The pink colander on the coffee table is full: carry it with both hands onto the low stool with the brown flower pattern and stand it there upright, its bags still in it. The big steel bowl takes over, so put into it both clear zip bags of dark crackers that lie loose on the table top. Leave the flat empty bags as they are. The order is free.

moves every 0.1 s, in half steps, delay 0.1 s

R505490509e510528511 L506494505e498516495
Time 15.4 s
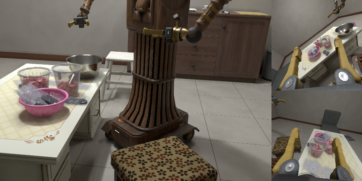C521 R412563692506507400401512495100e435501792 L516554583411507544544527586100e608487575

R504482497505500504500e514522513 L489498504498500490500e475498486
R504470482514502513500e520524518 L464504497495500478500
R504458458520504523500e494490495 L439506489490498464500
R501454445526504530493 L422512483489494457500
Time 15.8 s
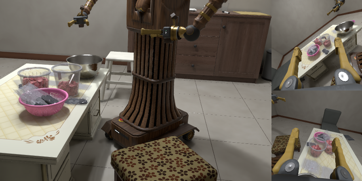C521 R412562689504511401400508496100e441509797 L512554582411514544546525585100e607485574

R496450432529506533500 L410514480490490456500
R495434421529502542490e435418432 L401516480492486456486
R498472442537506530500e430418428 L401514480492484461500
R500490452535506525500e437440431 L405514478494482466500
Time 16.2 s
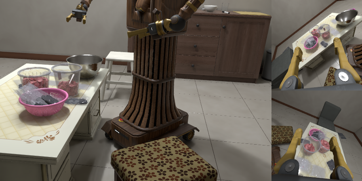C521 R411554675498526404401488499083e438505795 L497557579416538538547518586088e595478571

R503506460534506518491 L410510480494482471486
R503494451527502522500 L408508479497478474500
R500490443527502523500 L403508477498474477500
R498488437528504526492 L394508473501470478485
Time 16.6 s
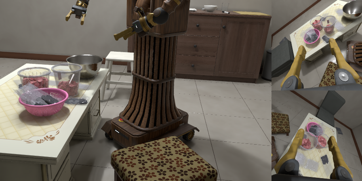C521 R411555667491544411403476498074e431500787 L481559575420553528540513591072e579472570

R496486432529506529500 L387506474506464483500
R497488426530506531491 L380506473510460487483
R496490423530506531500e437466369 L381508476516458494500
R498492424531506532492 L388506481518460499493
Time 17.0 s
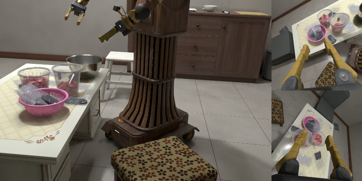C521 R410553655481556419408461495057e424500776 L461560570421560515523506597045e564473570

R498492424531506532500 L396504487522460504500
R498494424534506531491 L405502487523460506500
R498496424534504531500 L414500482524460509500
R497498426534504531500 L421500481525460512500
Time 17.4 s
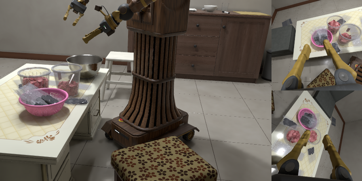C521 R409553642467565432416447489040e416493755 L442560566419558505501493600040e556487567

R497498426533504533500 L427500481526462514500
R497500426531506532500 L428498484528464515500
R499500427531506532500 L432498486529466513500
R499504427532506530500 L433498487529466513500
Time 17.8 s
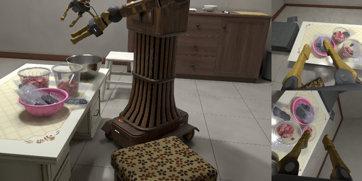C521 R408553629453570446427435480040e416485731 L429560561415552496481477596040e551504567

R498506428534504531500 L434496489529468513500
R499508427534504531500 L436496490531468514500
R498510428533504533500 L438496491533470515500
R499512431531504532500 L442496493533472515500
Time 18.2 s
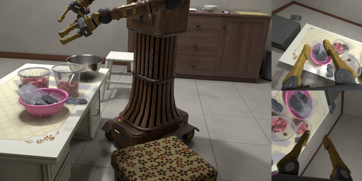C521 R407554616439569461439428468040e422481707 L417559557412547488467459585040e542512571

R499516436529504529500 L443496494533472515500
R502518444526504525500 L449496496532474513500
R501520456521504521500 L456494499530478512500e420514553
R501516470515502516500 L468492503524484511500
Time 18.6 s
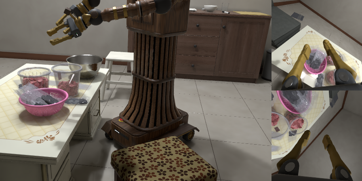C521 R406557605428564474450425457040e433484688 L406559554411543484459441570040e532517577

R502510486 L488492508515490507500
R503502495505500504500
R504500502
hold
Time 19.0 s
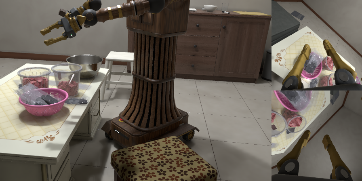C521 R406559601424561478454425453040e438488681 L401558552410541483458434562040e525517581

hold
hold
hold
R502498505
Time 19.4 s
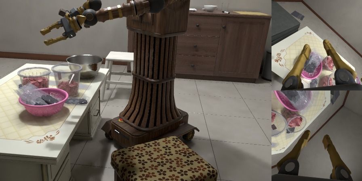C521 R406559601424561478454425453040e438488681 L401558552410541482458434562040e525517581

R504498506
hold
hold
hold
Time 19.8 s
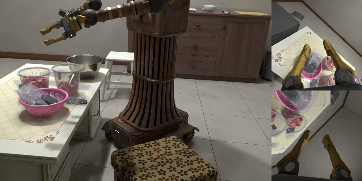C521 R406559602424561478454425453040e438488681 L401558552410541482458434562040e525517581

hold
R502500505 L518498519
R503506504e501536494 L518504519e485518513
R503518504e501546494 L518514519e485528513
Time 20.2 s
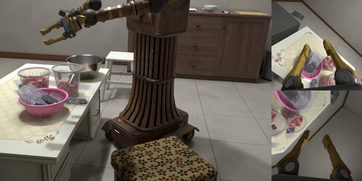C521 R406559602424561478454425453040e438488681 L401558552410541482458434562040e525517581

R503530504e502558492 L516526518e486540511
R501540503e504564491 L516536518e486550511
R503548504e504572491 L516544518e486560511
R503556504e504578491 L516552518e485566513
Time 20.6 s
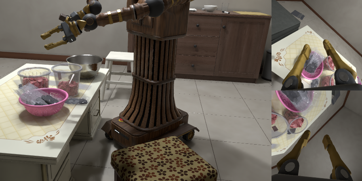C521 R406565602424561478454425453040e437493681 L401564552411541482458434562040e524521582

R503566504e505584489 L516562518e484572515
R503566504e505586489 L516564518e484572515
R501562503e505584489 L516560518e487570514
R503558504e504582491 L516556518e488570512
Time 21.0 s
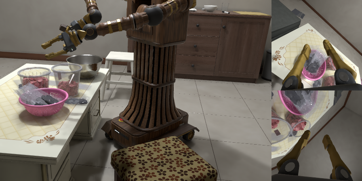C521 R406576602424561478454425453040e437503681 L401575552411541483458434562040e524531582

R503558504e504580491 L516552518e489568510
R503558504e504580491 L516552518e490568511
R503556504e504580491 L516550518e490568511
R504556502e504578491 L516550518e490568511
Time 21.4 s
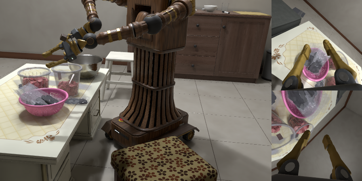C521 R406586602424561478454425453040e437513681 L401585552410541483458434562040e524541582

R504556502e504578491 L516552518e490568511
R503554504e504576491 L517550517e490566511
R503550504e503574493 L517548517e490562511
R503548504e503570493 L517544517e491560509
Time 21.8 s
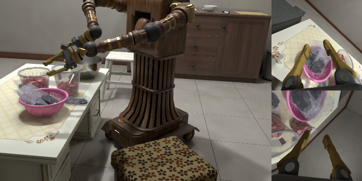C521 R406595602424561478454425453040e438523681 L401595552411541483458434562040e523551582

R501552503e504572491 L517546517e490562511
R501548503e504568491 L514542518e490558511
R501546503e503568493 L515542516e491558509
R503548504e503572493 L514546518e490562511
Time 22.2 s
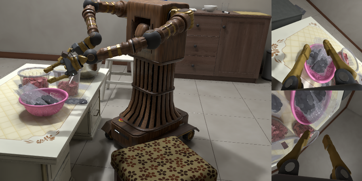C521 R406604602424561478454425453040e438532681 L401603552411541482458434562040e523559583

R503550504e503572493 L515546516e491562509
R503552504e503574493 L515548516e491566509
R503554504e504574491 L515548516e491566509
R504554502e504576491 L515550516e491566509
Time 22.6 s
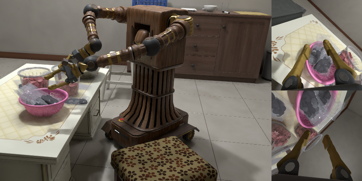C521 R406612602424561478454425453040e437540681 L401612552410541482458434562040e523568583

R502554501e504576491 L515552516e491566509
R502554501e503576493 L512550517497498501500e491568509
R501554503e503576493 L513550515e491568509
R503550504e503572495 L513546515e492566507
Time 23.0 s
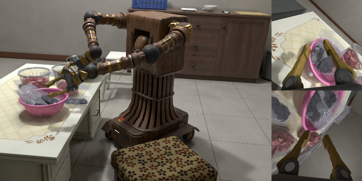C521 R406622602424561478454425453040e438550681 L401621552411541482457434562040e523577583

R503542504e503568495 L515540516e495560506
R503532504e503556495 L515528516e495548506
R501520503e503544495 L515518516e492536507
L513508515e489522508
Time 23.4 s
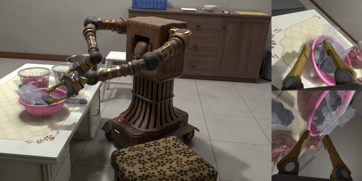C521 R407629602424561478454425453040e437558681 L401628552410541481457434562040e523586582

R501504503
hold
hold
hold
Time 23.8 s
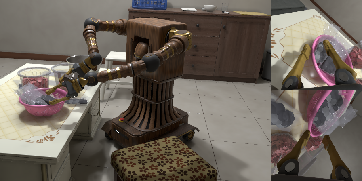C521 R406630602424561478454425453040e437560681 L401629552410541481457434562040e523588582

E500454
hold
hold
hold
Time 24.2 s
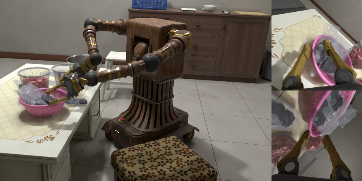C521 R406630602424561478454425453040e437560681 L401629552410541481457434562040e523588582

hold
hold
R497520501498500499500 L510518520
R493542497 L505540527500498500500
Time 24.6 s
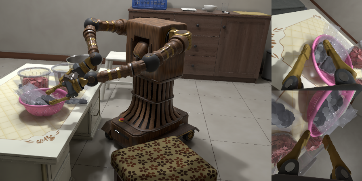C521 R406630602424561478454425453040e437560681 L401630552410541481457434562040e523588582

R485558493 L496556531
R481556489497500501500 L490550531500498504500
R479546488 L488538525
R481536489 L493532521498498504500
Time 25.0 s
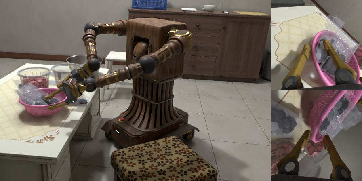C521 R404639600424561477453425454040e438566679 L398638554410540481458434562040e519592587

R487522494 L502524519
R496510498
hold
R503498504500498500460 L516490514500500500460
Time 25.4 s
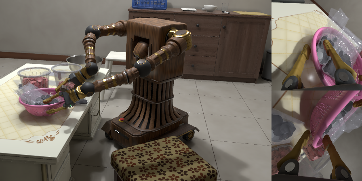C521 R401643599424561477454424454040e439571678 L396644555410539481458434562040e514599595

hold
hold
hold
hold
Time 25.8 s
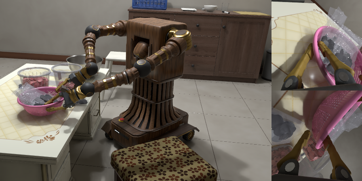C521 R401643599424561476454424454040e439571678 L396644556410540481458434562008e514600596

hold
hold
hold
hold
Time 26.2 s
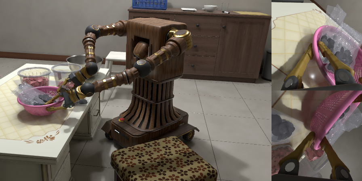C521 R401643598424561476454424453011e439570678 L395644556410539481459435564008e514600596

hold
hold
hold
R500494504 L521486503
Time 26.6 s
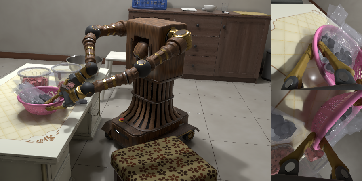C521 R402644598425562477454426451007e439571678 L395644557409538481459435564008e514600596

R502478501 L523468498
R507458494 L527450495
R514446493 L536440495506496496500
R520446496 L543446498
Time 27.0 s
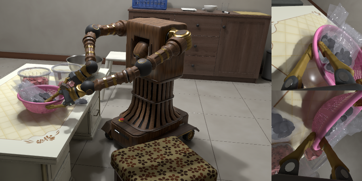C521 R402640597425562477454426450007e440569678 L396640555409538481459435565008e515598593

R525452498 L547456502507494494500
R529456500 L551464504508492497500
R532462502 L553468505
R522472504 L543478507e530506479
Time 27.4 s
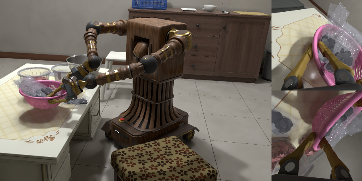C521 R406633596425562478454427450007e441565677 L400633554410540480457436564008e521591585

R514484504 Le508498493
L518498508507496499500
hold
hold
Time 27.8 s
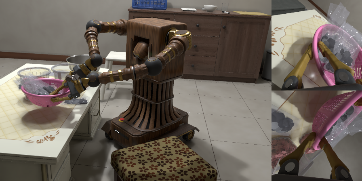C521 R409631596425562477454427450007e441563677 L403631554410539479457436564008e527592581

hold
hold
hold
R518494499492500503500 L537504502507492499500
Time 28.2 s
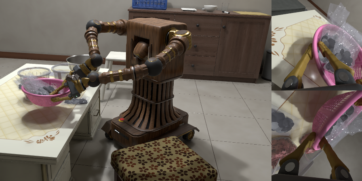C521 R409631596425562477454426450007e441563677 L403631554410539479457436564008e527593581

R539494492493494501500 L563504492507486499500
R563492483492486503500 L597502481507478499500
R576492478492482503500 L616500474507474499500
R583492473490478502500 L627500473506470501500
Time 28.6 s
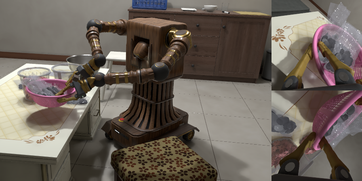C521 R415631594426562473457427447007e442562676 L413631552412539472453436561008e535597578

R587492470491474500500 L635498470506468501500
R589492466491472500500 L637500471506468501500
R588488464489470499500 L637498471506466501500
R588490462490470498500 L636500473506466501500
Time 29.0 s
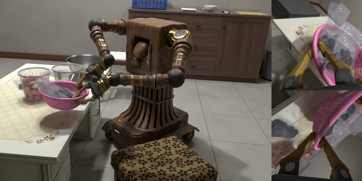C521 R429631589431562462466427441007e445560674 L434630547418539458444436552008e554604573

R586492463491470496500 L635502475506464501500
R585498464491468496500 L635506481506464501500
R584504466491468496500 L635512485506462501500
R584510471491468496500 L635518494506462501500
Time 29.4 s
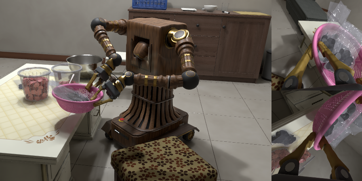C521 R443631583440563450477427435007e449559671 L456630542427539444434436540007e572605571

R586518476492468494500 L634526501507462499500
R584524482492466494500 L632532511507462499500
R582532485493466492500 L628540518506462501500
R580540493492466494500 L626548528506462501500
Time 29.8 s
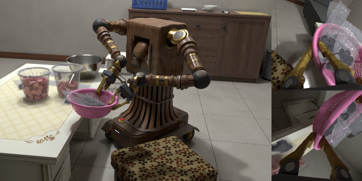C521 R457634579452564440490428431007e452560669 L478634542441541431427437526007e586605573

R579548497493466492500 L621554534506462501500
R575554504493468492500 L616562545506462501500e529528522
R571560509493468490500 L609566551505462503500e521538525
R568564516493468492500 L603572559505462503500e513546528
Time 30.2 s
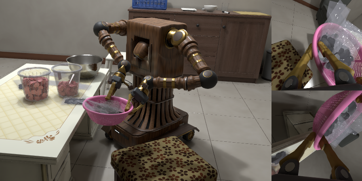C521 R470643579466565432503429430007e453563668 L498643547456542420422438510007e595605575

R566570520493468490500 L598576563507462503500e506550529
R564572523495470491500 L592580567507464503500e502554534
R562574522495470491500 L590582568505464503500
R562576524495472491500 L587582569505466503500
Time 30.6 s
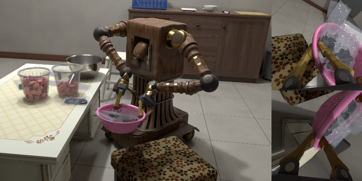C521 R480656582481566428516429431007e453571668 L514656557473543414422438493007e599612580

R562576522495472491500 L583582567505468503500
R559578521496474489500e497588512 L576584564505470504500
R553578518498478490500e500590513 L570584559505472504500e502560552
R546578515498480490500 L558584551505474504500e508566563
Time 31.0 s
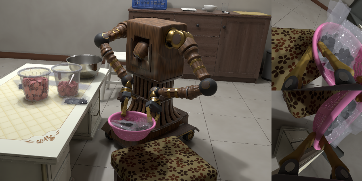C521 R490669586494567426527430434007e454580667 L528670567489544411424439479007e600620586

R539578511495484491500 L548584544504478506500e510566573
R529576509495490491500 L534582531502484505500e504554562
R523572506495496491500 L525578523502490505500e496542547
R515562505 L514568513
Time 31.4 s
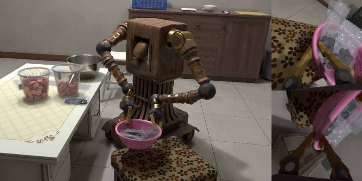C521 R495683587502567426534430437007e456593668 L535684573498545411426439471007e602629597

R510550502 L507556508
R504528502 L502536505
R502512501
hold
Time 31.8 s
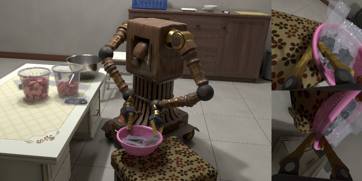C521 R497692588503567426534430437007e460602670 L537692574499545411426439470007e601633600

R503494499
hold
hold
hold
R503498499 L501504503
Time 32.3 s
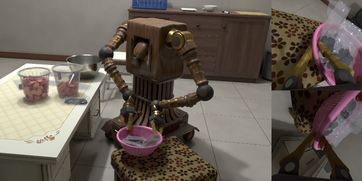C521 R497692588503568426534430437007e460602670 L537693574499545411426439470007e601634601

R503502499 L499508502
R503506499 L499512502
R503506499 L499512502
R503506499 L501512503
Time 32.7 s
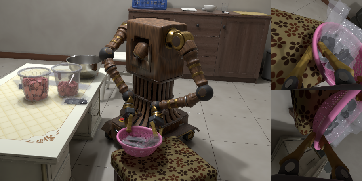C521 R496694588503568426534430437007e460603670 L536694574499545411426439470007e601634601

R504508500 L501512503
R504508500 L501512503
R503508499 L499512502
R503506499 L499512502
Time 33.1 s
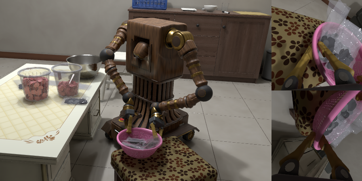C521 R497696588503568426534430437007e461605671 L537696574499545411426439470007e600635602

R504506500 L500512500
R504506500 L502512501
R503506499 L499512502
R501496503500500500500 L500498500500500500500
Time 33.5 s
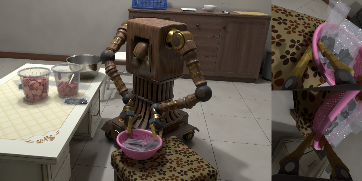C521 R497698588503567426534430437007e462607671 L537698574499545411426439470007e599635602

L500498500501498503500
hold
hold
hold
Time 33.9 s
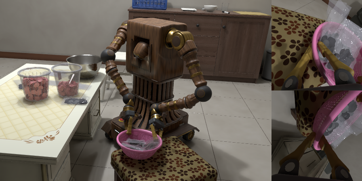C521 R497698588502568427536432437007e463606670 L536698574500545411425440470006e599635602

hold
hold
hold
hold
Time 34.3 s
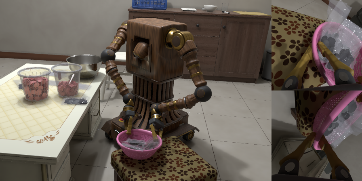C521 R496698588502568427537432437007e463606670 L536698574500545411426440470006e599636602

hold
hold
hold
hold
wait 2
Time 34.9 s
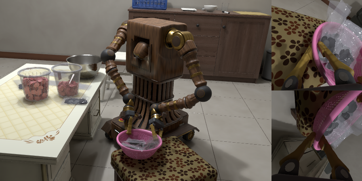C521 R496698588502568427537432437006e463605670 L536698574500545410425440471006e599635602

hold
hold
hold
hold
hold
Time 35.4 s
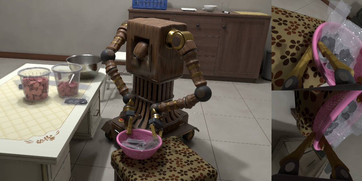C521 R496698588502568427537432437006e463605670 L536698574500544410425440471006e599636602

hold
L501500503503498508500
Re490532522
Re484548534
Re483564547 L500500500503498508500
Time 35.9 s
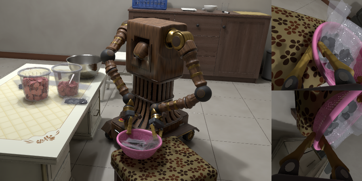C521 R496698588502569427537432437006e463606670 L536698574499545411426440470006e599636602

Re485568551 L500500500
Re492570551
Re499568550
R502496501500504491500 L501500503506496505500
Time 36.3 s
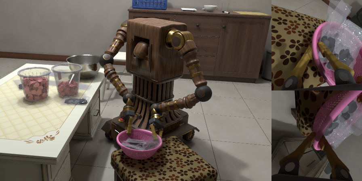C521 R496698588502569427537432437006e459614677 L536698574499545411426440470006e599635602

R502500501505504489530 L501502503512498503530
R500498500507504490500 L499502502512498503500
hold
R501498503
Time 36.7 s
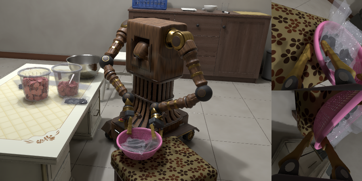C521 R496698588503571429534433434029e459618680 L536698574500549413427441467035e600635601

L502498501
hold
hold
hold
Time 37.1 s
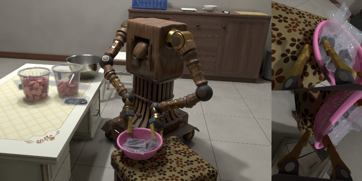C521 R496698588504571430533432434036e459618680 L536698574500550413427441466036e600634601

hold
L502498501
hold
hold
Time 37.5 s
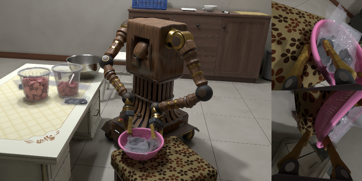C521 R496698588504571430533432434036e459618680 L536698574500550413427440466036e600634601

hold
R496478518e477496511 L511476510
R488454534e450484521 L523452517
R482424544500508496500e432472528 L536422517
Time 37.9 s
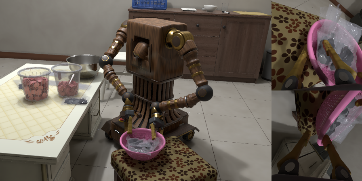C521 R496696589504571430533432434036e458618680 L537697575499550413427440466036e600634601

R480406544500518491500e434466529 L545402508
R473398538500530487500e441468528 L549386494
R469396534500538487500e451472526 L550380482
R465402528498542486500e461478522 L549384476
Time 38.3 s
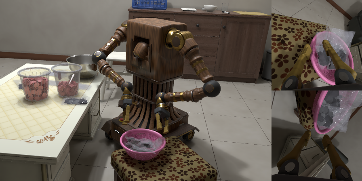C521 R492681596500571429522431431036e447613686 L544680576499550414427440466036e608626597

R463408523498544486500e471484520 L544394476
R460416519495546487500 L538410480
R458422518494546489503 L531428486
R457428516492546489500 L520454490
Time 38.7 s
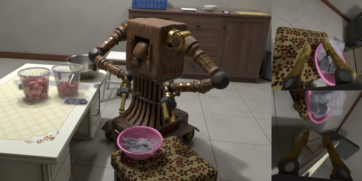C521 R485666600488570430498429430037e441610689 L551663572499550414427441466036e615611589

R456434515491546491505
R457440513491546491500
R459444512488546492505
R459448512485546493500e503510504
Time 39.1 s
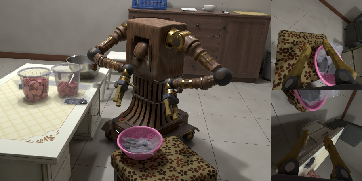C521 R478655602473568431476426437048e439609691 L553659571499550413427440466036e617606587

R459450512485544493504e505514504
R458454509483544494500
R458456509483544494504
R461460508480544495500
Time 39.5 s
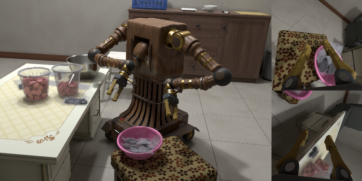C521 R471647604459563434458423452057e439610691 L553659571499550413427440466036e617606587

R461460508478542494504
R461464508478542494500
R461466508477540494504
R462470506477540494500
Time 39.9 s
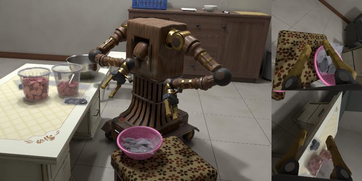C521 R464641605446558439446420473065e441611691 L553659571500550413427440466036e617606587

R464472507475540493504
R464474507475540493500
R464474507475540493503
R464476505475538493500e515518500
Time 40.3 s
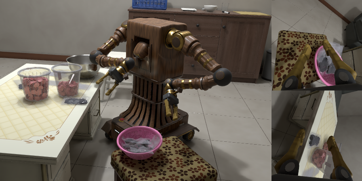C521 R457636606435552445438421498072e442613690 L553659571500550413427440466036e617606587

R466478506473538492504
R466480506473536492500
R464482505471536491503
R466484506471536491500
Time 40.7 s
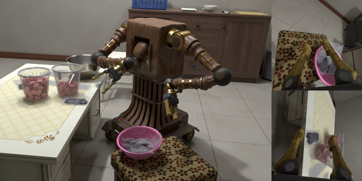C521 R451633607426548453437426524079e445616690 L553659571500550413427440466036e617606587

R466486506471536491500
R466488506472536489500
R466490506470536488500
R467490505470534488500
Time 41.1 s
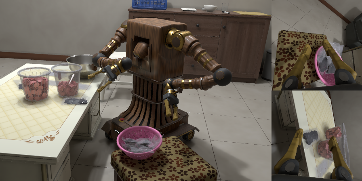C521 R445631608420546461440436549080e447617689 L553659571500550413427440466036e617606587

R467492505470534488500
R467494505471534487500
R466498506471534487500
R467500505471534487500
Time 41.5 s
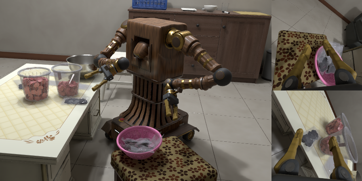C521 R439630608417546470448451570080e449619689 L553659571500550413427440466036e617606587

R465502504471532487500
R465504504470532484500
R464508505470532484500
R464512505470532484500
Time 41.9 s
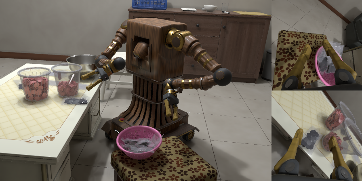C521 R433631609416549478459469586080e451620688 L553659571500550413427440466036e617606587

R463516503470532484500
R462520502470532484500
R462526502470532484500
R461530504474528484500
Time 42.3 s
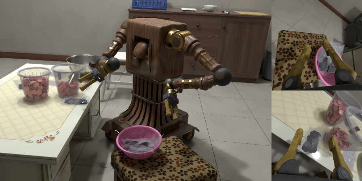C521 R427634609417554485475488596080e453622688 L553659571500550413427440466036e617606587

R466530502478522485500
R479520503486514491500
R490510502
Re510504493
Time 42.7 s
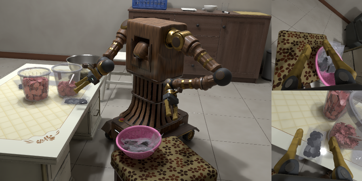C521 R421639609420559489487501599080e454623688 L553659571500550413427440466036e617606587

hold
hold
hold
hold
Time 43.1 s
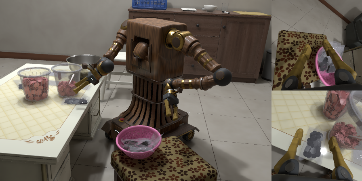C521 R421639609420559489487501599080e455624688 L553659571500550413427440466036e617606587

hold
hold
R502496501
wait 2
R502496501
hold
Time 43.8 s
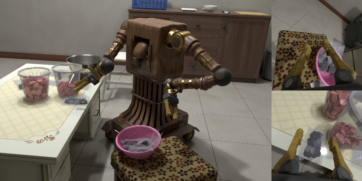C521 R421639609420559489487501599080e455624688 L553659571500550413427440466036e617606587

hold
hold
hold
hold
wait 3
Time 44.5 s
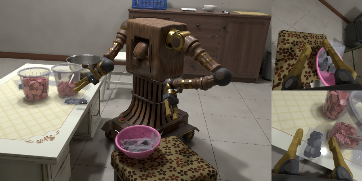C521 R421639609420559489487501599080e455624688 L553659571500550413427440466036e617606587

hold
hold
hold
hold
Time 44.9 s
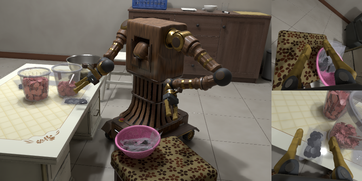C521 R421639609420559489487501599080e455624688 L553659571500550413427440466036e617606587

hold
hold
hold
hold
hold
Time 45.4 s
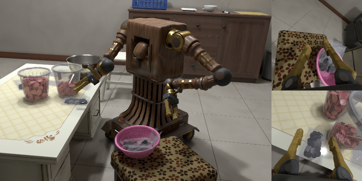C521 R421639609420559489487501599080e455624688 L553659571500550413427440466036e617606587

hold
hold
hold
hold
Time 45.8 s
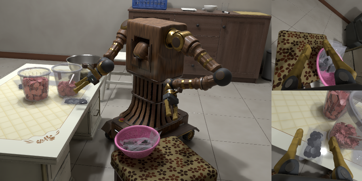C521 R421639609420559489487501599080e455624688 L553659571500550413427440466036e617606587

hold
hold
hold
hold
hold
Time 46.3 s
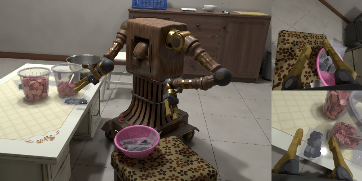C521 R421639609420559489487501599080e455624688 L553659571500550413427440466036e617606587

hold
hold
hold
hold
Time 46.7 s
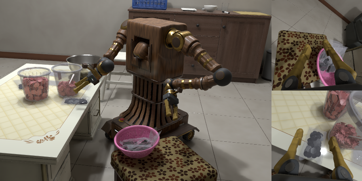C521 R421639609420559489487501599080e455624688 L553659571500550413427440466036e617606587

hold
hold
hold
hold
hold
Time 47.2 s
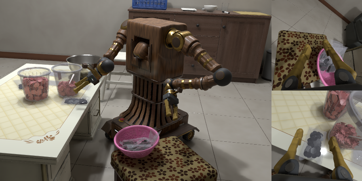C521 R421639609420559489487501599080e455624688 L553659571500550413427440466036e617606587

hold
hold
hold
hold
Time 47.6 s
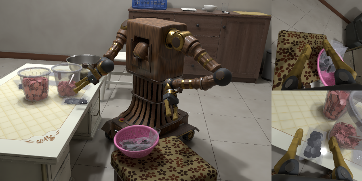C521 R421639609420559489487501599080e455624688 L553659571500550413427440466036e617606587

hold
hold
hold
hold
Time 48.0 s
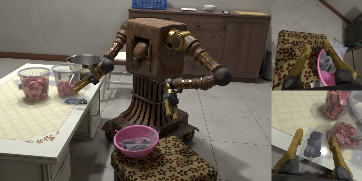C521 R421639609420559489487501599080e455624688 L553659571500550413427440466036e617606587

hold
hold
hold
hold
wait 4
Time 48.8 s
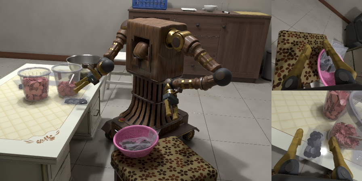C521 R421639609420559489487501599080e455624688 L553659571500550413427440466036e617606587

hold
hold
hold
hold
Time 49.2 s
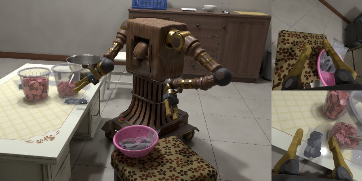C521 R421639609420559489487501599080e455624688 L553659571500550413427440466036e617606587

hold
hold
hold
hold
hold
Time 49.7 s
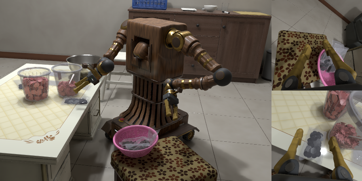C521 R421639609420559489487501599080e455624688 L553659571500550413427440466036e617606587

hold
hold
hold
hold
hold
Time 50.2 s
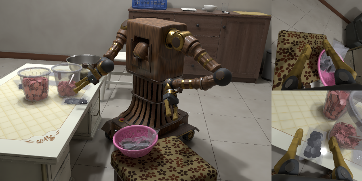C521 R421639609420559489487501599080e455624688 L553659571500550413427440466036e617606587

hold
hold
hold
hold
hold
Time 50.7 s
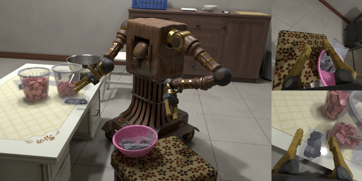C521 R421639609420559489487501599080e455624688 L553659571500550413427440466036e617606587

hold
hold
hold
hold
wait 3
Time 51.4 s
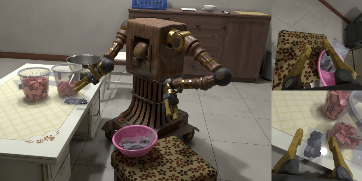C521 R421639609420559489487501599080e455624688 L553659571500550413427440466036e617606587

hold
hold
hold
hold
hold
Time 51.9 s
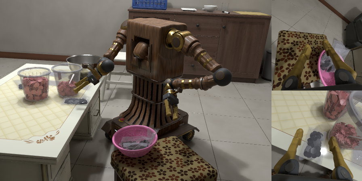C521 R421639609420559489487501599080e455624688 L553659571500550413427440466036e617606587

hold
hold
hold
hold
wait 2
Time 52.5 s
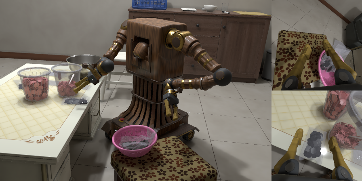C521 R421639609420559489487501599080e455624688 L553659571500550413427440466036e617606587

hold
hold
hold
hold
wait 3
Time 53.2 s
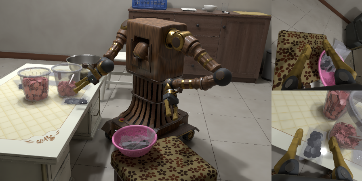C521 R421639609420559489487501599080e455624688 L553659571500550413427440466036e617606587

hold
hold
hold
hold
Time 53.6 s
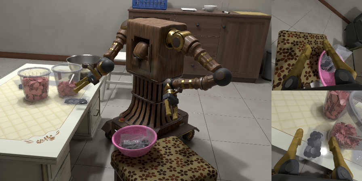C521 R421639609420559489487501599080e455624688 L553659571500550413427440466036e617606587

hold
hold
hold
hold
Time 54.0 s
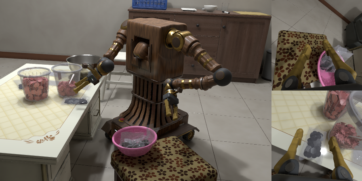C521 R421639609420559489487501599080e455624688 L553659571500550413427440466036e617606587

L482518514501500498500
L463538527504502497500
L443558542
L433568548504504497503
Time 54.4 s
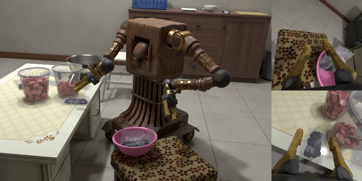C521 R421639609420559489487501599080e455624688 L551662573500550414427441466036e615610589

L427572552504504497500e436606552
L428574550504504497500e441600565
L437578541504504497500e447584561
L446578526504504497500e451564548
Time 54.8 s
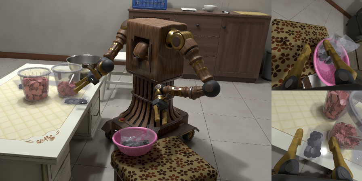C521 R421638609420559489487501599080e455623688 L539674581499552415425443466039e606627597

L460576506
L472568489
L483556483
L490542484
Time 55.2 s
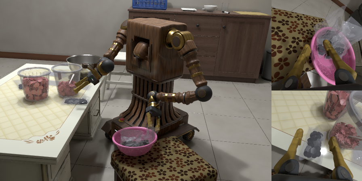C521 R421639609420559489487501599080e455624688 L531687583499553415424445466040e599636604

L495526491
L497512496
hold
L500500500502500501461
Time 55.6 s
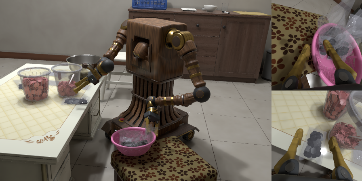C521 R421639609420559489487501599080e455623688 L530692581499553415424445466039e598637604

hold
hold
hold
hold
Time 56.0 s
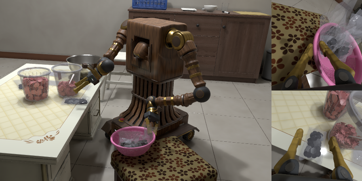C521 R421639609420559489487501599080e455623688 L529693581499554416424445466013e598637604

hold
hold
hold
hold
hold
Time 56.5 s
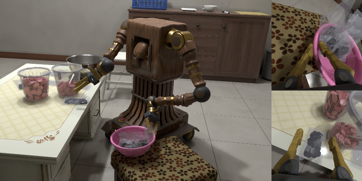C521 R421639609420559489487501599080e455623688 L529693581498553415424444466012e598637604

hold
L511508501499498506500
L520518500497496512500
L531526499496490518500
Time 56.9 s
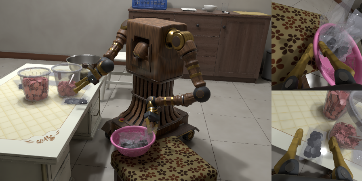C521 R421639609420559489487501599080e455623688 L530693581498553415425444466012e598637604

L538526498496486518500
L542518495498480514500
L544510492499478506500
L544502490499474502500
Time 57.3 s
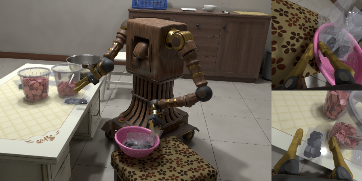C521 R421639609420559489487501599080e455623688 L535697581498551414433435463010e601637606

L545500488501474498500
L545500488501472498500
L546500486501472498500
L543500487501472498500
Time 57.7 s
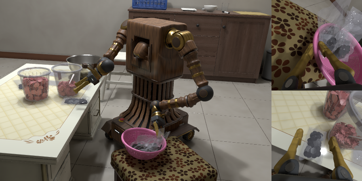C521 R421639609420559489487501599080e455623688 L542697578510550414440434455010e603637607

L542500486503474499500
L536500488503476499500e499508511
L531500490503480499500e500508515
L523500493500484500500e498510514
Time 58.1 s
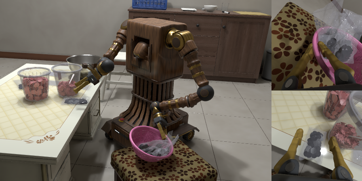C521 R421639609420559489487501599080e455624688 L549697576522551417447435446005e604637608

L516498494500490500500e494508508
L508498497500494500500
hold
hold
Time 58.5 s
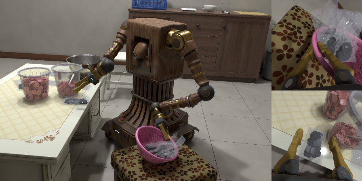C521 R421639609420559489487501599080e455624688 L552697575528551419451435442005e605637609

L502500501
hold
hold
hold
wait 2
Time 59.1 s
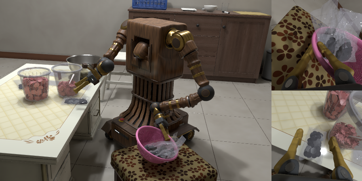C521 R421639609420559489487501599080e455624688 L552697575529551419451435442005e605637610

hold
hold
hold
hold
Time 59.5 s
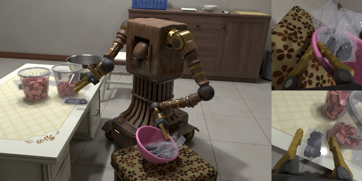C521 R421639609420559489487501599080e455624688 L552697575529551419451435442005e605637610

hold
hold
hold
hold
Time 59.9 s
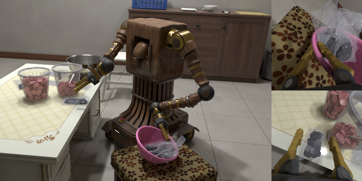C521 R421639609420559489487501599080e455624688 L552697575529551419451435442005e605637610

hold
hold
hold
hold
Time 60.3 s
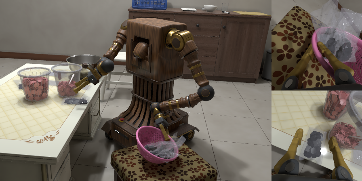C521 R421639609420559489487501599080e455624688 L552697575529551419451435442005e605637610

hold
hold
hold
hold
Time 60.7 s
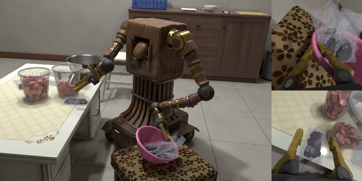C521 R421639609420559489487501599080e455624688 L552697575529551419451435442004e605637610

hold
hold
hold
hold
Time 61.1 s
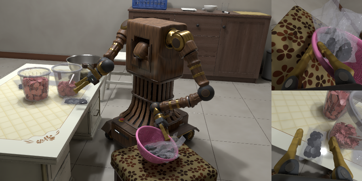C521 R421639609420559489487501599080e455624688 L552697575529551419451435442004e605637610

hold
hold
hold
hold
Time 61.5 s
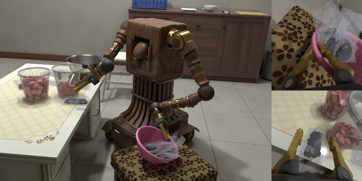C521 R421639609420559489487501599080e455624688 L552697575529551419451435442004e605637610

hold
hold
hold
hold
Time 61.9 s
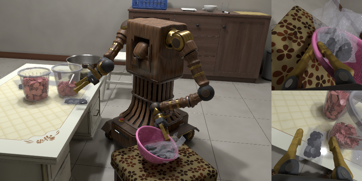C521 R421639609420559489487501599080e455624688 L552697575529551419451435442004e605637610

hold
hold
hold
L499496497499504493500
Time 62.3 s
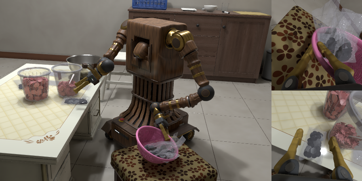C521 R421639609420559489487501599080e455624688 L552697575529551419451435442004e605637610

L499496493495510487500
L499494488492516479500
L498494486491520476500
L496494485489522471500
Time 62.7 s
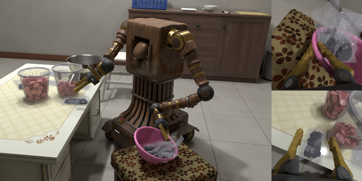C521 R421639609420559489487501599080e455624688 L552697574528546416443437447004e604637609

L493494486488524470500
L493496486487524467500
L493496486485526466500
L493490486482526467500
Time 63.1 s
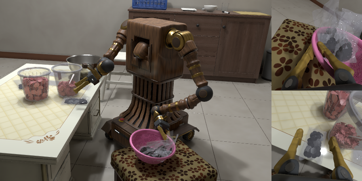C521 R421639609420559489487501599080e455624688 L551696571523535409426446460004e602637607

L492484488482526467500e491504500
L491476491481526469500e499504506
L490472493480526471500e502502505
L489470495479524475500
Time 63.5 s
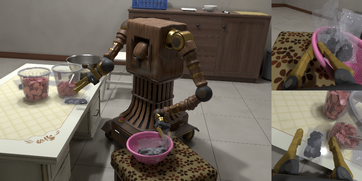C521 R421639609420559489487501599080e455624688 L549694569514522403412458478004e601637606

L490472498480524477500
L492476498481520480500
L493480501483518483500
L496488500488510488500
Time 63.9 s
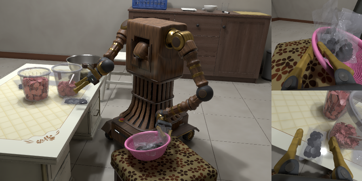C521 R421639609420559489487501599080e455624688 L548689569503510401405469494004e602636606

L497492501
hold
hold
hold
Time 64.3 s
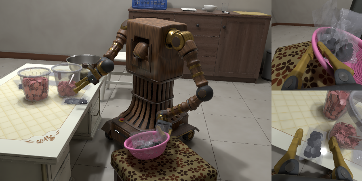C521 R421639609420559489487501599080e455624688 L547688569500507400404472498004e602636605

hold
hold
hold
hold
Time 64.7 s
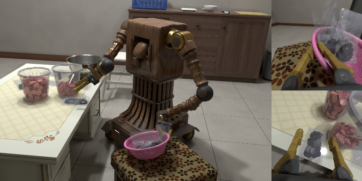C521 R421639609420559489487501599080e455624688 L547688569500507400404472498004e602636605

hold
hold
hold
hold
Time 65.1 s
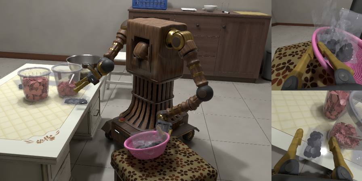C521 R421639609420559489487501599080e455624688 L547688569500507400404472498004e602636605

hold
hold
hold
hold
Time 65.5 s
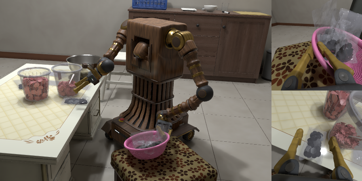C521 R421639609420559489487501599080e455624688 L547688569500507400404472498004e602636605

hold
hold
hold
hold
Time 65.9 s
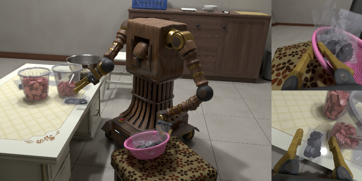C521 R421639609420559489487501599080e455624688 L547688569500507400404472498004e602636605

hold
hold
hold
hold
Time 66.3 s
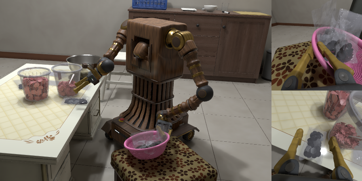C521 R421639609420559489487501599080e455624688 L547688569500507400404472498004e602636605

hold
hold
hold
hold
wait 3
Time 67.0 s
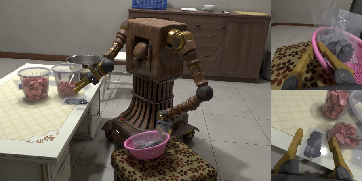C521 R421639609420559489487501599080e455624688 L547688569500507400404472498004e602636605

hold
hold
L496494498494506495500
L493490497487514490500
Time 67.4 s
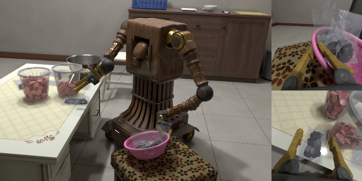C521 R421639609420559489487501599080e455624688 L547688569500507400404472498004e602636605

L486484496481522484500
L483480494477524483500
L480478495476526480500
L479478497476528480500
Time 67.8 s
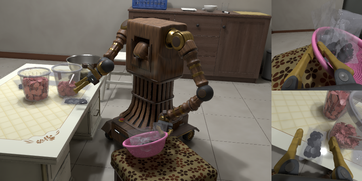C521 R421639609420559489487501599080e455624688 L545686568489497401403480511004e602635603

L478478499476526480500
L482482501480522482500
L488488501486514487500
L496494500
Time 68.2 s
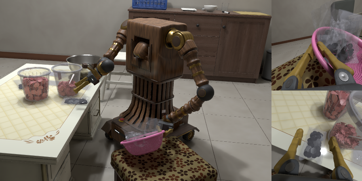C521 R421639609420559489487501599080e455624688 L541682567474486404404492527004e602633601

hold
hold
hold
hold
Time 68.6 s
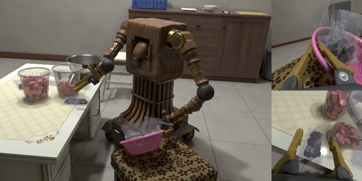C521 R421639609420559489487501599080e455624688 L541682567472485405404494529004e602633600

hold
hold
hold
hold
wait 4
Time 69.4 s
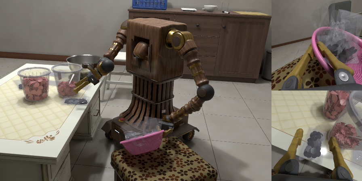C521 R421639609420559489487501599080e455624688 L541682567472485405404494529004e602633600

hold
hold
hold
hold
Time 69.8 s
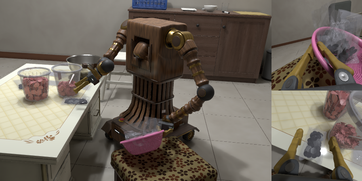C521 R421639609420559489487501599080e455624688 L541682567472485405404494529004e602633600

hold
hold
hold
hold
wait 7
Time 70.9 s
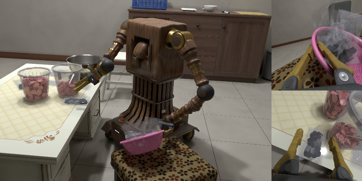C521 R421639609420559489487501599080e455624688 L541682567472485405404494529004e602633600

hold
hold
hold
hold
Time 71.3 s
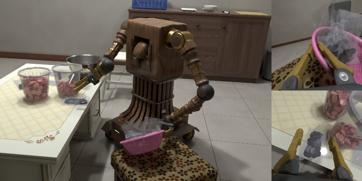C521 R421639609420559489487501599080e455624688 L541682567472485405404494529004e602633600

hold
hold
hold
hold
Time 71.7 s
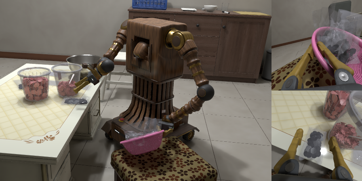C521 R421639609420559489487501599080e455624688 L541682567473485405404494529004e602633600

hold
hold
hold
hold
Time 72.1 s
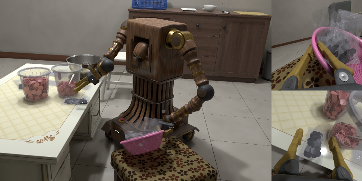C521 R421639609420559489487501599080e455624688 L541682567473485405404494529004e602633600

hold
hold
hold
hold
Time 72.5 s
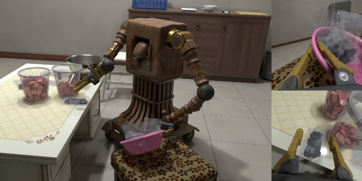C521 R421639609420559489487501599080e455624688 L541682567473485405404494529004e602633600

hold
hold
hold
hold
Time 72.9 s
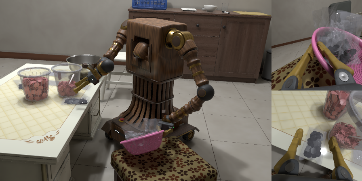C521 R421639609420559489487501599080e455624688 L541682567473485405404494529004e602633600

hold
hold
hold
hold
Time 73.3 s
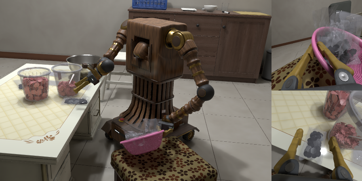C521 R421639609420559489487501599080e455624688 L541682567473485405404494529004e602633600

hold
hold
hold
hold
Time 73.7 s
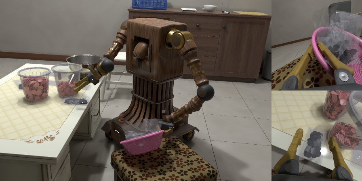C521 R421639609420559489487501599080e455624688 L541682567473485405404494529004e602633600

hold
hold
hold
hold
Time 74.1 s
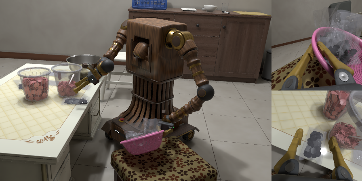C521 R421639609420559489487501599080e455624688 L541682567472485405404494529004e602633600

hold
hold
hold
hold
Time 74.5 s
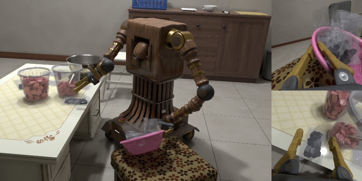C521 R421639609420559489487501599080e455624688 L541682567472485405404494529004e602633600

hold
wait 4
L505504498505496504500
L513508495511492510500
L519514493517488515500
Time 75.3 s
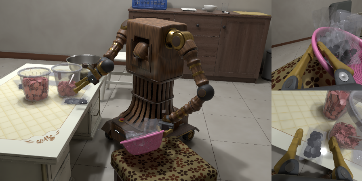C521 R421639609420559489487501599080e455624688 L541682567474486405404492528004e602633600

L521518492520486518500e505504509
L523520493523484522500e506504511
L525522494525484523500
L525524494526484525500
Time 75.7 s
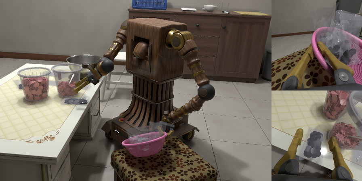C521 R421639609420559489487501599080e455624688 L545686566482496402404480518004e603633601

L525524494526482525500
L522526495526482525500
L521526499526482525500
L520526500524484524500
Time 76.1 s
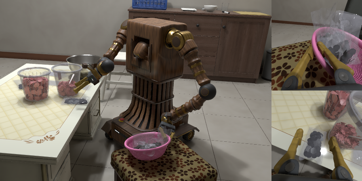C521 R421639609420559489487501599080e455623688 L549690565492510401406465504004e605632602

L518524499522484524500
L515522500521486521500
L513518501518488517500
L509512504511492514500
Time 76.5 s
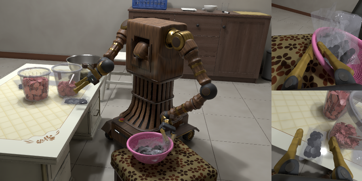C521 R421639609420559489487501599080e455623688 L551695564499522403412454490004e606632602

L505506503507496508500
hold
L502500501
hold
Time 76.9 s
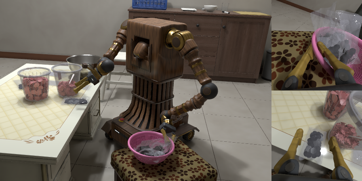C521 R421639609420559489487501599080e455623688 L552696565500526403414450486004e607631602

hold
hold
hold
hold
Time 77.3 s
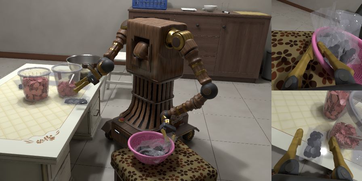C521 R421639609420559489487501599080e455623688 L552696565500526403414450486004e607631602

L500498500500500500500
hold
hold
L502498501
L502498501500500500534
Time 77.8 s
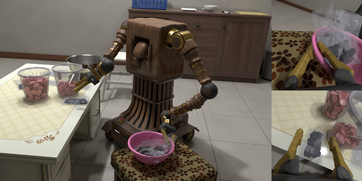C521 R421639609420559489487501599080e455623688 L552696565501526403414450486004e607631602

L502500501
hold
hold
hold
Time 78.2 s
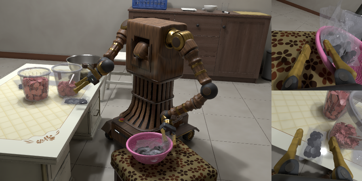C521 R421639609420559489487501599080e455623688 L552696565501526403414450486040e607631602

hold
hold
hold
hold
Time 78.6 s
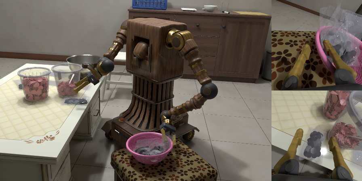C521 R421639609420559489487501599080e455623688 L552696565501526403414450486040e607631602

hold
Re494490495
R502498501498500499500e472470494
Re450448494
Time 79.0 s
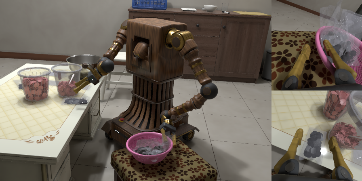C521 R421639609420559489487501599080e455623688 L552696565501526403414450486040e607631602

Re438428491
Re439418489
Re446412484
Re456410482
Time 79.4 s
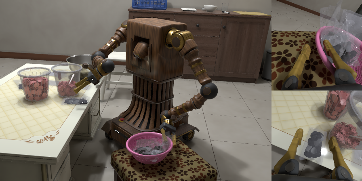C521 R421639608420558488487502599080e445614688 L552696565501526403414450486040e607631602

Re465408480
Re476406476
Re484400473
Re495400469
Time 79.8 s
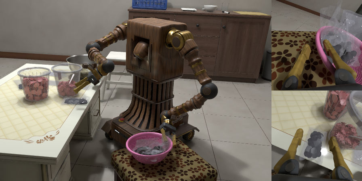C521 R421639609420558488487502599080e438598685 L552696565501526403414450486040e607631602

Re507402466
Re515406467
Re528408463 Le493504501
Re537412462
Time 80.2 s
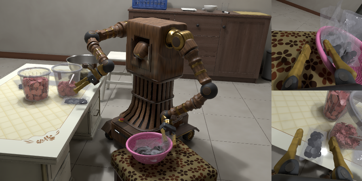C521 R421639609420558488487502599080e437580681 L552696565501526403414450486040e607631602

Re551414457
R501496503e544440467
hold
hold
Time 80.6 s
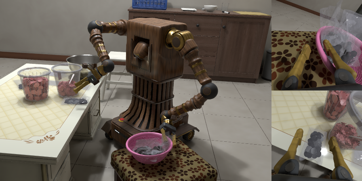C521 R421639609420559488487502599080e444563675 L552696565501526403414450486040e607631602

hold
hold
hold
hold
hold
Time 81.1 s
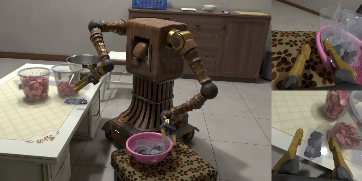C521 R421639609420559489487502599080e445561674 L552696565501526403414450486040e607632602

hold
hold
hold
hold
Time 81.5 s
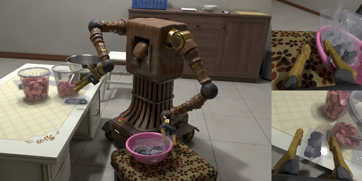C521 R421639609420559489487502599080e445562674 L552696565501526403414450486040e607632602

hold
hold
hold
hold
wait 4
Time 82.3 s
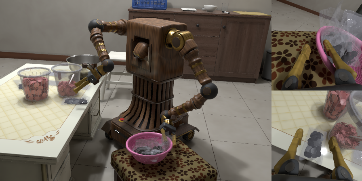C521 R421639609420559489487502599080e445562674 L552696565501526403414450486040e607632602

hold
hold
hold
hold
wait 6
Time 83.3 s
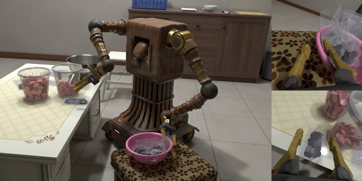C521 R421639609420559489487502599080e445562674 L552696565501526403414450486040e607632602

hold
hold
hold
hold
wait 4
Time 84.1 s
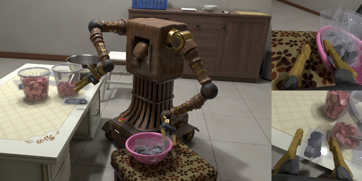C521 R421639609420559489487502599080e445562674 L552696565501526403414450486040e607632602

hold
hold
hold
hold
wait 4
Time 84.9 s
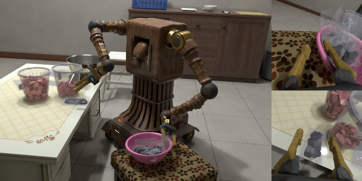C521 R421639609420559489487502599080e445562674 L552696565501526403414450486040e607632602

R484522501501502503500 L510482507501500498500
R465544499503506504500 L518464513
R450566499503508504500 L526448516502502496500
R445568499503508504500 L527438517503506495500
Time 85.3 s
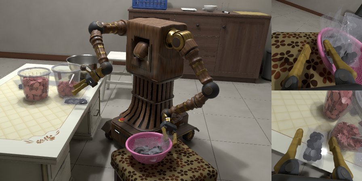C521 R417643608419558491489501599080e445564674 L554693566501526404414451486040e608630601

R452564500 L527430517505510489500
R456554499 L523422517507514485500
R467544500 L521416516507520479500
R472534503500500500500 L517414517509522476500
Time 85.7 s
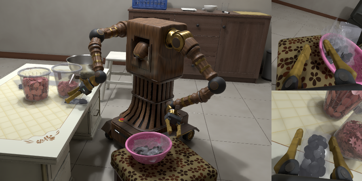C521 R409654608418557494492499600080e446575672 L558681569497530405410457490040e614621597

R483520503 L516416514509522476500
R492508503500500500460 L514424513509520476500
R499500502500500500460 L513434510507518479500
R501500503500500500460 L511448510506516483500
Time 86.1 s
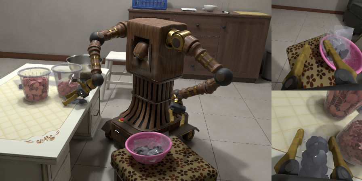C521 R406657608418557494492499600068e446579672 L560667571489537408404470499040e619607590

R503500504498500499490 L506466507502510490500
R503500504498500499490
R501498503498500499490
R501498503500500500490
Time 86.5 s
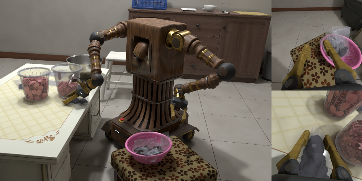C521 R406657607418557494492499600037e446579672 L561662572486539409403476504040e621599587

R503496504500500500490 L502498501
R503492504500500500490
R507470503500500500490
R514446502500500500490
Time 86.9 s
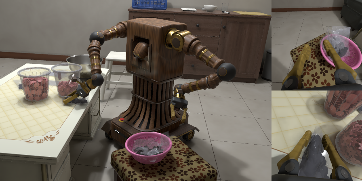C521 R406657608418557494492499600033e446579672 L561662572486539409403476504040e621599587

R525420503500500500490
R536408503
R546402506500502500477
R554400507
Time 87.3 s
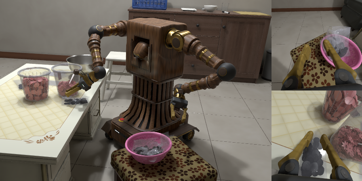C521 R410644608418557494492500600020e445570673 L561662572486539409403476504040e621599587

R560404508
R561406506
R557418506
R548430505
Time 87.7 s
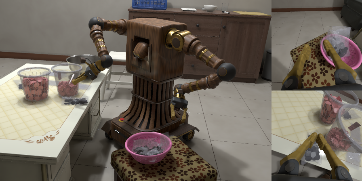C521 R420629608418557494492500600000e445558674 L561662572486539409403476504040e621599587

R533456504
hold
hold
hold
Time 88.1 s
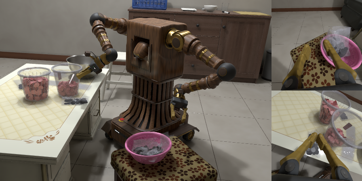C521 R425621609418557494493500600000e447552675 L561662572486539409403476504040e621599587

R501498503
hold
hold
hold
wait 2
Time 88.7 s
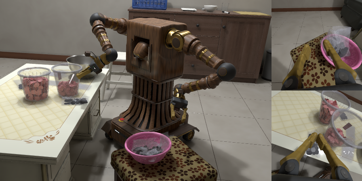C521 R425621609418557494493499600000e447552675 L561662572486539409403476504040e621599587

hold
hold
hold
hold
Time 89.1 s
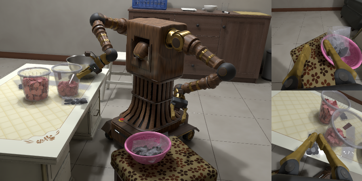C521 R425621609418557494493499600000e447552675 L561662572486539409403476504040e621599587

R496524500500498500540
R488550497500498500540
R485572495500498500540
R484576492497500501540
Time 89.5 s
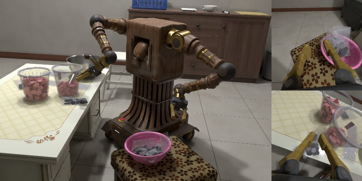C521 R423626608418558494492499600020e447554674 L561662572486539409403476504040e621599587

R485572495497500501540
R486564496499500502530
R492542498500498500500
hold
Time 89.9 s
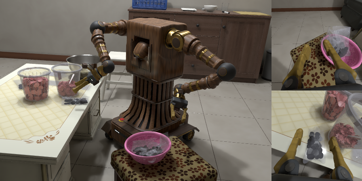C521 R420639607418557494492500600080e448563672 L561662572486539409403476504040e621599587

hold
hold
hold
hold
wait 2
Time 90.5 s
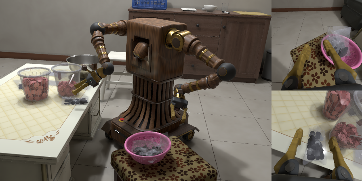C521 R420640607418557493491500600080e448565672 L561662572486539409403476504040e621599587

hold
hold
hold
hold
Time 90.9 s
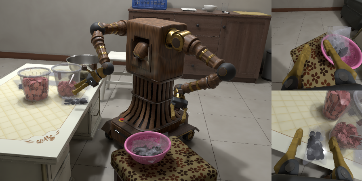C521 R420640607418557493491500600080e448565672 L561662572486539409403476504040e621599587

hold
hold
hold
hold
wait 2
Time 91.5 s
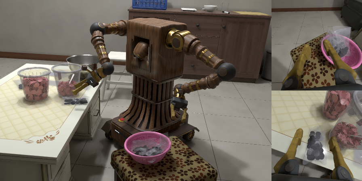C521 R420640607418557493491500600080e448565672 L561662572486539409403476504040e621599587

hold
hold
hold
hold
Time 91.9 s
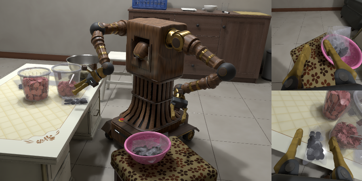C521 R420640607418557493491500600080e448565672 L561662572486539409403476504040e621599587

hold
hold
hold
hold
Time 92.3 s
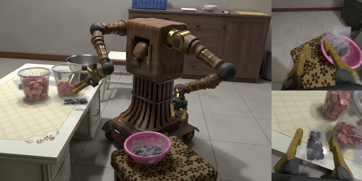C521 R420640607418557493491500600080e448565672 L561662572486539409403476504040e621599587

hold
hold
hold
hold
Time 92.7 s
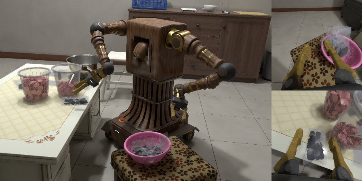C521 R420640607418557493491500600080e448565672 L561662572486539409403476504040e621599587

hold
hold
hold
hold
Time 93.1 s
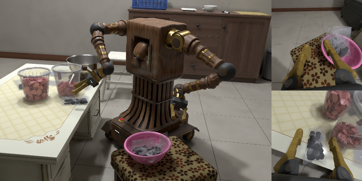C521 R420640607418557493491500600080e448565672 L561662572486539409403476504040e621599587

hold
hold
hold
hold
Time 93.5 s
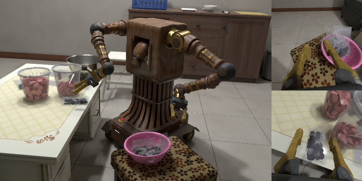C521 R420640607418557493491500600080e448565672 L561662572486539409403476504040e621599587

hold
R499500502500498500505
R487518500500490500500
R471536500500478500508
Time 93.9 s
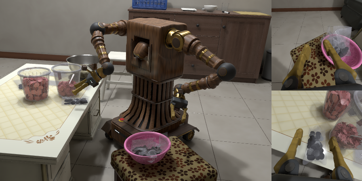C521 R420640607418557493491500600085e448565672 L561662572486539409403476504040e621599587

R461552499500472500500
R459554498500472500500
R461550498498480499500
R466544497498488499500
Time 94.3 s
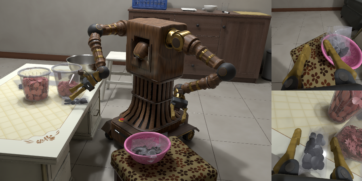C521 R414649606420557481477500597089e444568674 L561662572486539409403476504040e621599587

R468538498
R474534499500496500500
R482520501
hold
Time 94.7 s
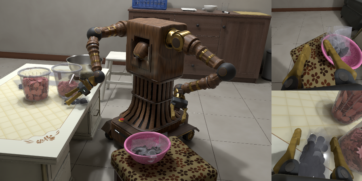C521 R408656605421557478473500596089e442573675 L561662572486539409403476504040e621599587

hold
hold
hold
R503500504
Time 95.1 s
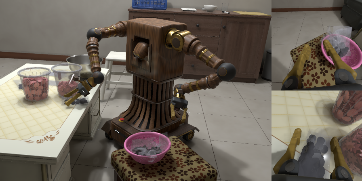C521 R407656605421557477473500596089e442575676 L561662572486539409403476504040e621599587

R503502504
R503504504
R502506501
R502506501
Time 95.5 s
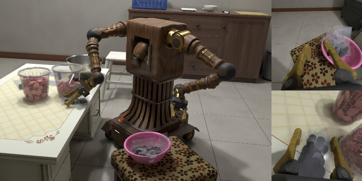C521 R407657605421557477473500596089e442575676 L561662572486539409403476504040e621599587

R501508503
R503508504
R501498503
hold
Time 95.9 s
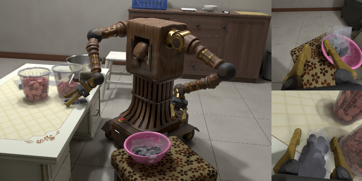C521 R407658605421557478473500596089e442576675 L561662572486539409403476504040e621599587

hold
hold
R503498504
hold
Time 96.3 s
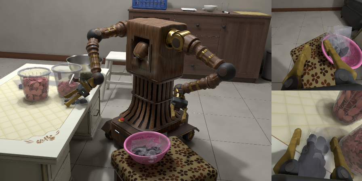C521 R407657605421557478473500596089e442576675 L561662572486539409403476504040e621599587

hold
R501498503
R501498503500500500460
R501498503500500500460
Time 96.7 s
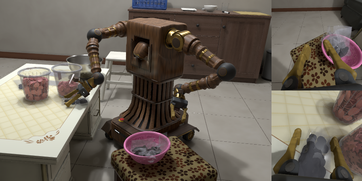C521 R407657605421557477472500596089e442576675 L561662572486539409403476504040e621599587

R501498503500500500460
R503498504498500499460
R503500504498500499490
R503498504498500499490
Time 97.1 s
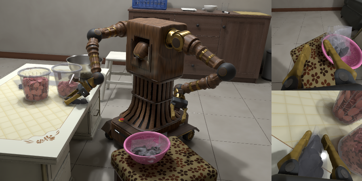C521 R407657605421557478473500596032e442575675 L561662572486539409403476504040e621599587

R502498501500500500490
R501498503500500500490
hold
R501500503500500500490
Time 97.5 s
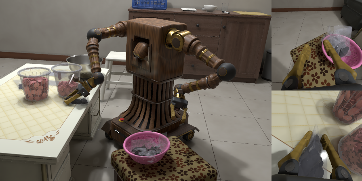C521 R407657605421557477473500596022e442575676 L561662572486539409403476504040e621599587

R501498503500500500490
R501498503500500500491
R502498501500500500494
R501498503500500500494
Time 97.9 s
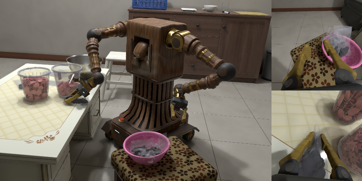C521 R407657605421557477472500596010e442575676 L561662572486539409403476504040e621599587

hold
hold
hold
hold
hold
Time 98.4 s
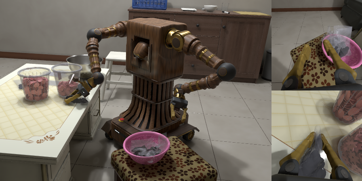C521 R407657605421558477473500596007e442575676 L561662572486539409403476504040e621599587

hold
hold
R502496501
hold
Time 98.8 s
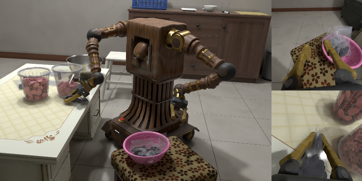C521 R407657605421558477473500596006e442575676 L561662572486539409403476504040e621599587

hold
R503496504
hold
hold
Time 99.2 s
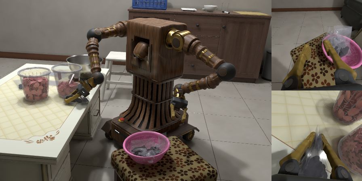C521 R407657605421558477472500596006e442575676 L561662572486539409403476504040e621599587

R501498503
hold
hold
hold
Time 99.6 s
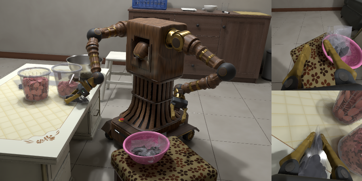C521 R407657605421558477473500596006e442575676 L561662572486539409403476504040e621599587

hold
hold
hold
R501498503500500500490
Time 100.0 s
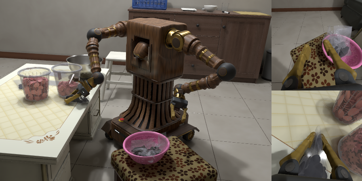C521 R407657605421558477472500596006e442575676 L561662572486539409403476504040e621599587

hold
hold
hold
hold
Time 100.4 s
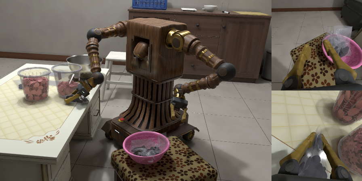C521 R407657605421558477472500596004e442575676 L561662572486539409403476504040e621599587

hold
hold
hold
hold
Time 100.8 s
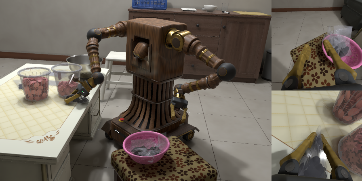C521 R407657605421558477472500596003e442575676 L561662572486539409403476504040e621599587

hold
hold
hold
hold
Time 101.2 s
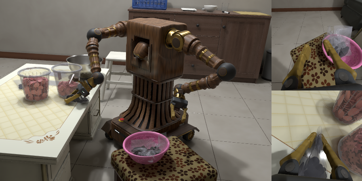C521 R407657605421558477472500596003e442575676 L561662572486539409403476504040e621599587

hold
hold
hold
hold
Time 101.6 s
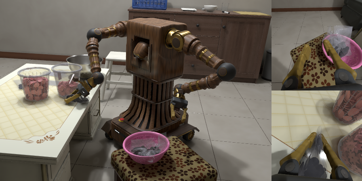C521 R407657605421558477472500596003e442575676 L561662572486539409403476504040e621599587

hold
hold
hold
hold
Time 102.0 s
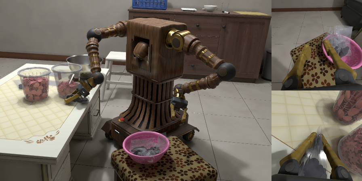C521 R407657605421558477472500596003e442575676 L561662572486539409403476504040e621599587

hold
hold
hold
hold
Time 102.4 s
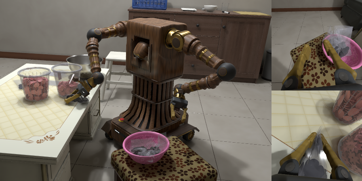C521 R407657605421558477472500596002e442575676 L561662572486539409403476504040e621599587

hold
hold
hold
hold
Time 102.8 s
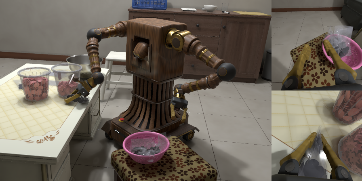C521 R407657605421558477472500596002e442575676 L561662572486539409403476504040e621599587

hold
hold
hold
hold
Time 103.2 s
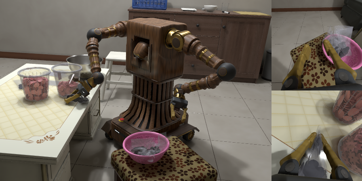C521 R407657605421557477472500596001e442575676 L561662572486539409403476504040e621599587

hold
hold
R507478503
R511456505
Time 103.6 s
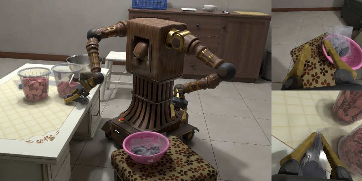C521 R407657605421558477472500596000e442575676 L561662572486539409403476504040e621599587

R517434506
R520426509
R526422510
R532420513
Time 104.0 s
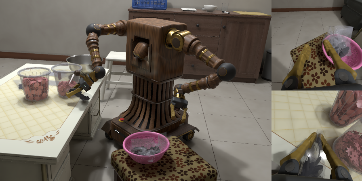C521 R410647606421557477472500596000e441568677 L561662572486539409403476504040e621599587

R541418512
R546418515
R548418516
R548420516
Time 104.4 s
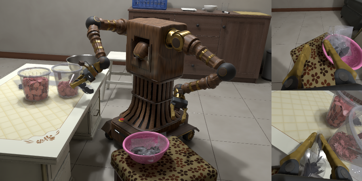C521 R417634608422558477472500596000e440558679 L561662572486539409403476504040e621599587

R544428514
R538440513
R524460509
hold
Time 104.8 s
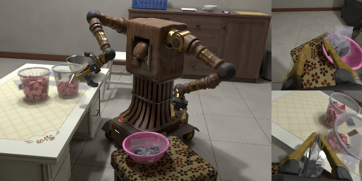C521 R423622610421557477472500596000e442549681 L561662572486539409403476504040e621599587

R505492503
hold
hold
hold
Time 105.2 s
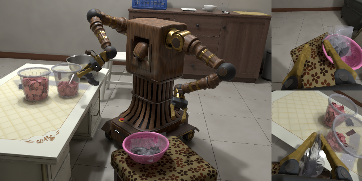C521 R424621610421558477472500596000e442547681 L561662572486539409403476504040e621599587

hold
hold
hold
hold
hold
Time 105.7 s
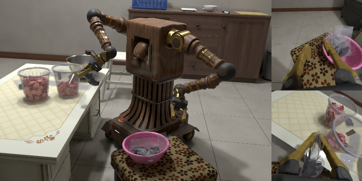C521 R424621610421557477472500596000e442547681 L561662572486539409403476504040e621599587

hold
hold
hold
R529474518500504500500
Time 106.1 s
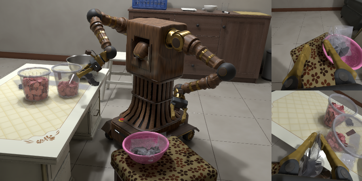C521 R424621610421557477472500596000e442547681 L561662572486539409403476504040e621599587

R558448536498508499500
R581426553498514499500
R582420565499518497500
R574420574500520496500
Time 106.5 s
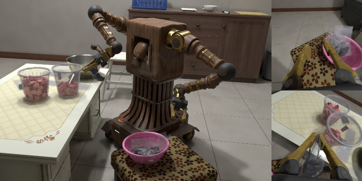C521 R433613616421558481477501597000e444542682 L561662572486539409403476504040e621599587

R564418585500522496500
R550422596500526496500e515438534
R540424604500530496500e524424542
R525430613500532496500e530414554
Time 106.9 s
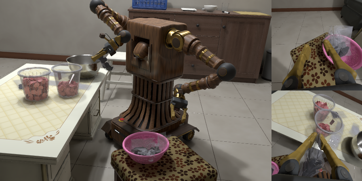C521 R443600630420559490489502599000e446532687 L561662572486539409403476504040e621599587

R513436619498534495500e521424565
R500444623499536493500e516428576
R490450626499538493500e501444582
R480458628499538493500e488458587
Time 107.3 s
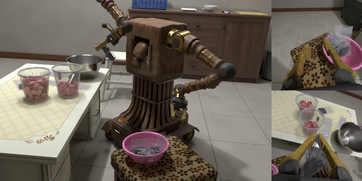C521 R445590649421562504507503600000e451517698 L561662572486539409403476504040e621599587

R471466628499538493500e491464591
R464474629499538493500e483474594
R460482629499538493500
R456490627499538493500
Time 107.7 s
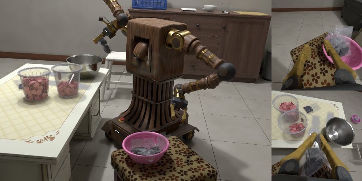C521 R440584670426565519528504596000e452508714 L561662572486539409403476504040e621599587

R450500627501538494500
R449508624501536494500
R447516623499536493500
R447526619498534495500e449546591
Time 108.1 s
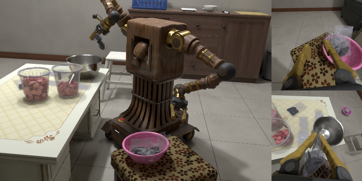C521 R431584691434568533547503588000e447508732 L561662572486539409403476504040e621599587

R446534616498534495500e449554586
R448548612500534496500e449560578
R452558608500532496500e453564568
R457572601500530496500
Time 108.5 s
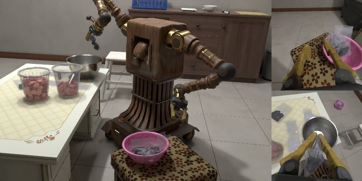C521 R422591710444570544563502578000e440515750 L561662572486539409403476504040e621599587

R464584591500528496500
R473596578499524497500
R481604564499518497500
R489608543498512499500
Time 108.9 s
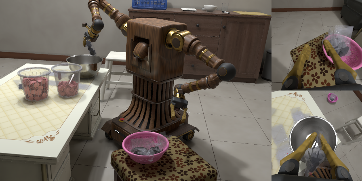C521 R416605724453572552574500567000e434526761 L561662572486539409403476504040e621599587

R493608530
R492602518500502500500e452556456
R489596519e455566468
R485588524e462568482
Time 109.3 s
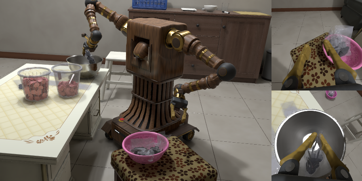C521 R414623729455572554577500564000e427535759 L561662572486539409403476504040e621599587

R479580530
R475568535
R472558537
R471550539
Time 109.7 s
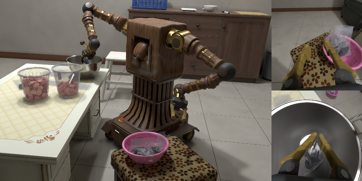C521 R410636733456572554577500564000e422545759 L561662572486539409403476504040e621599587

R472542537
R481528526
R491512515499500502540
R499502506500500500540
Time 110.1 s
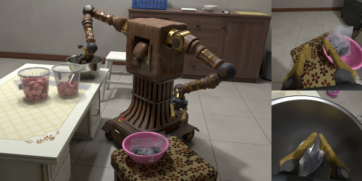C521 R406643739456572554577500564000e422549762 L561662572486539409403476504040e621599587

R501498503500500500540
R501498503500500500540
R502498501500500500525
hold
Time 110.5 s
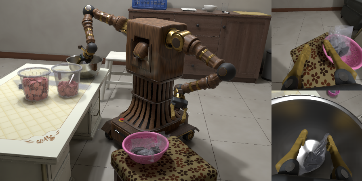C521 R405644739455572553577500564060e422550763 L561662572486539409403476504040e621599587

hold
hold
hold
hold
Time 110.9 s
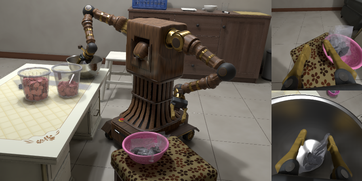C521 R406644739456572554577500564060e422550763 L561662572486539409403476504040e621599587

hold
hold
hold
hold
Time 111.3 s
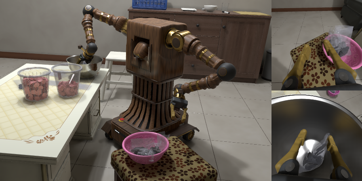C521 R406644739456572554577500564060e422550763 L561662572486539409403476504040e621599587

hold
hold
hold
hold
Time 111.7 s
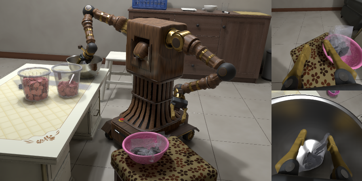C521 R406644739456572554577500564060e422550763 L561662572486539409403476504040e621599587

hold
hold
hold
hold
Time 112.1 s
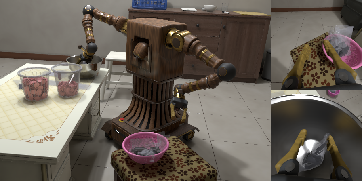C521 R406644739456572554577500564060e422550763 L561662572486539409403476504040e621599587

hold
hold
hold
hold
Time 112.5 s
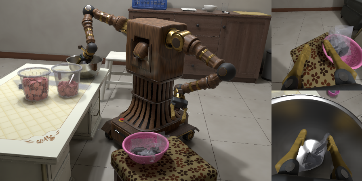C521 R406644739456572554577500564060e422550763 L561662572486539409403476504040e621599587

hold
hold
hold
hold
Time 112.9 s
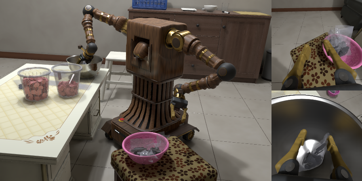C521 R406644739456572554577500564060e422550763 L561662572486539409403476504040e621599587

hold
hold
hold
hold
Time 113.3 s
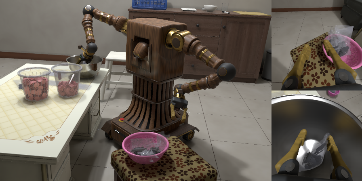C521 R406644739456572554577500564060e422550763 L561662572486539409403476504040e621599587

hold
hold
hold
hold
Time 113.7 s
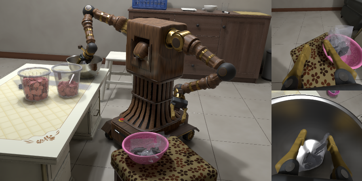C521 R406644739456572554577500564060e422550763 L561662572486539409403476504040e621599587

hold
hold
hold
hold
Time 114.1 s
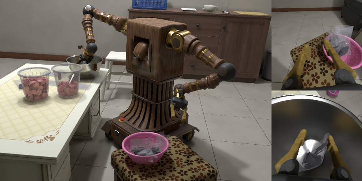C521 R406644739456572554577500564060e422550763 L561662572486539409403476504040e621599587

hold
hold
hold
hold
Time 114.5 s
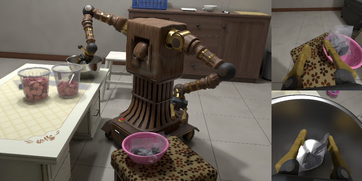C521 R406644739456572554577500564060e422550763 L561662572486539409403476504040e621599587

hold
hold
hold
hold
hold
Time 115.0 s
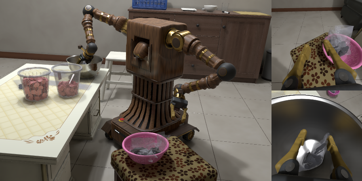C521 R406644739456572554577500564060e422550763 L561662572486539409403476504040e621599587

hold
hold
hold
hold
hold
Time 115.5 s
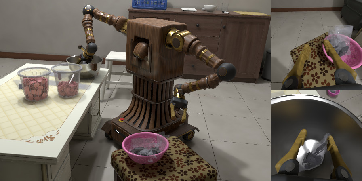C521 R406644739456572554577500564060e422550763 L561662572486539409403476504040e621599587

hold
hold
hold
hold
hold
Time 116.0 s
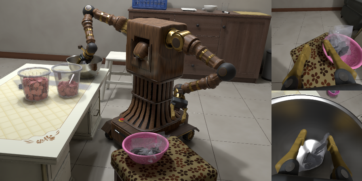C521 R406644739456572554577500564060e422550763 L561662572486539409403476504040e621599587

hold
hold
hold
hold
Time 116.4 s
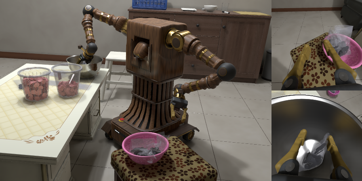C521 R406644739456572554577500564060e422550763 L561662572486539409403476504040e621599587

hold
hold
hold
hold
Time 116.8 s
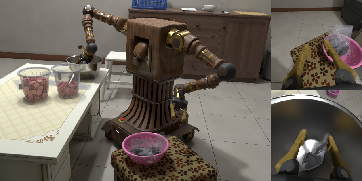C521 R406644739456572554577500564060e422550763 L561662572486539409403476504040e621599587

hold
hold
hold
hold
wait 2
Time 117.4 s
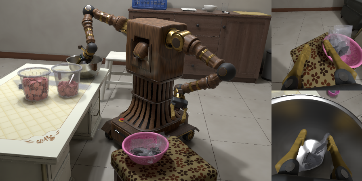C521 R406644739456572554577500564060e422550763 L561662572486539409403476504040e621599587

hold
hold
R506474496500500500504
R511450490500500500508
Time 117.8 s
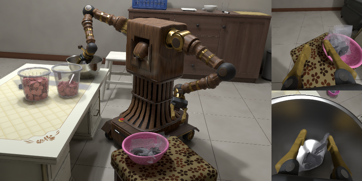C521 R406644739456572554577500564060e422550763 L561662572486539409403476504040e621599587

R517428483
R519422482500500500504
R519422482
R519422482502500501503
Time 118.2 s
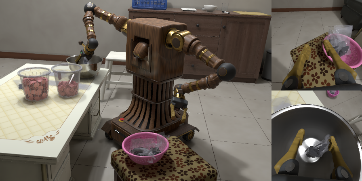C521 R408634736456572553577500564072e424545765 L561662572486539409403476504040e621599587

R518426484
R516434485
R512454492
hold
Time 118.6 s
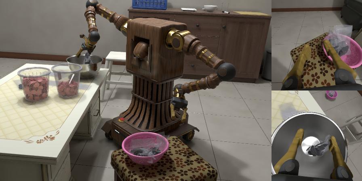C521 R411622733455572553577500564075e428538766 L561662572487539409403476504040e621599587

hold
hold
hold
hold
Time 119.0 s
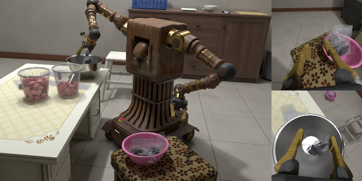C521 R411619732455572553577500564075e429537766 L561662572486539409403476504040e621599587

hold
hold
hold
hold
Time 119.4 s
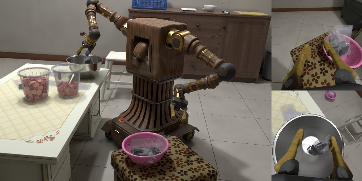C521 R411619732455572554577500564075e428537766 L561662572486539409403476504040e621599587

hold
hold
hold
hold
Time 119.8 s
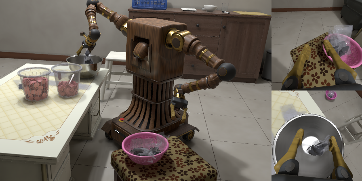C521 R411619732455572554577500564075e428537766 L561662572486539409403476504040e621599587

hold
hold
hold
hold
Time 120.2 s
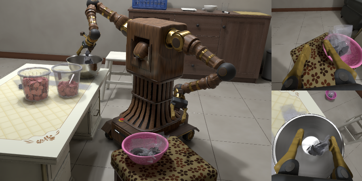C521 R411619732455572554577500564075e428537766 L561662572486539409403476504040e621599587

hold
hold
hold
hold
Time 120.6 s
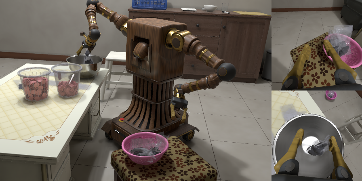C521 R411619732455572554577500564075e428537766 L561662572486539409403476504040e621599587

hold
hold
hold
hold
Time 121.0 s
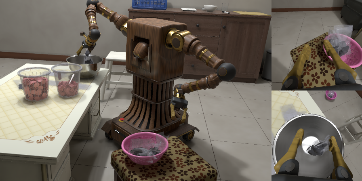C521 R411619732455572554577500564075e428537766 L561662572486539409403476504040e621599587

hold
hold
hold
hold
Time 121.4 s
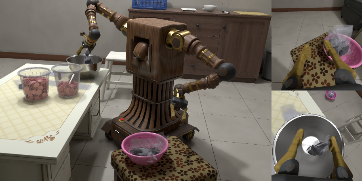C521 R411619732455572554577500564075e428537766 L561662572486539409403476504040e621599587

hold
hold
hold
hold
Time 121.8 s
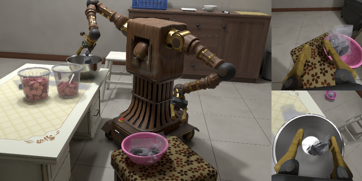C521 R411619732455572554577500564075e428537766 L561662572486539409403476504040e621599587

hold
hold
hold
hold
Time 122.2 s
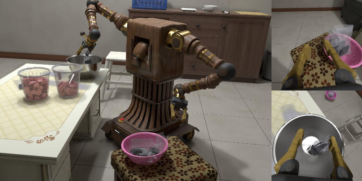C521 R411619732455572554577500564075e428537766 L561662572486539409403476504040e621599587

hold
hold
hold
hold
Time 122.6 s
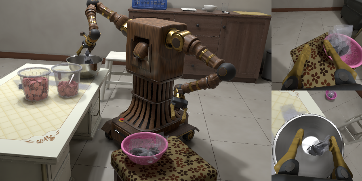C521 R411619732455572554577500564075e428537766 L561662572486539409403476504040e621599587

hold
hold
hold
hold
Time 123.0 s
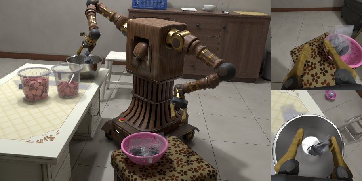C521 R411619732455572554577500564075e428537766 L561662572486539409403476504040e621599587

hold
hold
hold
hold
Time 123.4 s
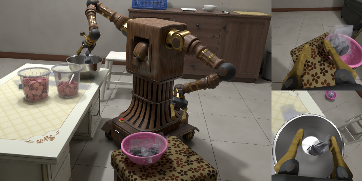C521 R411619732455572554577500564075e428537766 L561662572486539409403476504040e621599587

hold
hold
hold
hold
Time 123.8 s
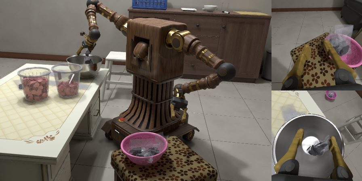C521 R411619732455572554577500564075e428537766 L561662572486539409403476504040e621599587

hold
hold
hold
hold
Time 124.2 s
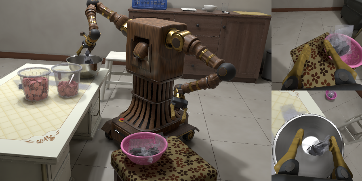C521 R411619732455572554577500564075e428537766 L561662572486539409403476504040e621599587

hold
hold
hold
hold
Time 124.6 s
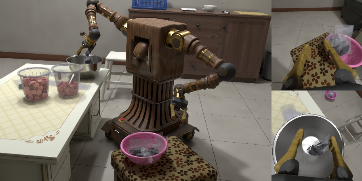C521 R411619732455572554577500564075e428537766 L561662572486539409403476504040e621599587

hold
hold
hold
hold
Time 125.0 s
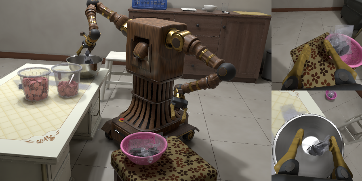C521 R411619732455572554577500564075e428537766 L561662572486539409403476504040e621599587

hold
hold
hold
hold
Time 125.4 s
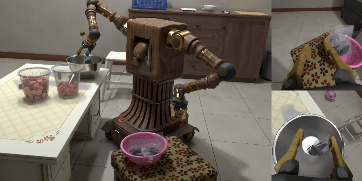C521 R411619732455572554577500564075e428537766 L561662572486539409403476504040e621599587

hold
hold
hold
hold
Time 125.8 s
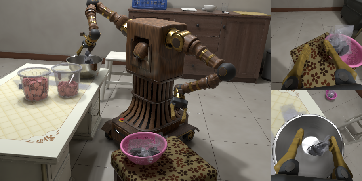C521 R411619732455572554577500564075e428537766 L561662572486539409403476504040e621599587

R497498501499500497483
R479502493501502489500
R459508483501504478468
R444514474501504470500
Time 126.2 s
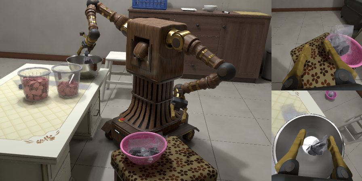C521 R410619732457572554577499564058e429537766 L561662572486539409403476504040e621599587

R442522473501504465486
R455538479501504465500
R474552486503504466500
R495564496501504470500
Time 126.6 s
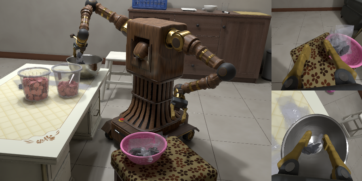C521 R401623727473578556577483561032e426538761 L561662572486539409403476504040e621599587

R510566502501504474500
R519564507500502480500
R525560507500502485500
R528556506499502488500
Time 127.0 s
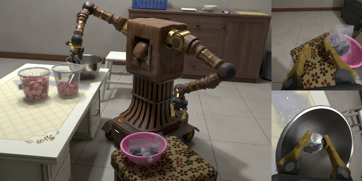C521 R401634727487581558575470559032e422543756 L561662572486539409403476504040e621599587

R532552506
R534546507
R537540511
R534532516
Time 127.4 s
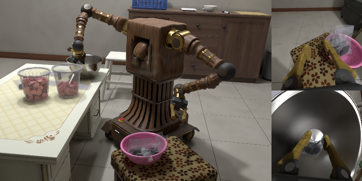C521 R406644727492581557574466559032e420548753 L561662572486539409403476504040e621599587

R533522520
R523512517e494518495
hold
R505500504
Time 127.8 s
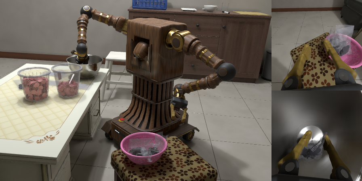C521 R411648730492582557573466559032e419550754 L561662572486539409403476504040e621599587

hold
hold
hold
hold
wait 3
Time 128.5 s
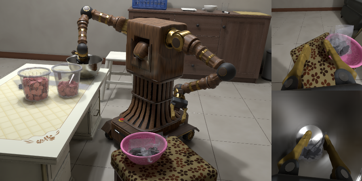C521 R411649730492582557574466559032e419550755 L561662572486539409403476504040e621599587

hold
hold
hold
hold
hold
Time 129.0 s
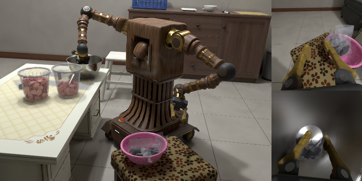C521 R411648730492582557574466559032e419550755 L561662572486539409403476504040e621599587

hold
hold
hold
hold
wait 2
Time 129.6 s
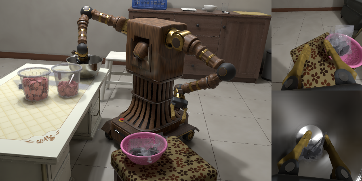C521 R411648730492582557574466559032e419550755 L561662572486539409403476504040e621599587

hold
hold
hold
hold
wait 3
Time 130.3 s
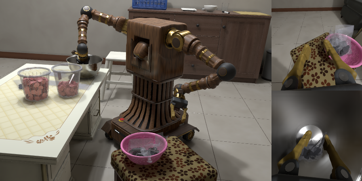C521 R411648730492582557574466559032e419550755 L561662572486539409403476504040e621599587

hold
hold
hold
hold
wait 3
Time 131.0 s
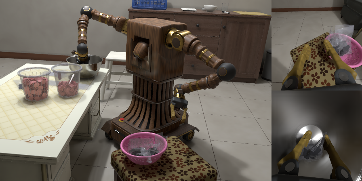C521 R411648730492582557574466559032e419550755 L561662572486539409403476504040e621599587

hold
hold
hold
hold
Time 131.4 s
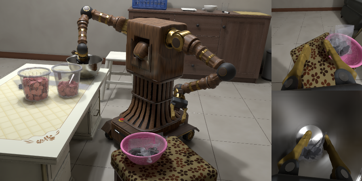C521 R411648730492582557574466559032e419550755 L561662572486539409403476504040e621599587

hold
R503494499499486497503
R504492495496472494505
R505488494495460491500
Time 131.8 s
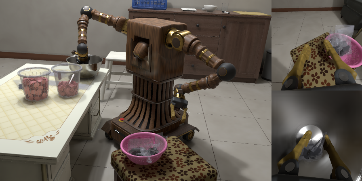C521 R411648730492582557573466560033e419550755 L561662572486539409403476504040e621599587

R505488494493458490500
R507488494493458490500
R508490493493458490500
R508494493493458490500
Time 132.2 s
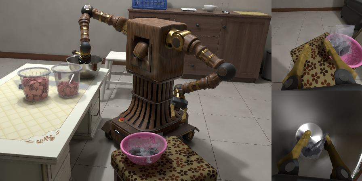C521 R412647729483584551555465576037e420549758 L561662572486539409403476504040e621599587

R506496492493458490503
R506500492493458490500
R508500493493458490500
R508502493495460491500
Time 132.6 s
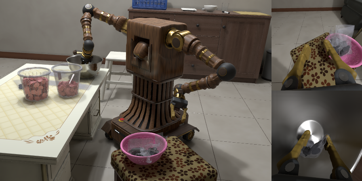C521 R413646727477587543532465588040e422548761 L561662572486539409403476504040e621599587

R507500494495464491500
R504502497496476494500
hold
hold
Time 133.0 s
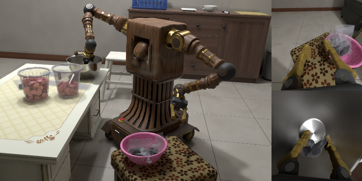C521 R414647725473590535511467594040e423548765 L561662572486539409403476504040e621599587

R503498504
hold
hold
R501498503
hold
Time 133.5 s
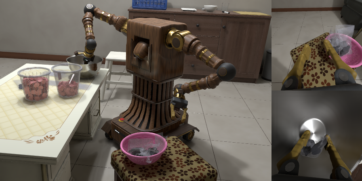C521 R414647725473590534510467594040e423548766 L561662572486539409403476504040e621599587

R501504503
R501508503
R501512503
R501512503
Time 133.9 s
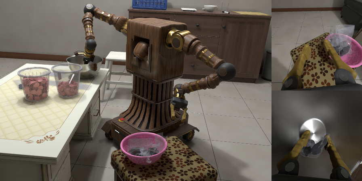C521 R414647725473590534510467594040e423548765 L561662572486539409403476504040e621599587

R501512503
R503514504
R501514503
R501514503
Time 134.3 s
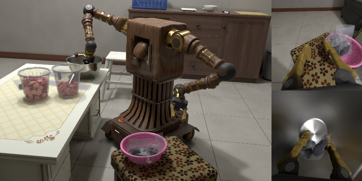C521 R414650725473590534510467594040e422549764 L561662572486539409403476504040e621599587

R501514503
R504512502
R504512502
R501514503
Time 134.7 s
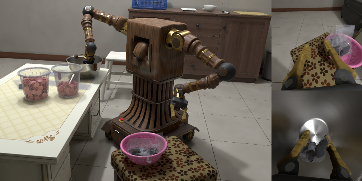C521 R414652726473590534510467594040e421550762 L561662572486539409403476504040e621599587

R501514503
R501514503
R501514503
R501512503
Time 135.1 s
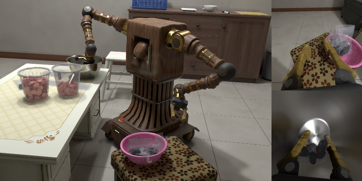C521 R414655725473590534510467594040e420552761 L561662572486539409403476504040e621599587

R502498501
R501498503
hold
hold
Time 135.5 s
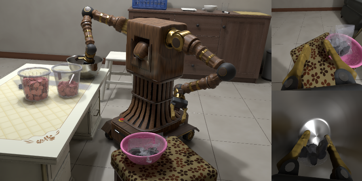C521 R414655725473590534510468594040e420552761 L561662572486539409403476504040e621599587

hold
hold
hold
hold
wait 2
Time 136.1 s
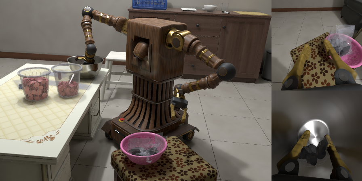C521 R414655725473590534510467594040e420552761 L561662572486539409403476504040e621599587

hold
hold
hold
hold
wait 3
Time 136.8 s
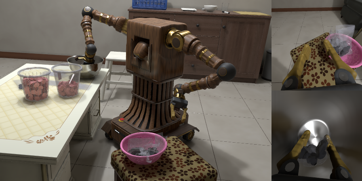C521 R414655725473590534510467594040e420552761 L561662572486539409403476504040e621599587

hold
hold
hold
hold
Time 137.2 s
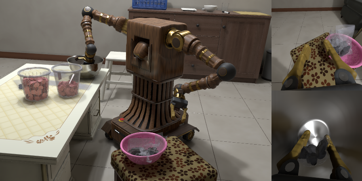C521 R414655725473590534510467594040e420552761 L561662572486539409403476504040e621599587

hold
hold
hold
hold
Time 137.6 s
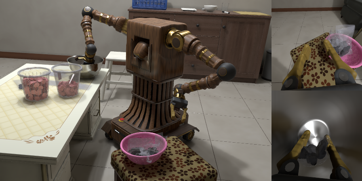C521 R414655725473590534510467594040e420552761 L561662572486539409403476504040e621599587

hold
hold
hold
hold
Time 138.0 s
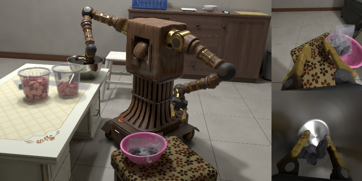C521 R414655725473590534510467594040e420552761 L561662572486539409403476504040e621599587

hold
hold
hold
hold
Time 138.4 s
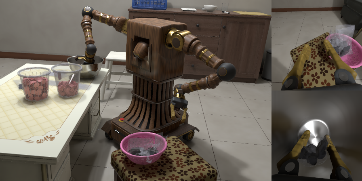C521 R414655725473590534510467594040e420552761 L561662572486539409403476504040e621599587

hold
hold
hold
hold
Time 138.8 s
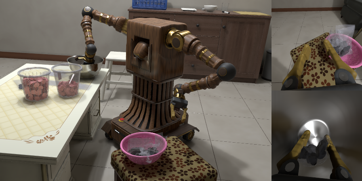C521 R414655725473590534510467594040e420552761 L561662572486539409403476504040e621599587

hold
hold
hold
hold
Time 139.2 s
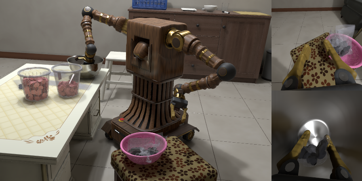C521 R414655725473590534510467594040e420552761 L561662572486539409403476504040e621599587

hold
hold
hold
hold
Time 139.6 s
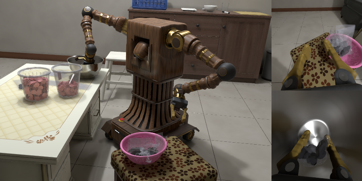C521 R414655725473590534510467594040e420552761 L561662572486539409403476504040e621599587

hold
hold
hold
hold
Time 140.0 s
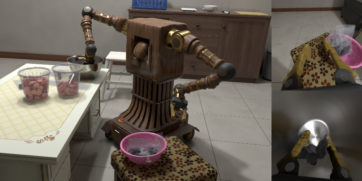C521 R414655725473590534510467594040e420552761 L561662572486539409403476504040e621599587

hold
hold
hold
hold
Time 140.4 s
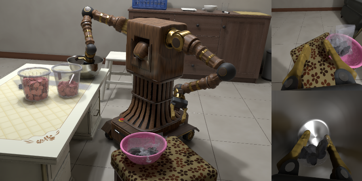C521 R414655725473590534510467594040e420552761 L561662572486539409403476504040e621599587

hold
hold
hold
hold
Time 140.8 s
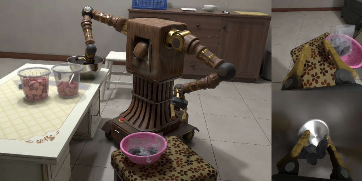C521 R414655725473590534510467594040e420552761 L561662572486539409403476504040e621599587

hold
hold
hold
hold
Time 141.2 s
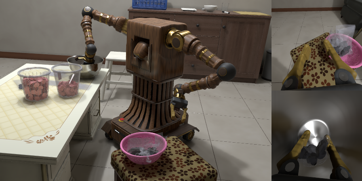C521 R414655725473590534510467594040e420552761 L561662572486539409403476504040e621599587

hold
hold
hold
hold
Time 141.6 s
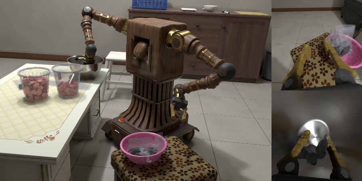C521 R414655725473590534510467594040e420552761 L561662572486539409403476504040e621599587

hold
hold
hold
hold
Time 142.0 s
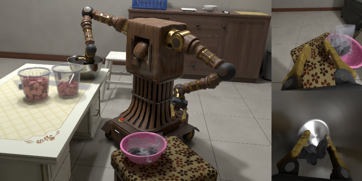C521 R414655725473590534510467594040e420552761 L561662572486539409403476504040e621599587

hold
hold
hold
hold
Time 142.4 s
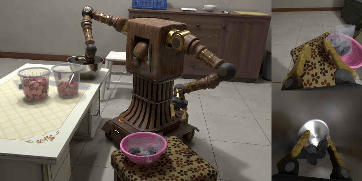C521 R414655725473590534510467594040e420552761 L561662572486539409403476504040e621599587

hold
hold
R501498507
R503496512500500500509
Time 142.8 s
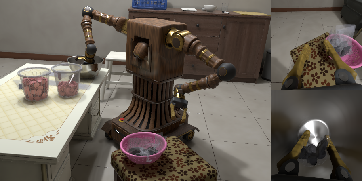C521 R414655725473590534510467594040e420552761 L561662572486539409403476504040e621599587

R504496515
R503494517502500501518
R501496516
R501498516502500501510
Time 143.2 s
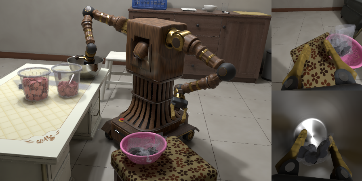C521 R414655727473590534510467594059e421552763 L561662572486539409403476504040e621599587

R501496516
R501498516500500500510
R502496519
R502498519500500500510
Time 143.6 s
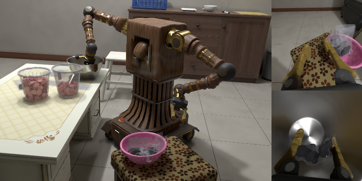C521 R414654729473590534510467594077e422552766 L561662572486539409403476504040e621599587

R502496519
R501496516500500500510
R500496513
hold
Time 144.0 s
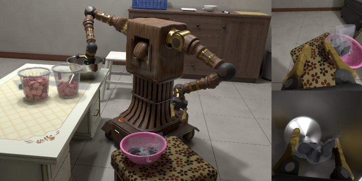C521 R415654732473590534510468594096e423552769 L561662572486539409403476504040e621599587

hold
hold
hold
hold
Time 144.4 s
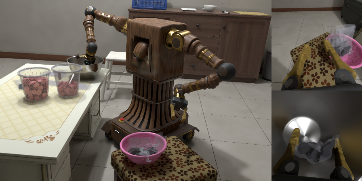C521 R415654732473590534510467594096e424552770 L561662572486539409403476504040e621599587

hold
R502498505
hold
hold
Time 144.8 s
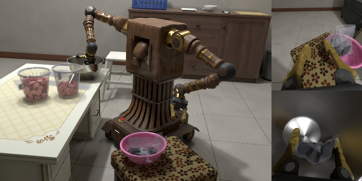C521 R415654732473590534510467594096e424552770 L561662572486539409403476504040e621599587

hold
hold
hold
hold
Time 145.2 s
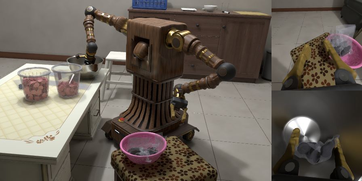C521 R415654732473590534510467594096e424552770 L561662572486539409403476504040e621599587

hold
hold
R496476500498508504496
R489454495496516505491
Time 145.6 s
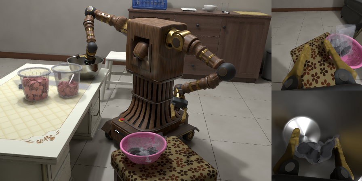C521 R415654732473590534510467594096e424552770 L561662572486539409403476504040e621599587

R485436491490522507500
R484430488490526507496
R484428488489528508500
R484424486489528508500
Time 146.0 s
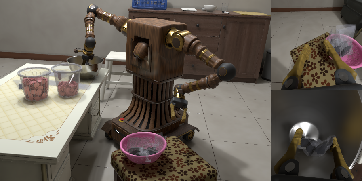C521 R412644730474591533522473594083e427550775 L561662572486539409403476504040e621599587

R485424484488530508500
R486424482488532508500
R488424479487536509497
R489424475487538509500
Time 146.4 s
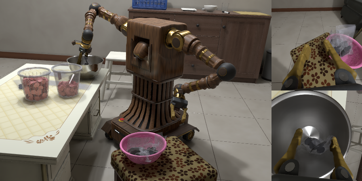C521 R409631727476592531540481590080e430547779 L561662572486539409403476504040e621599587

R490424473486538511500
R491426472486538511500
R492430474486538511500
R494434475487536509500
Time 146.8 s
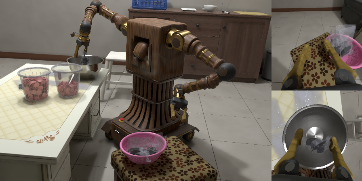C521 R407619722476593528560491580080e432542778 L561662572486539409403476504040e621599587

R494444480488530508500e497474472
R494452484490524507500e495478473
R498470490494516504500
hold
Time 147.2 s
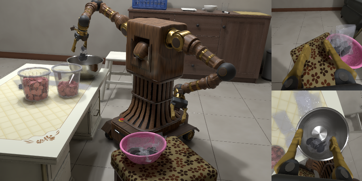C521 R406610718477594526573499569080e434538777 L561662572486539409403476504040e621599587

R502494501
hold
hold
hold
hold
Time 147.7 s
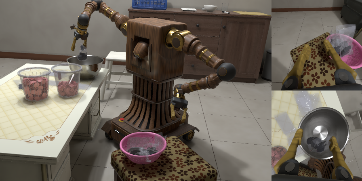C521 R406609717477594526574500567080e434537777 L561662572486539409403476504040e621599587

hold
hold
hold
hold
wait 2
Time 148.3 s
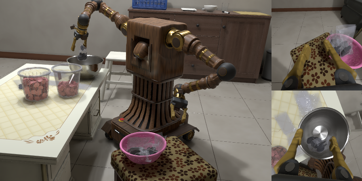C521 R406609717477594526574500567080e434537777 L561662572486539409403476504040e621599587

hold
hold
hold
hold
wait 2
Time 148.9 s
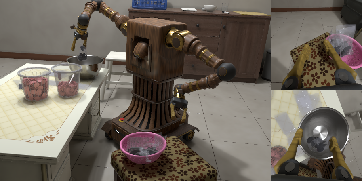C521 R406609717477594526574500567080e434537777 L561662572486539409403476504040e621599587

hold
hold
hold
hold
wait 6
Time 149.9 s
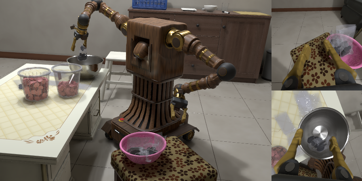C521 R406609717477594526574500567080e434537777 L561662572486539409403476504040e621599587

hold
hold
hold
hold
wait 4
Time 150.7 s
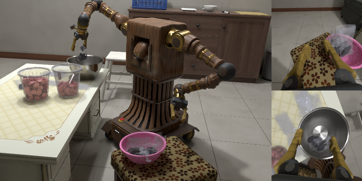C521 R406609717477594526574500567080e434537777 L561662572486539409403476504040e621599587

hold
hold
L465496499497514501500
L428494499496526500500
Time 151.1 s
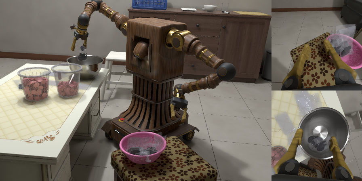C521 R406609717477594526574500567080e434537777 L561662572486539409403476504040e621599587

L391488502495538502500
L375484508493544501500
L366478517493546501500
L363474524493546501500e467542496
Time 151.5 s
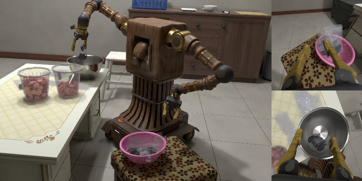C521 R406609717477594526574500567080e434537777 L547661572471537412405476522040e618602586

L365470534495546502500e464542497
L368466542495546502500e461542498
L371464550494548504500e456538495
L373462556494548504500e452536493
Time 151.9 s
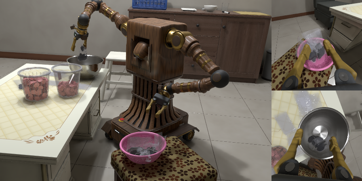C521 R406609717477594526574500567080e434537777 L524656577449533421414477546040e613609586

L376458562494548504500e449534492
L380456568495548502505e445532490
L385454572495548502500e441530490
L389454577494548504509
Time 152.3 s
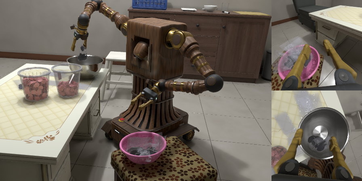C521 R406609717477594526574500567080e434537777 L503650586429530436429478567040e605615585

L391454582494548504500
L394454585494548504504
L399452590494548504500
L402452591494548504503
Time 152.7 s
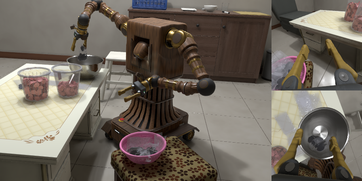C521 R406609717477594526574500567080e434537777 L484642599414527456450480584053e595619584

L407452596494548504500e412510486
L408452598493548501504e407506487
L413452601493548501500e400498487
L414450604495548502504
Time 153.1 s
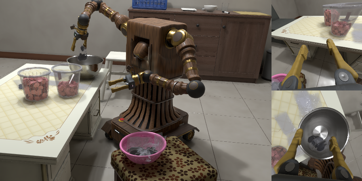C521 R406609717477594526574500567080e434537777 L468635614405524479474483595060e581622582

L420452606494548504500
L423452610494548504504
L425454613494548504500
L428456617495546502500
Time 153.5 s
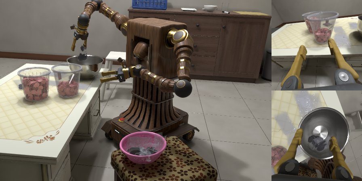C521 R406609717477594526574500567080e434537777 L453627631402522504501487599068e564620580

L432456618493546501500
L435458620493546501500
L441460622492546503500
L446462625495546502503
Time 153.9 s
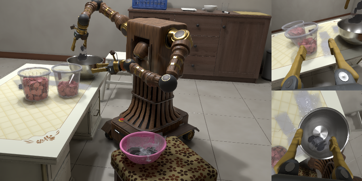C521 R406609717477594526574500567080e434537777 L441620650406521528527491596068e544613580

L451464629495544502503
L455468631495544502500
L462474630493542501500
L468478626492540503500
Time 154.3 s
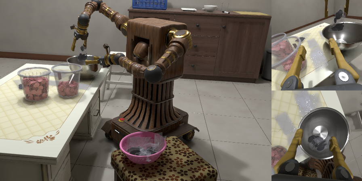C521 R406609717477594526574500567080e434537777 L432614671416521550550495586071e526602586

L478484618495536502500
L486490606495532502500
L494498590496526500500
L499500574497520501500
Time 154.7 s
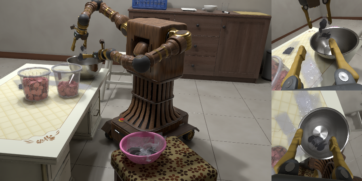C521 R406609717477594526574500567080e434537777 L427611691428521566568499574071e511592595

L501500549
R503498504 L502500525500506500500
hold
hold
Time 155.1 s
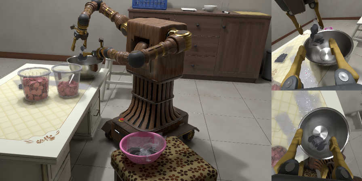C521 R406609717477594526574500567080e434537777 L427611701434522572574500567071e506589601

hold
hold
hold
hold
hold
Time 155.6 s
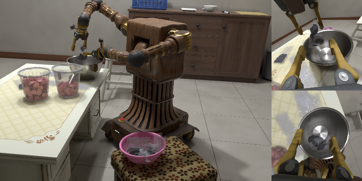C521 R406609717477594526574500567080e434537777 L427611701435522572574500567071e506589601

L488504516500500500509
L474508532
L463514547
L459514549
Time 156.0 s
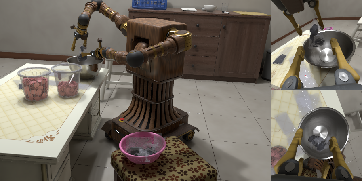C521 R406609717477594526574500567080e434537777 L424612704435522573574500567080e505589603

L459514549497500501500
L458514547
L462512544
L467512538
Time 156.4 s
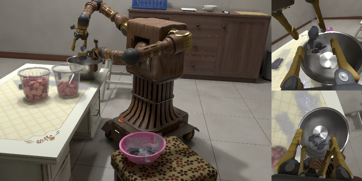C521 R406609717477594526574500567080e434537777 L416614712435523573575500567080e499590613

L479506526
L491502514
hold
hold
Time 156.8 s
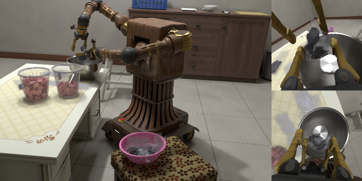C521 R406609717477594526574500567080e434537777 L413616716435523572574501567080e497590620

L504500502500500500460
L502500501500500500460
L502500501500500500460
L502500501500500500490
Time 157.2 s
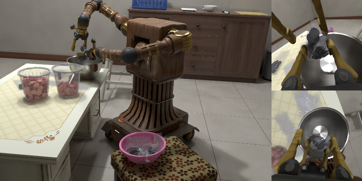C521 R406609717477594526574500567080e434537777 L413616716435523572574501567048e497590620

L504498502500500500490
L504498502500500500490
L504498502500500500490
L502500501500500500490
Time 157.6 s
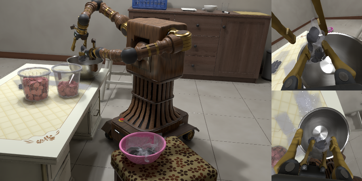C521 R406609717477594526574500567080e434537777 L413616716435523572574500567028e497590620

L502500501500500500490
L502500501500500500490
L502500501500500500490
hold
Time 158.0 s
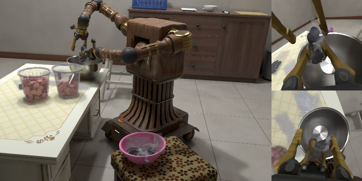C521 R406609717477594526574500567080e434537777 L412616716435523572574500567018e497590620

L504498502500500500495
hold
hold
hold
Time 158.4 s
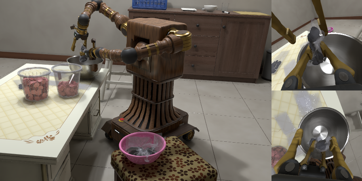C521 R406609717477594526574500567080e434537777 L413616716435523572574500567013e497590620

L502500501
hold
hold
R506490511500500500504
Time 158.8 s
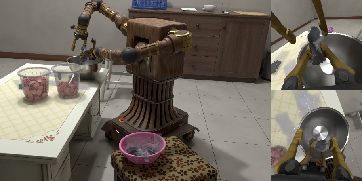C521 R406609717477594526574500567080e434537777 L412616716435523572574500567013e497590620

R509482518500500500508
R513474524
R515472525500500500505e499512511
R516470527e499520513
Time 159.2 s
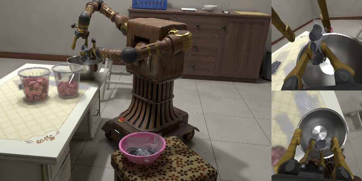C521 R407607719477594525574500567090e435538779 L413615717435522573575500566013e497590620

R516470527501500498505e496524514
R515468529e498520510
R517468530504498497505e497516507
R517466530e497514505
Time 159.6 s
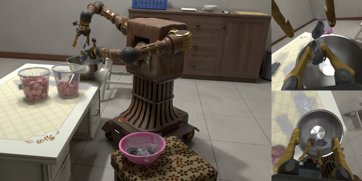C521 R409603722476594524575502566097e436545785 L414614718436522574576500566013e496590621

R519466531e498510504 L493514481
R514472526
hold
hold
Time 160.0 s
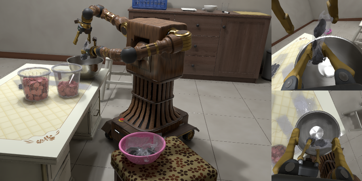C521 R410600725475594523575504566097e436551788 L414613719437521575576500565013e496590621

R508482515
hold
hold
hold
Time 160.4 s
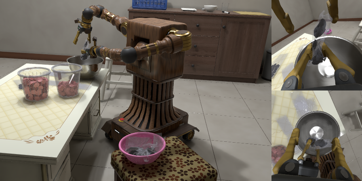C521 R410600725475594523576504565097e436551789 L414613720437521575576500565014e496589621

hold
hold
hold
hold
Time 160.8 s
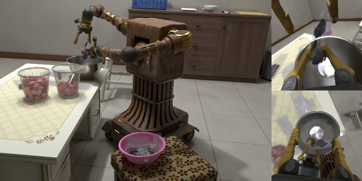C521 R410600725475594523576504565097e436551789 L414613719437521575576500565014e496589621

hold
hold
hold
hold
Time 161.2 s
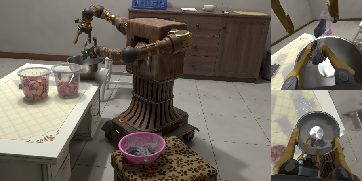C521 R410600725474594523576504565097e436551789 L414613719437521575576500565014e496589621

hold
hold
hold
hold
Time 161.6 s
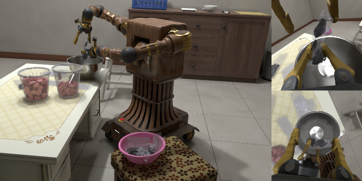C521 R410600725475594523576504565097e436551789 L414613719437521575576500565014e496590621

hold
hold
hold
hold
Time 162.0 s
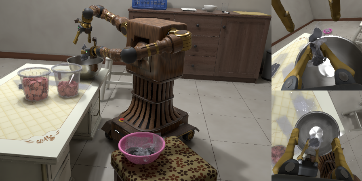C521 R411599726475594525575503566100e436551789 L413615717435523572574501567012e496590621

hold
hold
hold
R503500504500500500500
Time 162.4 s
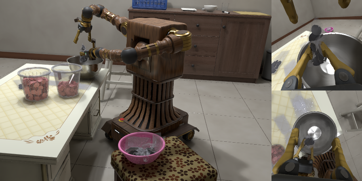C521 R411598726477594526574500567100e437550789 L412616716435523572574500567012e497590620

hold
hold
hold
R503498504
hold
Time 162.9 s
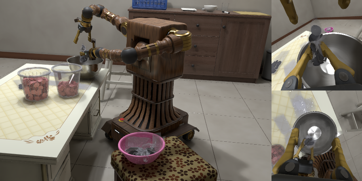C521 R411598726477594526574500567100e437550789 L412616716435523573575500567012e497590620

hold
hold
hold
hold
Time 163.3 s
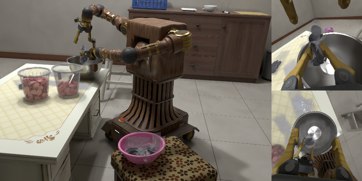C521 R411598726477594526574500567100e437550789 L412616716435523573575500567012e497590620

hold
hold
hold
hold
hold
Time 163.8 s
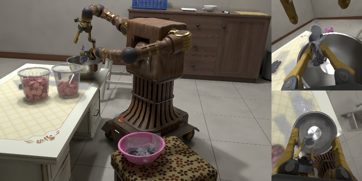C521 R411598726477594526574500567100e437550789 L412616716435523573575500567011e497590620

hold
hold
hold
hold
hold
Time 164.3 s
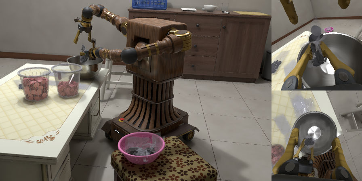C521 R411598726477594526574500567100e437550789 L412616716435523573575500567011e497590620

hold
hold
hold
hold
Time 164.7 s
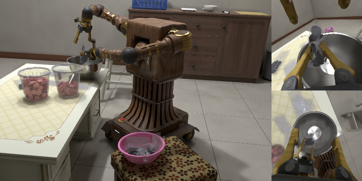C521 R411598726477594526574500567100e437550789 L412616716435523573575500567011e497590620

hold
hold
hold
hold
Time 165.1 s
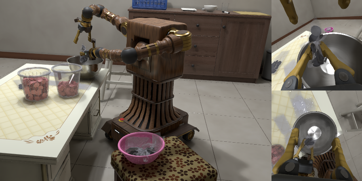C521 R411598726477594526574500567100e437550789 L412616716435523573575500567011e497590620

hold
hold
hold
hold
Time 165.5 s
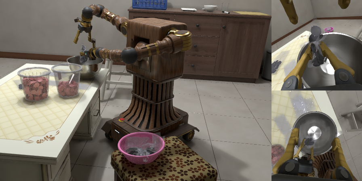C521 R411598726477594526574500567100e437550789 L412616716435523573574500567011e497590620

hold
hold
hold
hold
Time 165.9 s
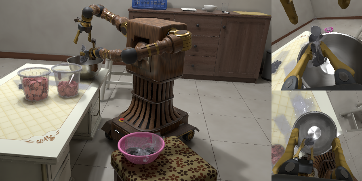C521 R411598726477594526574500567100e437550789 L412616716435523573574500567011e497590620

hold
hold
hold
hold
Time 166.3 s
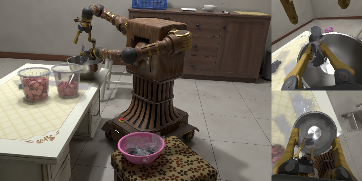C521 R411598726477594526574500567100e437550789 L412616716435523573574500567011e497590620

hold
hold
hold
hold
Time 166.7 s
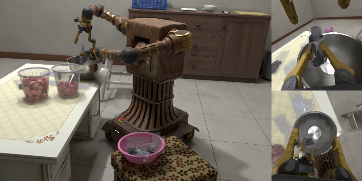C521 R411598726477594526574500567100e437550789 L412616716435523573574500567011e497590620

hold
hold
hold
hold
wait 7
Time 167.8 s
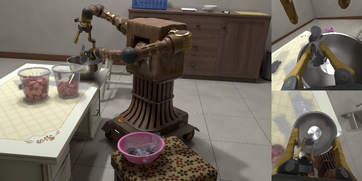C521 R411598726477594526574500567100e437550789 L412616716435523573574500567011e497590620

hold
hold
hold
hold
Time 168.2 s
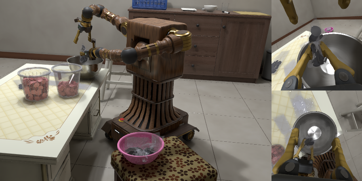C521 R411598726477594526574500567100e437550789 L412616716435523573574500567011e497590620

hold
hold
hold
hold
hold
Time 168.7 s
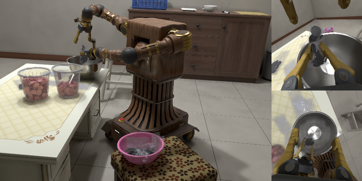C521 R411598726477594526574500567100e437550789 L412616716435523573574500567011e497590620

hold
hold
hold
hold
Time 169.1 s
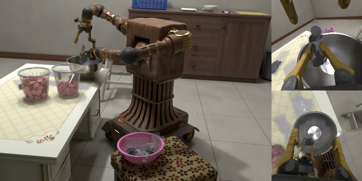C521 R411598726477594526574500567100e437550789 L412616716435523573574500567011e497590620

hold
hold
hold
hold
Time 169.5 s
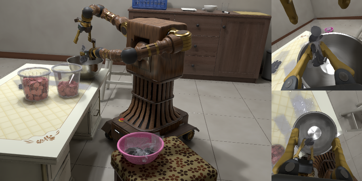C521 R411598726477594526574500567100e437550789 L412616716435523573574500567011e497590620

hold
hold
hold
hold
hold
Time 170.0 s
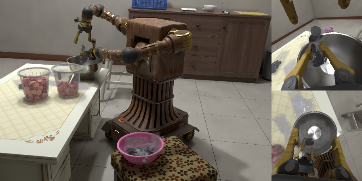C521 R411598726477594526574500567100e437550789 L412616716435523572574500567011e497590620

hold
hold
hold
hold
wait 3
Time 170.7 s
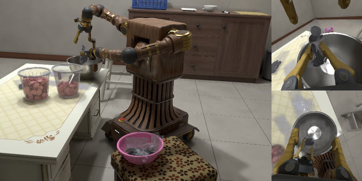C521 R411598726477594526574500567100e437550789 L412616716435523572574500567011e497590620

L518514499
L532530497499502497500
L543542493499504497500
L545542492499504497500
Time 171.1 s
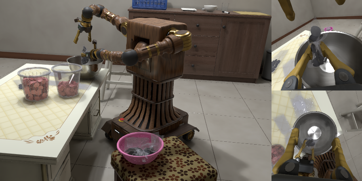C521 R411598726477594526574500567100e437550789 L415619715435523573575500566011e498592619

L544536490499504497500
L545530488
L541522484
L538516485
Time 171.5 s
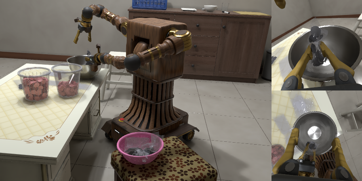C521 R411598726477594526574500567100e437550789 L422625713437524574576500565011e501598614

L525508489
L513504495500502500525
L504500500
hold
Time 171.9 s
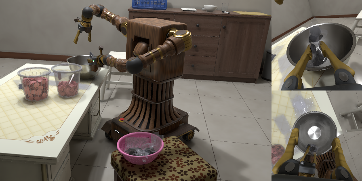C521 R411598726477594526574500567100e437550789 L426626711437524574576500565019e504601611

hold
L502498501500500500526
hold
hold
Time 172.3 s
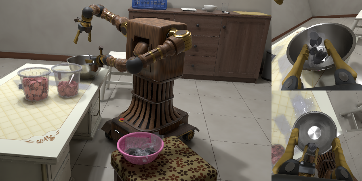C521 R411598726477594526574500567100e437550789 L426626711438524574576500564055e504601611

hold
hold
hold
hold
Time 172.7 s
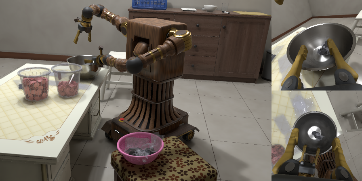C521 R411598726477594526574500567100e437550789 L426626711437524574576500564062e504601611

hold
R484500488502488505500 L518478480
R463502474501476512500 L535458457
R446508459503466517500 L548438430498498499500
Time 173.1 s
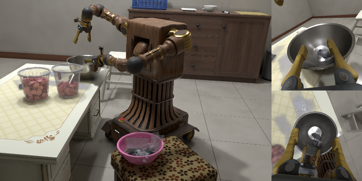C521 R410598725475593525572501569100e436550788 L427625710438524574576500564062e504600610

R440514452502462519500 L552436416496496498500
R438520449501458521500 L554440404495490496500
R436522448501456521500 L552448392494486495500
R434526447501456522500 L547458381493480492500
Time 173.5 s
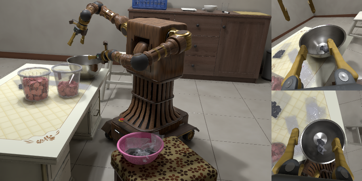C521 R399601717460590520555506583100e434544783 L436615695435526571574500567062e510592596

R434528447502458523500 L542468372491476491500
R433532445502458523500 L538476366490472489500
R433534445502456523500 L535484362491468487500
R433536445501456521500 L533492359491464487500
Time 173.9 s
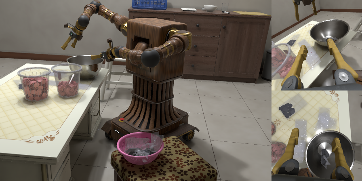C521 R388606708446583511533509594100e432542777 L442609674427533560564500577062e523582581

R433538445501456521500 L531498358492462488500
R433540445501456521500 L529504357492458488500
R432542442501456522500 L526508358492456488500
R429546443501456522500 L524514363493454486500
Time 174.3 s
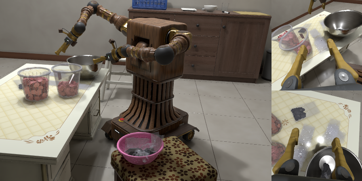C521 R376613698436577497507510599100e428543771 L447609650418540541545499589062e539575572

R429548440501456522500 L521514369495456487500
R427550439501456522500 L520514381496460489500
R425552439501456522500 L518512396495464491500
R425556439501458521500 L515510415497470492500
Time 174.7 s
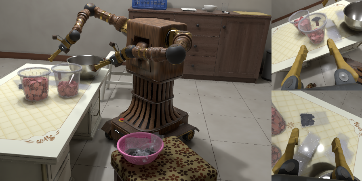C521 R364621688429568482482508598100e423546765 L451611628414547520522499598062e551573567

R427560439501460521500 L512508433496476494500
R431558444502464519500 L509506458
R440556450501468516500 L505502480499492497500
R448548460501474512500 L503500495
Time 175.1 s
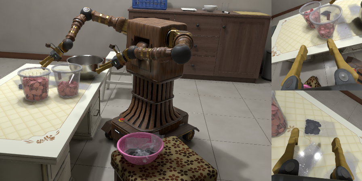C521 R351632677428561467460503592100e419553755 L452613617414550508510500600062e558572566

R459540470500480509500
R475524482
hold
hold
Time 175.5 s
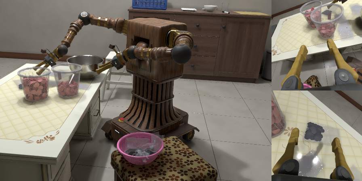C521 R344638672429558460450500587100e416560749 L452613617414550507509500600062e558571566

hold
R501498503
hold
hold
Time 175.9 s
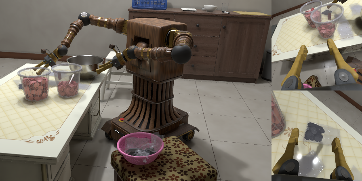C521 R344638672429558459450500587100e416560749 L452613617414550507509500600062e558571566

R502498501 L502500505
hold
hold
hold
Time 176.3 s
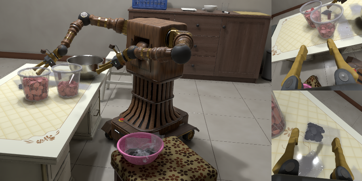C521 R344638672429558459450500587100e416561749 L452613617414550507509500600062e558572566

hold
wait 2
R484520492500498500500
R466542482 L502498501
R454564472500496500500
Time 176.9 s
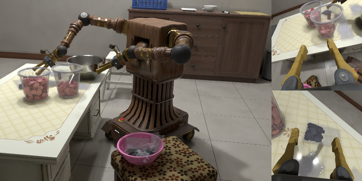C521 R343640671429558459450500587100e415561748 L453613617414550507509500600062e557572566

R452568471
R455564473499498502500
R462556478499498502500
R473546483
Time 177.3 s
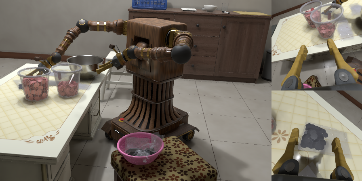C521 R334651666430558458449500586100e414571738 L453613617414550507509500600062e558571566

R482536487
R490524493500500500500
hold
R503502504
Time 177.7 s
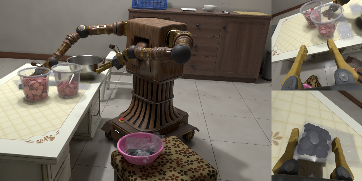C521 R330657663430557457448500585100e414579731 L453613617414550507509500600062e558571566

hold
R506500505500500500460
R505498504500500500460
R505498504500500500460
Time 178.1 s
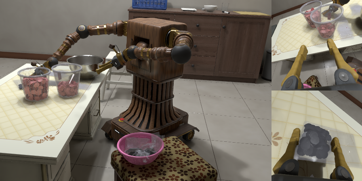C521 R330657663430557457448500585087e414579731 L452613617414550507509500600062e558571566

R504500506500500500490
R504500506500500500490
R505502504500500500490
R505500504500502500490
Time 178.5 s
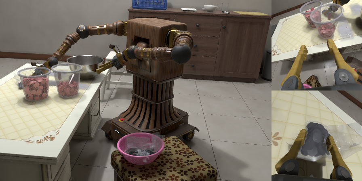C521 R330657663430557457448500585057e414580731 L453613617414550507509500600062e558572566

R505500504501502498490
R505502504501500498490
R505500504500500500490
R506502505500500500490
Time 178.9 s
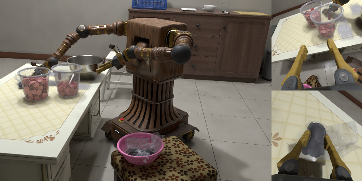C521 R330657663430557457448500586038e414579730 L453613617414550507509500600062e558572566

R506502505500500500490
R505502504500500500490
R505504504501500498490
R505504504501500498490
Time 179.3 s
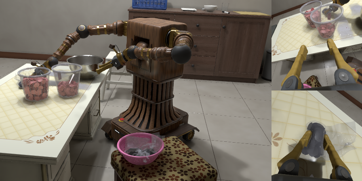C521 R330656663430557457448500586032e414579731 L453613617414550507509500600062e558571566

R506504505501500498490
R506504505500500500490
R506504505500500500490
R506506505500500500490
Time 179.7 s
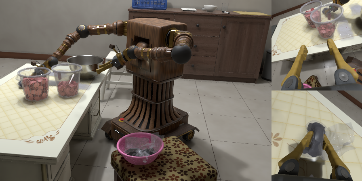C521 R330656663430557457448500586021e414579731 L453613617414550507509500600062e558572566

R505506504501500498490
R505506504501500498490
R505506504501500498490
R506506505502500501490
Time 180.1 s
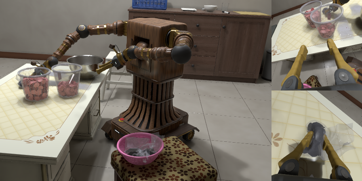C521 R330656663430557457448500586019e414579731 L453613617414550507509500600062e558572566

R506506505
hold
R505504504501500498500
hold
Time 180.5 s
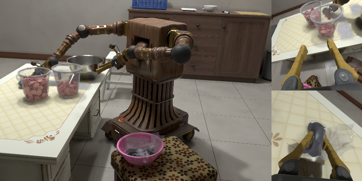C521 R330656663429557458448500585019e414579731 L453613617414550507509500600062e558572566

hold
R505500504
R506484505
R506462507
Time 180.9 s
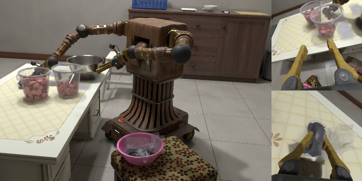C521 R330656663430557457448500585019e414579731 L453613617414550507509500600062e558572566

R511434510
R516416512
R526412516500500500492
R529418522
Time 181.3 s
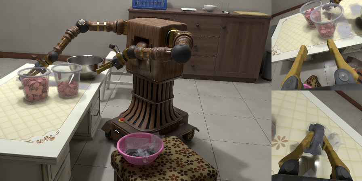C521 R331645664430557457448500585016e414570733 L452613617414550507509500600062e558572566

R530428521
R526440519
R520460514
hold
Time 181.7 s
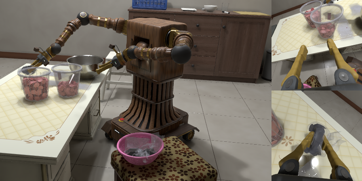C521 R336633667430557457448500585014e415559740 L452613617414550507509500600062e558572566

hold
hold
hold
hold
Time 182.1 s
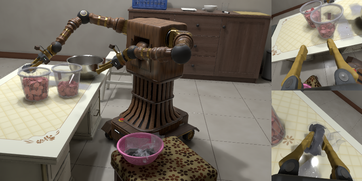C521 R336632667430557457448500585014e416556741 L453613617414550507509500600062e558572566

hold
hold
hold
hold
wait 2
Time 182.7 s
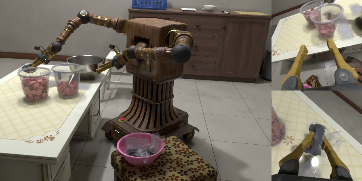C521 R336632667430557457448500585014e416556741 L453613617414550507509500600062e558571566

hold
hold
hold
hold
hold
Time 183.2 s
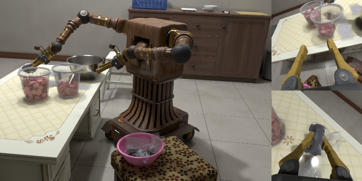C521 R336632667430557457448500585014e416556741 L453613617414550507509500600062e558571566

hold
hold
hold
hold
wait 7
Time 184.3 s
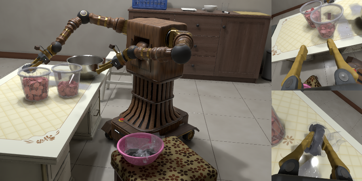C521 R336632667430557457448500585013e416556741 L453613617414550507509500600062e558571566

hold
hold
hold
hold
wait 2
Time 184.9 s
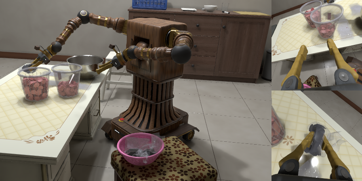C521 R336632667430557457448500585013e416556741 L453613617414550507509500600062e558571566

hold
hold
hold
hold
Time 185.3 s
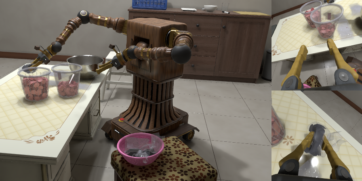C521 R336632667430557457448500585013e416556741 L453613617414550507509500600062e558571566

hold
hold
hold
hold
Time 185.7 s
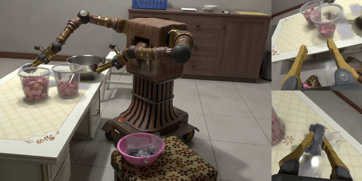C521 R336632667430557457448500585013e416556741 L453613617414550507509500600062e558571566

R520470514500502500500e503480488
R537442526e512454508
R556418541498506499500e521432530
R568418554499510497500e527430541
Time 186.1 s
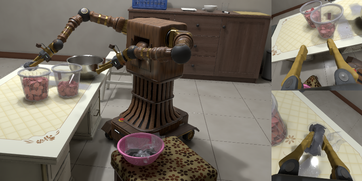C521 R340626669429557458448500586013e417553744 L452613617414550507509500600062e558571566

R578424560500514496500
R584430566500516496500
R588440567501520494500
R591448571501524494500
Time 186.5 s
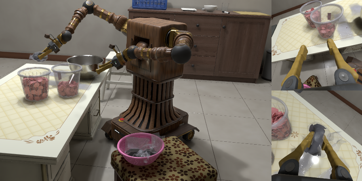C521 R352614678428558462455502589013e423541756 L452613617414550507509500600062e558571566

R596456573500528491500
R597464576500534491500
R598472579499538488500e529468522
R596478578499542488500e525468507
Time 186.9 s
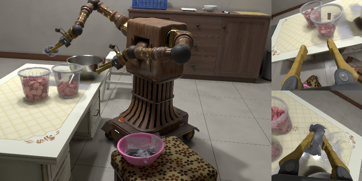C521 R368607690425561473469504595013e430536768 L452613617414550507509500600062e558571566

R591486575500546487490e519468498
R584492570501546487500
R578498565501546487500
R573502561499546488496
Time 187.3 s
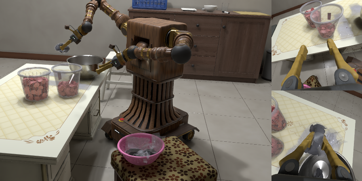C521 R383605701425566491493506600010e435532773 L452613617414550507509500600062e558572566

R569506556499548488500
R566510553499548488500
R562514551500548487500
R560518548499546488500
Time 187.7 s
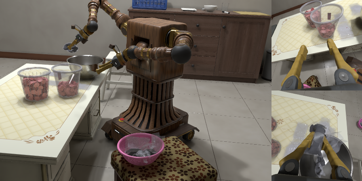C521 R394606710429570509520507598010e437529772 L453613617414550507509500600062e558571566

R556522546499546488500
R553526542499546488500
R552530540499546488500
R550532539497546488500
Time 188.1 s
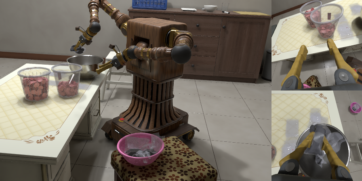C521 R403610717439575526545506589009e436527768 L453613617414550507509500600062e558571566

R548538535497544488500
R545544536497544488500
R544554534499542488504
R539562529499540488500
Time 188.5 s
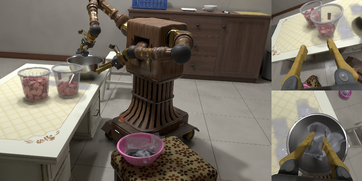C521 R411617723452579539566503575009e433528765 L453613617414550507509500600062e558571566

R527570522499528493500
R513576515
R502580510
R499580506
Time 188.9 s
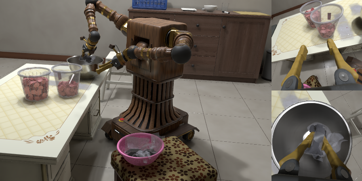C521 R415629726462581545577500564009e428533759 L453613617414550507509500600062e558571566

R499574506
R500564504
R500540504
R501520503
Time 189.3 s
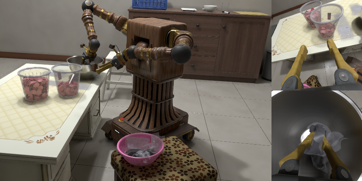C521 R414641727462581545577500564010e422540753 L453613617414550507509500600062e558571566

hold
hold
hold
hold
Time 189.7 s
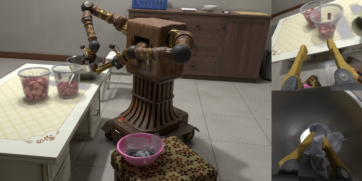C521 R414643727462581545577501564010e421542752 L452613617414550507509500600062e558571566

R501498503500500500540
R501498503500500500540
R501498503500500500540
R502498501500500500540
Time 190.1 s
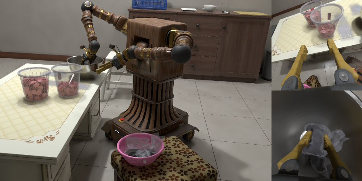C521 R414643727462581545577500564039e421542752 L452613617414550507509500600062e558571566

hold
hold
hold
R501486503
R502464501
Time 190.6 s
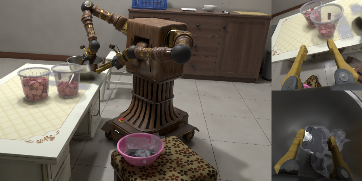C521 R414643727462581545577500564070e421542752 L453613617414550507509500600062e558571566

R503444499
R504434500
R504432500
R504432500
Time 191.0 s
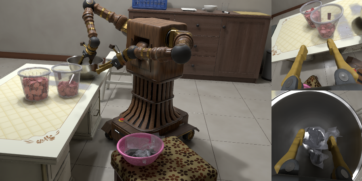C521 R414636726462581544576501564070e424537755 L452613617414550507509500600062e558571566

R503434499
R503440499
R502454501
hold
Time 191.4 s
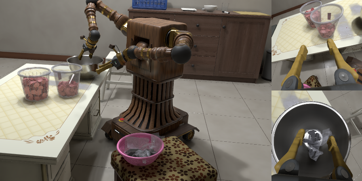C521 R415625726462581544576501564070e429532761 L452613617414550507509500600062e558571566

hold
hold
hold
hold
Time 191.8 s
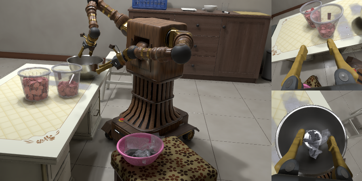C521 R415622726462581545576500564070e431530762 L453613617414550507509500600062e558571566

hold
hold
hold
hold
hold
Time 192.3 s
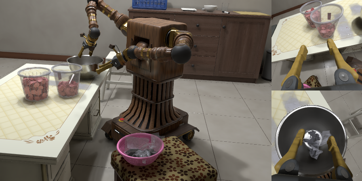C521 R415622726462581545577500564070e431530762 L453613617414550507509500600062e558571566

hold
hold
hold
hold
hold
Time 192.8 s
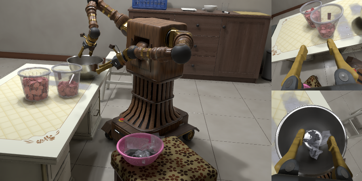C521 R415622726462581545577500564070e430530762 L453613617414550507509500600062e558571566

hold
hold
hold
hold
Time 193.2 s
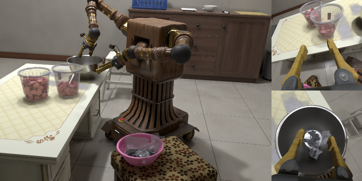C521 R415622726462581545577500564070e430530762 L453613617414550507509500600062e558571566

hold
hold
hold
hold
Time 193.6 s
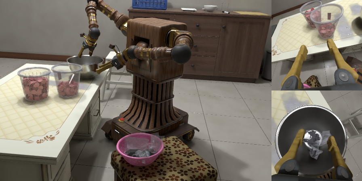C521 R415622726462581545577500564070e430530762 L453613617414550507509500600062e558571566

hold
hold
hold
hold
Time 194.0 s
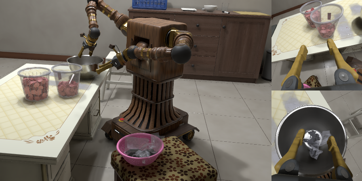C521 R415622726462581545577500564070e430530762 L453613617414550507509500600062e558571566

hold
hold
hold
hold
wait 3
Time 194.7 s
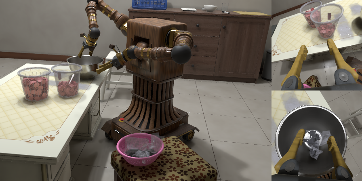C521 R415622726462581545577500564070e430530762 L453613617414550507509500600062e558571566

hold
hold
hold
hold
hold
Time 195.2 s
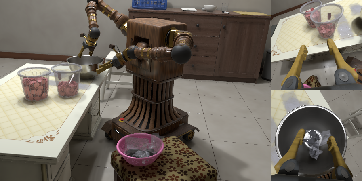C521 R415622726462581545577500564070e430530762 L453613617414550507509500600062e558571566

hold
hold
R493472497502492501500
R483446490502484501505e512486503
R468420479503472504500e522476510
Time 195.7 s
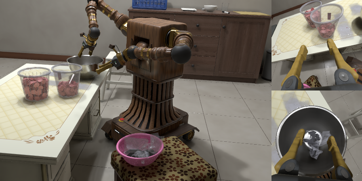C521 R414620725461581544575500566070e431530762 L452613617414550507509500600062e558571566

R460414473505466504514e522476510
R453418467506460507500
R452428466506458507509
R452440466505458509500
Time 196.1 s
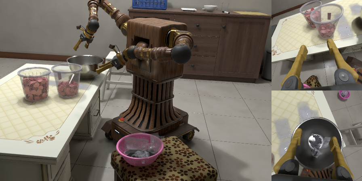C521 R407607720451579537561500580088e436526767 L453613617414550507509500600062e558572566

R453450467505458509507
R459460470505464509500
R465466475503470508500
R478478485502480505500
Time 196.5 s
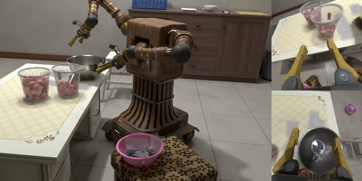C521 R400599714440576527541500591100e439524770 L453613617414550507509500600062e558571566

hold
hold
hold
hold
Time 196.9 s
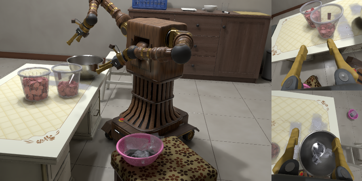C521 R397597713437574523535500594100e439524771 L453613617414550507509500600062e558571566

hold
hold
hold
hold
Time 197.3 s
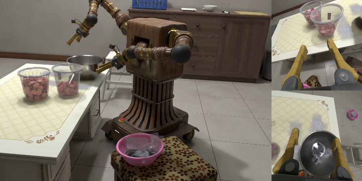C521 R397597713437574523535500594100e439524771 L453613617414550507509500600062e558571566

hold
hold
hold
hold
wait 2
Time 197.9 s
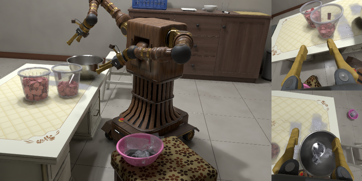C521 R397597713437574523535500594100e439524771 L453613617414550507509500600062e558571566

hold
hold
hold
hold
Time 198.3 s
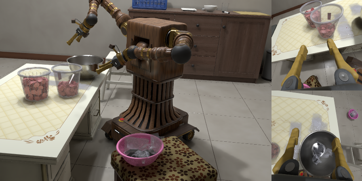C521 R397597713437574523535500594100e439524771 L453613617414550507509500600062e558571566

hold
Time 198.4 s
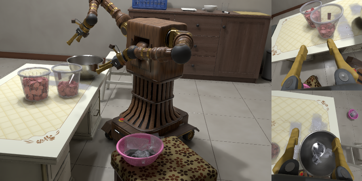C521 R397597713437574523535500594100e439524771 L453613617414550507509500600062e558571566

hold
hold
hold
hold
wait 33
done
